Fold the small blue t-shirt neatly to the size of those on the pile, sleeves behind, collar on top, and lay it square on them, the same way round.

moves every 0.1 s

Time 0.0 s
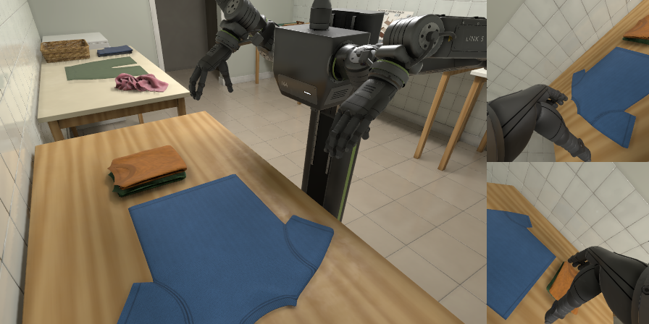C532 R481562436500600500416500446081t513490603i518589604m503590605r489590602l476588586e481499520 L549565371500600500584500554080t513510603i518411604m503410605r489410602l476412586e640529408

R500499502 L500499502m500501500r500501500
R501501501t500506501i500494501m500494500r500494500l500496502 L500501502t500494501i500506501m500506500r500506500l500504502
R502504501t500511501i500489501m500488500r500488500l500491504 L500504502t500489501i500511501m500512500r500512500l500509504
R503508501t500511501i500487501m500488500r500488500 L501507503t500489501i500513501m500512500r500512500
R504511501t500512500i500489500m500488500r500489500 L501509503t500488500i500511500m500512500r500512500
R505513501t500511500i500489500m500488500r500488500l501493502 L500511504t500488500i500511500m500512500r500512500l501507502
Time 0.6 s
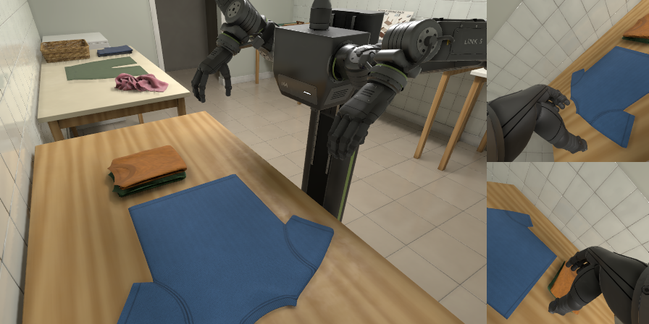C532 R482565436500600500416500446061t513502605i518575606m503577605r490577602l476579590e481499519 L549567372500600500584500554061t513498605i518425606m503424605r490424602l476421590e640529409

R506516501499501501500t500512500i500489500m500488500r500488500l501489502 L500514504499501501500t500488500i500511500m500512500r500512500l501511502
R507520501t500507500i500493500r500492500l500491502 L500518505t500498500i500500499m500501500r500505500
R507524501t501513498i500495499m500497499r500495500l500492501 L500521506t501486498i500506499m500503499r500505500l500508501
R509527500t500501500i500498500m500498500l500497500 L500525506t500499500i500503500m500503500l500503500
R509531500t500503500i500497500m500497500r500497500l500496500 L500528506t500497500i500505500m500505500r500503500l500504500
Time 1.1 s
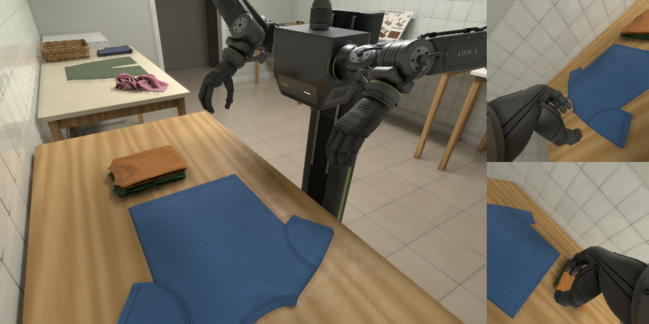C532 R484572435499600500415499447036t513516604i518564605m503565605r490565602l477568592e481501515 L549574373499600499585501553039t513485604i518434605m503432605r490435602l477433592e640529410

R510534500500501501500t500511498i500492499m500495499l500497500 L500532507500501501500t500497500m500501500l500502500
R510537500t502529491i500483496m500491498 L500535507t501479495i500510498m500504499
R510539500499501501500t500504500i500497500m500499500 L500537507499502501500t500499500i500501500m500502500
R510541500499501501500t499490502i500506501e491528479 L500538506t500493499i500505500m500504500
R509541500e484538480 L500539507499501501500t499511502i500496501m500500501
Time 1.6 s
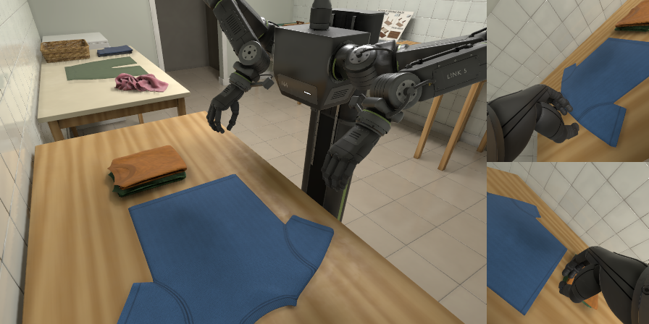C532 R488588435498600499415498448013t513531601i518554604m503559604r490563602l477564592e481508507 L549589375498600499585502552023t513475603i518441604m503438605r490437602l477435592e640529408

R508541500499502501500e479546482 L499539506499501501500
R507540500e480549484 L499538506
R507538501e481551487 L500536505499501501500m500499500
R506536501499501501500e484549490 L501534504500501501500
R505533501e488546492 L501531504
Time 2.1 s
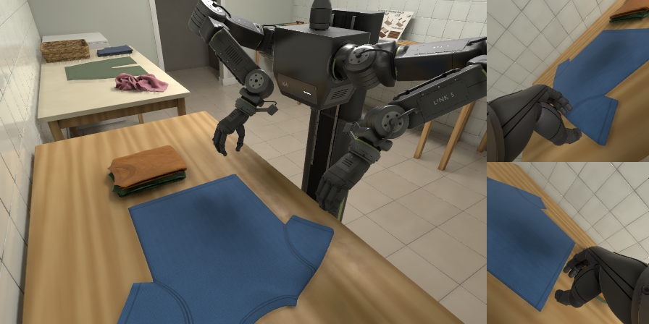C532 R491605434497600499414497449032t512517604i518562605m503561605r490562602l477564592e472528501 L549605377497600498586504551033t512484604i518438605m503438605r490437602l477435592e638534404

R503529501499501501500e492537494 L500528503499501501500
R502525501499501501500e495531495 L500524503
R502521501e496528496 L500520502499501500500
R502518501e497524497 L501517502500501500500
R501515501 L501514502
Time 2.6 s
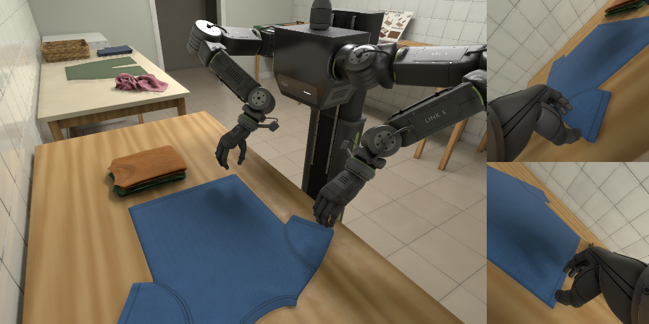C532 R492617434496600498413495451032t512517604i518562605m503561605r490562602l477564592e470541499 L549617377496600498587505549033t512484604i518438605m503437605r490437602l477435592e636539401

R500512502499501500500 L500512502
R500509502 L500509501
R501508502 L500507501
R501505501 L501505501
hold
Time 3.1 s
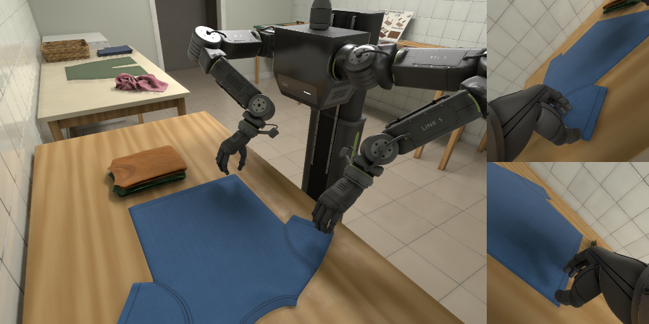C532 R492622434496600497413495451032t512517604i518562605m503561605r490562602l477564592e470545498 L549622377496600498587505549033t512484604i518438605m503437605r490437602l477435592e635541400

hold
R500500501
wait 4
R501499502 L500499502
R501498503 L500498502
hold
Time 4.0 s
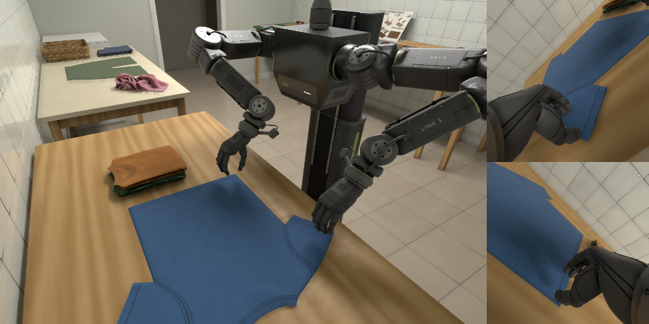C532 R492622434496600497413495451032t512517604i518562605m503561605r490562602l477564592e470545498 L549622378496600498587505549033t512484604i518438605m503437605r490437602l477435592e635541400

hold
hold
R500500501 L501500501
R500501501 L501501501
R500503501 L501503502
R500505501 L500505502
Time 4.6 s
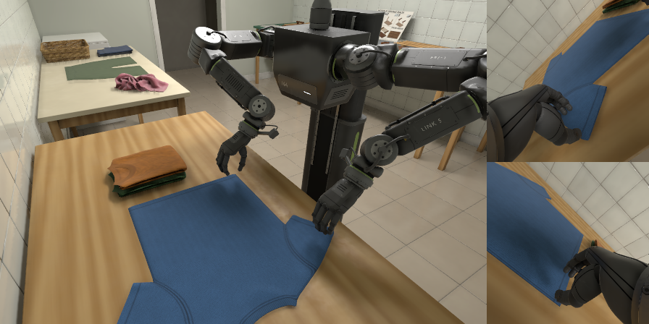C532 R492622434496600497413495451032t512517604i518562605m503561605r490562602l477564592e470545498 L549622377496600498587505549033t512484604i518438605m503437605r490437602l477435592e635541400

R500508501 L500508502
R500511501e499512500 L500510501
R500512501e499514500 L500512501
R500512501e499514500 L500512502
R500510501e500511499 L500510502
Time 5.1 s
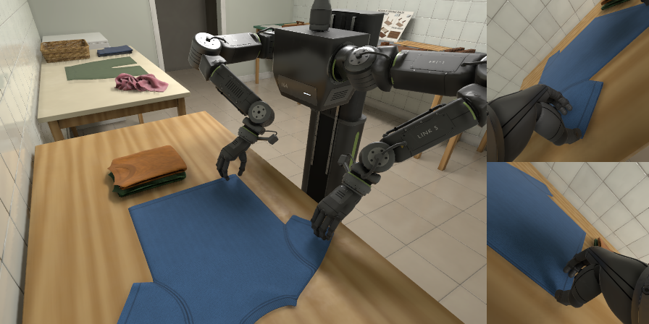C532 R492627434496600497413495451032t512517604i518562605m503561605r490562602l477564592e469550498 L549627378496600498587505549033t512484604i518438605m503437605r490437602l477435592e634544399

R500509501e500509499 L501508501
R500506501 L501505501
L501503501
hold
R500500501
hold
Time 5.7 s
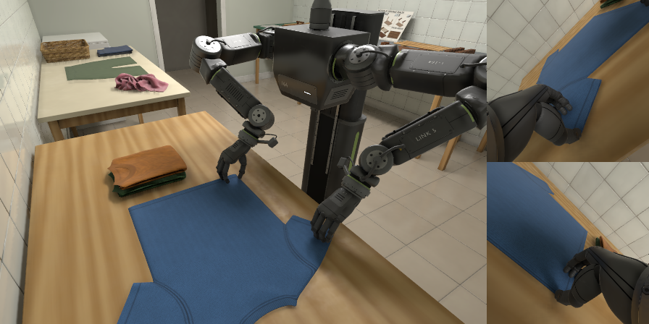C532 R492629434496600497413495451032t512517604i518562605m503561605r490562602l477564592e470552497 L549629378496600498587505549033t512483604i518438605m503437605r490437602l477435592e633545398

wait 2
R499500500t501502500i500498500m500498500r500497500l500498500 L499501500t500498500i500502500m500503500r500503500l500503500
R498501500t501504500i500496500m500496500r500495500l500496500 L498501500t500496500i500504500m500505500r500505500l500505500
R497501500i500496500m500496500r500495500l500496500e499504500 L497501499499500501500i500504500m500505500r500505500
R497501499t500504500i500496500m500496500r500495500l500495500e499505501 L496501499i500504500m500505500r500505500l500505500
R497501499t500504500i500496500m500496500r500495500l500495500e499504501 L496501498t500496500i500504500m500506500r500505500l500505500
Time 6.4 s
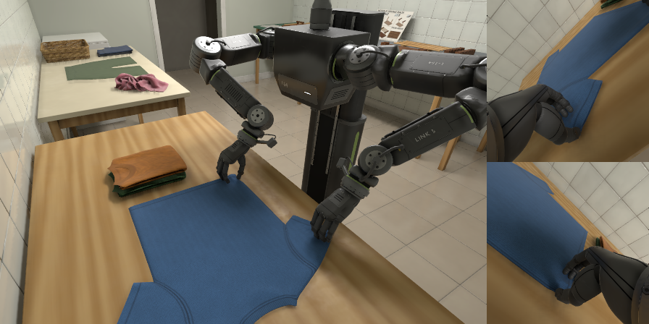C532 R491629434496600497413495451025t513520604i518557605m503557605r490556602l477559592e469553498 L548629377496600497587505549026t512481604i518443605m503443606r490443602l477441592e633545398

R497501499i500496500m500496500r500495500l500495500e501504499 L496501498i500504500m500506500r500505500l500505500
R497501499t500504500i500496500m500496500r500494500l500495500 L496501498t501496500i500504500m500506499r500505500l500505500
R497502499t500504500i500495500m500496500r500494500l500494500 L497501499t501496500i500505500m500506499r500505500l500505500
R497502499t500505500m500496500r500494500l500494500 L497501499t501496500m500505500r500505500l500505500
R496502499t500505500i500495500m500496500r500494500l500494500 L497501499t501495500i500505500m500504500r500505500l500505500
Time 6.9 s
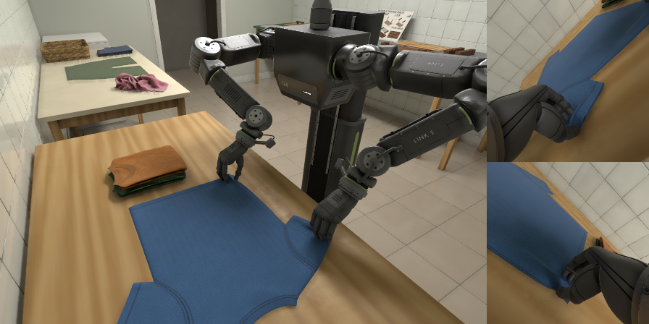C532 R490629433496600497413495451016t512523605i518551605m503551605r490548603l476550592e469553498 L547629377495600497587505549015t512478604i518449605m503451605r490450602l477449592e632546397

Rt500506500i500495500m500495500r500494500l500494500 L496501498t500495500i500505500m500505500r500505500l500505500
R496502499t500506500i500495500m500495500r500494500l500494500 Lt500495500i500505500m500505500r500506500l500505500
Rt500507500i500495500m500495500r500494500l501494500 L497501499t500495500i500505500m500505500r500506500l500505500
Rt500507499i500494500m500495500r500495499l501494500 Lt500495500i500505500m500505500r500506500l500506500
Rt500508499i500494499m500495500 Lt500495500i500506500m500505500r500506500l500506500
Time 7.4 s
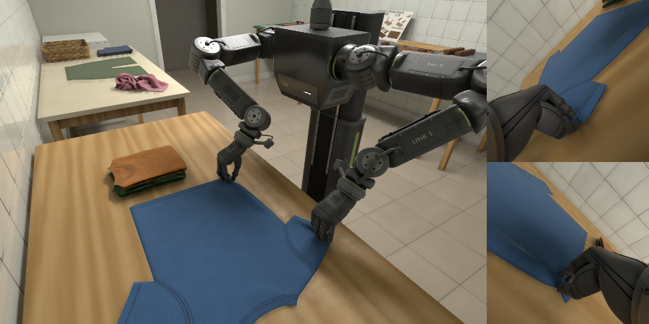C532 R489629432496600497413495451003t512528605i518544606m503545605r489539602l477541592e469553498 L546629376495600497587505549002t512472605i518456606m503458606r489459603l476457592e631547396

Rt500508499i500494498m500495500 Lt500494500i500506499m500505500
Ri500495498m500495500 Lt500493500i500506499
Rt500505499i500499500m500499500 Lt501496499i500503499m500502499
Rt502522491i498490496m500495497 Lt503478492i498512495m501507496l501500500
Rt505538479i497480490m501490494 Lt505463480i497520489m502512493
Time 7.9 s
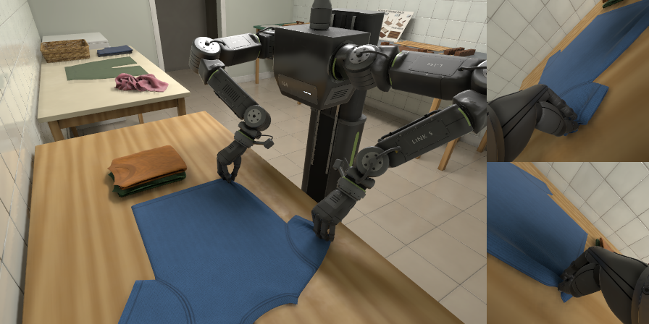C532 R489629432496600497413495451000t512530605i518542606m503542606r489538602l477540592e469553498 L545629376495600497587506549000t512471605i519460605m503460606r489462603l476460592e631547396

Rt508546468i497474485m501487492 Lt508454469i495525485m502515491
Rt508544469 Li494523486
Li495524485
Li495525484
Rt507544469m501486492
R500501501501500500500 L500498501
R500499501501500499500 L500495501501500499500
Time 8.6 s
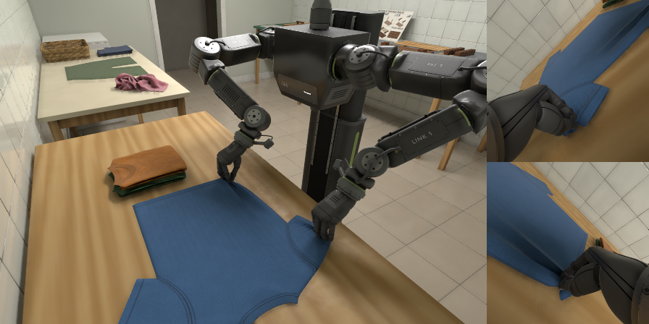C532 R489629432496600497413495451000t513532605i518542605m503541605r489538602l477540592e469553498 L545629376495600497587506549000t511469605i519460605m503460606r489462603l477460592e631547396

R500498501502500497500 L499490500t508455469
R499496501502500496500e500492501 L498486500501500498500e501496501
R499494501502500495500e500488500 L497482500501500498500e500497501
R498492500502500495500e500485501 L495479498501500498500
R497491499503500494500e499490502 L491475495501500497500
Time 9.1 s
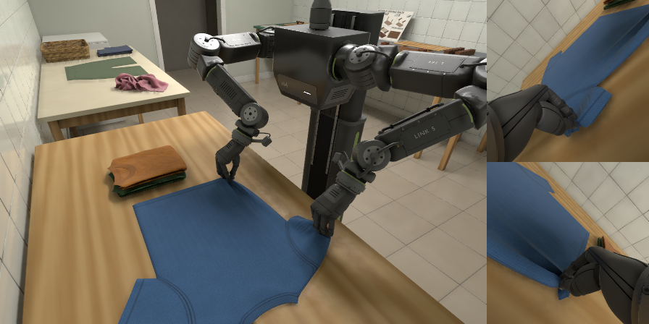C532 R489628432501600500413501451000t513533605i518542606m503540605r489538602l477540592e469550499 L544623375498600499587503549000t512469605i519459605m503460606r489462603l477460592e632545397

R495491499504500493500e498493503 L486473493501500497500
R493490498505500492500e496495506 L480472491502500497500
R492490497505500491500e496496506 L475472489502500497500
R491491496505500491500e496498506 L470474486502501496500
R490491495505500490500e497500504 L467475484502501496500
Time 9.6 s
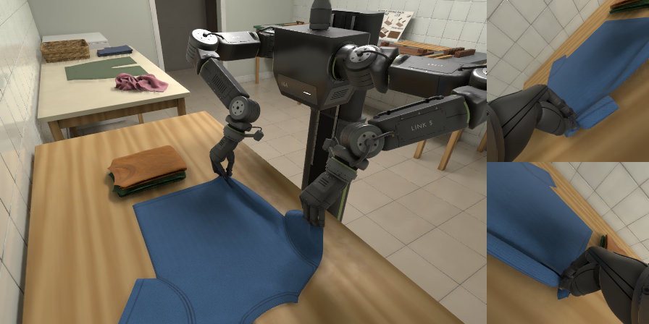C532 R486624431513599507414515452000t513533605i518542606m503540605r489538602l477540592e467547501 L536612371503600501587497549000t512469605i519459605m503460606r489462603l477460592e627549393

R490493496505500491500e498500503 L465480482502500496500
R490494496504500491500 L464484482502500497500
R491495496504500492500 L466489484501500497500
R491496496503500493500 L470492486501500497500
R493497497503500494500 L475495488
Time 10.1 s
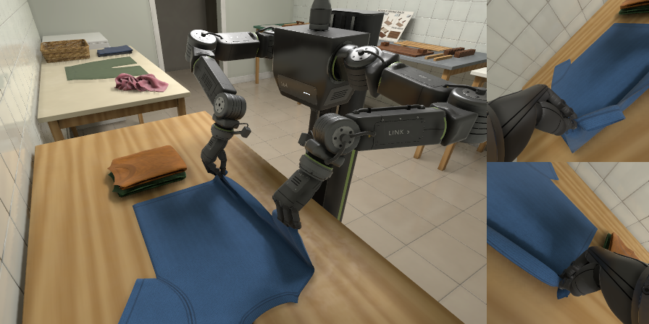C532 R483622429525596514416529453000t513534604i518543606m503540605r489538602l477540592e466548502 L522606363508600505587491548000t512469605i519459605m503460606r489462603l477460592e613559386

R494498498502500495500 L479497490501500498500
R495499499502500497500 L483499492
R496500500501500497500 L486500494500500499500
L491500496
R499499501500500499500
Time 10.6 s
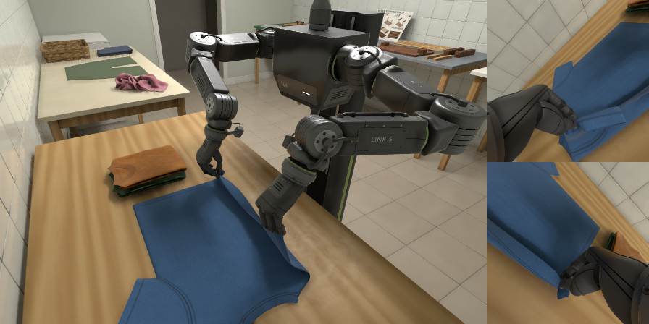C532 R481621428531594517418535454000t513534604i518543606m503540605r489538602l477540592e466549502 L514606359510599506587488548000t512469605i519459605m503460606r489462603l477460592e604563384

hold
Ri496473484
hold
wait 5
R500500501501500499500 L497499500
R498500500 L492500497500500499500
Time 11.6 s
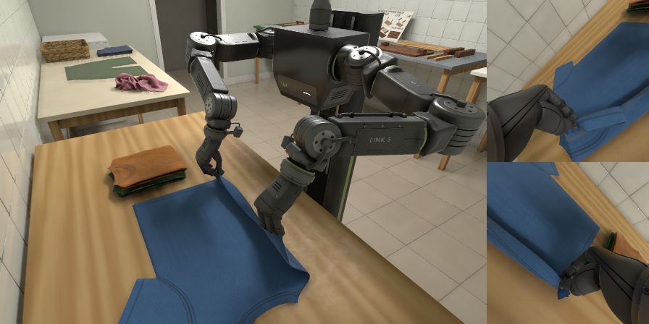C532 R480621428531594517418535454000t513534604i518543606m503540605r489538602l477540592e466549502 L514606359510599506587488548000t512469605i519459605m503460606r489462603l477460592e603563384

R497500499502500497500 L488501495
R496500499502500496500 L484502493501500498500
R495500498502500495500 L481503491501500498500
R494500498502500495500 L478505489501500498500
R492502497503500494500 L475509487501500497500
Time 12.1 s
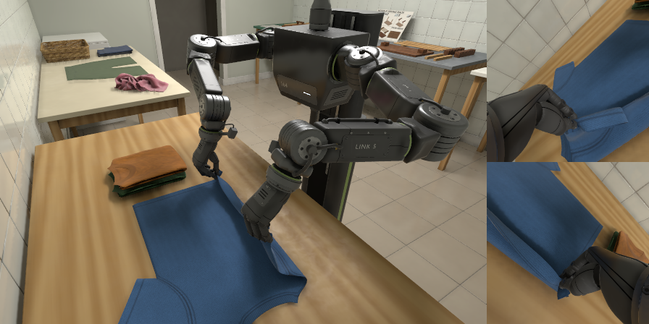C532 R479621427536591520421541456000t513535604i518543606m503540605r489538602l477540592e467551501 L507607355513599507587485548000t512469605i519459605m503460606r489462603l477460592e594566383

R491503497504500493500 L472512486501500497500
R492504497505500492500 L472517487501500497500
R492504497505500492500e508510491 L473519488501500497500
R493505497504500492500e509510488 L477522489501500497500
R495505498504500492500e509513490 L481522491501500497500
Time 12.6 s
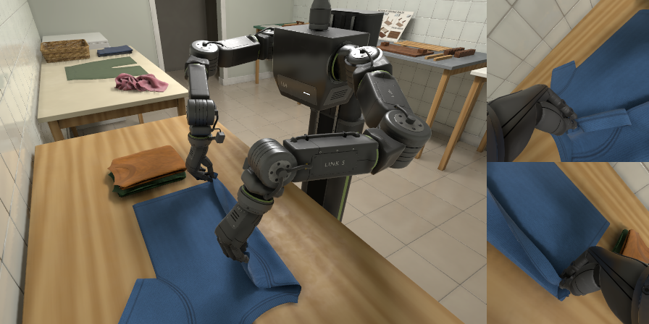C532 R475623425546585526426553459000t512535604i518543606m503541605r489538602l477540592e469555498 L496614349518598510586480547000t512469605i519459605m503460606r489462603l477460592e578570383

R496506500504500493500 L486522493501500497500
R498505500503500493500 L490520496501499497500
R498505501503500494500 L494518498
R499503501502500495500 L496515499500500498500
R500503501502500497500 L498511500
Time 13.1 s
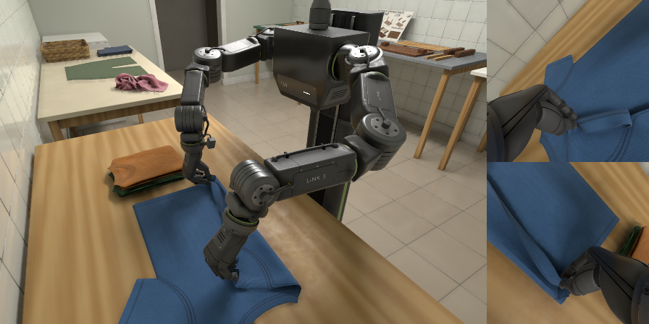C532 R474625424554578530432562462000t512535604i518543606m503541605r489538602l477540592e472559495 L491623346522597512585475547000t512469605i519459605m503460606r489462603l477460592e569573386

R500502501501500498500 L499508501500500499500
L500505501
R500500502500500499500
R501499502
hold
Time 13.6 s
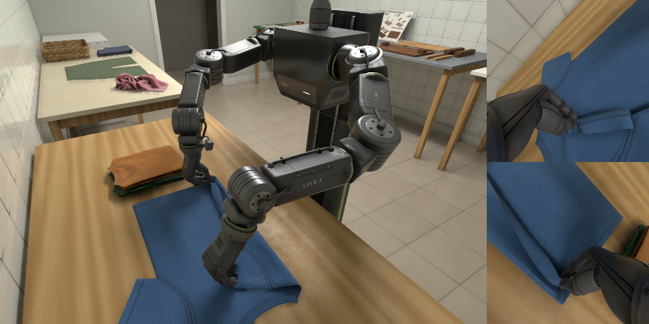C532 R474626424556577531433564463000t512535604i518543606m503541605r489538602l477540592e473560494 L491626346522597512584474547000t512469605i519459605m503460606r489462603l477460592e567573386

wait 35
R499499501
R498500500
R496500499
R496500499
R496500499
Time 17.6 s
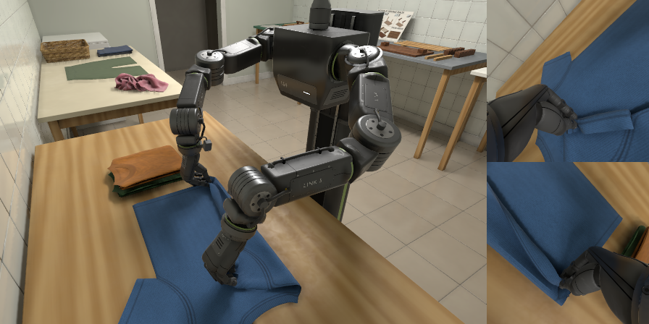C532 R473626424556577531433564463000t512535604i518543606m503541605r489538602l477540592e474561493 L491626346522597512584474547000t512469605i519459605m503460606r489462603l477460592e567573386

R497500500
hold
R499499501
hold
hold
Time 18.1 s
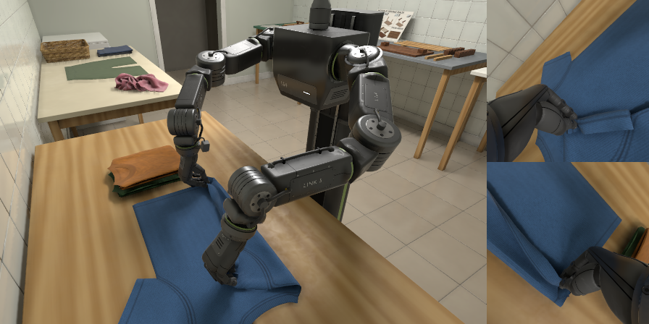C532 R472626423556577531433564463000t512535604i518543606m503541605r489538602l477540592e475561493 L491626346522597512584474547000t512469605i519459605m503460606r489462603l477460592e567573386

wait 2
Rt507541471 Lt508456470
Rt506536477i497478488m502491495r500502501l499502500 Lt507461476i496521488m502511493r500497500l499498500
Rt502515492i499494496m501503498r499511502l497510501 Lt503481491i498505496m501497497r499490501l498490501
Rt500490500i499513500m500514500r499519501l499520501 Lt501506499i500485501m500484499r499483501l498481501
R500499502t500482501i499516500m501518502r499518500l500520500 Lt501515500i500482501m500481499r500483500l500480500
Rt501479501i499517499m502518500r501510499l502514499 Lt502519501i499481500m501483500r501489499l501488499
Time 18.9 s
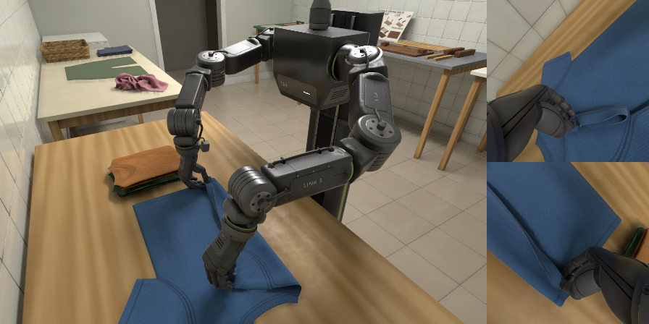C532 R472626423556577531433564463011t512529604i518552606m502552605r488554603l475556593e475561493 L491626346522597512584474547010t512471603i518448606m503447605r489448603l475444593e567573386

Rt500487500i500510499m501510500r501507499l502505499 Lt501513501i499489499m501491500r501492499l502494499
Rt500496500i500503499m501503499l501502499 Lt500504500i499497499m500497500r500495499
Rm500501500 Li500501500
R500499501 L499498501m500501500
R499499501t500501500i500499501 Lt500499500
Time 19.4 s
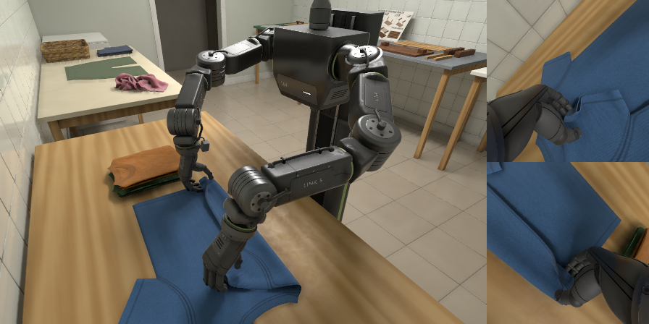C532 R472626423556577531433564463031t512517604i518561605m503560605r489561602l477562592e475561493 L491626346522597512584474547031t513483604i517439605m503439605r489439602l477438592e567573386

R498498500m500502501 L498497500l500499500
R498498500 L498497500
R497497500 L497497500
R497497500 L497498500
R497497500 L497498500
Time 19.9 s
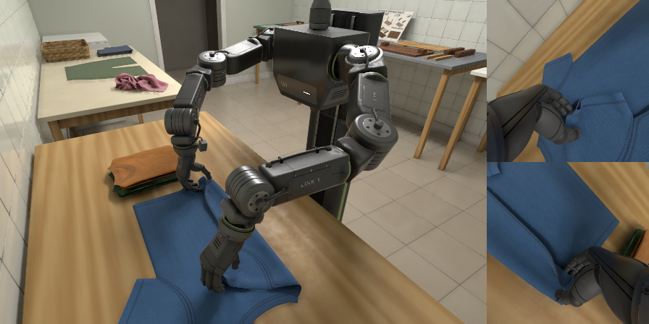C532 R470626422556577531433564463031t512518604i518560606m503561605r489561602l477562592e476561491 L490625345522597512584474547030t513482604i517439605m504439605r489439602l477437592e566573386

R497497500m500499500 L498497500
L499497500
R499498500
L500499501
hold
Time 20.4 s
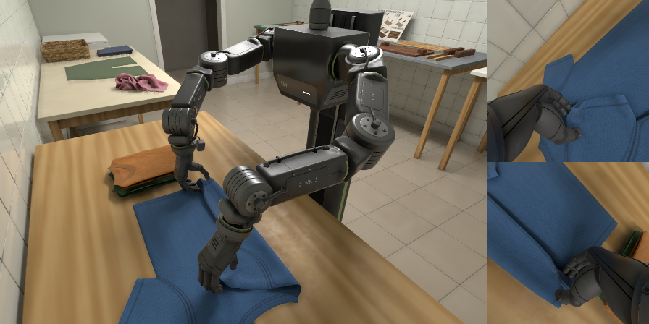C532 R469625422556577531433564463030t512518604i518560606m503561605r489561602l477562592e477561490 L489625345522597512584474547030t513482604i517439605m504439605r489439602l477437592e564573387

L500499502
hold
hold
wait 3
R501499503
hold
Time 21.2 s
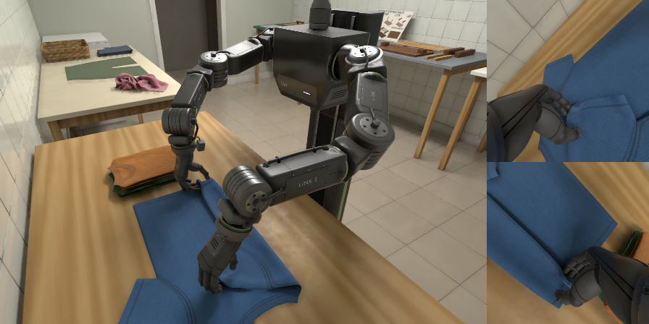C532 R469625422556577531433564463030t512518604i518560606m503561605r489561602l477562592e477561490 L489625345522597512584474547030t513482604i517439605m504439605r489439602l477437592e564573387

hold
hold
R500497502499500501500t500499500i500501500m500501500r500501500l500501500 L500498501t500502500i500498500m500498500r500498500l500498500
R499496501499500503500 L499497500499500501500
R497494500497500505500 L497495500499500502500
R497493500496500507500l500501500 L495493500498500503500
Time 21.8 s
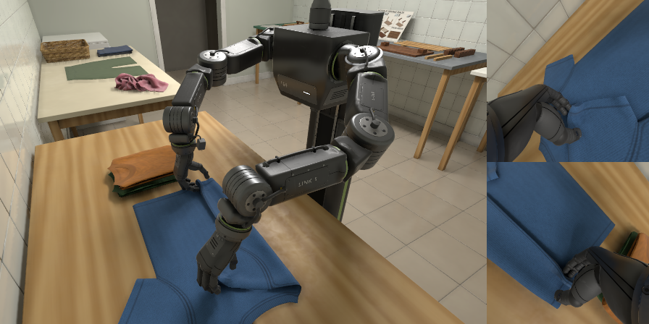C532 R469624421555578530432563462032t512517604i518561606m503561606r489562602l477563592e476560491 L489625345522597512584475547033t513483604i517438605m504438605r489438602l477436592e564573387

R495490500495500509500 L492491500498500505500
R494488499494500511500 L489490501497500506500
R492486499493500513500 L485488502496500507500
R489484499491500516500 L481487503496500507500
R487484502490500518500 L477485506496500508500
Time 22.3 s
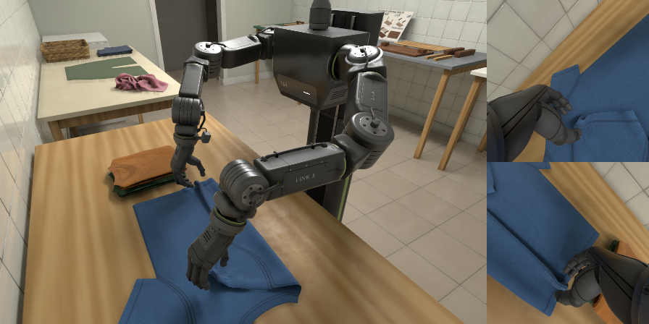C532 R465620420540589523422546457032t512517604i518561606m503562606r489562602l477564592e471554496 L483621344514599508586484548033t513484604i517437605m504437605r489437602l477435592e563572387

R485484504489500518500e486484517 L475485508496500508500
R483485507489500518500 L475485509495500507500
R482487509490500517500 L476486510496500507500
R482490511491500516500e488493518 L478488510496500506500
R483492512492500514500 L482490509497500505500
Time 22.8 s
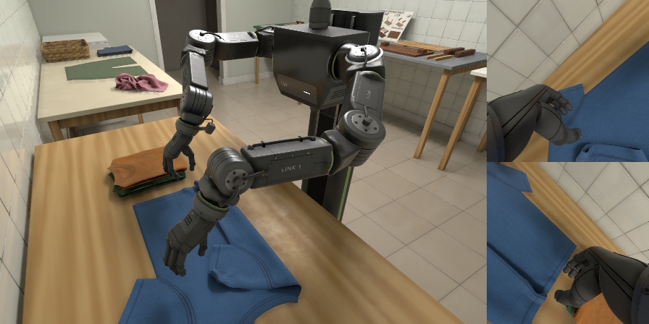C532 R457614422515599508414517452032t512517604i518561606m503562606r489562602l477564592e465547504 L472615347503600502587496549033t513484604i517437605m504437605r489437602l477435592e559572388

R484495512493500512500 L486492508
R486496512495500509500 L490494507499500502500
R488498510496500507500
R491499508497500505500
hold
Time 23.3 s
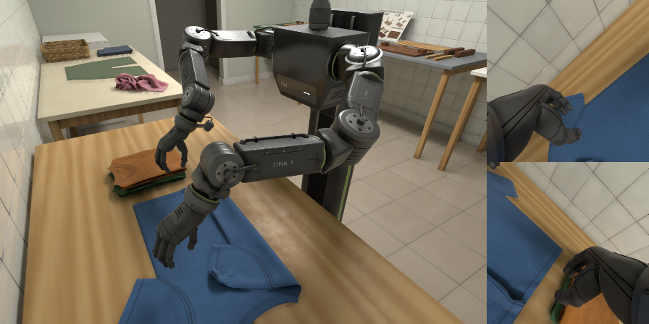C532 R451613425501600500413501451032t512517604i518561606m503562606r489562602l477564592e462545510 L468613349500600500587499549033t513484604i517437605m504437605r489437602l477435592e557572389

hold
R500499502
hold
hold
B503501500
B512504500
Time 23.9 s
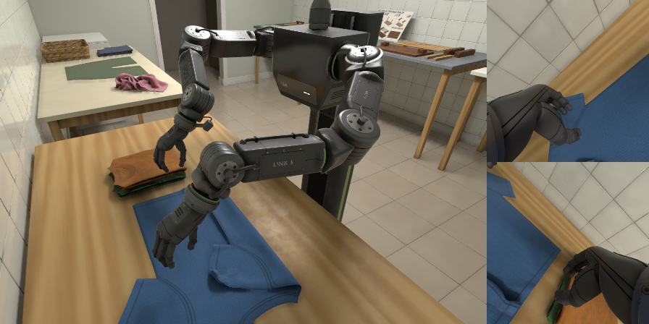C532 R449613426500600500413500451032t512517604i518561606m503562606r489562602l477564592e461545510 L467613348500600500587500549033t513484604i517437605m504437605r489437602l477435592e557572389

B525509500
L498502499500500500500 B536513500
B542516500
B543516500
B539515500
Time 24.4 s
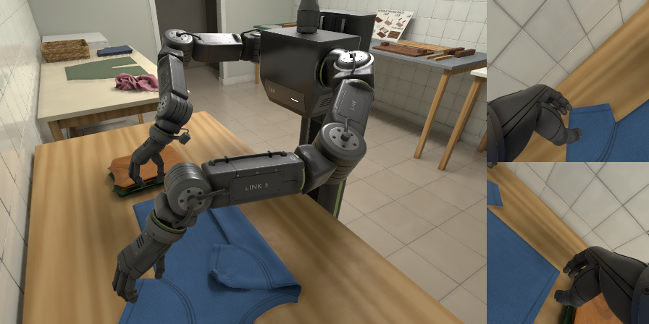C532 R437614410501600500413501451032t512517604i518561606m503562606r489562602l477564592e450546494 L455614333501600500587499549033t513484604i517437605m504437605r489437602l477435592e545572373

B531512500
B520507500
hold
hold
hold
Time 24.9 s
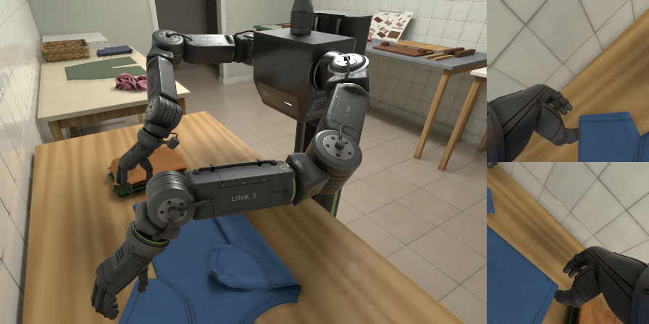C532 R432613403500600500413500451032t512517604i518561606m503562606r489562602l477564592e443545487 L450613326500600500587500549033t513484604i517437605m504437605r489437602l477435592e540572365

hold
hold
hold
hold
hold
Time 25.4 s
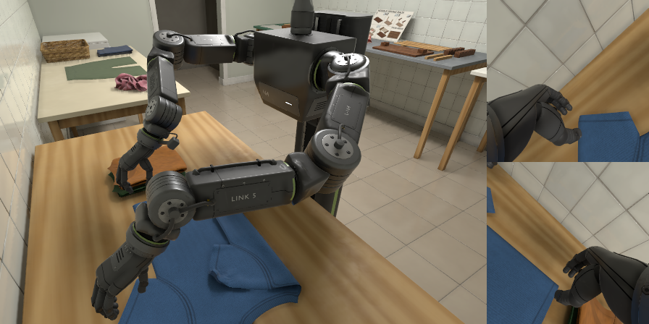C532 R432613403500600500413500451032t512517604i518561606m503562606r489562602l477564592e444545487 L450613325500600500587500549033t513484604i517437605m504437605r489437602l477435592e540572366

hold
hold
L500499501
hold
hold
L501499502
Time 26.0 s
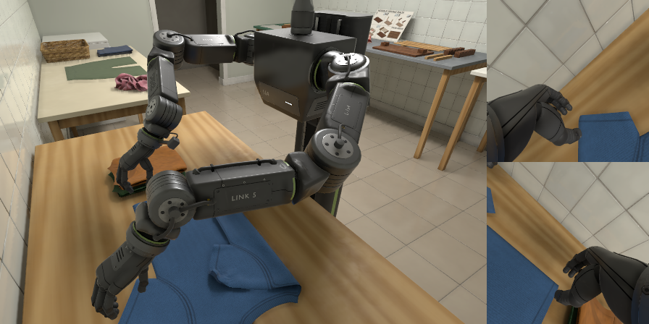C532 R432613403500600500413500451032t512517604i518561606m503562606r489562602l477564592e444545487 L450613325500600500587500549033t513484604i517437605m504437605r489437602l477435592e539572366

R500500502 L501500502
R500503501 L501503502
R500505501 L501505501
R501509501 L500508501
R501512501 L500511501
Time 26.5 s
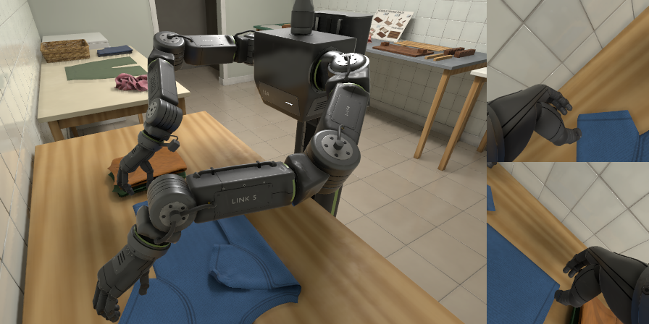C532 R432615403500600500413500451032t512517604i518561606m503562606r489562602l477564592e444546487 L450615325500600500587500549033t513484604i517437605m504437605r489437602l477435592e539572366

R500515501 L500515502
R500518500499500501500 L500518502499500501500
R500520500 L500520501
R500521500 L500521501
R500520501 L500519501
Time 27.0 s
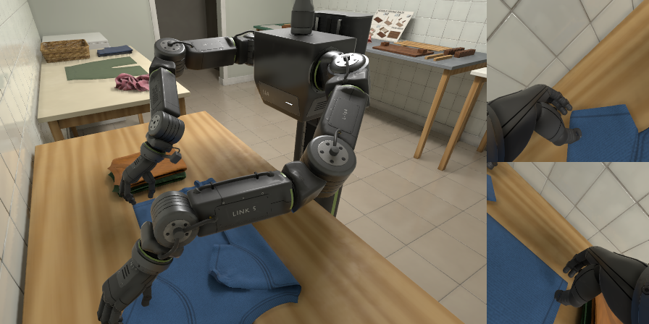C532 R432624402500600499413499451032t512517604i518561606m503562606r489562602l477564592e444551485 L449624325499600499587501549033t513484604i517437605m504437605r489437602l477435592e539576367

R500518501 L501517501
R500515501 L501514501
R501511501500500501500 L501511502500500501500
R500507501 L500506502
R500504501 L500503501
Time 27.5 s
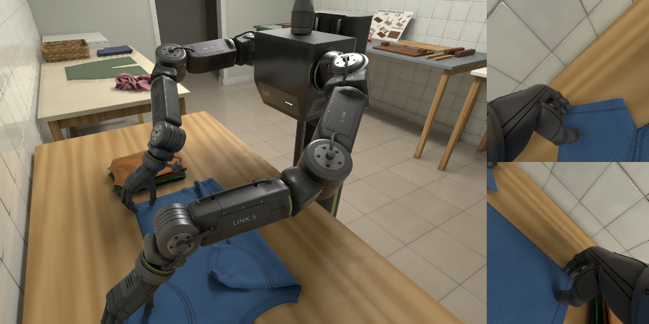C532 R432629402499600499413499451032t512517604i518561606m503562606r489562602l477564592e445555484 L449629325499600499587502549034t513484604i517438605m504437605r489437602l477435592e538578368

hold
L501501502
hold
hold
R502501502t500501500i500497500m500498500r500499500l500499500 L502501502t500499500i500501500m500501500r500501500
R503501503t500505500i500494500m500495500r500495500l500495500 L503501503t500495500i500505500m500505500r500504500l500504500
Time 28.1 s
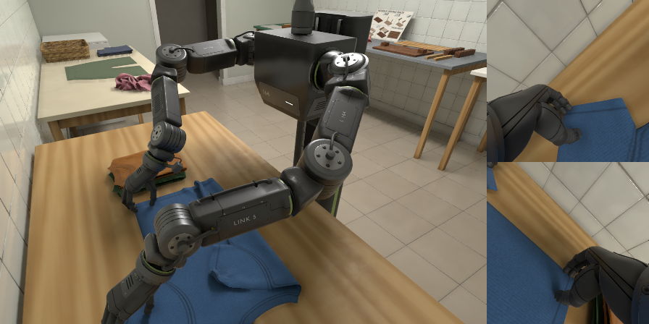C532 R432629402499600499413499451032t512517604i518561606m503561605r489562602l477564592e445555484 L449629325498600499587502549033t513484604i517437605m504438605r489437602l477435592e538579369

R504501503i500493500m500495500 L504501503
R504501503i500493500m500494500r500495500l500495500 L505501504i500505500m500505500r500504500
R504501503t500504500i500493499m500494499r500495500l500495500 L505501504t500496500i500506500m500505500r500504500l500504500
R504501503i500493499r500495500l500495500 L505501504t500497500m500505500r500504500l500505500
R504501504t501503501i500494500m500495500r500495500l500495500 L505501503t501497500i500506500m500505500r500504500
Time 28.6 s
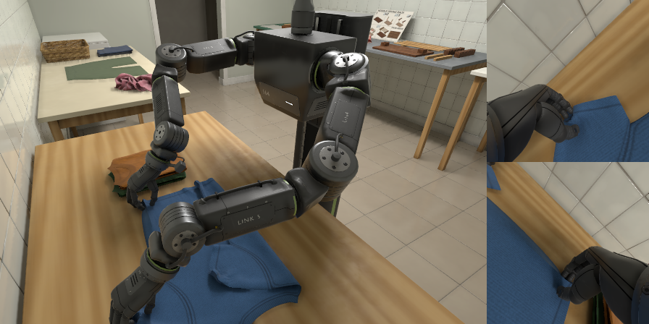C532 R434629403499600499413499451014t512524604i518549605m504552605r489553602l477555592e445555484 L451629326498600499587502549018t512477604i517445606m504446605r489444602l477442592e541579368

R504500504t501503500i500495500m500496500r500495500l500495500 L505501503t500497500i500506500m500505500r500504500l500505500
Rt500503500i500495500m500496500r500495500l500495500 Li500506500m500505500r500504500l500506500
Rt500503500i500494499m500495500r500495500l500495500 L503501502t500497501i500506500m500505500r500504500l500506500
Ri500494499r500495500l500495500 Li500507500m500505500r500504500l500506500
Rt500503500i500495499m500495500r500495500l501495500 Lt500496500i500507499m500505500r500504500l500506500
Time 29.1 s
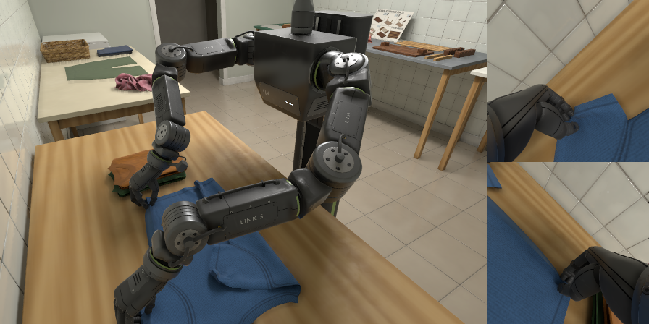C532 R434629403499600499413499451004t513528604i518543605m504546605r489546602l476547592e445555484 L452629327498600499587502549007t513473605i517453606m504453605r489450602l476451592e542579367

Rt500504500i500495499m500495500r500495500l501495500 Lt500495500i500507499m500505500r500504500l500506500
Rt500505500m500495500r500495500l500495500 Lt500494500i500507498m500505500r500505500l501506500
Rt500506500m500495500r500495500l500495500 Lt500494500m500505500r500505500l501506499
Rt500507500m500495500r500496500l500496500 Lt500493500m500505500r500505500l501505499
Rt501512496i499492497m500496498 Lt501488496i499505498m500503498r500507500
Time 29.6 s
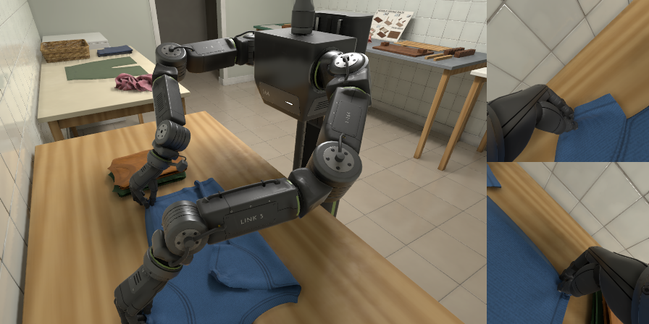C532 R434629404499600499413499451000t513530606i519542606m503541607r489539602l477540592e445555484 L452629327498600499587502549000t512470606i518458605m503458606r489457602l477459591e542579367

Rt503530486i497482492m501491495 Lt504470486i498515493m501508495
Rt506543472i495475485m502486491 Lt507457472i497524487m501513492
Rt507546468i495474484m502485491 Lt508455468i497526484m501514492
Rm501485491
Rt507544469
hold
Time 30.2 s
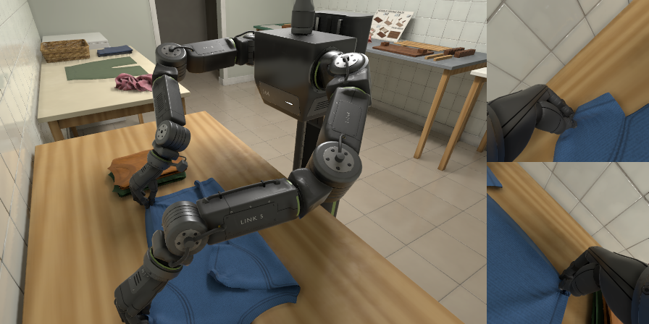C532 R434629403499600499413499451000t513533605i518541605m503540606r489538602l477540592e445555484 L452629327498600500587502549000t512468605i518458605m503459605r489462602l477460591e542579367

hold
R500500501499500500500 L501498501
R500499501499500501500 L501495501499500500500
R501498501 L501492501
R501497502499500502500 L502489502499500501500
R502495502498500502500 L503487503
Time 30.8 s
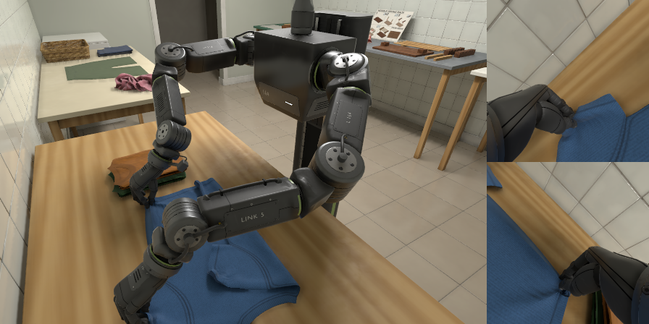C532 R434629403498600499413497451000t512533605i518542605m503541606r489538602l477540592e444554485 L452627327498600499587502549000t512467605i518458605m503459605r489462602l477460591e543579366

R502494502498500502500 L504486503499500501500
R502494502498500502500 L505485504499500501500
R502494502499500503500 L506484504499500502500
R502494503499500503500 L507482505
R504493503498500504500 L510481506499500502500
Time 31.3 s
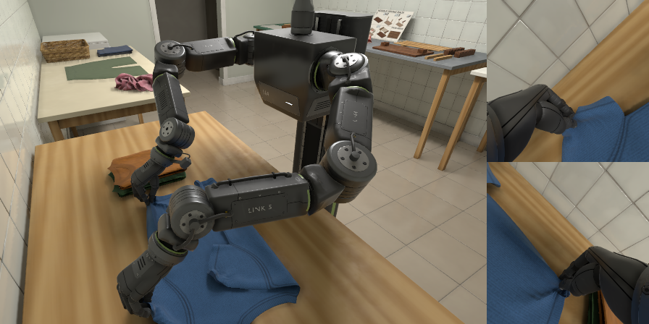C532 R435626404494600496413492451000t512533605i518541605m503541606r489538602l477540592e444553485 L455621328496600497587505549000t512467605i518458605m503459605r489462602l477460591e548577365

R505492504498500504500 L513480509499500502500
R506492505497500504500 L516479510499500502500e522493493
R507492505497500504500 L520479513499500502500e526491492
R509492506497500504500 L524479514499500502500
R510492506497500505500 L528480516499500502500
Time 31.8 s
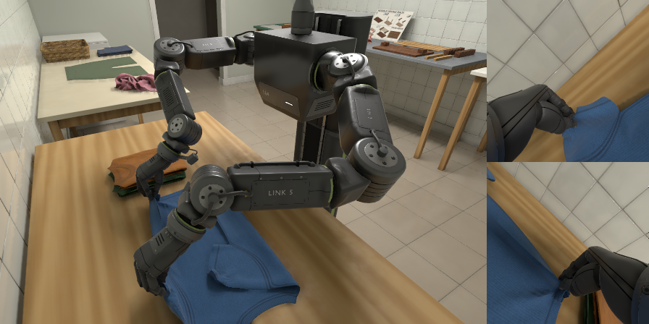C532 R438623405488599492414485452000t512533605i518541605m503541606r489538602l477540592e443551486 L462612332493600495587509549000t512467605i518458605m503459605r489462602l477460591e558574361

R512492507497500505500 L532481518499500503500
R513493508497500506500 L536484520499500503500
R514494508497500506500 L538486522499500503500
R514496508497500506500e503494495 L540491524499500502500
R515497509497500506500e504494493 L541494524499500502500
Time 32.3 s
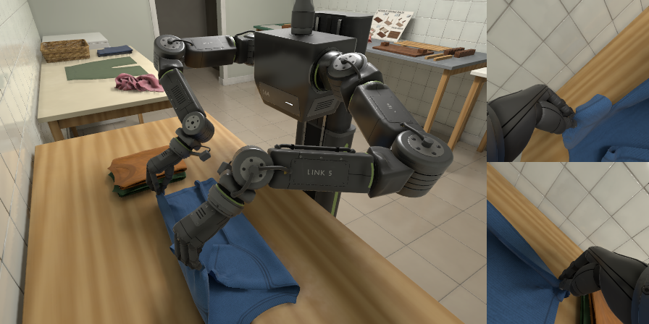C532 R443621408479597488415476453000t512533605i519541605m503541606r489538602l477540592e443549487 L477606340488599493586514549000t512467605i518458605m503459605r489462602l477460591e576570360

R515499509497501506500e505492492 L542499524499501503500
R514500509497500506500e505494492 L541503523499501503500
R513501508497500505500e505497492 L539507522499501503500
R513502507497500505500e505497492 L536510521499500502500
R512504507497500505500e508494488 L532513519499500502500
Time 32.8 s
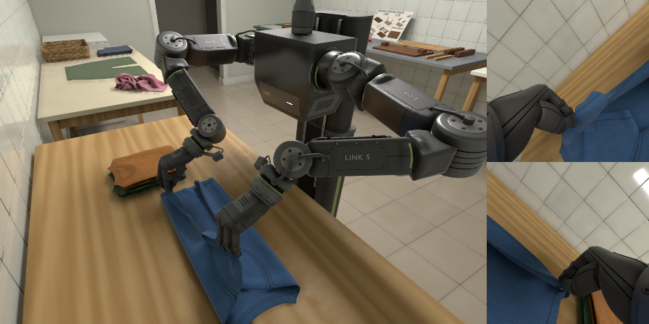C532 R448621411471594483418467454000t512533605i518541605m503541606r489538602l477540592e445547483 L494608349484598491586519548000t512467605i518458605m503459605r489462602l477460591e595562363

R511504507497500505500e513489482 L529515517499500502500
R509504506498500505500e515484481 L525516514499500502500
R507504505498500504500e517484480 L521516513499500502500
R506505504498501504500e517487481 L517516510499500502500
R505504504498501504500e517488482 L514516509
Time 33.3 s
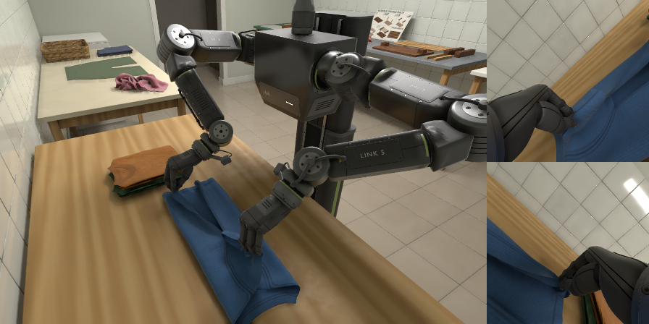C532 R452623412465592480420460455000t512533605i518541605m503541606r489538602l477540592e451541476 L503615354481597489585522548000t512467605i518458605m503459605r489462602l477460591e603556366

R504504503e515492484 L511515507500500502500
R503504503499500503500e514493486 L508514506
R502503503499500503500e512495488 L506512504499500501500
R502503502498500503500e511498489 L504512504499500501500
R501502502e510497491 L503510503
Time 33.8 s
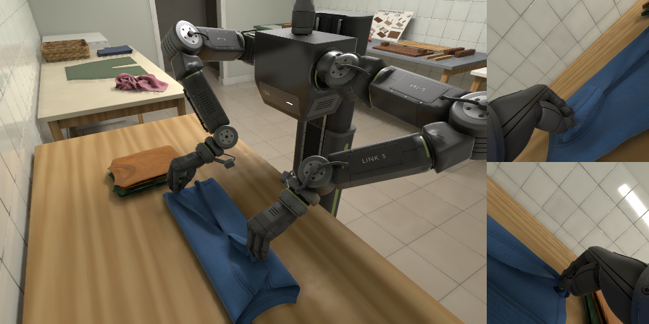C532 R453625413461590478422455456000t512533605i518541605m503541606r489538602l477540592e457538470 L506621356479597488585524547000t512467605i518458605m503459605r489462602l477460591e604555367

R501502502499500502500e509497492 L502509502499500501500
R501502502499500502500e508498493 L502508502
Re506501494 L502507502499500501500
R500501501
L500502501
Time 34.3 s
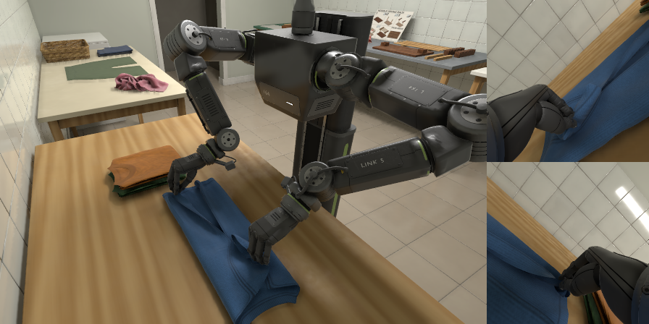C532 R453625413460588477423453457000t512533605i518541605m503541606r489538602l477540592e460537468 L506625356478597487584526547000t512467605i518458605m503459605r489462602l477460591e604556367

hold
hold
hold
hold
hold
R500500501
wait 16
R500499501 L500497501
R500498500 L499495501
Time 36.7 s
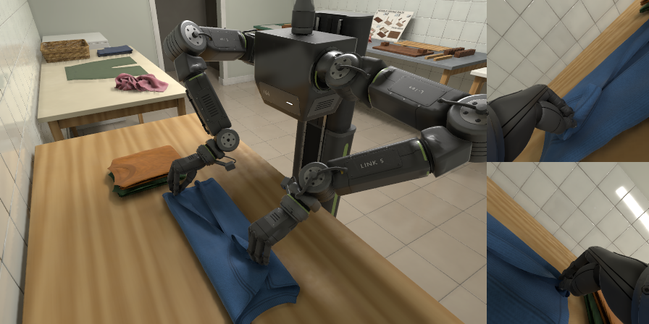C532 R453626413460589477423453457000t512533605i519541605m503541606r489538602l477540592e460538468 L506624356478597487584526547000t512467605i518458605m503459605r489462602l477460591e604556367

R499497500e496502503 L498493500
R498496500500500499500e493502506 L496492499
R497496500501500498500e491503508 L494491498
R496496500e492501508 L492491497
R496497499501500498500e491505508 L492493496
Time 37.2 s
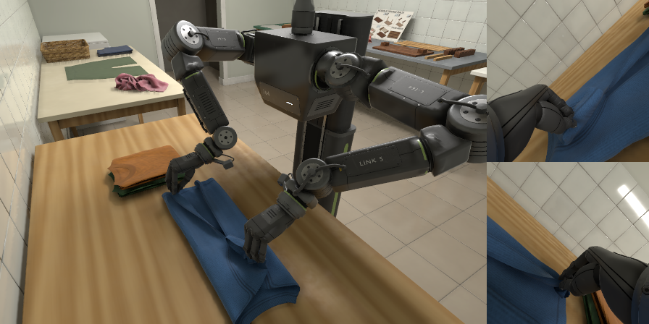C532 R452624412461589478422455456000t512533604i519541605m503541606r489538602l477540592e457538470 L504621355478597487584526547000t512467605i518458605m503459605r489462602l477460591e603556366

R496498499501500498500e491506508 L491496496
R496499499501500498500e491507508 L492500496
R497501499501500498500e492507507 L492504497
R498501500501500498500e492508507 L494506498
R499502500e493509506 L496507499
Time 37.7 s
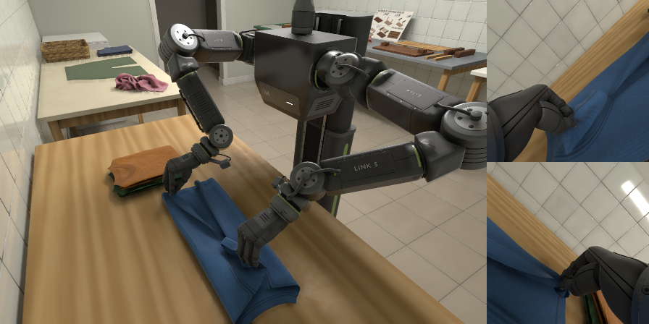C532 R450625412464591479421458456000t512533604i519541605m503541606r489538602l477540592e454540473 L501622353478597487584526547000t512467605i518458605m503459605r489462602l477460591e601559365

Re493510506 L498507500
R500501501500500499500 L499505501
Re495506505 L500503500
hold
R500500502 L501500501
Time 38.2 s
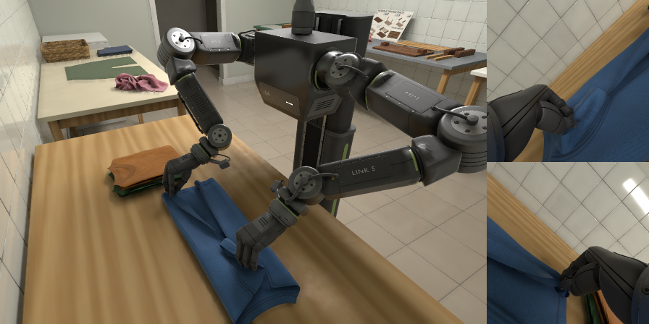C532 R450625411465591480420460456000t512533604i519541605m503541606r489538602l477540592e451543475 L500625353478597487584526547000t512467605i518458605m503459605r489462602l477460591e600561365

hold
hold
L500496501
L499492501
L499487500500500499500
L498483500501500499500
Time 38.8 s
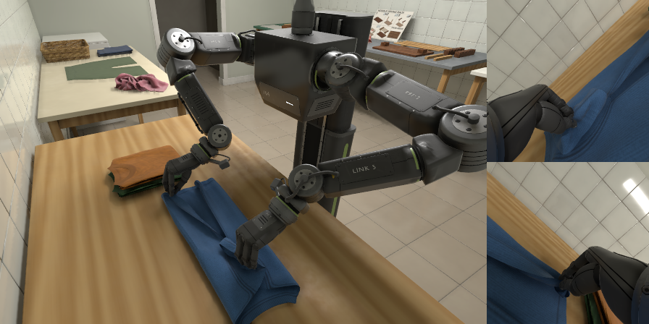C532 R450625412465591480420459456000t512533604i519541605m503541606r489538602l477540592e451544476 L500623353478597487584525547000t512467605i518458605m503459605r489462602l477460591e600560365

L496479499501500498500
L493475498501500498500
L489472495501500498500
L485471493502500498500
L480472491502500497500
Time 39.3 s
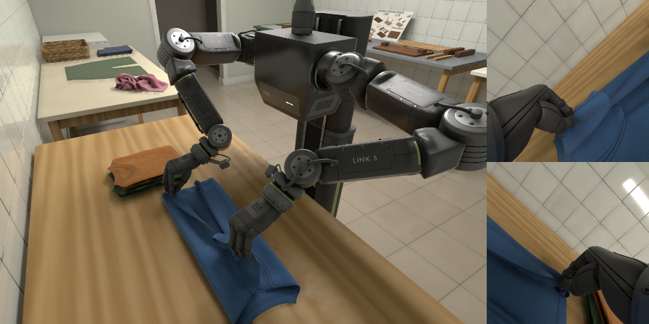C532 R450625412465591480420459456000t512533604i519541605m503541606r489538602l477540592e451544476 L496613351481598489585522548000t512467605i518458605m503459605r489462602l477460591e599560365

L476475488502500497500
L472480486501500497500
L471485486501500497500
L471490486501500497500
L473494488501500498500
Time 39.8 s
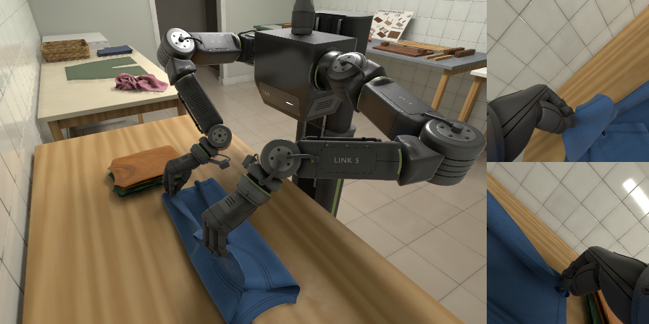C532 R450625412465591480420459456000t512533604i519541605m503541606r489538602l477540592e451544476 L485605345486599492586516548000t512467605i518458605m503459605r489462602l477460591e587565361

L477497489501500498500
L482499491
L486499493500500499500
L490500496
L494500498
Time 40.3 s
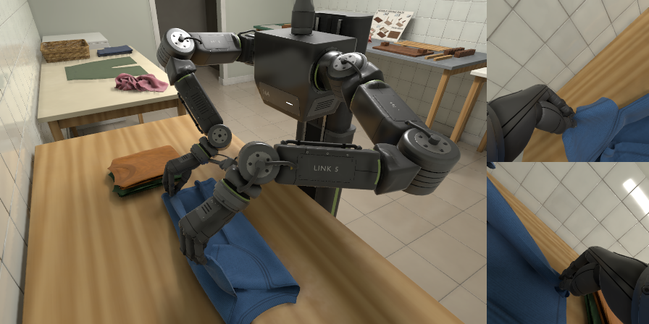C532 R450625412465591480420459456000t512533604i519541605m503541606r489538602l477540592e451544476 L477605340488599493586514548000t512467605i518458605m503459605r489462602l477460591e578569360

hold
L499499501
hold
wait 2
L501501501
L502502501
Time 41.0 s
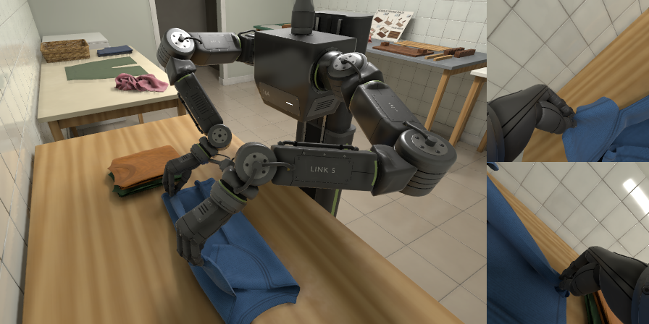C532 R450625412465591480420459456000t512533604i519541605m503541606r489538602l477540592e451544476 L477605340488599493586514548000t512467605i518458605m503459605r489462602l477460591e577570360

L504504502499500501500
L505505503
L506506503499500502500
L508508504499500502500
L512509505498500503500
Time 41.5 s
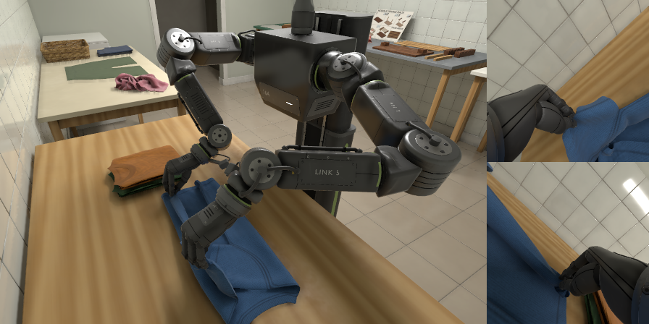C532 R450625412465591480420459456000t512533604i519541605m503541606r489538602l477540592e451544476 L478608340486599492586516548000t512467605i518458605m503459605r489462602l477460591e580570361

L515511507498500504500
L519512509498500504500
L521513511498500504500
L524513512498500504500
L525514514498500504500
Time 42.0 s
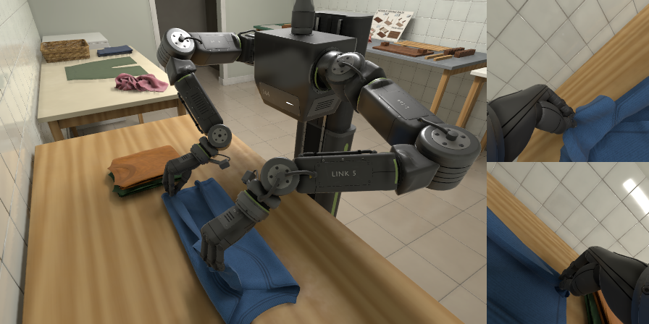C532 R450625412465591480420459456000t512534604i519541605m503541606r489538602l477540592e451544476 L486613344480597489585523548000t512467605i518458605m503459605r489462602l477460591e590567362

L526514514497500504500
L524514514498500504500
L522514513498501504500
L519514512498501504500
L515513510498500503500
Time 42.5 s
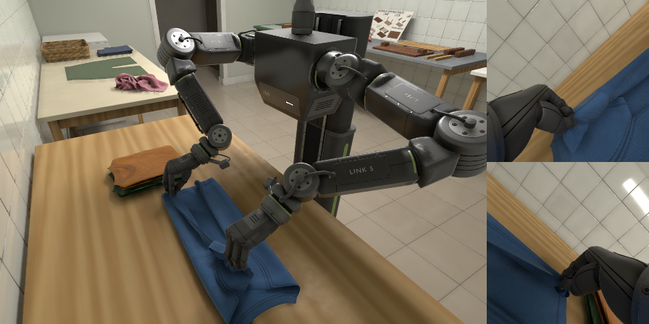C532 R450625412465591480420459456000t512534604i519541605m503541606r489538602l477540592e451544476 L495619349474596485584529546000t512467605i518458605m503459605r489462602l477460591e599562365

L512512508498500503500
L509510506
L507508505499500502500
L505507504
L503505503
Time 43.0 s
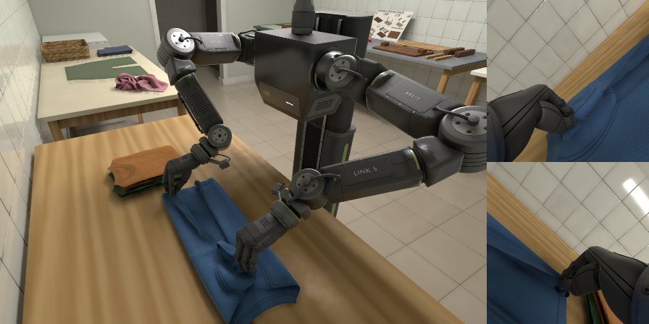C532 R450625412465591480420459456000t512534604i519541605m503541606r489538602l477540592e451544476 L499624351471594484582533546000t512467605i518458605m503459605r489462602l477460591e601561366

L502503502500500501500
hold
hold
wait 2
Rt507538474i496477486m502488492r500502500l499502500 Lt507461474i497523487m501510493r500498501l499498501
Rt503519490i499495497m501502497r500507500l498509501 Lt503480489i499506496m500498498r499489501l497489502
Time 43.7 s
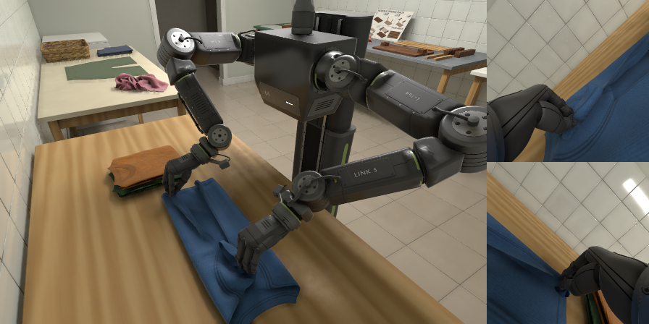C532 R450625412465591480420459456000t512534604i519541605m503541606r489539602l477540592e451544476 L500625351470594484582534546000t512467605i518458605m503459605r489462602l477460591e601561366

Rt501493499i500513500m501514500r499519501l498519501 Lt501506499i500487500m500485500r499479501l498480501
Rt501482501i500520500m501516500r500519500l501519500 Lt500517500i499480500m500482500r500481500l500479500
Rt501478501i499520499m501519499l501514499 Lt500522501i499480499m500483500r501489499l502487499
Rt500484501i499513499m500512499r501509499l501507499 Lt500516501i499487500m500489500r501492499l501493499
Rt500494500i499504500m500505500l501505499 Lt500506500i500496500m500495500l501497499
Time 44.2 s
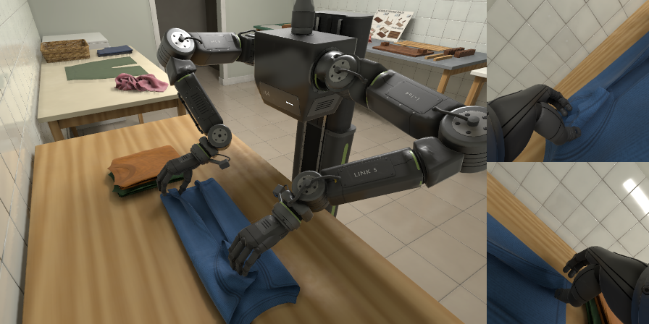C532 R450625412465591480420459456034t513516604i518563605m504563605r489559602l476561592e451544476 L499625351470594484582534546033t513484604i517437605m503439605r489441602l476438592e601561366

Rt500499500r500504500
Rt500501500l501502500 Lt500499500i500502500
Ri500499500 Li500501500
L501499502
R501499501501500499500 L501499502500500499500
R502499502502500497500 L502499502500500498500
R503498502502500496500 L503498503501500497500
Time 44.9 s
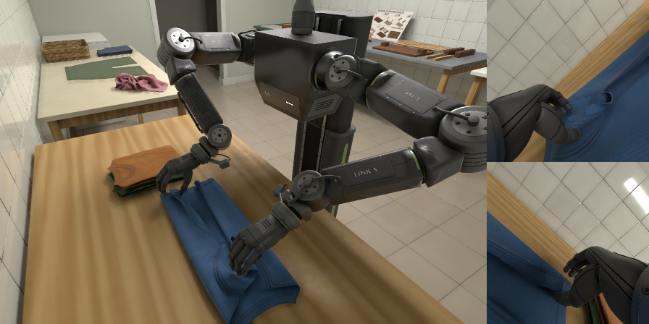C532 R450625412466592481420461455035t513516604i518563605m504563606r489563602l477565592e451543476 L500625351471594484582533546034t513484604i517437605m503437605r489437602l477436592e601561366

R503498503503500494500 L504497503502500495500
R504498503504500493500 L505497504503500494500
R503498504504500492500 L505497504504500494500
R504498503504500493500 L505497504504500494500
R503498503503500494500 L503497503503500495500
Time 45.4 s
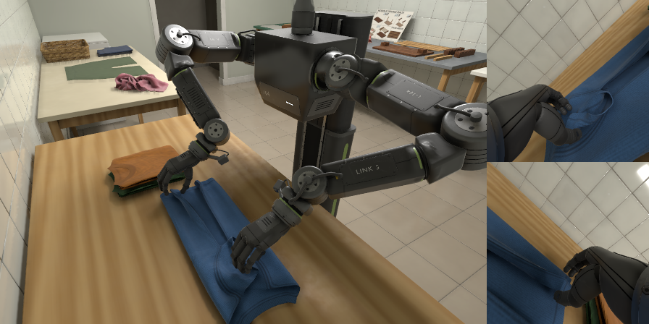C532 R452625413475596486416471454035t513516604i518563605m504563606r489563602l477565592e450541478 L502624352479597488585524547034t513484604i517437605m503437605r489437602l477436592e601560366

R503499502502500495500 L503498503
L502499502501500498500
hold
hold
hold
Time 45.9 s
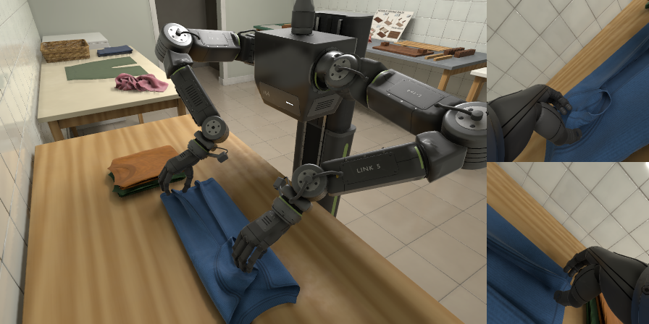C532 R453625413479597488415476453035t513516604i518563605m504563606r489563602l477565592e449541479 L503624353482598490585521548034t513484604i517437605m503437605r489437602l477436592e601559366

hold
R500496502501499500500 L501499503500500498500
R501493502501498499500 L501500505501500497500
R502490502501497498500 L502501507503500495500
R503488503501496498500 L503502509504500494500
R503486503502495497500 L505502511505500492500
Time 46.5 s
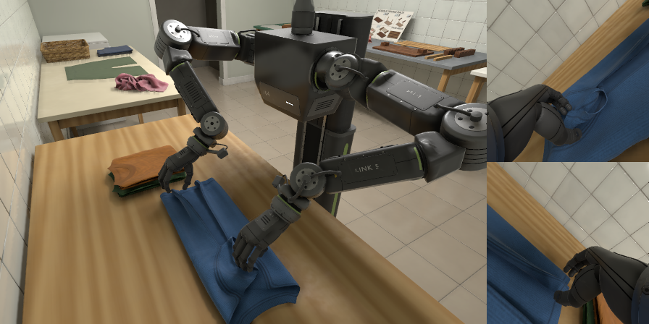C532 R453622413481597488416478450035t513516604i518563605m504563606r489563602l477565592e449538481 L503624354487599493586515548034t513484604i517437605m503437605r489437602l477436592e601560366

R505485505502494497500 L507502513505500490500
R506484506503494496500 L509501514506500489500
R508484507503493496500 L511501514506500488500
R510486508503493496500 L513500513506500489500
R511488509502493496500e494493514 L514500513506500489500
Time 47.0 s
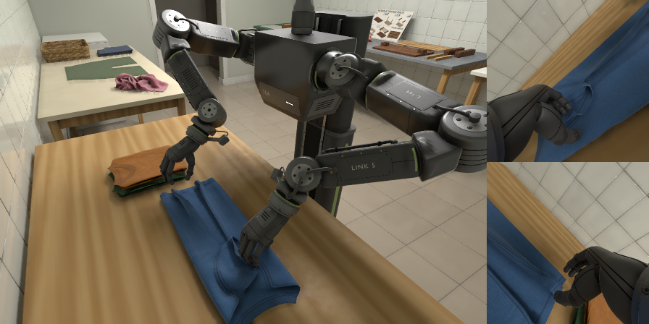C532 R456616415487599491420484442035t513516604i518563605m504563606r489563602l477565592e447532485 L507625360502600501587498549034t513484604i517437605m503437605r489437602l477436592e600561365

R511491509502494497500e493501512 L513499512505500490500
R509492508502495497500e492502513 L512499510504500491500
R508494507e495502508 L510499508504500493500
R507496506501497498500 L509499506503500495500
L506499504502500497500
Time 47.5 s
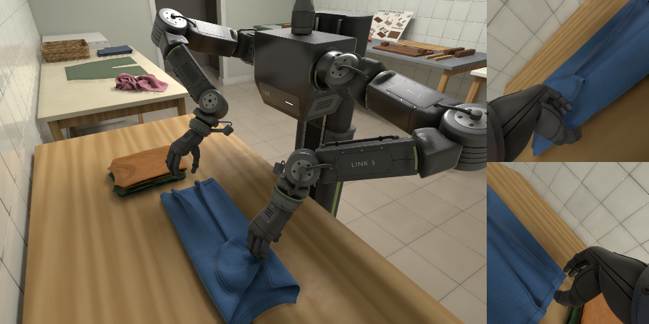C532 R460613418491599493424489436035t513516604i518563605m504563606r489563602l477565592e445532490 L513625364514599508586484548034t513484604i517437605m503437605r489437602l477436592e600560365

hold
hold
hold
R502499503500499500500t500502500i500498500m500498500r500498500l500498500 L500496501500502500500t500498500i500502500m500502500r500502500l500502500
R503499504500497500500t500506499i500497499m500498499 L500493502500504500500t500494499i500503500m500501500r500506500l500505500
R505499505501495499500t500502500i500498500m500498500 L500491502500506501500t500498500i500502500m500502500r500502500l500501500
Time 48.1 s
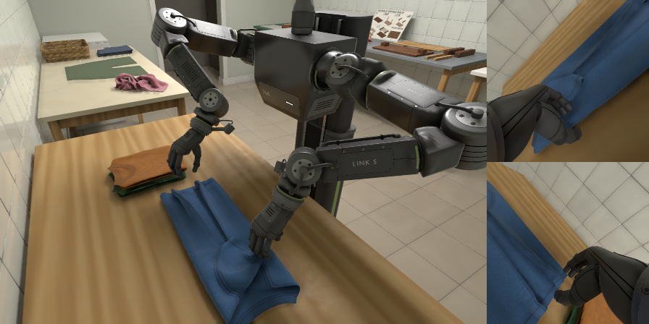C532 R461613419492599493425489434031t513518604i518561605m504561605r489562602l477563592e445531490 L513624364515598508587483547031t513482604i517439605m504438605r489439602l476438592e600559365

R505499505501494499500t500507499i500497500m500497499 L499490502500507501500t500492499i500504500m500502500r500505500l500504500
R506499506501493500500t500499500i500500501m499500500 L498489502500507501500t500501500i501500500m500501500r500498500l500498500
R507499507501492500500 L497488502500508501500i500499500
R509499508501491499500t500497501i500501500m500501500 L496488502500509501500t500504501
R509499508501490499500 L495487503500511501500
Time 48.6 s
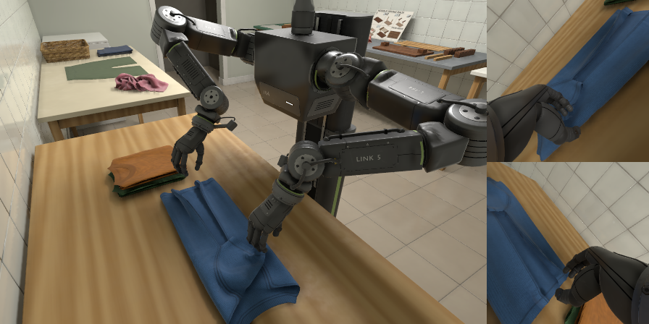C532 R464613421494600494433491427029t513519604i518560606m503560605r489561602l477563592e444530493 L512620364515599507592484537028t513481604i518440605m504440605r489439602l476437592e601557365

R511499509501488499500 L493486504501512502500
R511499510502486499500 L490485504501513502500
R512499510502485499500 L487484505501515502500
R511499510502484499500 L484484507500516502500
R511499510502484499500 L480484508500518502500
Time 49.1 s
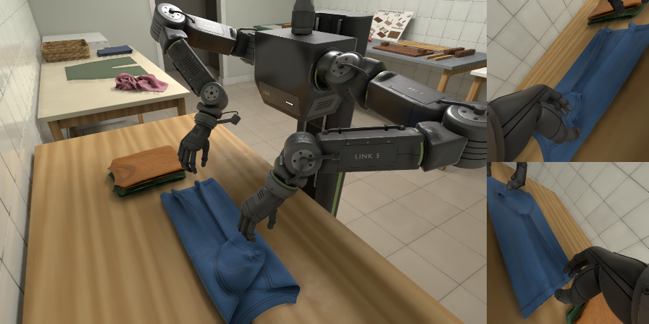C532 R468613424496600495446494416030t513518605i518560605m503560605r489561602l477563592e443529497 L509615366514599505597485520030t513482605i517439605m504440605r489439602l476437592e599559365

R511499510502484498500 L476484510500519502500e480513493
R511500509502484498500 L472486512501520503500e473514492
R510500508502485499500 L469487514501521503500e468517492
R508500508501486499500 L465489517501521503500
R507500507501487499500 L462490519501522503500
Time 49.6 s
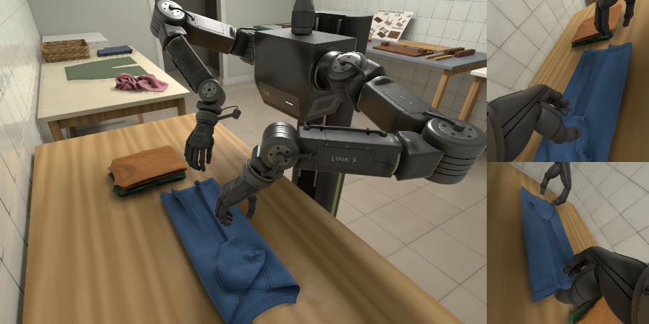C532 R473613428498600498469497405030t513518605i518561605m503560605r489561602l477563592e442527501 L496609370511599502599489488030t513482605i517439605m504440605r489439602l476437592e588565361

R506500506501489499500 L459492523500522503500
R505500505501491499500e499500504 L458494525500522503500
R504499505501492499500e498502505 L458497528500522503500
R504500504501493499500e497504505 L458499531501522503500
R503500503501494500500e498503504 L459500533501521503500e449508505
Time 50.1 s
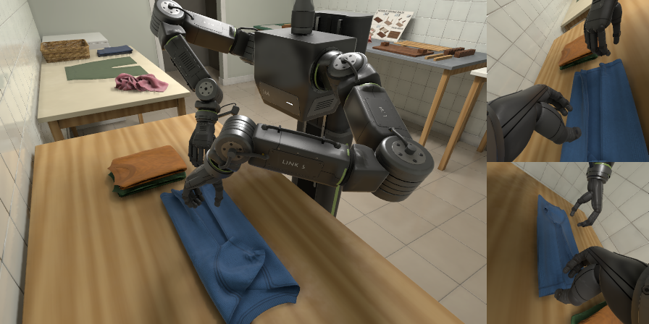C532 R475613430500600499483499402030t513518605i518561605m503560605r489561602l477563592e441526504 L478607380508600500590493457030t513482605i517439605m504440605r489439602l476437592e567574361

R503500503501495500500 L461502534501520503500e452505506
L464503535500519503500e454503508
L466505535500518503500e457501509
L469505535500516503500e461497509
L472505533501514503500
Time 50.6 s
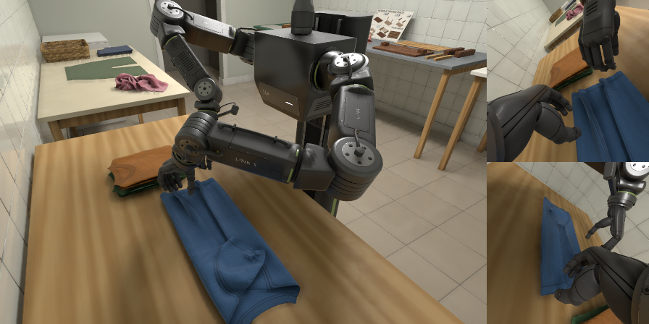C532 R475613430500600500487500401030t513518605i518561605m503560605r489561602l477563592e441527504 L462608394504600499575496434030t513482605i517439605m504440605r489439602l476437592e548575364

L476505532501513502500
L480506530500512502500
L482506528500511502500
L485505525500509502500
L487505523500508501500
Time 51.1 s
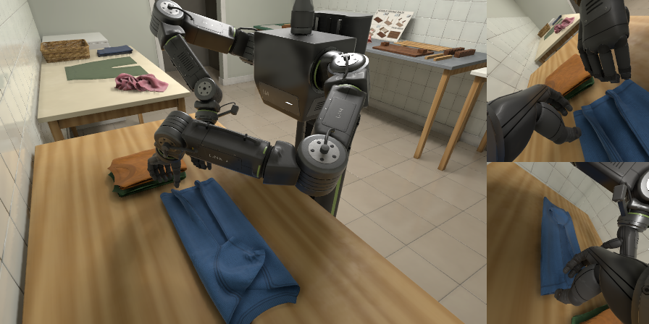C532 R475613430500600500487500401030t513518605i518561605m503560605r489561602l477563592e441527504 L452611407502600500562499422030t513482605i517439605m504440605r489439602l476437592e535576369

L489504521500507501500
L490504519500507501500
L492504518500506501500
L495503513500504501500
L498501507
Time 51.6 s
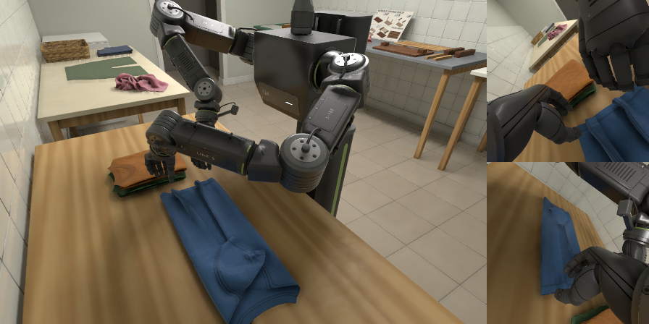C532 R475613430500600500487500401030t513518605i518561605m503560605r489561602l477563592e441527504 L448613414501600500554499416030t513482605i517439605m504440605r489439602l476437592e529578373

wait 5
L501499500
hold
hold
hold
L501500501
R501500501
Re498501499 Le500496501
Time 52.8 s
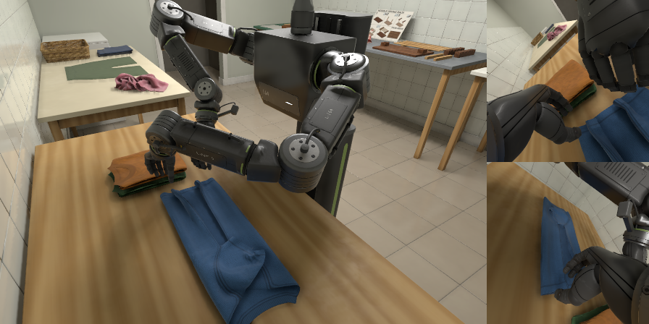C532 R475613430500600500487500401030t513518605i518561605m503560605r489561602l477563592e441527504 L448613415500600500554500416030t513482605i517439605m504440605r489439602l476437592e529578373

Re497501498 L501500500e500493501
Re496500497 Le501491502
Re495500496 Le501490503
Re495500495 Le501489504
Re495500495 Le501487505
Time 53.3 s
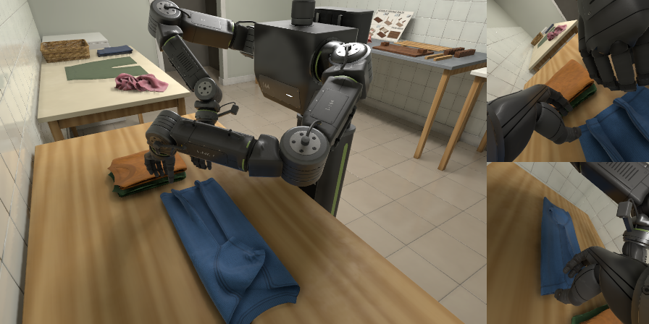C532 R475613430500600500487500401030t513518605i518561605m503560605r489561602l477563592e440526503 L448613414500600500554500416030t513482605i517439605m504440605r489439602l476437592e529574374

R501501501e495500495 Le501486505
Re496500496 Le501485505
Re497499496 L501500501e500485505
Re498499497 Le500486506
R501499500e498498497 Le500486506
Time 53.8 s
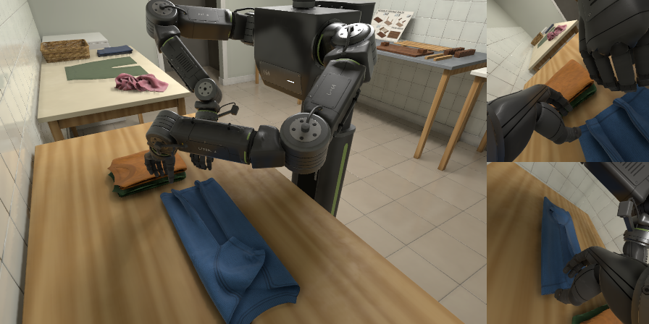C532 R475613430500600500487500401030t513518605i518561605m503560605r489561602l477563592e438526501 L448613414500600500554500416030t513482605i517439605m504440605r489439602l476437592e530568376

Re499498498 Le500487506
Re499498498 Le499489505
R501499501e500498499 L501499501e499492504
Re500498500 L501498501e499494503
Le499496502
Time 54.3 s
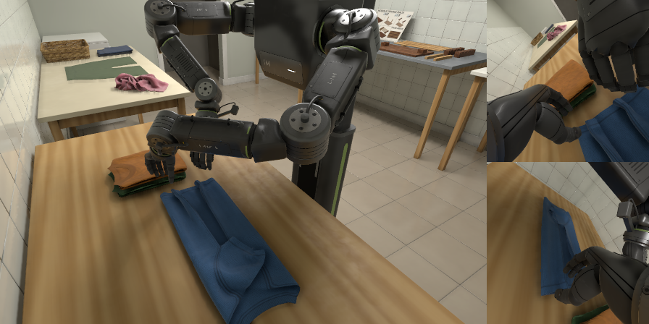C532 R475613430500600500487500401030t513518605i518561605m503560605r489561602l477563592e438525500 L448613415500600500554500416030t513482605i517439605m504440605r489439602l476437592e530564377

hold
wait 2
R500499501
R500499502 L500499501 B500501500
R499499503 L500499503 B500502500
R499499504 L499499504 B500503500
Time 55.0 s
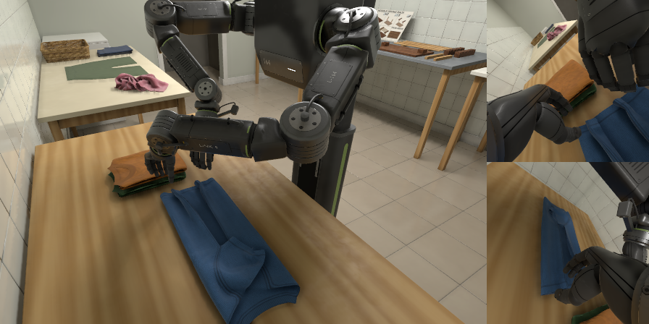C532 R475613430500600500487500401030t513518605i518561605m503560605r489561602l477563592e438525500 L448613415500600500554500416030t513482605i517439605m504440605r489439602l476437592e530563377

R499499505 L499499505 B501504500
R498499506 L498499506 B501506500
R497500507 L497499507 B501507500
R497500509 L497499509 B500508500
R496499510 L496499511 B501509500
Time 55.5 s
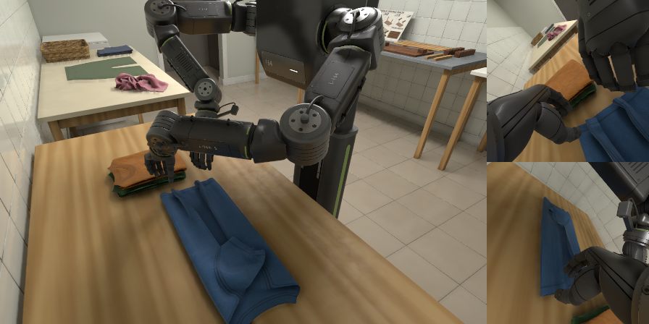C532 R475613430500600500487500401030t513518605i518561605m503560605r489561602l477563592e438525500 L448613414500600500554499416030t513482605i517439605m504440605r489439602l476437592e530564376

R496499512 L496499512 B501510500
R495499512 L495499512 B501511500
R494500513 L494499513 B501512500
R493499515 L494499515 B501513500
R493500516 L493499515 B501513500
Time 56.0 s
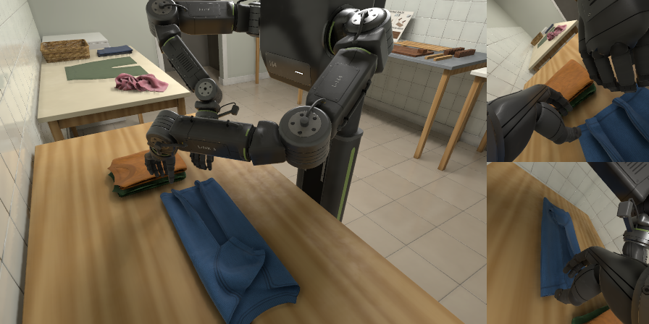C532 R475613430500600500487500401030t513518605i518561605m503560605r489561602l477563592e440525500 L448613414500600500554499416030t513482605i517439605m504440605r489439602l476437592e530564373

R493499516 L493499517 B501514500
R493499517 L493499517 B502515500
R492499517 L492499518 B502516500
R492500518 L492499517 B501516500
R492500518 L492499519 B501516500
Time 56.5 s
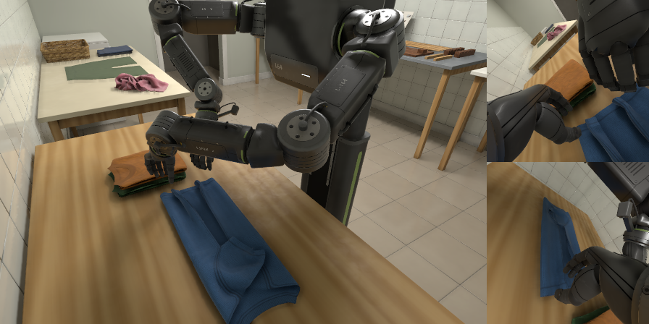C532 R475613430500600500487500401030t513518605i518561605m503560605r489561602l477563592e442524502 L448613414501600500554499416030t513482605i517439605m504440605r489439602l476437592e529564370

R492499520e499494521 L492499520 B502517500
R491500520e500494519 L492499521 B502517500
R491500519 L491500519 B502517500
R491500519 L491500519 B501517500
R491499520500500500500 L491499520 B501518500
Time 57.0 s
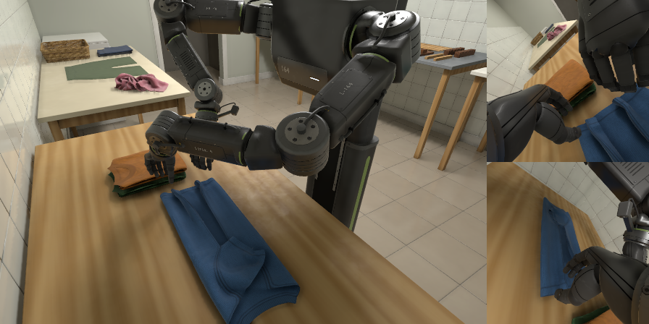C532 R475613430500600500487500401030t513518605i518561605m503560605r489561602l477563592e446522503 L448613414501600500554499416030t513482605i517439605m504440605r489439602l476437592e528564368

R491499520 L492499520 B502517500
R492499519 L492498520 B502517500
R491500519 L491499518 B502517500
R491500519 L491499518e488496515 B501517500
R492499518e505499523 L493499518e488495515 B501516500
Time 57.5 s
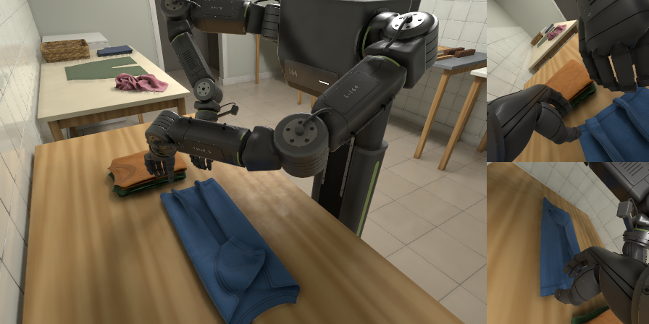C532 R475613430500600500487500401030t513518605i518561605m503560605r489561602l477563592e452521505 L448613414501600500554499416030t513482605i517439605m504440605r489439602l476437592e527564366

R493499518 L493499518 B501515500
R493499517 L493499517 B502515500
R493500516 L493499516 B502514500
R493500515e506501519 L493499515 B501514500
R494500514e506502521 L494499514 B501513500
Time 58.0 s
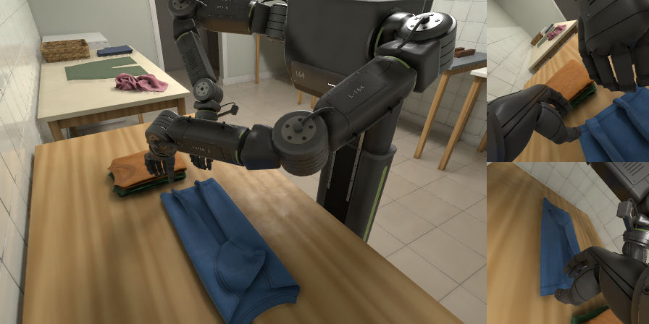C532 R475613430500600500487500401030t513518605i518561605m503560605r489561602l477563592e458521507 L448613414501600500554499416030t513482605i517439605m504440605r489439602l476437592e526563365

R495499514e507504521 L495499514 B501512500
R495499512e507505519 L496499513 B501511500
R495499511e506502516 L495500512 B501510500
R496499510e506503515 L496499510 B501509500
R497499509e505501512 L497499509 B501508500
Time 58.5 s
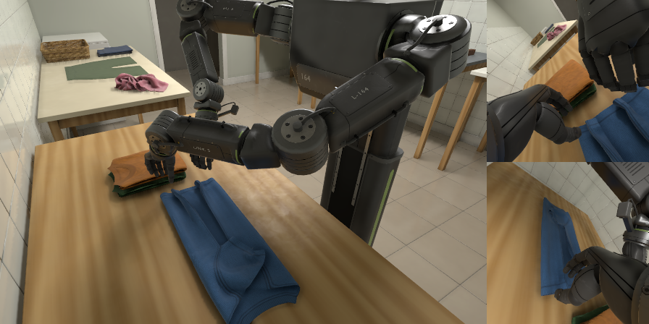C532 R475613430500600500487500401030t513518605i518561605m503560605r489561602l477563592e463522510 L448613415500600500554499416030t513482605i517439605m504440605r489439602l476437592e526562365

R497500508e505503511 L498499508 B501507500
R498500507 L498499507 B501505500
R498499505 L499499505 B500504500
R499499504 L499499504 B500503500
hold
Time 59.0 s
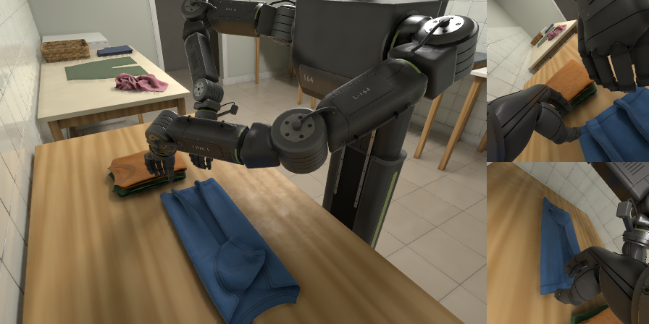C532 R475613431500600500487500401030t513518605i518561605m503560605r489561602l477563592e466523512 L448613415501600500554499416030t513482605i517439605m504440605r489439602l476437592e526562365

hold
hold
R501500500 L501500500
R502501499 L502501499e499497500
R502503499e500508502 L502503499e498495499
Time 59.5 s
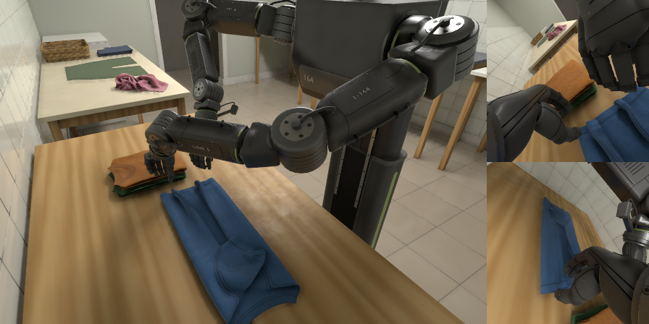C532 R475613431500600500487500401030t513518605i518561605m503560605r489561602l477563592e466523512 L448614415500600500554499416030t513482605i517439605m504440605r489439602l476437592e526561365

R502506499 L502505498
R501509498499501500500 L502509497
R501513498e500517501 L502513497e500501503
R502517498e501522501 L502516497e500501504
R502519498499501501500e501524501 L502518496501500501500e499502504
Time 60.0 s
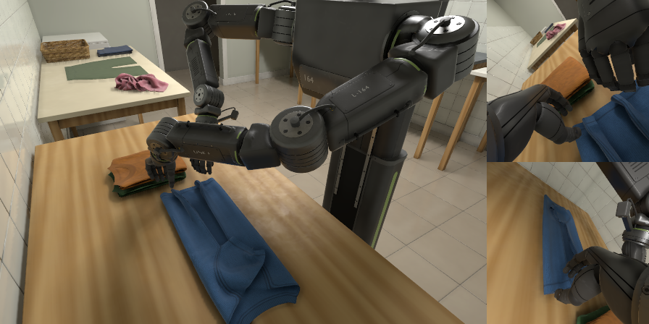C532 R475618430501600499486499401030t513518605i518561605m503560605r489561602l477563592e467529512 L448618414500600500554499416030t513482605i517439605m504440605r489439602l476437592e526561365

R502520497e502525501 L502519496
R502521497499502500500e502524500 L502520495
R502520497e502523498 L502519496
R502517498e502519498 L502517496
R502513498e503517500 L502513497
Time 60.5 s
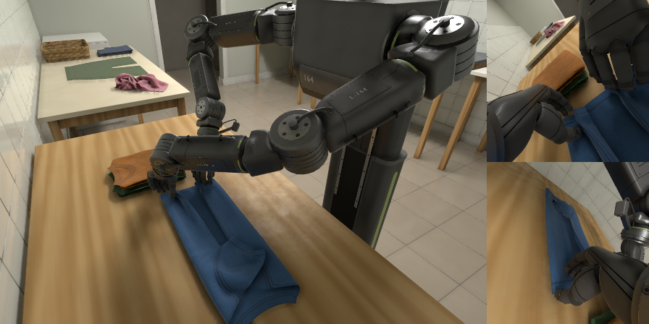C532 R475626429501600498485498401030t513518605i518561605m503560605r489561602l477563592e467539512 L448627413500600501554501416030t513482605i517439605m504440605r489439602l476437592e526564368

R501510499500501501500e502512500 L502509497
R501506499e502509501 L502505498
R501504499e501505501 L502503499
Re501504501 L502502499501500500500
Lt499501500
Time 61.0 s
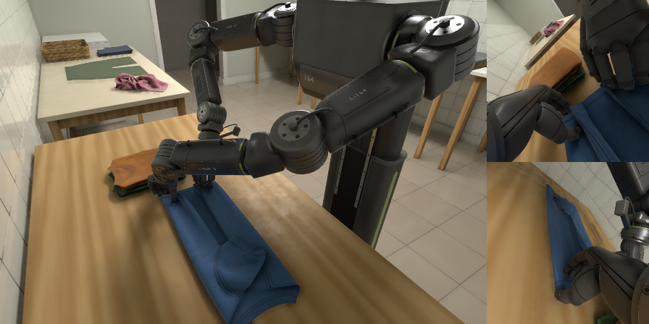C532 R475629429500600498484498401029t513518605i518560605m503560605r489561602l477563592e468543513 L448629412499600501554501416029t513481605i517439605m504440605r489439602l476437592e526565369

R501501500m500501501
hold
Lt499502500
Rt500499500
R501501499t500506499i500496500m500496500r500495500l500495500 Lt500496500i500505500m500505500r500505500l500506500
R501501497 L502502498
R500501496t500505500i500496500m500495500r500495500l500495500 L503502497i500505500r500505500
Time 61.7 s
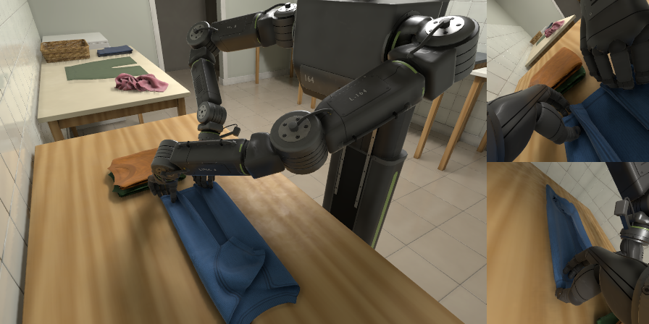C532 R475629428500600498484498401023t513522604i518558605m503558605r489558602l477559592e468543513 L448629412500600501554501416024t513480604i517443605m504443605r489442602l476441592e526565369

R500501495t500503500i500496500m500496500r500495500l500495500e500505498 L504502497t500496500i500505500m500505500r500505500l501505500
R500501495t500503500i500496500m500496500r500495500l500495500e501507499 L504502497t499496500i500505500m500505500r500505500l501505500
R500501495t500504500i500496500m500496500r500495500l500495500 L504502496i500505500m500505500r500505500l500505500
R500501494500500500500i500497500m500496500r500495500l500494500 L504502496t500497500i500506500m500505500r500505500l500505500
R500501494t500504500i500497501m500497501r500495500l500494500e500505498 L504502496t500497500i500506500m500505500r500505500l500505500
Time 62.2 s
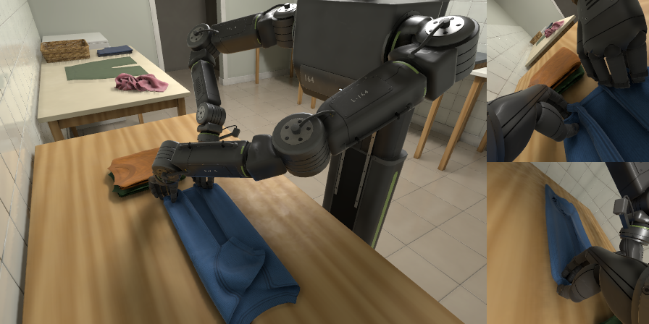C532 R475629426500600498484498401012t513526604i518551605m504551604r489551602l476552592e469545512 L449629411500600501554501416012t513475604i517449606m504450605r489449602l477448592e527565367

R500501495t500504500i500497501m500497501r500495500l500494500 L503502496t500497501i500506500m500505500r500505500l500505500
Rt500505500i500497501m500497501r500495500l500494500 Lt500497501i500506500m500505500r500506500l500505500
Rt500505500i500496501m500496501r500494500l501494500 Lt500497500i500507499m500505500r500506500l500505500
Rt500506499i500495500m500496500r500494500l501494500 L502502499t499495500i500508498m500506500r500506500l500505500
Rt500507499i500494499m500495500r500494500 Lt500494500i500508498m500507499r501506500l500505500
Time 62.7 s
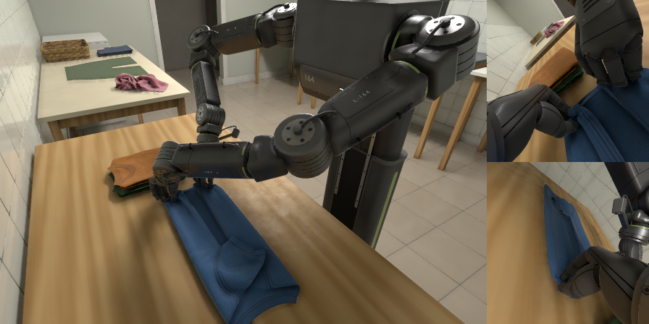C532 R475629425500600498484498401003t512529605i518544606m504546606r489543603l477543592e469546512 L449629410499600501554501416003t513472605i518455606m503455606r489457603l476456592e528565366

Rt500507499i500494498m500494500 Lt500499500i500503499m500507499
Rt500505500 Lt501488496i499509497m500506497l501503500
Rt501505499i500498499m500499499 Lt502478492i498513495m501508496
Rt502514496i499494498m500497498 Lt503471487i498517492m501509494
Rt503524491i498489496m500494497 Lt503471488
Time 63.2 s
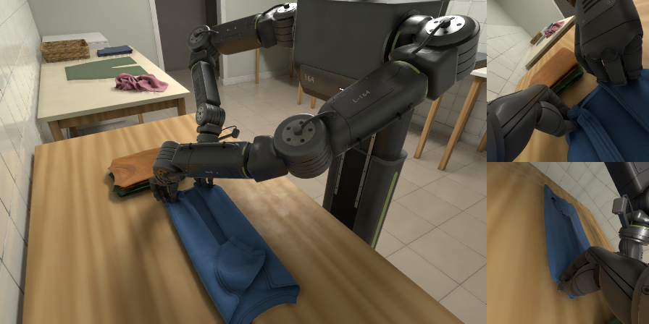C532 R475629425499600498484498401000t512530606i518542605m503543605r489539603l477540592e469546512 L449629410500600501554501416001t512471605i516457606m503458607r490461603l477460592e528565366

Rt503529487i498485493m501492496
Rt504528487
hold
hold
R502498500 L502499499
R502494499501500500500 L502495499
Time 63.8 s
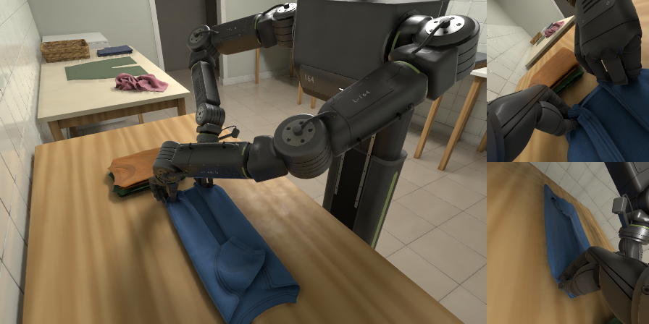C532 R475629425500600498484498401000t512532605i518542605m504542605r489539603l477540592e469546512 L449629410500600501554501416001t513470605i517456606m502458606r490461603l477461592e528565366

R502490499 L502490498501500501500
R502486499 L502486498
R503482498501500501500 L503481497502500501500
R504478497502500501500 L504478497502500501500e501491485
R504475495503500501500 L505475495502500501500e502489482
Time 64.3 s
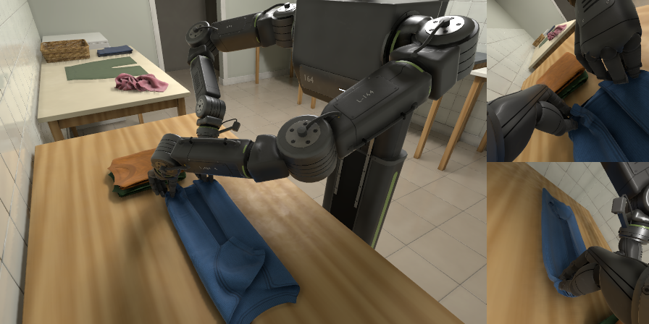C532 R475623425499600499484499401000t512533605i518542605m504542605r489539603l477540592e468543512 L450623409499600503554503416000t513470605i517456606m502458606r490461603l477461592e529564361

R505472493503500501500 L505472494502500502500
R507469489503500502500 L506469490503500502500
R508467486503500502500 L508467487503500502500
R510465483503500502500 L511465483504500502500
R512465480503500502500 L513464480504500501500
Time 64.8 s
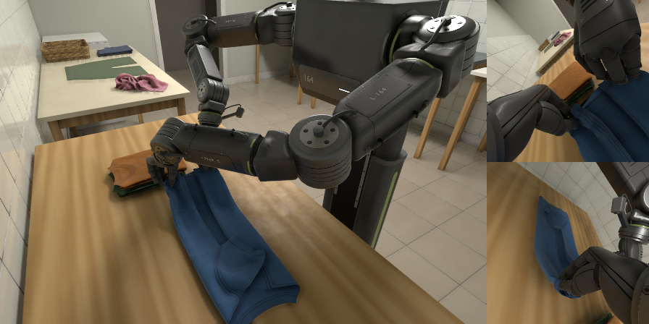C532 R478609419497600504483504401000t512533605i518542605m504542605r489539603l477540592e466538509 L452609404495600507554509416000t513470605i517456606m502458606r490461603l477461592e532559351

R514465476503500502500 L514465477504500501500
R516467474504500502500 L515467475504500502500
R517470472504500502500 L516470472503500502500e518490472
R517473472504500502500 L517474472503500502500e519490473
R517477472503500502500 L516477472503500501500
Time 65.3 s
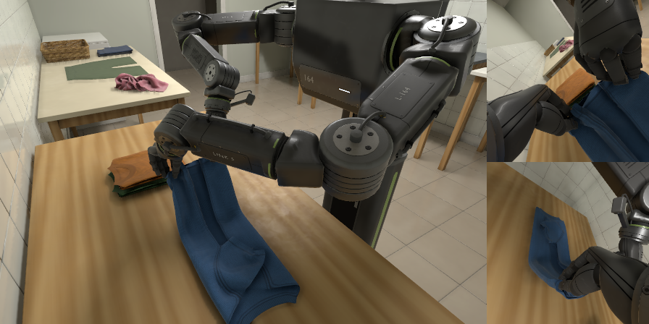C532 R483597410494599509483508402000t512533605i518542605m504542605r489539603l477540592e460533496 L458597394493599512554514417000t513470605i517456606m502457606r490461603l477461592e539555339

R516481473502500502500 L515481474503501501500
R515485475502500501500 L514484476503501501500
R513488478502500501500e496491466 L513488479
R511491481e497490471 L511490482502500501500
R510492484501500501500e499493475 L510493484
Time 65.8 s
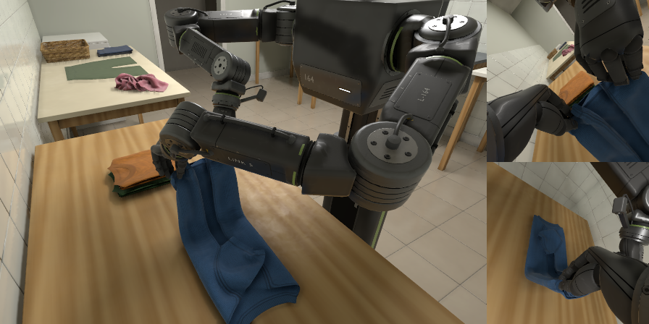C532 R489590399492599513483511402000t512533605i518542605m504542605r489539603l477540592e458529481 L463590384491598515553518417000t513470605i518456606m502457606r490461603l477461592e546553331

R509494487 L509495487
R507495489501500501500 L507495489501500501500
R505497493 L505497493
L503498497501500500500
hold
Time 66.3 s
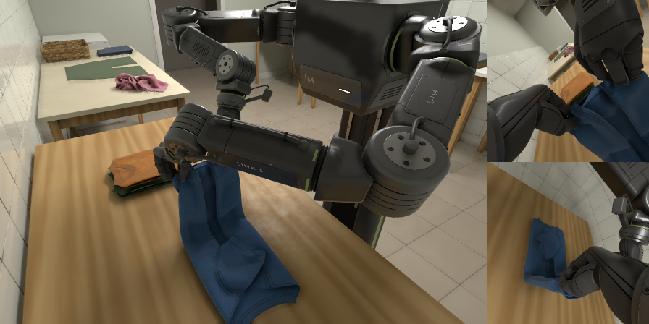C532 R491589395491599514483512402000t512533605i519542605m504542605r489539603l477540592e458528474 L466589380490598517553519417000t513470605i518456606m502457606r490461603l477461592e550553328

hold
hold
hold
R503498497 L503498496
R505497493 L505497492501500501500
R507496489501500501500 L508496489
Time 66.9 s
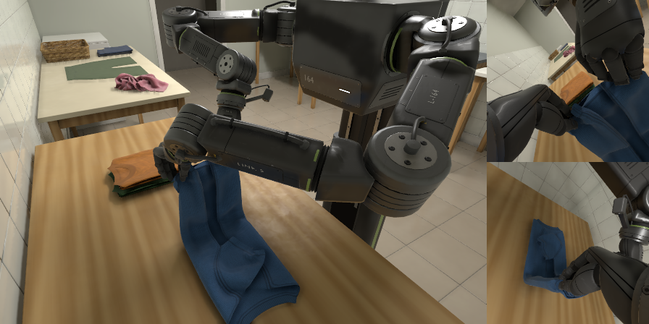C532 R491588395491599514483512402000t512533605i519542605m504542605r489539603l477540592e458528473 L466588380491598517553519417000t513470605i518456606m502457606r490461603l477461592e551553328

R509496486 L509496487
R510496484502500501500 L510496485501500501500
R511496482 L511497482502500501500
R512497479502500501500 L513497479502500501500
R515498476502500501500e508489464 L514498476502500501500
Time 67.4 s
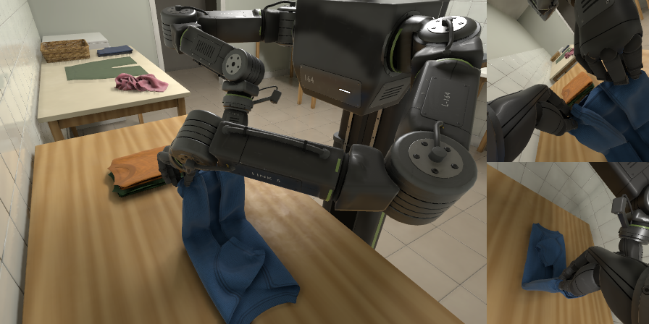C532 R495587387490598516483514403000t512533605i519542605m504542605r489539603l477540592e459527463 L470587372489597519553522418000t513470605i518456606m502457606r490461603l477461592e556554325

R517499472502500502500e511484459 L516499473502500501500
R518501469502500502500e513487458 L518501470503500501500
R519503466503500502500 L520503467503500502500
R520506464503500502500 L520506464503500502500
R522509463503500502500 L521510463504500502500e524503492
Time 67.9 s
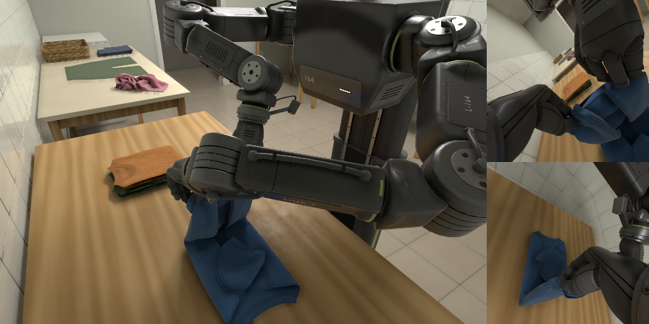C532 R502587375488597520482518403000t512533605i519542605m504542605r489539603l477540592e465523444 L476587361487596523552526419000t513469605i518456606m502457606r490461603l477461592e566555321

R522513462503500502500 L521513462504500502500
R522517463503500502500 L521518463504500502500
R521521464503499502500e527522461 L520521465504500502500e512506498
R519525467503499502500e527534467 L519525468503500502500e514510501
R517527470503500502500e527543473 L517527471503500502500t503474488
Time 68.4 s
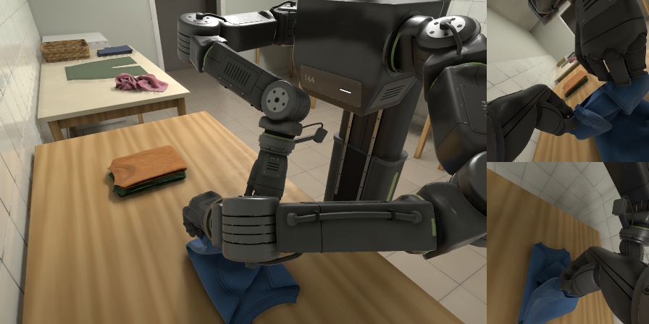C532 R511595358485595526482524404000t512533605i519542605m504542605r489539603l477540592e476530427 L486595343484594529551533421000t513469605i518456606m502457606r490461603l477461592e575557319

R515529475503500502500e527542477 L515529475503500502500
R513530479502500503500e526541483 L513529478503500502500
R510530483502500503500e525534485 L511529482503500501500
R508529487502500502500e523531489 L509528486503500501500
R506527490502500502500e521528492 L506526490502500501500
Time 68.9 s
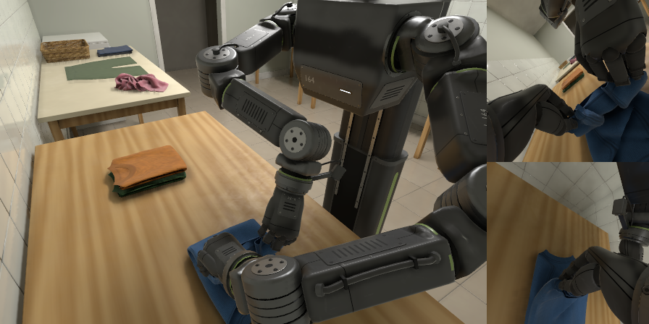C532 R517608348482593531481528406000t512533605i519542605m504542605r489539603l477540592e487546419 L491608334481592534550539423000t513469605i518455606m502457606r490461603l477461592e577563321

R505525493502500501500e519523493 L505524493502500501500
R504522495502500501500e516517495 L504521496502500501500
R503519497501500501500 L503519497502500501500
R502516499501500501500 L503516498501500501500
R501514500e509513499 L501514499
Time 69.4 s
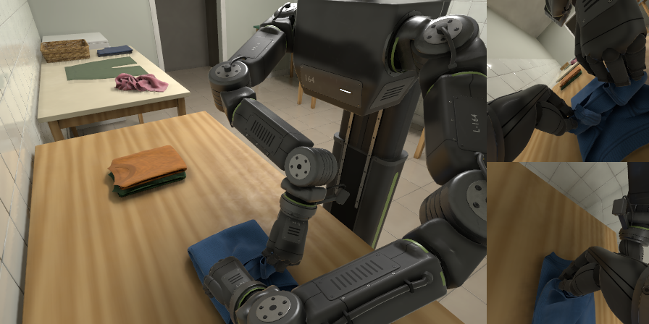C532 R518617345480592534481530407000t512533605i519542605m504542605r489539603l477540592e494553417 L492617331480591537549542424000t513469605i518455606m502457606r490461603l477461592e575567324

R501512500501500501500e509514500 L501512500500500501500
R501511501e508514501 L501510501
Re506509500 L501506501
R500503501
hold
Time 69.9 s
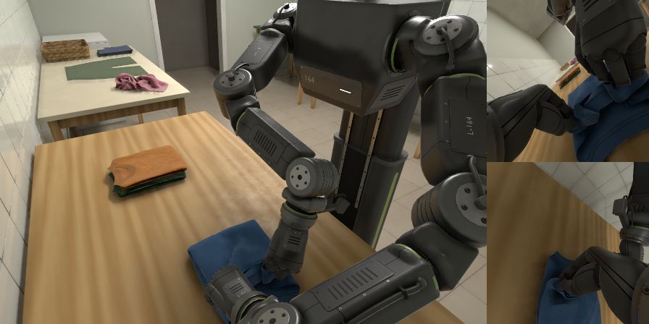C532 R518621345480591535480531407000t512533605i519542605m504542605r489539603l477540592e496557417 L492621331479590538549543424000t513469605i518455606m502457606r490461603l477461592e574568325

hold
hold
hold
L500499502
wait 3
R501500501 L501499501
R501500500 L501499500
R502501499499500500500 L502500499
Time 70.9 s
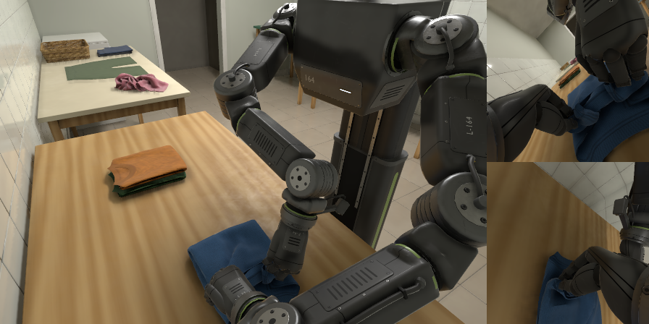C532 R518622345480592535480531407000t512533605i519542605m504542605r489539603l477540592e497558417 L492622330479590537549543424000t513469605i518455606m502457606r490461603l477461592e574568325

R503501497498500499500 L503501497
R503501497497500498500 L504502496
R503501496497500498500 L504502496
R502501497497500499500 L503501497
R502501498 L502500498
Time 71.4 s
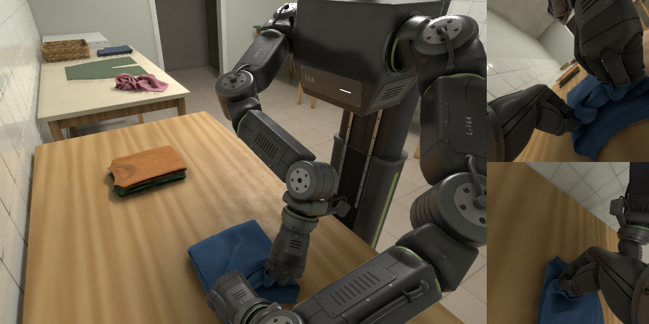C532 R519623343481593531481528406000t512533605i519542605m504542605r489539603l477540592e497558417 L494623328479590537549543424000t513469605i518455606m502457606r490461603l477461592e573569325

hold
Lm502510495
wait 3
Rt503522490i498488495m499495497r500502500l499502500 Lt502478490i499515493m502507496r499498500l499498500
Rt502507496i499501499m499506499r500507500l496510501 Lt501492496i500502498m501496498r499493500l497490501
Rt501489499i499516500m499515500r499519501l498521501 Lt500510499i501487500m501485499r499482500l498479501
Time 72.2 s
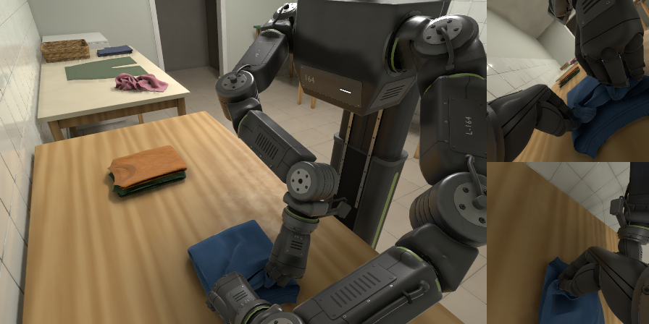C532 R520623342481593531481528406000t512533604i519542606m503545605r489543602l475546593e498558417 L494623328479590537549543424002t512468604i516454606m503454606r489457603l475455592e573568325

Rt501482500i500521500m500518500r500520500l500521500 Lt500516500i502482500m501482499r500478500l500478500
Rt501479500i499522498m500516500l502513499 Lt500519501i501481499m501484500
Rt500488500i499512499m500509500r501509499l501507499 Lt500511501i500490499l501493499
Rt500496500i499504500r501506499l501504499 Lt500504500i500497499m500496500r500496499l501496499
hold
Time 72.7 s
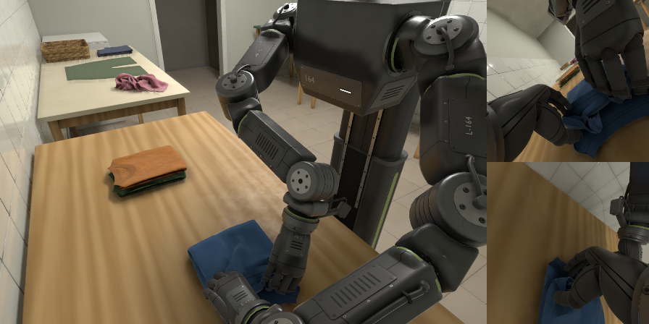C532 R520623342481593531481528406037t513514604i517565605m503563605r490563602l476565592e498558417 L494623328479590537549543424037t513486605i518436605m504436605r489437602l476435592e573568325

Ri500499500r500502500 Lt500499500i500501500
hold
R501499501499500499500
R501499501498500499500 L501499501499500500500
R501498501497500498500 L501499501497500499500
R501498500495500497500 L502498500495500497500
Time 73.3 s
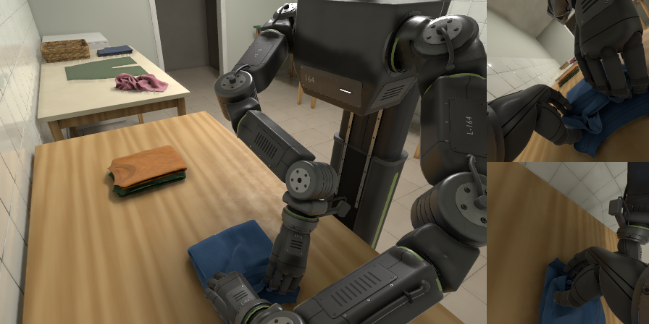C532 R520623342483594529481526405036t513515604i517564605m503564605r490564602l476566592e497559417 L494623328480591536549541423036t513485605i518437605m504436605r489436602l477434591e573568325

R502497499493500496500 L502497499493500496500
R502497498491500495500e493509509 L502496498492500495500
R503497498491500495500 L502496498491500495500
R501498499491500495500e495515512 L502496498491500495500
R502498499492500496500 L502497499492500496500
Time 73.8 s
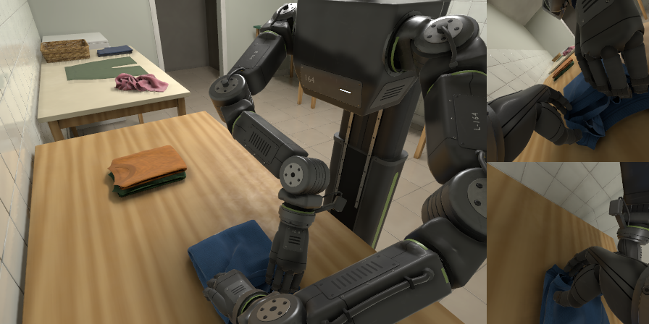C532 R521622340489598517483516403036t513515604i517564605m503564605r490564602l476566592e494562421 L495622326486596525552528419036t513485605i518437605m504436605r489436602l477434591e575565323

R501499500494500497500 L502498500494500497500
hold
hold
R500499501
hold
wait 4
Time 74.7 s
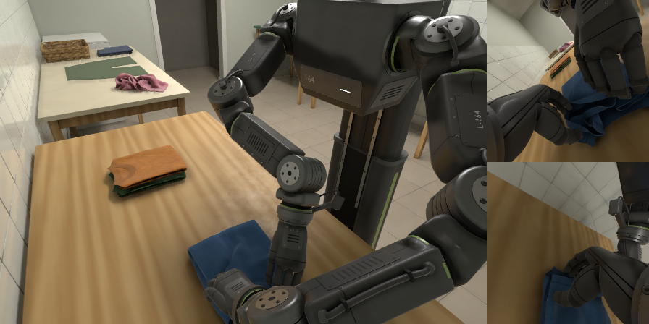C532 R521622340491599514483512402036t513515604i517564605m503564605r490564602l476566592e493564423 L495622326488597521552524418036t513485605i518437605m504436605r489436602l477434591e576564322

R501497502499503500500t500501500r500499500 L500497501499500500500m500501500
R501495502499505499500i500499500 L500495501499500499500
R502494502499507499500 L500493501498501499500
R502493502499508498500 L501492502498501498500
R502493502499509498500 L501492502
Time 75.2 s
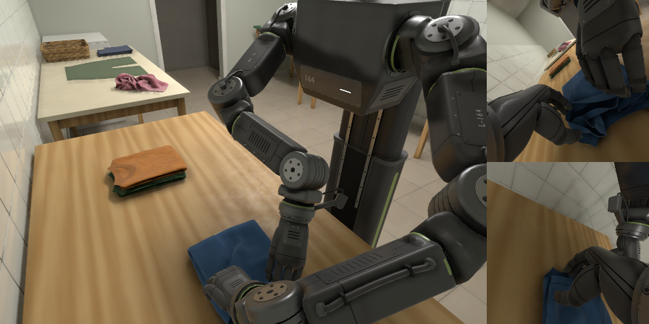C532 R522620340494599513475511404035t513516604i517563605m503564605r490564602l476566592e493564423 L495620326490598519552521417035t513485605i518437605m504437605r489436602l477434591e576563321

R501492503499509498500 L500492502498501498500
R501492504499509499500 L500492503
R501492505499510499500 L499492503498501498500
R501492505499511499500e498494498 L499492504498501498500
R501492505498511498500e497493498 L499492505497501498500
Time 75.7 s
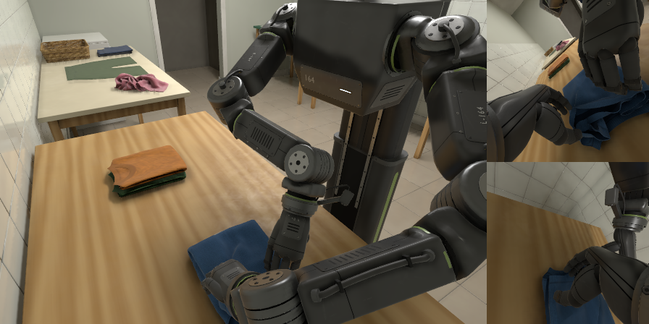C532 R522617341498599512462510408035t513516604i517563605m503564605r490564602l476566592e493563423 L495617326493598517551518416035t513485605i518437605m504437605r489436602l477434591e576561321

R500491506498512498500e497494498 L499491506497501498500
R499491507498513498500e496493499 L498490506497501498500
R499491509499515498500e495490498 L497490507497502498500
R499491510499515497500e495490498 L497490508497502497500
R498490512499516497500e493486498 L496491510496502497500
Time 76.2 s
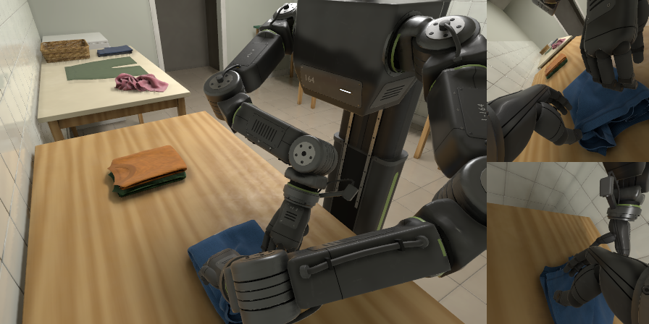C532 R522614344503599510446510416035t513516604i517563605m503564605r490564602l476566592e490560422 L494614328496599513550513415035t513485605i518437605m504437605r489436602l477434591e575559320

R498490513498517497500e491477495 L495490511496502497500
R497490514498518497500e489468494 L495491513496502497500
R496491515498519497500e490463492 L494491514496502497500
R495491517498519497500e491464494 L493491516496502496500e489492500
R494492518498520497500e492466496 L493491517496502496500
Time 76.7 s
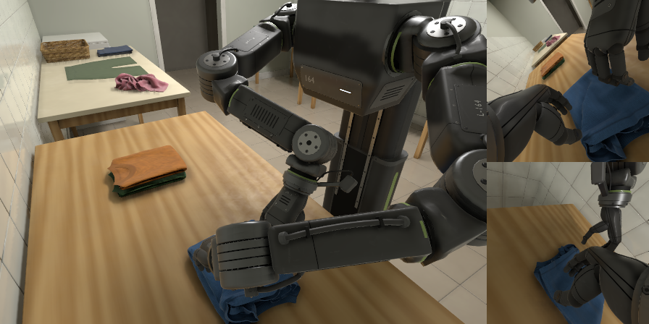C532 R520610350510599504425510435035t513516604i517563605m503564605r490564602l476566592e486548421 L491610333502600506548505412035t513485605i518437605m504437605r489436602l477434591e572557319

R493492520498521496500e493467497 L492492519496502496500
R492493521498522496500e494468498 L491493519496502496500
R492494522498522496500e495470499 L491494521495502496500
R491494523498523496500e496473500 L490494522495502496500e482492504
R490495523498523496500e495476502 L490495522495502496500e481489504
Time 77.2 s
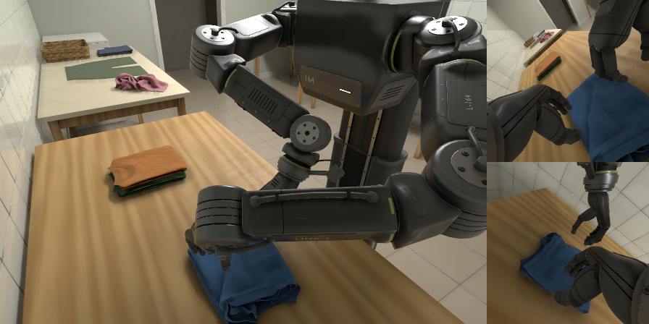C532 R517607358516599496408513462035t513516604i517563605m503564605r490564602l476566592e483534420 L488607341508600500546496411035t513485605i518437605m504437605r489436602l477434591e566554320

R490496524498523496500e495480503 L489496523496502496500e480490505
R490498523498523496500e494483504 L490497523495502496500
R490499523498523497500e495485505 L489498523495503497500
R490499523498522497500e494488506 L490499522495503497500e486497508
R489500522498522497500e493491507 L490500522496502496500e478494510
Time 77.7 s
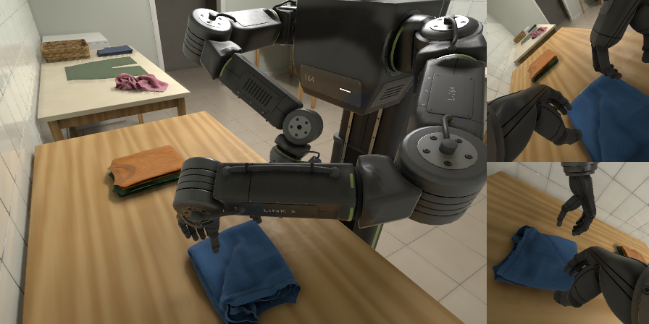C532 R513607367519597487402518494035t513516604i517563605m503564605r490564602l476566592e481527422 L483607350513599493542488410035t513485605i518437605m504437605r489436602l477434591e558551323

R489501521498521496500e492494508 L490501522496502496500e477492510
R490502520498521496500e493495508 L490501520496502496500e477492511
R490503519498520496500e493498508 L491502519495502497500e480495511
R490503517499520497500e493499508 L492503518495502497500e481497512
R491503516499519497500e493501508 L493503517496502497500e481497512
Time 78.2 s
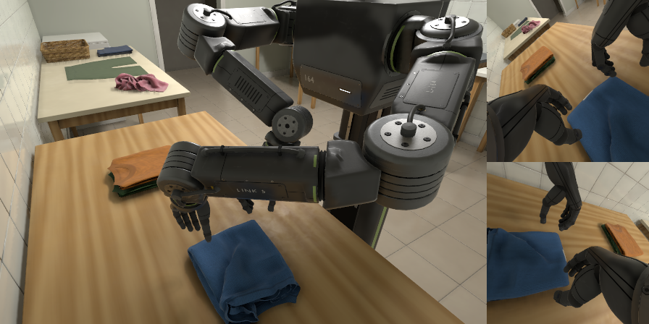C532 R509608374519596479405523520035t513516604i517563605m503564605r490564602l476566592e478525425 L479608357518597487539480410035t513485605i518437605m504437605r489436602l477434591e549548327

R491504514498518497500e493503508 L493504516496502497500e482496512
R492504513498517497500e493504508 L494504514497502497500e482496512
R492505511498516497500e494504507 L494504513497502497500e484495512
R493505510499515498500e497499504 L495504511497501497500e487496511
R494505509499515498500e499493502 L496504510497501498500
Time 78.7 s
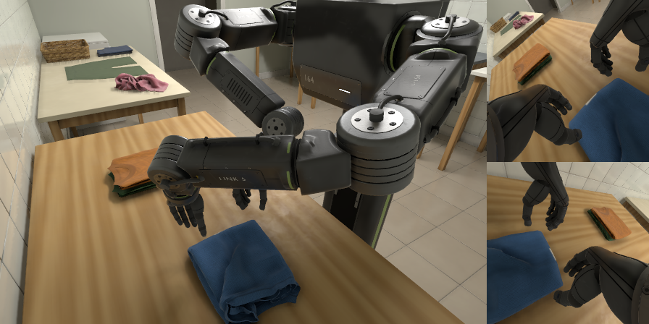C532 R504610379516594471415528544035t513516604i517563605m503564605r490564602l476566592e475526428 L476610363523595481535474410035t513485605i518437605m504437605r489436602l477434591e543546331

R495504508499514498500e499495501 L497505509497501498500
R495504506498513498500e498499503 L497505508497501498500
R495504505499512498500e498500502 L497504507497501498500
R495506505499511498500e499500501 L498505507497502498500
R496504504499510498500e501497499 L498503505
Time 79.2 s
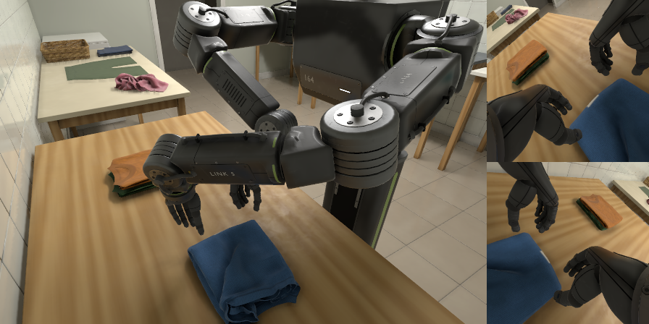C532 R502612381513593467425531559035t513516604i517563605m503564605r490564602l476566592e475524429 L475612365525594477532469411035t513485605i518437605m504437605r489436602l477434591e539546335

R497505504499509499500e500498500 L499505505498501499500e492497507
R497504503499509499500e500500501 L499504504498501499500e492497507
R497503502499508499500 L499503504498501498500e492496508
R497503502499508498500 L499503504e494498507
R498504502499507498500 L500504503499501499500
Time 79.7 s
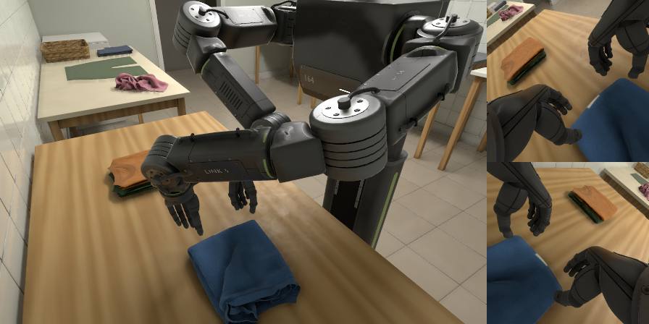C532 R500614382511593464434534567035t513516604i517563605m503564605r490564602l476566592e475524429 L474614367527593474530466411035t513485605i518437605m504437605r489436602l477434591e536545338

R499502501499505499500
R500501501 L501501501499500500500
hold
L501499501
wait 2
R500502501 L500502501
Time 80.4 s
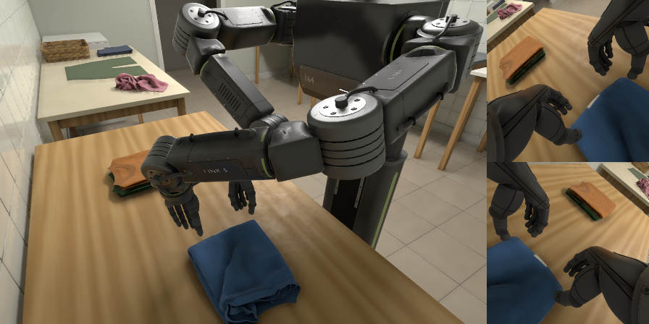C532 R500615382510592463436535569035t513516604i517563605m503564605r490564602l476566592e474525430 L474615367527592473530465411035t513485605i518437605m504437605r489436602l477434591e535545338

R500505501 L501504501
R501508501 L501508501
R501510500 L501510501
R501512500 L501513501
R500514501e500516500 L501514501e498506505
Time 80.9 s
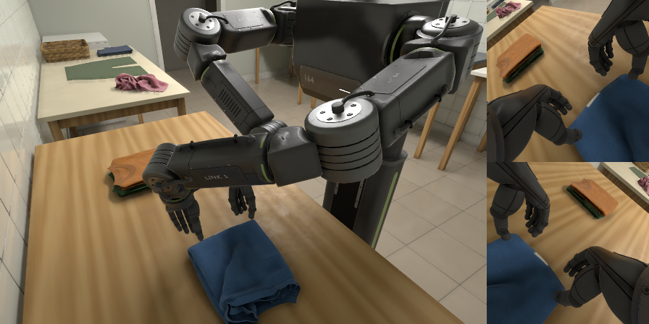C532 R500619381510592463436535569035t513516604i517563605m503564605r490564602l476566592e475527429 L474619367527592473530465411035t513485605i518437605m504437605r489436602l477434591e535547340

R501516501 L501516501e497508507
R501516501 L501516501e496510508
R501515500e501515500 L501515501
R501513499e500517502 L501513500
R502510499 L502509499
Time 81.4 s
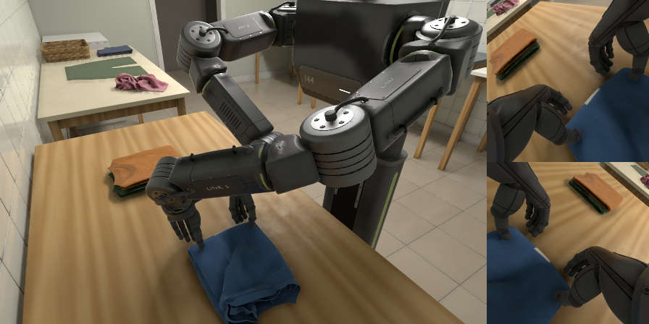C532 R500625381510592463436535569035t513516604i517563605m503564605r490564602l476566592e475534429 L474625367527592473530466411035t513485605i518437605m504437605r489436602l477434591e534550342

R502507498 L502507499
R502505498 L502504499
R502503498e500510502 L502502499
hold
R501501499 L502500500
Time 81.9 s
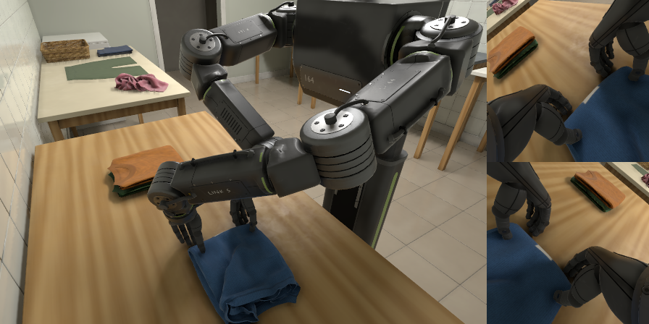C532 R501627380510592463436535569035t513516604i517563605m503564605r490564602l476566592e475538429 L475627366527592473530466411035t513485605i518437605m504437605r489436602l477434591e535552342

R501500500 L501500500
R502500500
R502499500
L501499500
hold
hold
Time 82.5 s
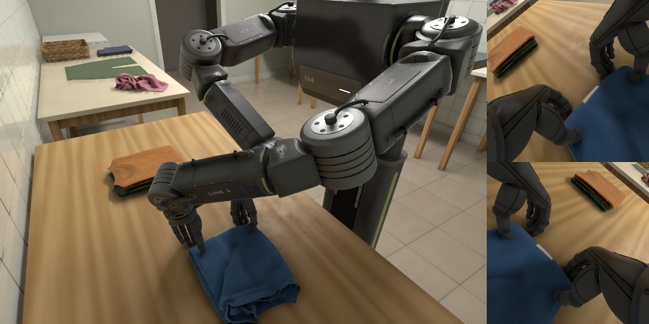C532 R501627380510592463436535569035t513516604i517563605m503564605r490564602l476566592e475539429 L475627366527592473530466411035t513485605i518437605m504437605r489436602l477434591e535552342

hold
hold
L502500501
hold
hold
L501499500
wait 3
R501501499t500505500i500496500m500495500r500495500l500494500 L502500499t500494500i500504500m500505500r500505500l500506500
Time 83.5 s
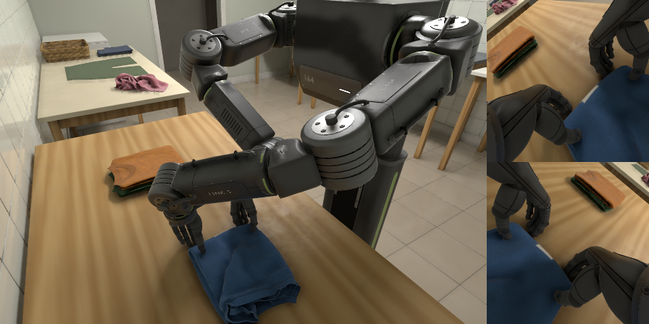C532 R501627380510592463436535569035t513516604i517563605m503564605r490563602l476565592e475539429 L475627366527592473530466411035t513485605i518437605m504437605r489436602l477434591e535552342

R502502497e501509501 L503501498
R504503496i500496500r500495500l501494500e502513501 L504502496i500504500m500505500l500506500
R504502496t500504500i500496500m500495500r500496500l501497500e501515503 L504502496t500496500i500504500m500504500r500504500l500504500
Rt500507498i500496499m500498499r500495500l500496500e501509501 Lt500499500i500502500m500501500r500504500
R501501499t501516495i500492498m500496499r500495500l500496500 L502501499t501491497i500504499m500502499r500506500l501504500
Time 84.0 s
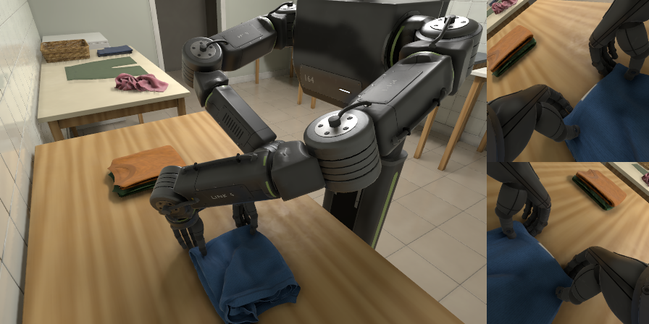C532 R502628378510592463436535569020t513524604i517556605m503557605r490555602l477557592e476543429 L476628364527592473530466411023t513478605i518442605m504444605r489444602l476442591e536552341

Rt502523492i500488497m500494498r500496500l500496500 Lt501482495i500508498m500504499l501504500
Lt501488497i500505499m500503499
Rt501512496i500492498r500498500l500498500 Lt500495499i500502500l500502500
Rt500506499i500494499m500497500r500497500l500497500 Li500501500r500502500l500502500
Rt500502500i500496499m500498500r500497500l500497500 Lt499502501i500501500m500501500r500502500l500502500
Rt500503499i499495499m500497500r500497500l500497500 Lt500500501
R501500500t500507497i499492498m500496499r500497500l500497500 L501500500t500498500i500502500m500502500r500502500l500501500
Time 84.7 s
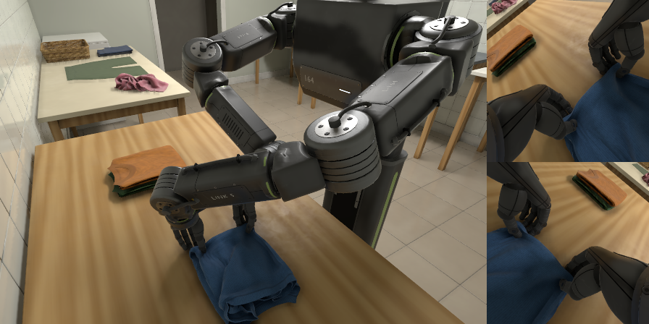C532 R502628378510592463436535569005t514535602i518552605m503552604r490550602l477551592e476543429 L476628364527592473530465411010t513469603i518446604m504446604r489449602l477448591e536552341

R502501499t500508497 L502501499t500496499i500503500m500502500l500501500
R503502498 L502501498t500495499m500503500r500502500l500502500
Rt500509497i500492498r500498500l500499500e502507500 L502502498t500495498i500504499
Ri500492497m501496499 Lt500494498i500505499m500503500r500502500l500502500
R501501500l500499500 Lt500492497i500506498m500504499
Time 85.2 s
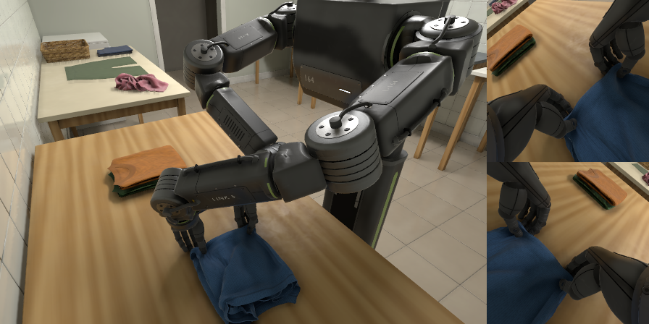C532 R502629377510592463436535569003t514535602i518551605m503551604r489548603l477549592e477544429 L476629363527593473530466411006t514467603i518448605m504449605r489451602l477450591e536552341

Rt500510496i500491497 L502501500t500491497i499506498
Rr500498499 Lt500489496i499507498m500504499r501502500l500501500
Lt501488496
Li500507498m500504499
Rm500496499r500499500l500499500 Lr500501500
Lt500488495i500508497m500505498r500501500l500501500
Ri499491497
hold
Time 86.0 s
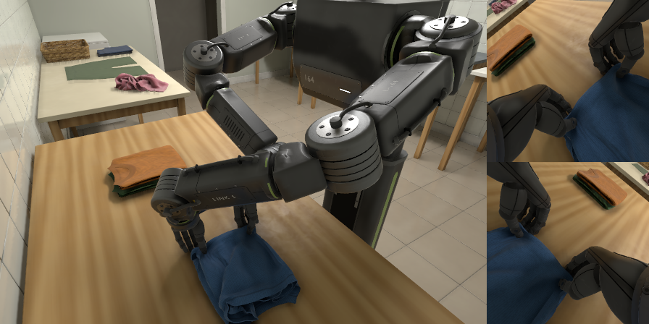C532 R502629377510592463436535569003t515535602i518551605m504550605r489547603l477547592e477544429 L476629363527592473530465411004t514466603i518449605m503450605r490453603l477452591e536552340

Li500508498r500501500
hold
hold
Lt500487495r500502500l500501500
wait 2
R501498500 L501498500
R501495500 L501495500
R501491499t500511496 L501492500i499509497r500501499
R500489500r500498500e499490498 L501489500m501505499
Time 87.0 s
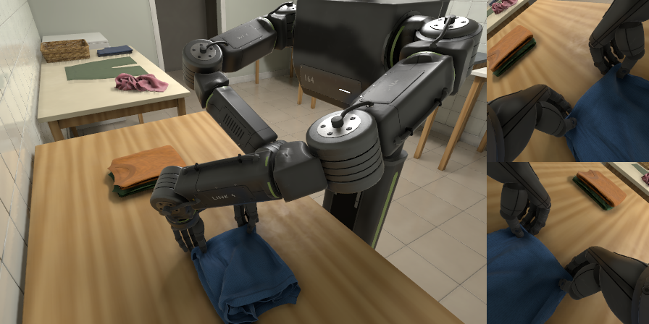C532 R502627377510592463436535569003t515535602i518551605m504550605r489547603l477547592e476544429 L476627363527592473530465411004t514466603i517449605m503450605r489454603l477453591e536552340

R501486500i499490497 L501486500t500492497i500506498m500504499
R501484501m500496499l500499500 L501484500t500497499i500503499m500503499
R502481500 L502481500t500496499m500503499
R501479499t500512495m500495498e498485499 L502479499r500501500
R502476498e500479496 L502475498
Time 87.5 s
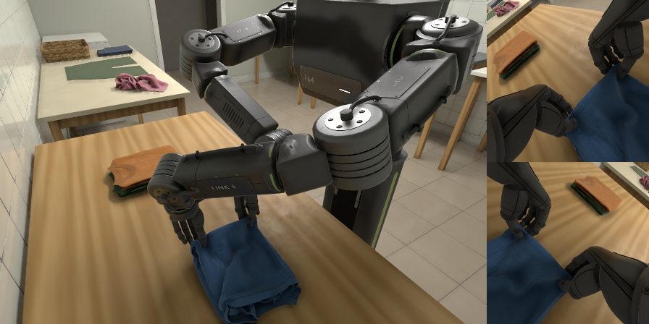C532 R503621377510592463436535569003t514535603i517551605m503549605r489545603l476546592e475538429 L477621363527592473530465411005t514468604i517449605m503451605r489455602l477453591e537548337

R503473497r500499499e501475495 L503472497
R504470495e501473496 L504469496i500504499l500501500
R505467494e503472495 L505467494e504477490
R505465492e505470494 L505465492t500494498e502472491
R506464491e507468493 L506464491m500503499e502468491
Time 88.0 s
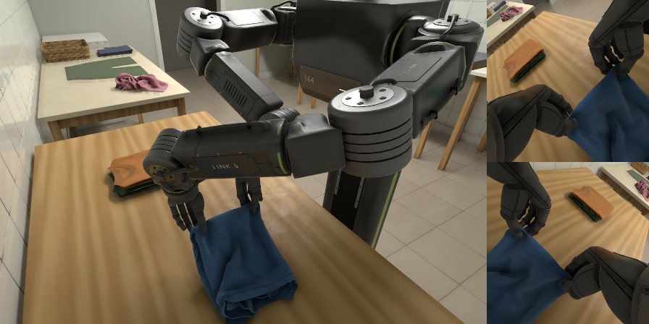C532 R504607374510592463436535569003t514535603i517551605m503549605r489545602l476546592e476527427 L478607360527593473530466411005t514468604i518450605m503451605r489455602l477454591e540540332

R507463489e510468493 L507463489e505469492
R508463488e511468493 L508463488e505467490
R509464487e513470492 L509463486t500491497i500505499e509468493
R509465486e515471492 L509464486t500490496i500506498m500504498e508468494
R509467486e516473492 L510467486t500488495i500507497r500501500e508470495
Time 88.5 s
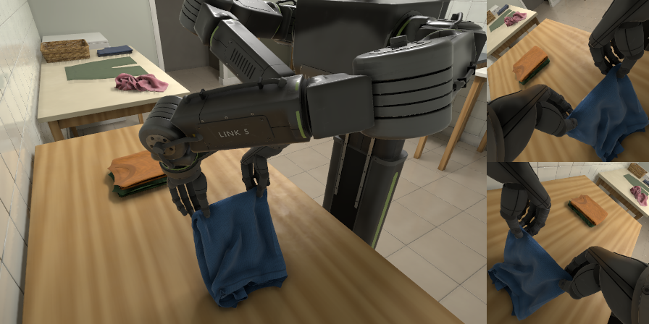C532 R507593369510592463436535569003t514534603i517551605m503549605r489545602l476546592e481513424 L481593355527593473530466411004t514467604i518450605m503451605r489455602l477454591e543526328

R509469486e516475493 L509469486t500486495i499508497m501505498e508472496
R509471487e516478493 L509471487t500488496i499507498e508474497
R508474487e516480494 L508474488t500494498i500504499m500503499e508480497
R507477489e515483495 L507477489m500503499e507485497
R507480490e514486495 L507480489l500501500e506487498
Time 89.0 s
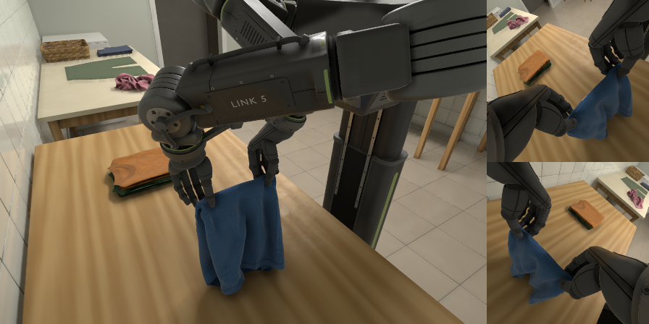C532 R511580362510592463436534569003t514534603i517551605m503549605r489545602l476546592e488503421 L485580348527593473530466411004t514467604i518450605m503451605r489455602l477454591e548515326

R506483491e512488496 L506482491e505487500
R505485492e511490496 L506485493e504487501
R505488494e509492497 L505488495
R504489495e508494497 L504489495r500501500
R503491497e506495498 L503491496
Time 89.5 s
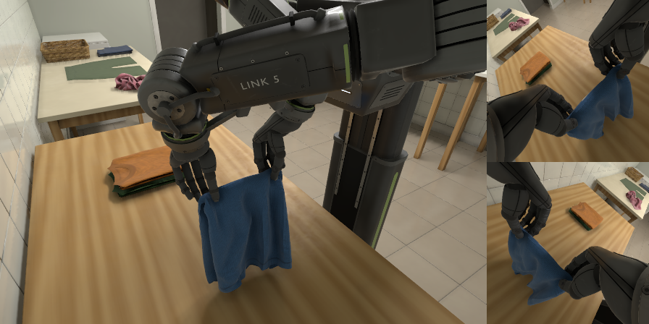C532 R513575358510592463436534569003t514534603i517551605m503549605r489545602l476546592e493498419 L487575344527593473530466411004t514468604i518450605m503451605r489456603l477455591e551510326

R503493497e506496498 L502493497
R502494498e505497498 L502494498
R502495499 L502495499
L502496500
hold
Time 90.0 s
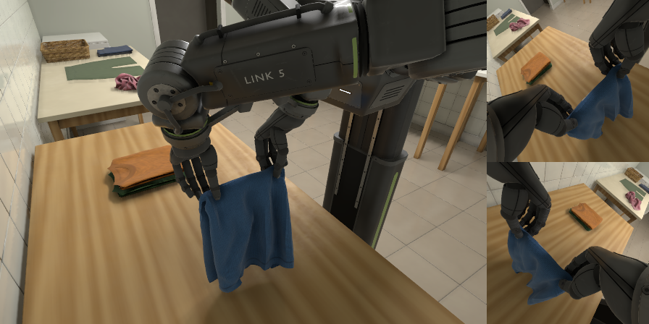C532 R514573357510592463436535569003t514534603i517551605m503549605r489545602l476546592e495497419 L488573343527593473530466411004t514468604i518450605m503451605r489456603l477455591e552509325

hold
hold
hold
hold
L500499502
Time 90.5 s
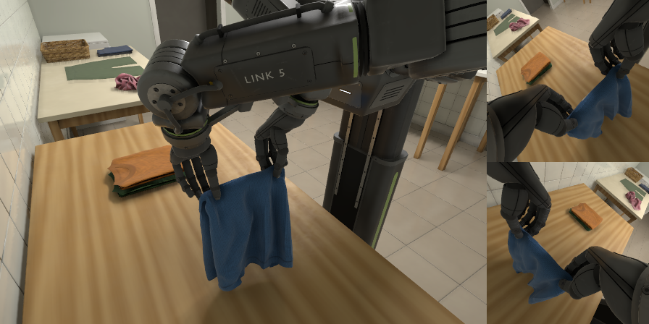C532 R513573357510592463436535569003t514534603i517551605m503549605r489545602l476546592e495497419 L488573343527592473530466411004t514468604i518450605m503451605r489456603l477455591e552509325

hold
hold
hold
hold
hold
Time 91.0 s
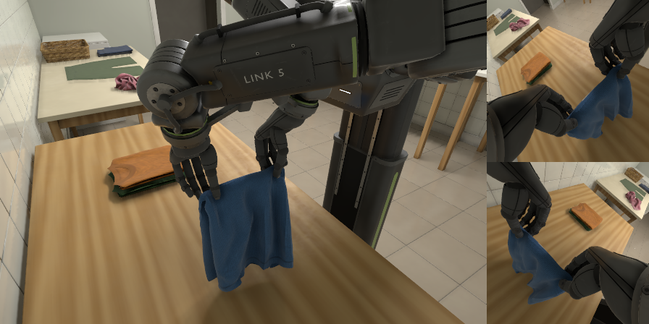C532 R513573357510592463436535569003t514534603i517551605m503549605r489545602l476546592e495497419 L487573343527592473530466411004t514468604i518450605m503451605r489456603l477455591e552509325

hold
hold
R500498501500499500500 L500499501500499500500
R499497502501498500500 L500498500500498500500
R498497502501497501500 L500497499501496500500
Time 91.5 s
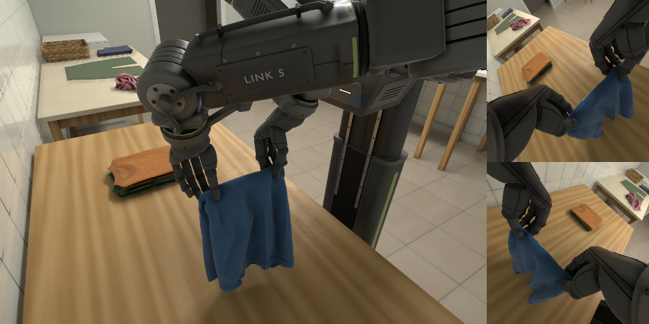C532 R513573357511593464436534568003t514534603i517551605m503549605r489545602l476546592e495496419 L487573343527592474531466411004t514468604i518450605m503451605r489456603l477455591e552509325

R497497503501496501500 L500496499501496500500
R496496502500495501500 L500496498501495501500
R496496503501494500500 L499496498501494501500
R496495503501494501500e499496503 L499495497501493501500
R495495503501493501500e500495503 L499494496501493501500
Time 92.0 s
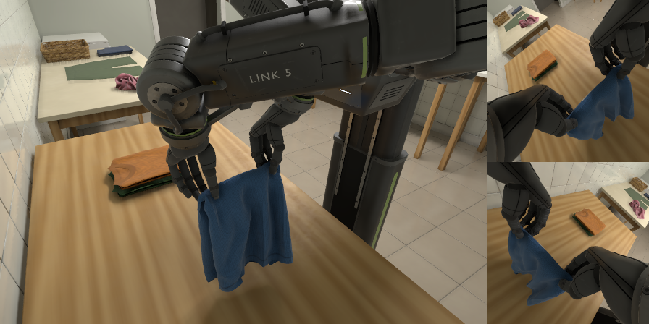C532 R511571358512593466430532563003t514535603i517551605m503549605r489545602l476546592e494496420 L487571342529593478539468414004t514468604i518450605m504451606r489456603l477455591e553509324

R494494502501492501500 L498494495501492501500
R492494502502491501500 L498493495501491502500
R490493502502490502500 L497493494502490502500
R488492503502488502500 L497492493502488502500
R486492502502487502500i500489496 L496492492502487502500
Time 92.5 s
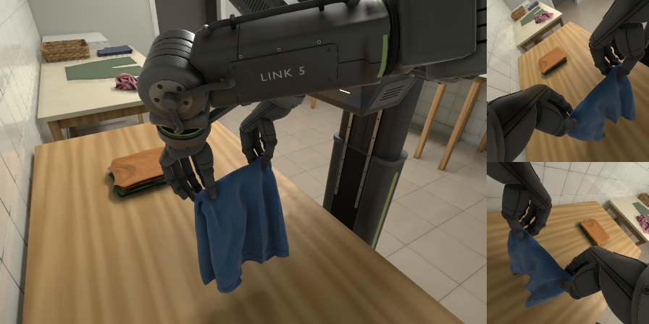C532 R507569358515594471420529553002t515535603i517551605m503549605r489545602l476546592e493493422 L486569339529594485552471420004t514468604i518450605m504451606r489456603l477455591e555509323

R485492502502486503500 L496491491502486502500
R483492501502485503500 L494491491502485503500e505497498
R481491501502484503500 L493491489502484503500e505498498
R478491500502483504500 L492491488502483504500e505497498
R475491499502482504500e487503510 L491491488502482504500
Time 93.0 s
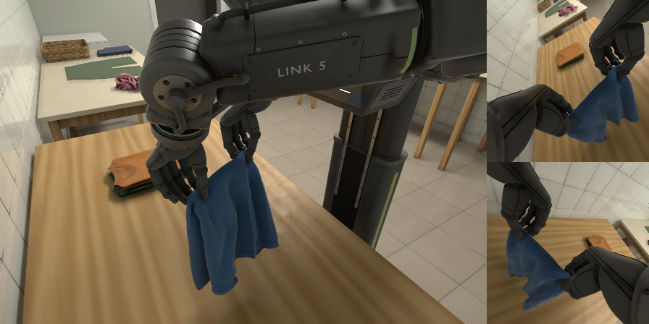C532 R501566358517596477410525537002t515535603i517550605m503549605r489545602l476546592e490492426 L483566334528596493568475431004t514468604i518450605m504451606r489456603l477455591e558508322

R472491498502481504500e484507510 L490491488502481504500
R470491496502480504500e482510511 L489491487502480504500
R467491495502480505500e481513511 L487491486502480505500
R466492494501480505500e482513511 L486491486501479505500t500494498
R464492493501480505500e482514511 L485492486501479505500
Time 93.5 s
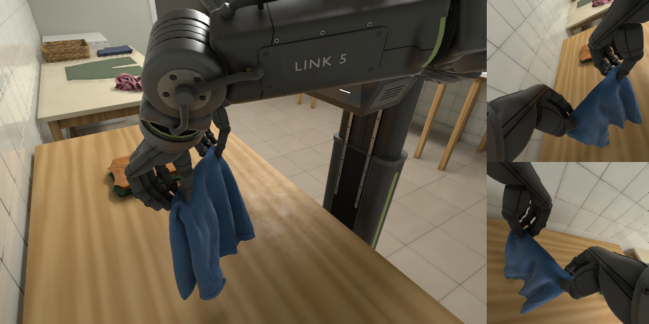C532 R487562356517597485402518510002t515535603i517550605m503549605r489545602l476546592e482495431 L478562328522597504586482453004t513467604i518450605m504451606r489456603l477455591e560506321

R462493492501479505500 L484492486501479505500
R460493491500479506500 L482493487500480506500
R460494490500480506500 L481493487500480506500
R459494489499481506500 L481494488500480505500
R459495488499481505500 L480495488500481505500
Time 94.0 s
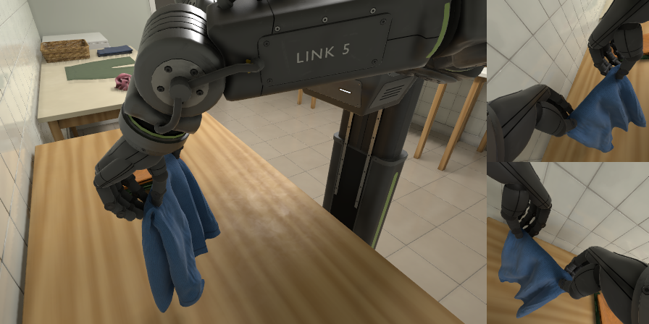C532 R471560351513599491403511480002t515535603i517550605m503549605r489545602l476546592e477499435 L470560322513599510598489481004t513467604i518450605m504451606r489456603l477455591e560505322

R460496488499482504500 L480495489499482505500
R460496488499482504500 L479496490499483505500
R462497488498484504500 L480496490499483504500
R464497488498485504500 L480497491499484504500
R467497488498486504500 L481497492498486504500
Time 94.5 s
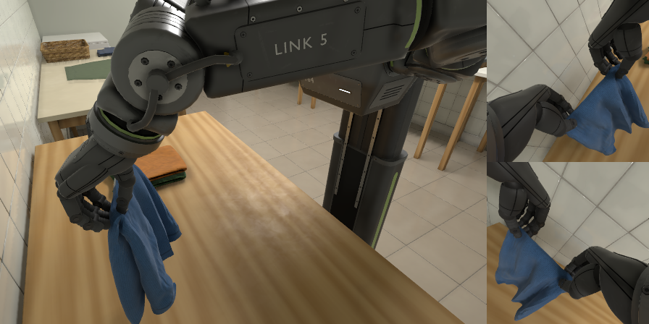C532 R454559346509599493410505456002t515535603i517550605m503549605r489545602l476546592e474505436 L460558317504599512600495506004t513467604i518450605m504451606r489456603l477455591e555504325

R469497488498487504500 L482498493498487503500
R472498489498488503500 L484498494498488503500
R474498490498489503500 L485498495499489503500e485507507
R477499492498491502500 L486498496499491503500e487509506
R480499492498492502500 L487499496499492502500e487510506
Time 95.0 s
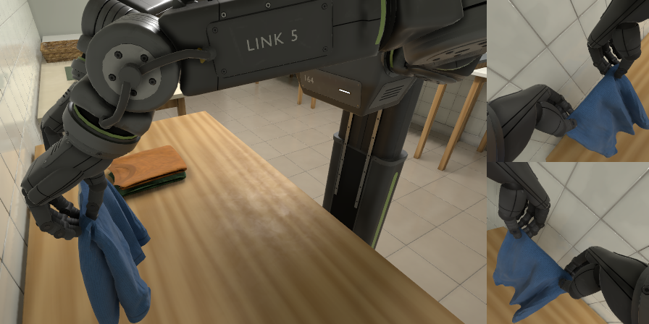C532 R440558340506600493420501440002t516535603i517550605m503549605r489545602l476546592e474511432 L452558314497599510597500524004t513467604i518450605m504451606r489456603l477455591e550505328

R483499493498493502500 L489499497499493502500
R484498494499493502500 L491499497499493501500
R487499495499494502500 L492498498499494501500
R488499496499495502500 L493498499499495501500
R490499497499496501500 L493499499499496501500
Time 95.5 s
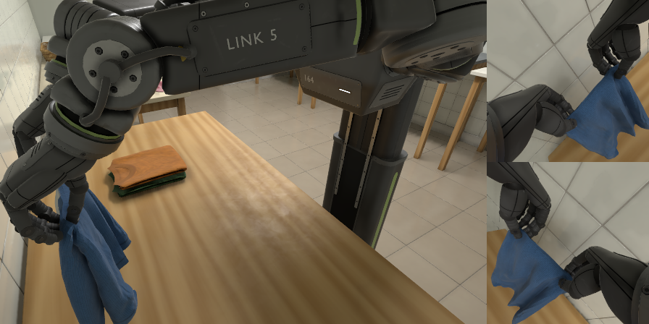C532 R433558337505600492426498433002t516535603i517550605m503549605r489545602l476546592e477516427 L448558312495599509594502533004t513467604i518450605m504451606r489456603l477455591e546506330

R491499498499497501500 L494499499499496501500
R495500500 L497500500499497501500
R498500501 L499499501
R501499502500499501500
hold
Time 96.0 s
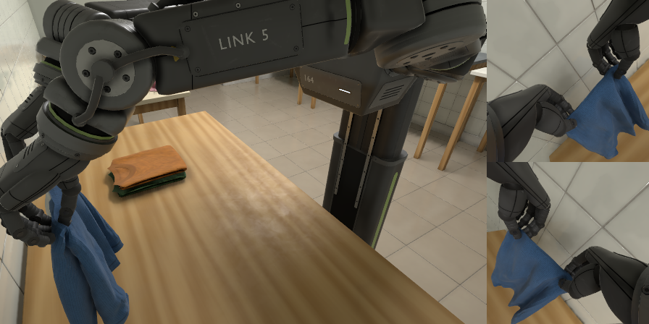C532 R431558336504600492428498431002t516535602i517550605m503549605r489545602l476546592e480518424 L446558311494599508593503536004t513467604i518450605m504451606r489456603l477455591e544506331

L501499502
hold
hold
hold
hold
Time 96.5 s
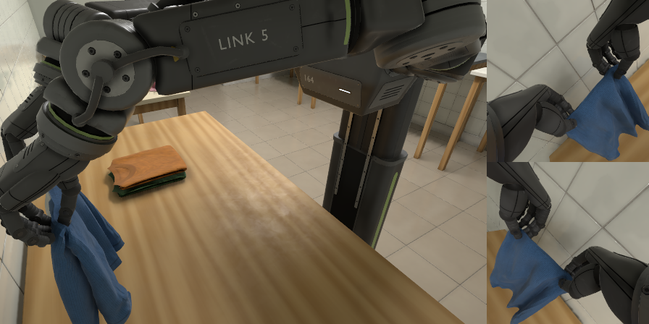C532 R431558336504600492428497431002t516535602i517550605m503549605r489545602l476546592e480518424 L446558311494599508593503536004t513467604i518450605m504451606r489456603l477455591e544506331

hold
hold
hold
hold
hold
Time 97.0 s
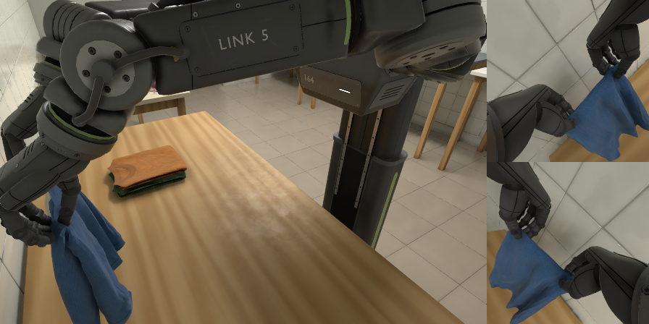C532 R431558336504600492428497431002t516535602i517550605m503549605r489545602l476546592e480518424 L446558311494599508593503536004t513467604i518450605m504451606r489456603l477455591e544506331

hold
hold
hold
hold
hold
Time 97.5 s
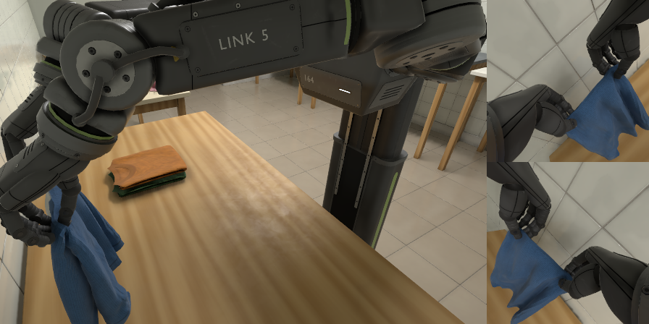C532 R431558336504600492428497431002t516535602i517550605m503549605r489545602l476546592e480518424 L446558311494599508593503536004t513467604i518450605m504451606r489456603l477455591e544506331

B499498500
B498492500
B495483500
B492473500
B490464500
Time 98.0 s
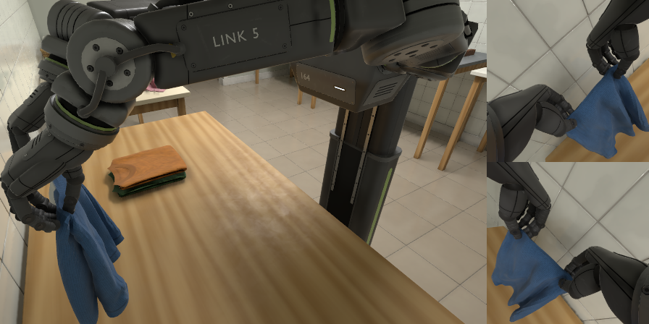C532 R429558343504600492428498431002t516535602i517550605m503549605r489545602l476546592e478518431 L444558319494599508593503536004t513467604i518450605m504451606r489456603l477455591e542506338

R501498508 B488457501
B486451501
B484445500
B482440500
B481437501
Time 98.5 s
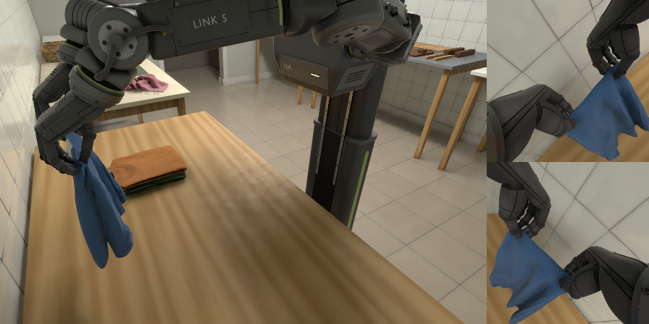C532 R420558372504600492428498431002t516535602i517550605m503549605r489545602l476546592e470518457 L436558347494599508593503536004t513467604i518450605m504451606r489456603l477455591e535506365

B481434501
B480432500
B480431500
B480433500
B481435501
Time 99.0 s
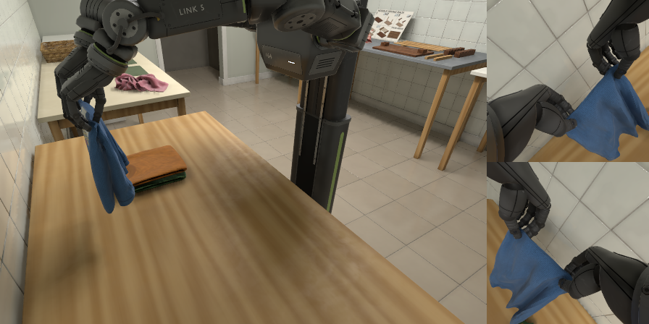C532 R410558408504600492428497431002t516535602i517550605m503549605r489545602l476546592e460518493 L425558384494599508593503536004t513467604i518450605m504451606r489456603l477455591e524506400

B482438501
B484442501
B485448500
B486454500
B488461500
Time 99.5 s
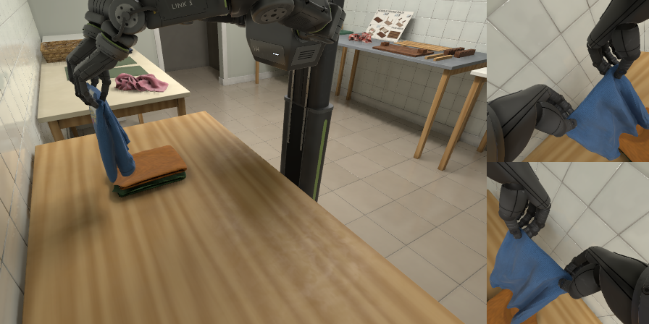C532 R401558437504600492428497431002t516535602i517550605m503549605r489545602l476546592e451518522 L417558412494599508593503537004t513467604i518450605m504451606r489456603l477455591e516507430

R504499500500500500500 B491469500
R503499500 B494477500
B496486500
hold
hold
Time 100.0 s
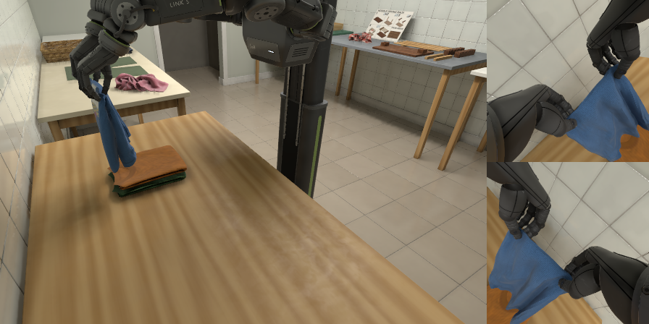C532 R399558445505600492428498431002t516535602i517550605m503549605r489545602l476546592e448518532 L414558421494599508593503537004t513467604i518450605m504451606r489456603l477455591e512507441

hold
hold
hold
hold
hold
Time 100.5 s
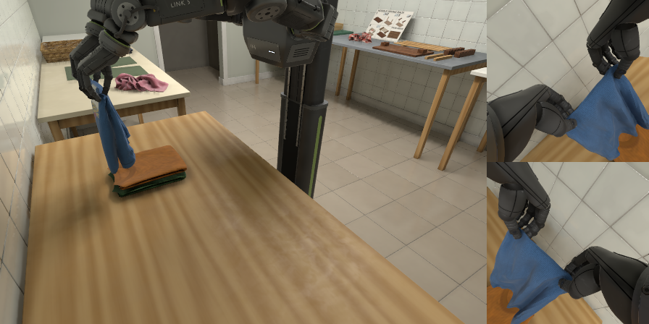C532 R399558445504600492428498431002t516535602i517550605m503549605r489545602l476546592e448518532 L414558420494599508593503537004t513467604i518450605m504451606r489456603l477455591e513506440

hold
hold
hold
hold
hold
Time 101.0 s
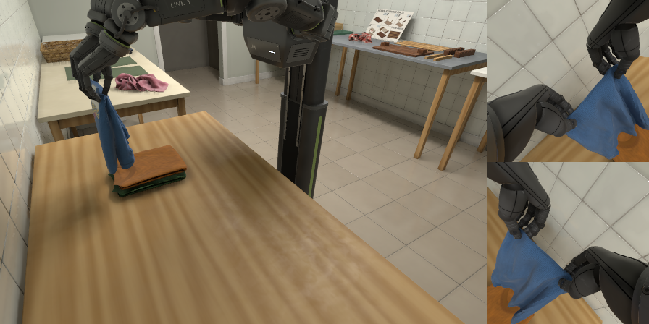C532 R399558444504600492428498431002t516535602i517550605m503549605r489545602l476546592e448518532 L415558420494599508593503537004t513467604i518450605m504451606r489456603l477455591e513506440

hold
hold
hold
hold
hold
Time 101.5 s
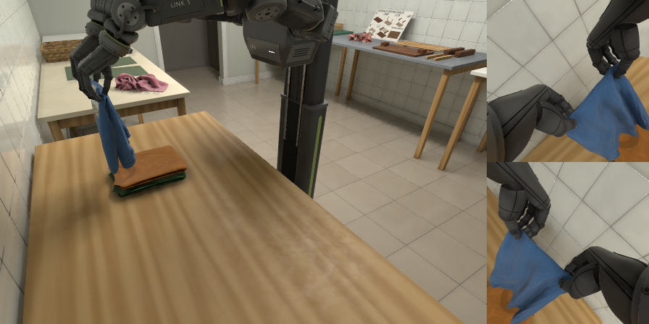C532 R399558444504600492428498431002t516535602i517550605m503549605r489545602l476546592e448518532 L415558420494599508593503537004t513467604i518450605m504451606r489456603l477455591e513506440

hold
hold
hold
hold
hold
hold
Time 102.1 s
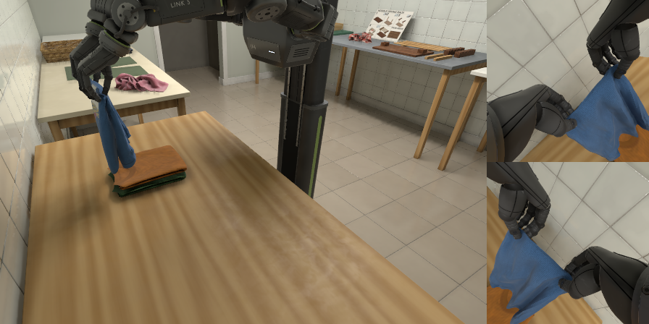C532 R399558444504600492428498431002t516535602i517550605m503549605r489545602l476546592e448518532 L414558420494599508593503537004t513467604i518450605m504451606r489456603l477455591e513506440

hold
hold
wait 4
R501499503499500501500 L501499502499500501500
R501499503499500502500 L500499502499500502500
R500500503498501503500 L499499501498501503500
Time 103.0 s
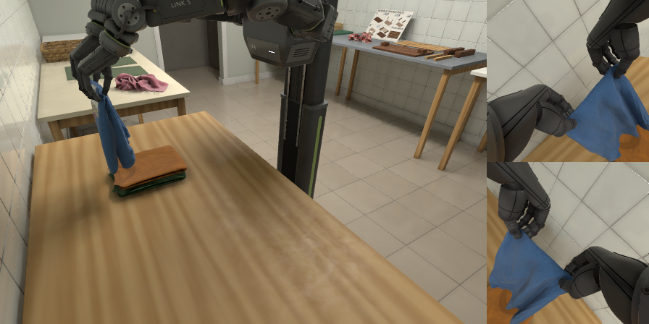C532 R399558444503600491428496431002t516535602i517550605m503549605r489545602l476546592e447518533 L414558420492599507593504536004t513467604i518450605m504451606r489456603l477455591e513506440

R499500503498501504500e495504505 L498499501498501504500
R498500502497501505500 L497500501497500505500
R496500502496500507500 L495500501496500507500
R495500501494500508500e490506510 L494500501495500509500e502506496
R495500501494500509500e490506511 L494500500494501510500e503509494
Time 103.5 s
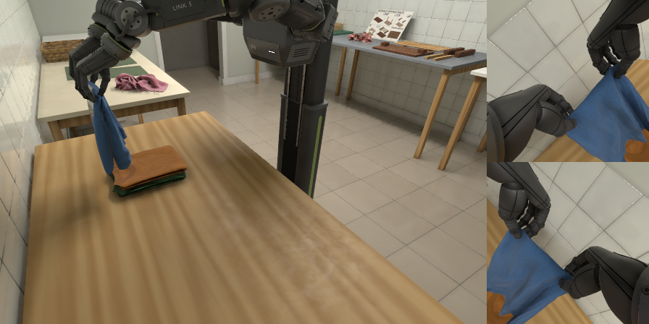C532 R397558444495599487428487432002t516535602i517550605m503549605r489545602l476546592e444518537 L412558419485599503593513535004t513467604i518450605m504451606r489456603l477455591e514506439

R495500501493500510500e491506510 L494500500494501510500e503510494
R494500501494501510500 L493500499494501510500e501508497
R494501501494501510500 L493500500494500510500e499507498
R495500501495501509500 L494500500494500509500
R496500501495500507500 L496500501495501508500
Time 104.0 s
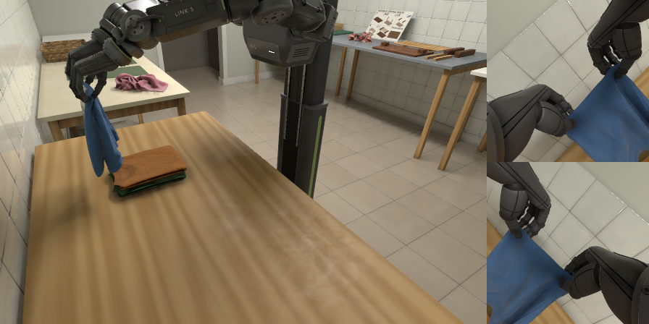C532 R393559443480595478431470434002t516535602i517550605m503549605r489545602l476546592e440519541 L408558418470595494590530533004t513467604i518450605m504451606r489456603l477455591e515508438

R497500501496500506500 L497500501497501506500e499508498
R498500502497500504500 L498499501498501505500
R499500501498500503500 L499500502498500503500
R500499502499500502500 L500500502499500502500
R501499502
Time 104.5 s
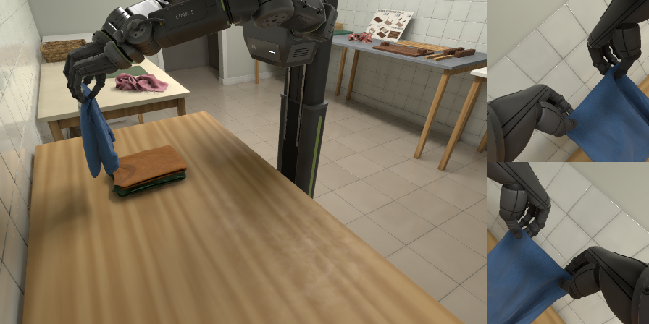C532 R392559443475594475432465436002t516535602i517550605m503549605r489545602l476546592e439520542 L407558417465593491588536531004t513467604i518450605m504451606r489456603l477455591e516509437

hold
hold
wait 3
R502499503 L502499503
hold
hold
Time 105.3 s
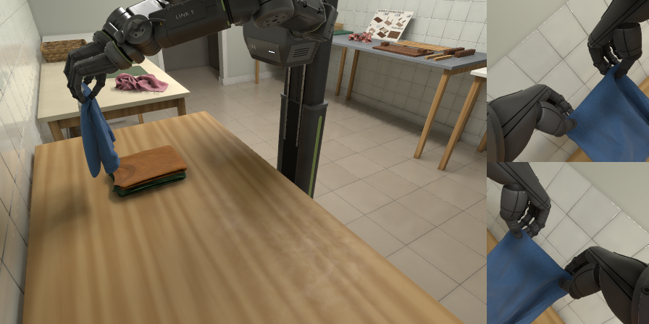C532 R392559443475593474432464436002t516535602i517550605m503549605r489545602l476546592e439519543 L407559418465593492588536531004t513467604i518450605m504451606r489456603l477455591e516509437

hold
hold
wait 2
L502498502e499506499
R501498502 Le499508499
Re502506497 Le499509500
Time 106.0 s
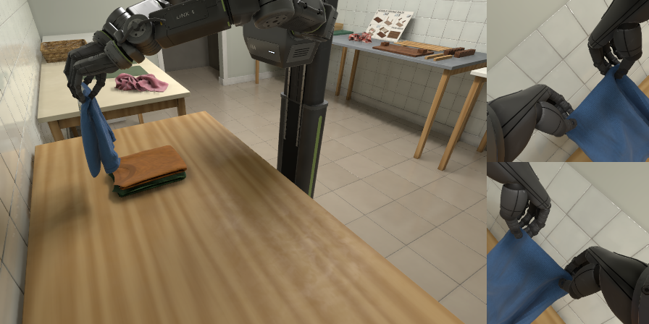C532 R392559443475593474432464436002t516535602i517550605m503549605r489545602l476546592e439519543 L407558418465593492588536531004t513467604i518450605m504451606r489456603l477455591e516510436

Re502509497 Le499510501
Re503511497 L501498502e499512502
Re503512497 Le500514502
Re503514497 Le500516502
Re504515497 Le500517502
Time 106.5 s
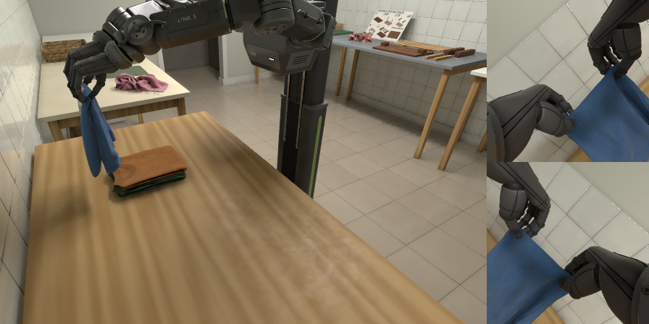C532 R392559443475593475432464436002t516535602i517550605m503549605r489545602l476546592e440523543 L407558418465593492588536531004t513467604i518450605m504451606r489456603l477455591e517514437

Re504517496 Le500519502
Re505517496 Le499520503
Re505518495 Le499521503
Re506517495 Le498520503
Re506516495 Le498519503
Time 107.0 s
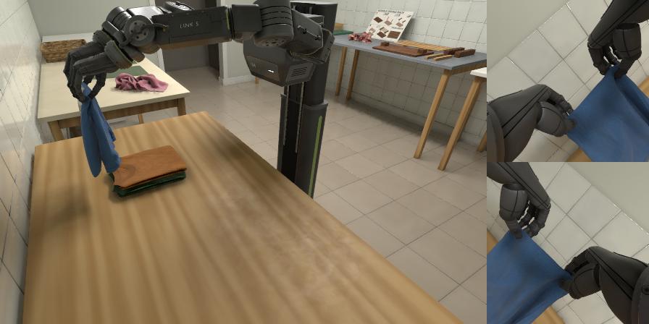C532 R392558443475593475432464436002t516535602i517550605m503549605r489545602l476546592e441529542 L407558418465593492588536531004t513467604i518450605m504451606r489456603l477455591e518522437

R501499502e505514495 Le497516503
Re505512495 L501500502e497514503
R501500502 Le497511503
hold
hold
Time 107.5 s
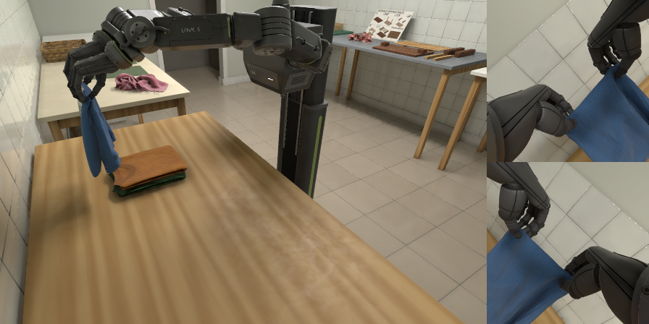C532 R392559443475593475432464436002t516535602i517550605m503549605r489545602l476546592e443533541 L407558418465593492588536531004t513467604i518450605m504451606r489456603l477455591e518526438

hold
R502500502
hold
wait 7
R500501502 L501501501
R500504501500500501500 L500503501499500501500
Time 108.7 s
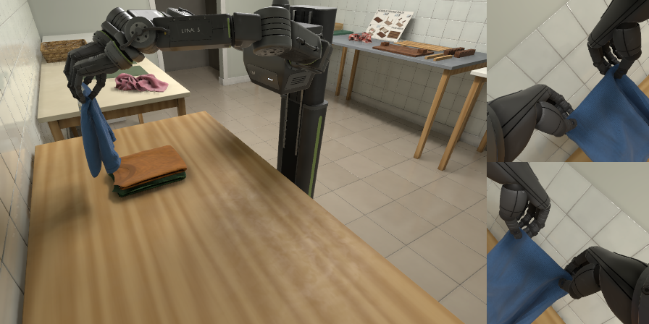C532 R392559443475593474432464436002t516535602i517550605m503549605r489545602l476546592e442533541 L407559418465593492588536531004t513467604i518450605m504451606r489456603l477455591e518526438

R499506501 L499505501
R499507501 L499507501
R499507501499500501500 L499508500
R499508501 L499508500
R499510500499500501500 L499509500499500501500
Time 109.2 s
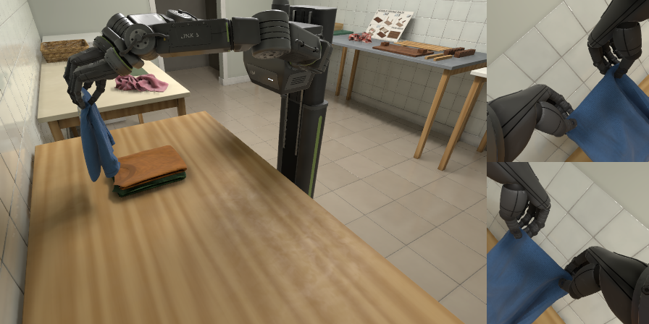C532 R391562442474593474433463436002t516535602i517550605m503549605r489545602l476546592e442535541 L406562417464593491588537531004t513467604i518450605m504451606r489456603l477455591e517528438

R499511500 L499510501
R499513501499500501500 L499513501499500501500
R500514502 L500514501499500502500
R501516502499500502500 L501516502
R503517503 L503517503499500502500
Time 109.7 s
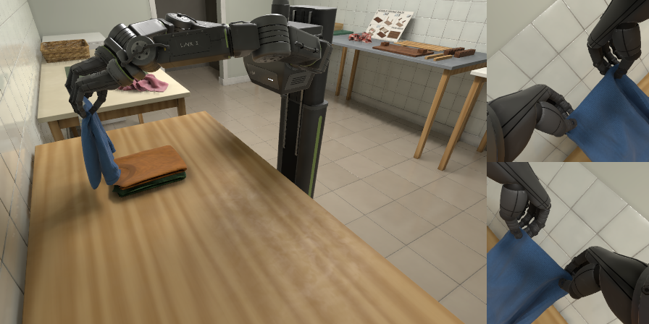C532 R391568442472592473433461436002t516535602i517550605m503549605r489545602l476546592e441538541 L405568417462592490587539530004t513467604i518450605m504451606r489456603l477455591e517530438

R506518505499500502500 L506518504
R509518507 L510518506499500502500
R513516509499500501500 L514516509
R516513511499500501500 L517514511e514507489
R519509513 L520510513499500501500
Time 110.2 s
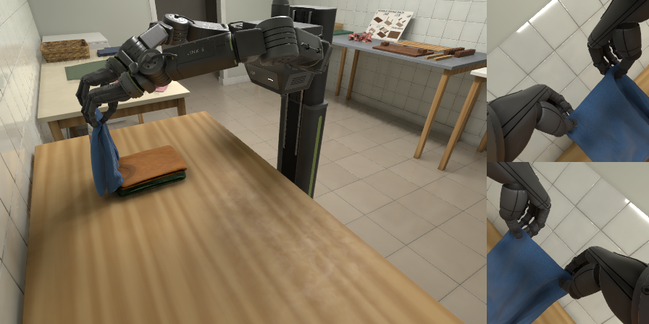C532 R395575444470591472434459437002t516535602i517550605m503549605r489545602l476546592e438539546 L410575419460591489586541530004t513467604i518450605m504451606r489456603l477455591e521531435

R522506514499500501500 L522507514
R524504514499500501500 L523504514499500501500
R523503515499500502500 L523503515499500502500t500493498m500504499
R522504515 L523503515t500494498m500503499
R522504514499500502500 L522504514499500502500
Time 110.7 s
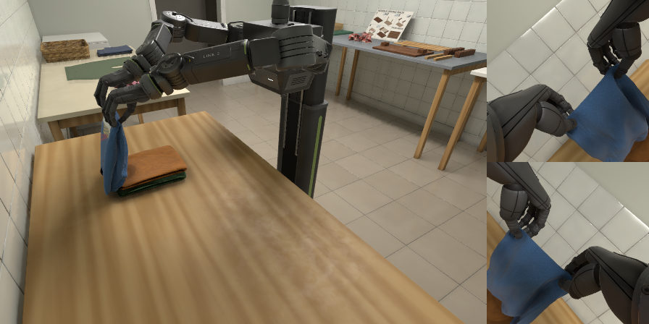C532 R403577449468590471435457437002t516535602i517550605m503549605r489545602l476546592e435537553 L418577424458590487585544529003t513467604i518450605m503451606r489456603l477455591e530534429

R521504513 L521504513499500502500t500493498m500504498
R520504512499500502500 L520505512t500494498m500503498
R518505512 L518505511499500502500e514505494
R517506511499500501500 L517506511
R515506510499500501500 L515506510
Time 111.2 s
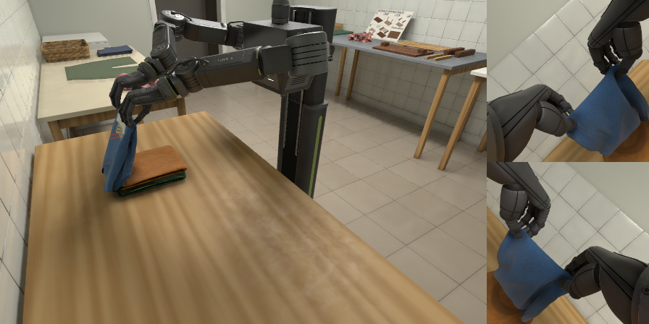C532 R411580454466589469436454438002t516535602i517550605m503549605r489545602l476546592e433537557 L426579429455588486584547529003t513467604i518450605m503451605r489456603l477455591e538537426

R514506509 L514506510500501501500
R513506509500500501500 L513506509
R512505508 L512505508499500501500
R510505507500500501500 L510505507
R509504506 L509504506
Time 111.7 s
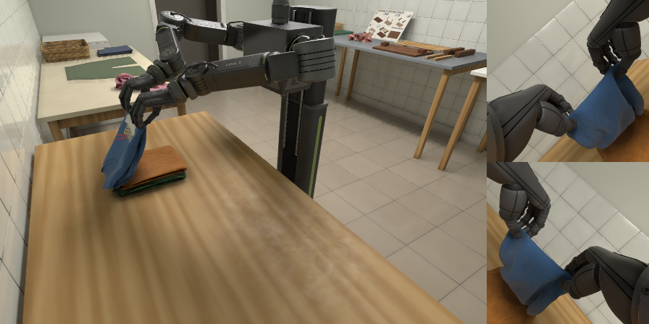C532 R417582457464588469437453438002t516535602i517550605m503549605r489545602l476546592e432538559 L431582432454588485583548528003t513467604i518450605m503451605r489456603l477455591e542539424

R508504506 L508504505
R507503505 L507503505
R506503505 L506503505500501501500
R505502504499500501500 L506502505
R504502504
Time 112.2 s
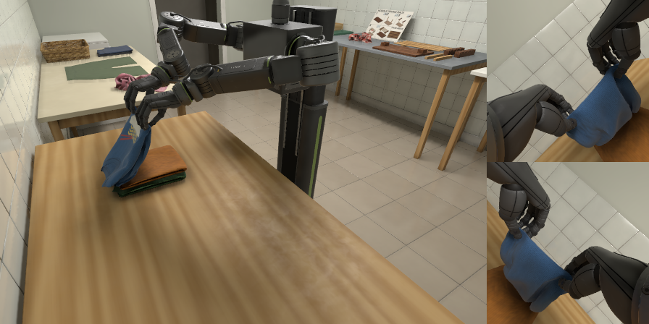C532 R419584459464588468437452439002t516535602i517550605m503549605r489545602l476546592e432538559 L434584434453587485583549528003t513467604i518450605m503451605r489456603l477455591e544541423

hold
R501500502
hold
hold
hold
hold
R500499501 L500499501
hold
hold
R501499501
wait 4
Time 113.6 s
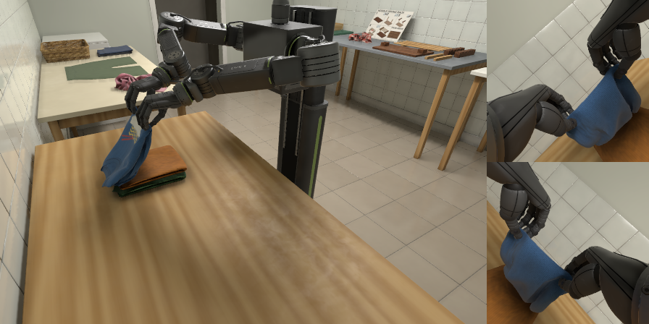C532 R419584459464588468437452439002t516535602i517550605m503549605r489545602l476546592e431539559 L434584434453587485583549528003t513467604i518450605m503451605r489456603l477455591e544541423

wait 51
R502501502 L502501502
R503502503 L504502503
R505504504 L505504504499499501500
R506504505499500501500 L506504504
R507506505 L507505505499500501500
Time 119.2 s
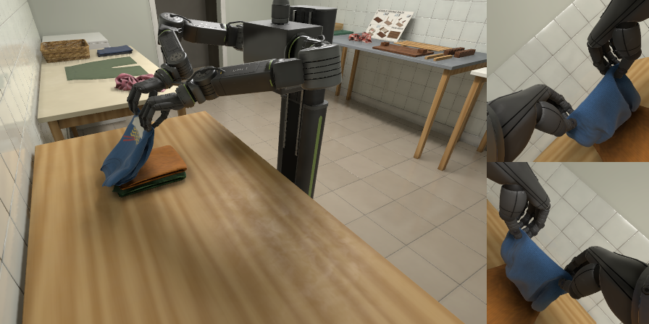C532 R421585460463587468437451439002t516535602i517550605m503549605r489545602l476546592e431539559 L435585434453587485582549528003t513467604i518450605m503451605r489456603l477455591e545543423

R508507506 L508506506499500501500
R509508506499500501500 L509508506499500501500
R510509507 L510510507499500501500
R512511508499500502500 L511511508499500502500
R513513508499500502500 L513513508e507508498
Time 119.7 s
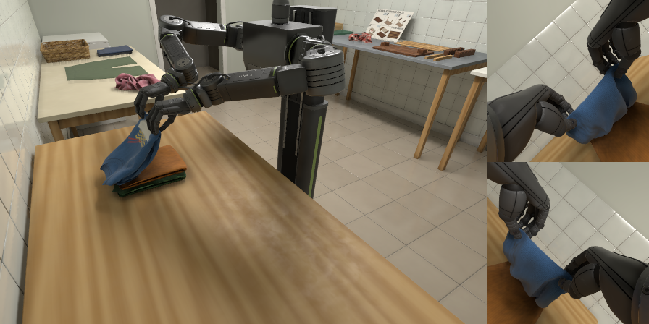C532 R425590462462586467438449440002t516535602i517550605m503549605r489545602l476546592e431541560 L439590437451586483581551527003t513467604i518450605m503451605r489456603l477455591e548546422

R514514509e501504496 L514514508499500502500
R514516509499500502500e503496494 L514516509499500502500
R514518510499500502500e505494490 L514518510499500502500
R514519509499500503500e505493490 L514519510498500502500
R514520509499500503500e504499490 L514520509498501502500
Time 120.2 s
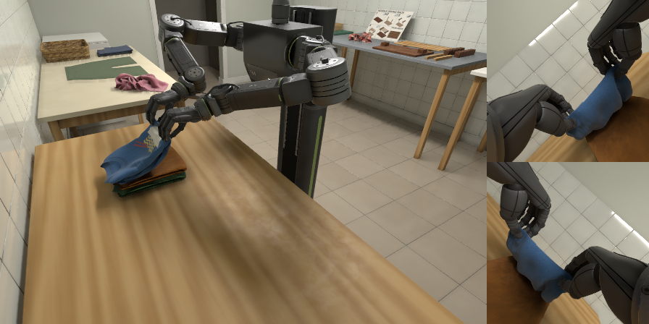C532 R431597465459584465440446440002t516535602i517550605m503549605r489545602l476546592e432541557 L445597440449584482580554526003t513467604i518450605m503451605r489456603l477455591e551551421

R513521508e507494486 L513521508499500502500
R512521508499500502500e512486480 L512521508499500503500
R511520507499500502500e517479475 L511521507499500503500
R510520507499500502500e519482473 L510520506
R509519506499500502500e519486474 L509519506499500502500
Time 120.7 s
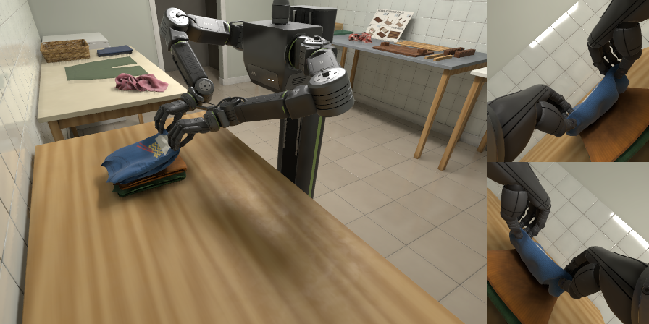C532 R435606468456582464442443441002t516535602i517550605m503549605r489545602l476546592e437536549 L450606443446582481578558525003t513467604i518450605m503451605r489456603l477455591e553558421

R507517506e518491476 L508517506
R506515505499500502500e516494479 L506516505499500501500
R505513504e513499482 L505514505499501501500
R504511504e511501485 L504512504
R503510503e509501488 L504510503499500501500
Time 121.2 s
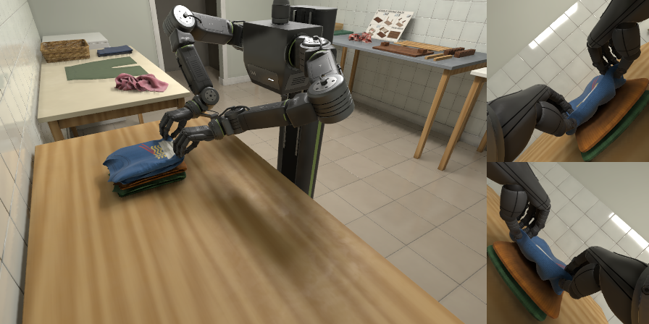C532 R437613469455581463444442442002t516535602i517551605m503549605r489545602l476546592e443533540 L452613444444581480577559524003t513467604i518450605m503451605r489456603l477455591e554562421

R503509503500501501500e508503489 L504508503
R503507503e507502491 L503507503
R503506503e505503493 L502506502499500501500
Re504501495
R501502502499500500500 L501501501
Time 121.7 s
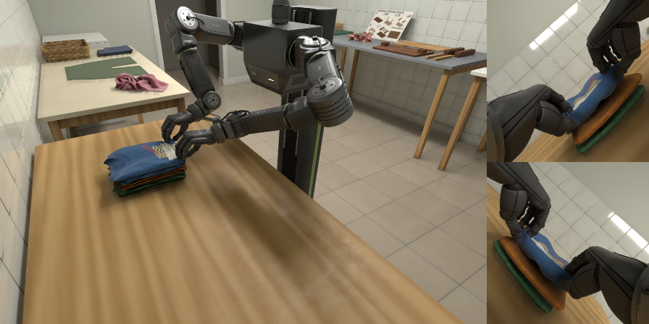C532 R438615470454581463444441442002t516535602i517551605m503549605r489545602l476546592e446534537 L453615444444580479576560524003t513467604i518450605m503451605r489456603l477455591e554564422

L501500501500500500500
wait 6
Rt499511496i500490497 Lm500503499
Rt498504498i500496498m500501499r500505501l500505501 Lt500500499i500499500m500498500r500495500l499495501
Rt497489502i500506500m500510501r500512501l499512501 Lt500512501i500491501m500490501r500489500l499487502
Rt497479502i500514500m500515501r500516500l500520500 Lt500519501i500485500m500485500r500480500l500479500
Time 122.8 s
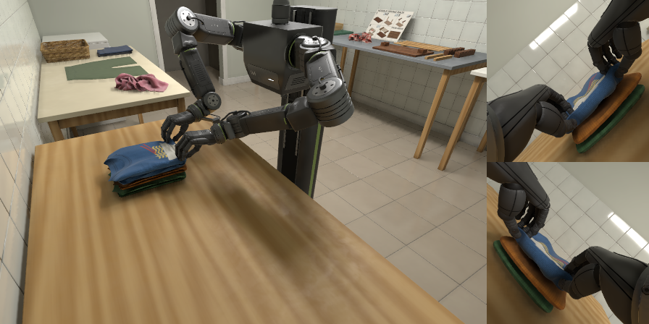C532 R438616470454580463444441443006t515533603i518552605m503552605r489549603l476551592e446534537 L453616444444580479576560524008t513469604i518448605m503448605r489452602l476450593e554564422

Rt498478502i500515500m500515501r501516499 Lt500518501i500486500m500486500
Ri500510500m500509500r500511499 Lr500488500
Rt500494500r500506500l501504499 Ll501496499
hold
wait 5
R501499502 L501498502
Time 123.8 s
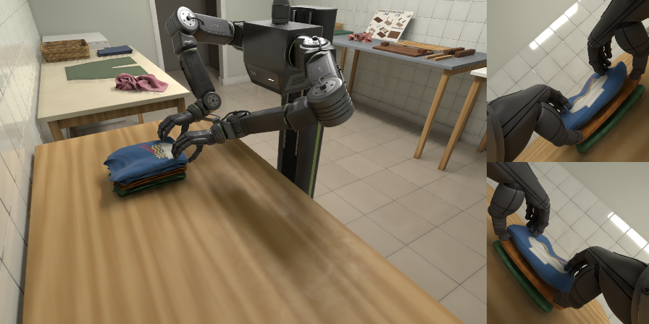C532 R438616470454580463444441443041t513513605i518566605m503566605r489566602l477568591e446534537 L453616444444580479576560524040t513487605i518434605m503434606r489434603l477433591e554564422

R502498502501500499500e496501504 L502498503500500499500
R504497503e494502506 L504497504501500499500
R506497504501500498500e492503508 L505497505501500498500
R508496505501499497500e493503508 L507496506502500497500
R509496506502500496500e492500510 L509496506502500496500
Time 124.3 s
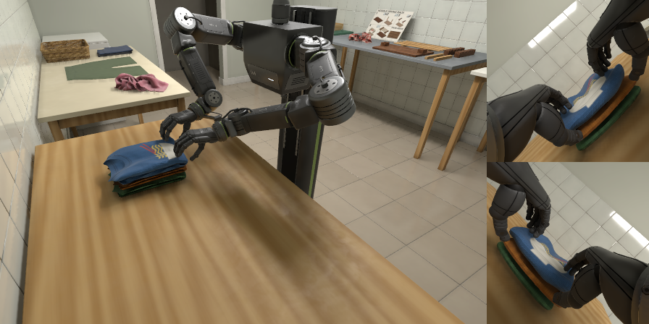C532 R440615471456582464442443441041t513513605i518566605m503566605r489566602l477568591e444534539 L455615446446582480578558525040t513487605i518434605m503434606r489434603l477433591e555563421

R510495507502500496500e492500510 L510495507502500496500
R511495508502500496500e493502509 L511495507502500496500
R508496506 L508496506502500497500
R504498504501500498500 L505498504
hold
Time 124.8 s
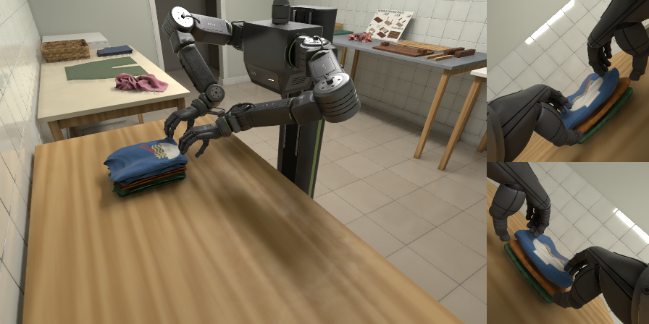C532 R444614473460585466440447440041t513513605i518566605m503566605r489566602l477568591e442534542 L458613448449584483580554526040t513487605i518434605m503434606r489434603l477433591e557561421

hold
hold
R501498501500500499500t500496500i500505500m500505500r500505500l500504500 L500497501500500499500t500505500i500496500m500495500r500495500l500496500
R501496502501500499500t500490500i500510500m500510500r500511500l500510499 L500495501500500498500t500510500i500490500m500489500r500489500l500490499
R501494502502500498500t500485500i500515500m500515500r500515500l500514497 L500493501501500497500t500515500i500485500m500485500r500485499l500486498
R500492502503500497500t500482499i500516499m500517499r500514500l500514495 L501492502501499496500t500517499i500483499m500483499r500484499l500486495
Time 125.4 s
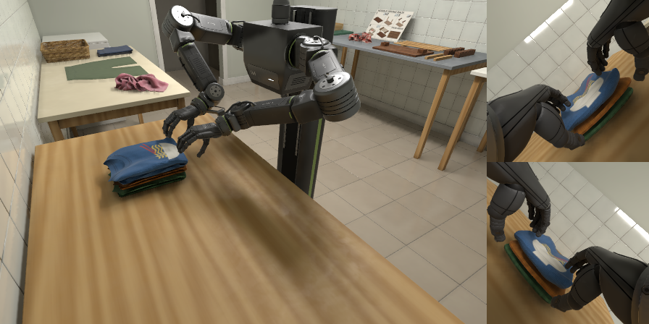C532 R444613473461586467439449439059t513504605i518575606m503575606r489576603l477577590e442533543 L458613448451586483581552527058t513496605i518425606m503425606r489424603l477423591e557560421

R500490502503501495500t500485498m500514499r500512500l500511495 L501490501502499495500t500515498m500486499r500486499l500489495
R500487502504501495500i500508499m500509500r500508500 L501488500502499494500i500492499
R499485503505501493500t500496499r500506500 L501484498503499492500
R497482504506502492500 L501481497503499491500
R495478506507502491500e494484521 L502478496504499489500
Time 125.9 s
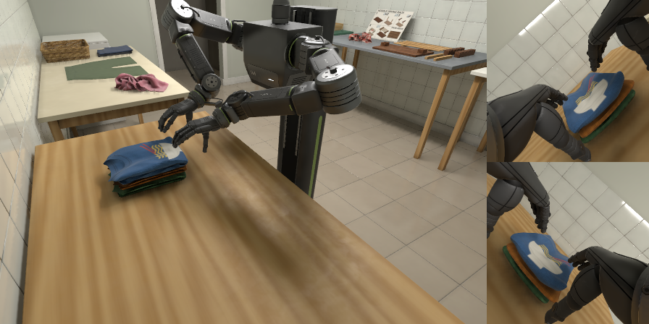C532 R443608474468591473434458437081t513489603i518589604m503590605r489590603l477588586e441527547 L459608447460590486585543530080t513511603i518411604m503411605r489410602l477412586e557555421

R493475507507502491500e490488526 L502476494504499488500
R491473509508502490500e488491531 L502473490504498487500
R488471510508502489500e488492533 L502471487505498486500
R485469512509502488500e492488532 L502469483505498486500
R483468513509502488500 L502467481505498486500
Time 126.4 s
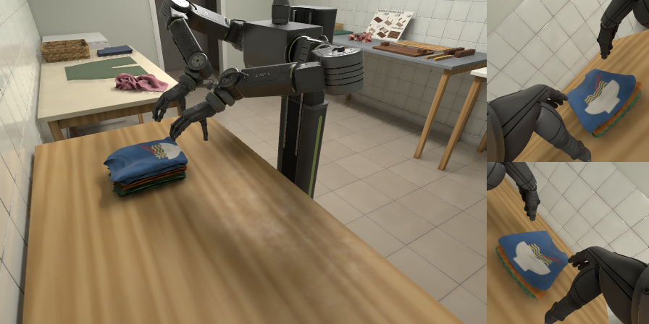C532 R439597478481597486427477436081t513489603i518589604m503590605r489590603l477588586e437522559 L460597442478597491591524534080t513511603i518411604m503411605r489410602l477412586e558544421

R482468514509502488500 L503468479505498486500
R481469514508502489500 L503469478505498486500e499476504
R480471515507502490500 L502471478505499488500
R480473515507502491500 L502473478504499489500
R481476513506501492500 L501476481503499491500
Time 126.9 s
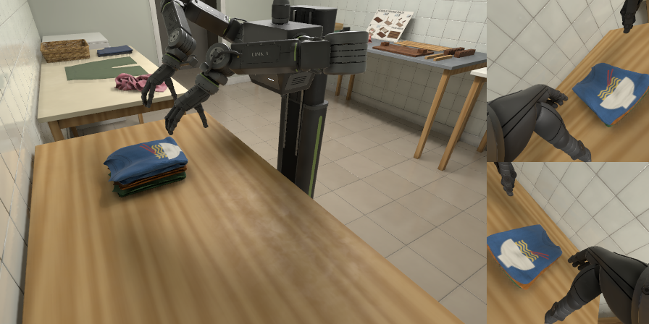C532 R432585484497600498423496436081t513489603i518589604m503590605r489590603l477588586e437516570 L462585432497600498593504537080t513511603i518411604m503411605r489410602l477412586e558535423

R484480512505501493500 L502479482503499492500
R486484510504501494500 L502483485502499493500
R489487509503501495500 L501486487502499495500
R491489507503501497500 L501489490501499496500
R493491506502501498500 L501491493501500497500
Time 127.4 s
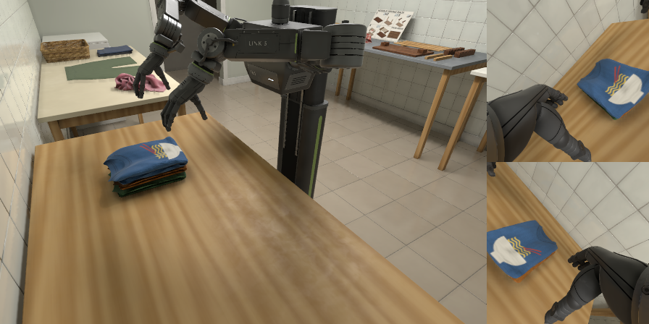C532 R426578488506600504422507438081t513489603i518589604m503590605r489590603l477588586e436515575 L462578426506600502592493538080t513511603i518411604m503411605r489410602l477412586e557532423

R496494504 L501494496
R498497503 L501497498500500499500
hold
hold
hold
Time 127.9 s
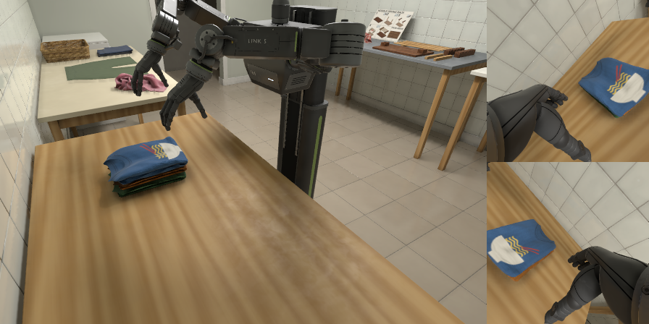C532 R425576488507600505422508438081t513489603i518589604m503590605r489590603l477588586e436515576 L463576424508600503592492538080t513511603i518411604m503411605r489410602l477412586e556532424

hold
hold
hold
hold
hold
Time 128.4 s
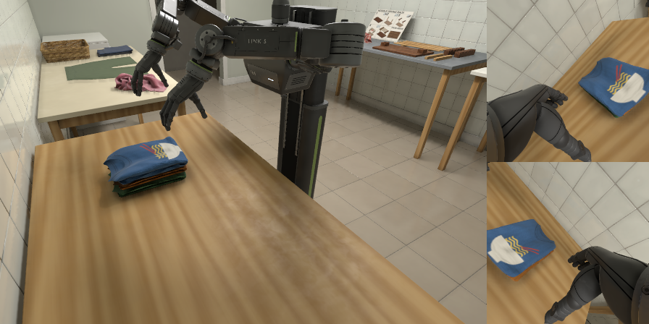C532 R425576488507600505422508438081t513489603i518589604m503590605r489590603l477588586e436515576 L463576424508600503592492538080t513511603i518411604m503411605r489410602l477412586e556532424

hold
hold
hold
hold
hold
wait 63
done
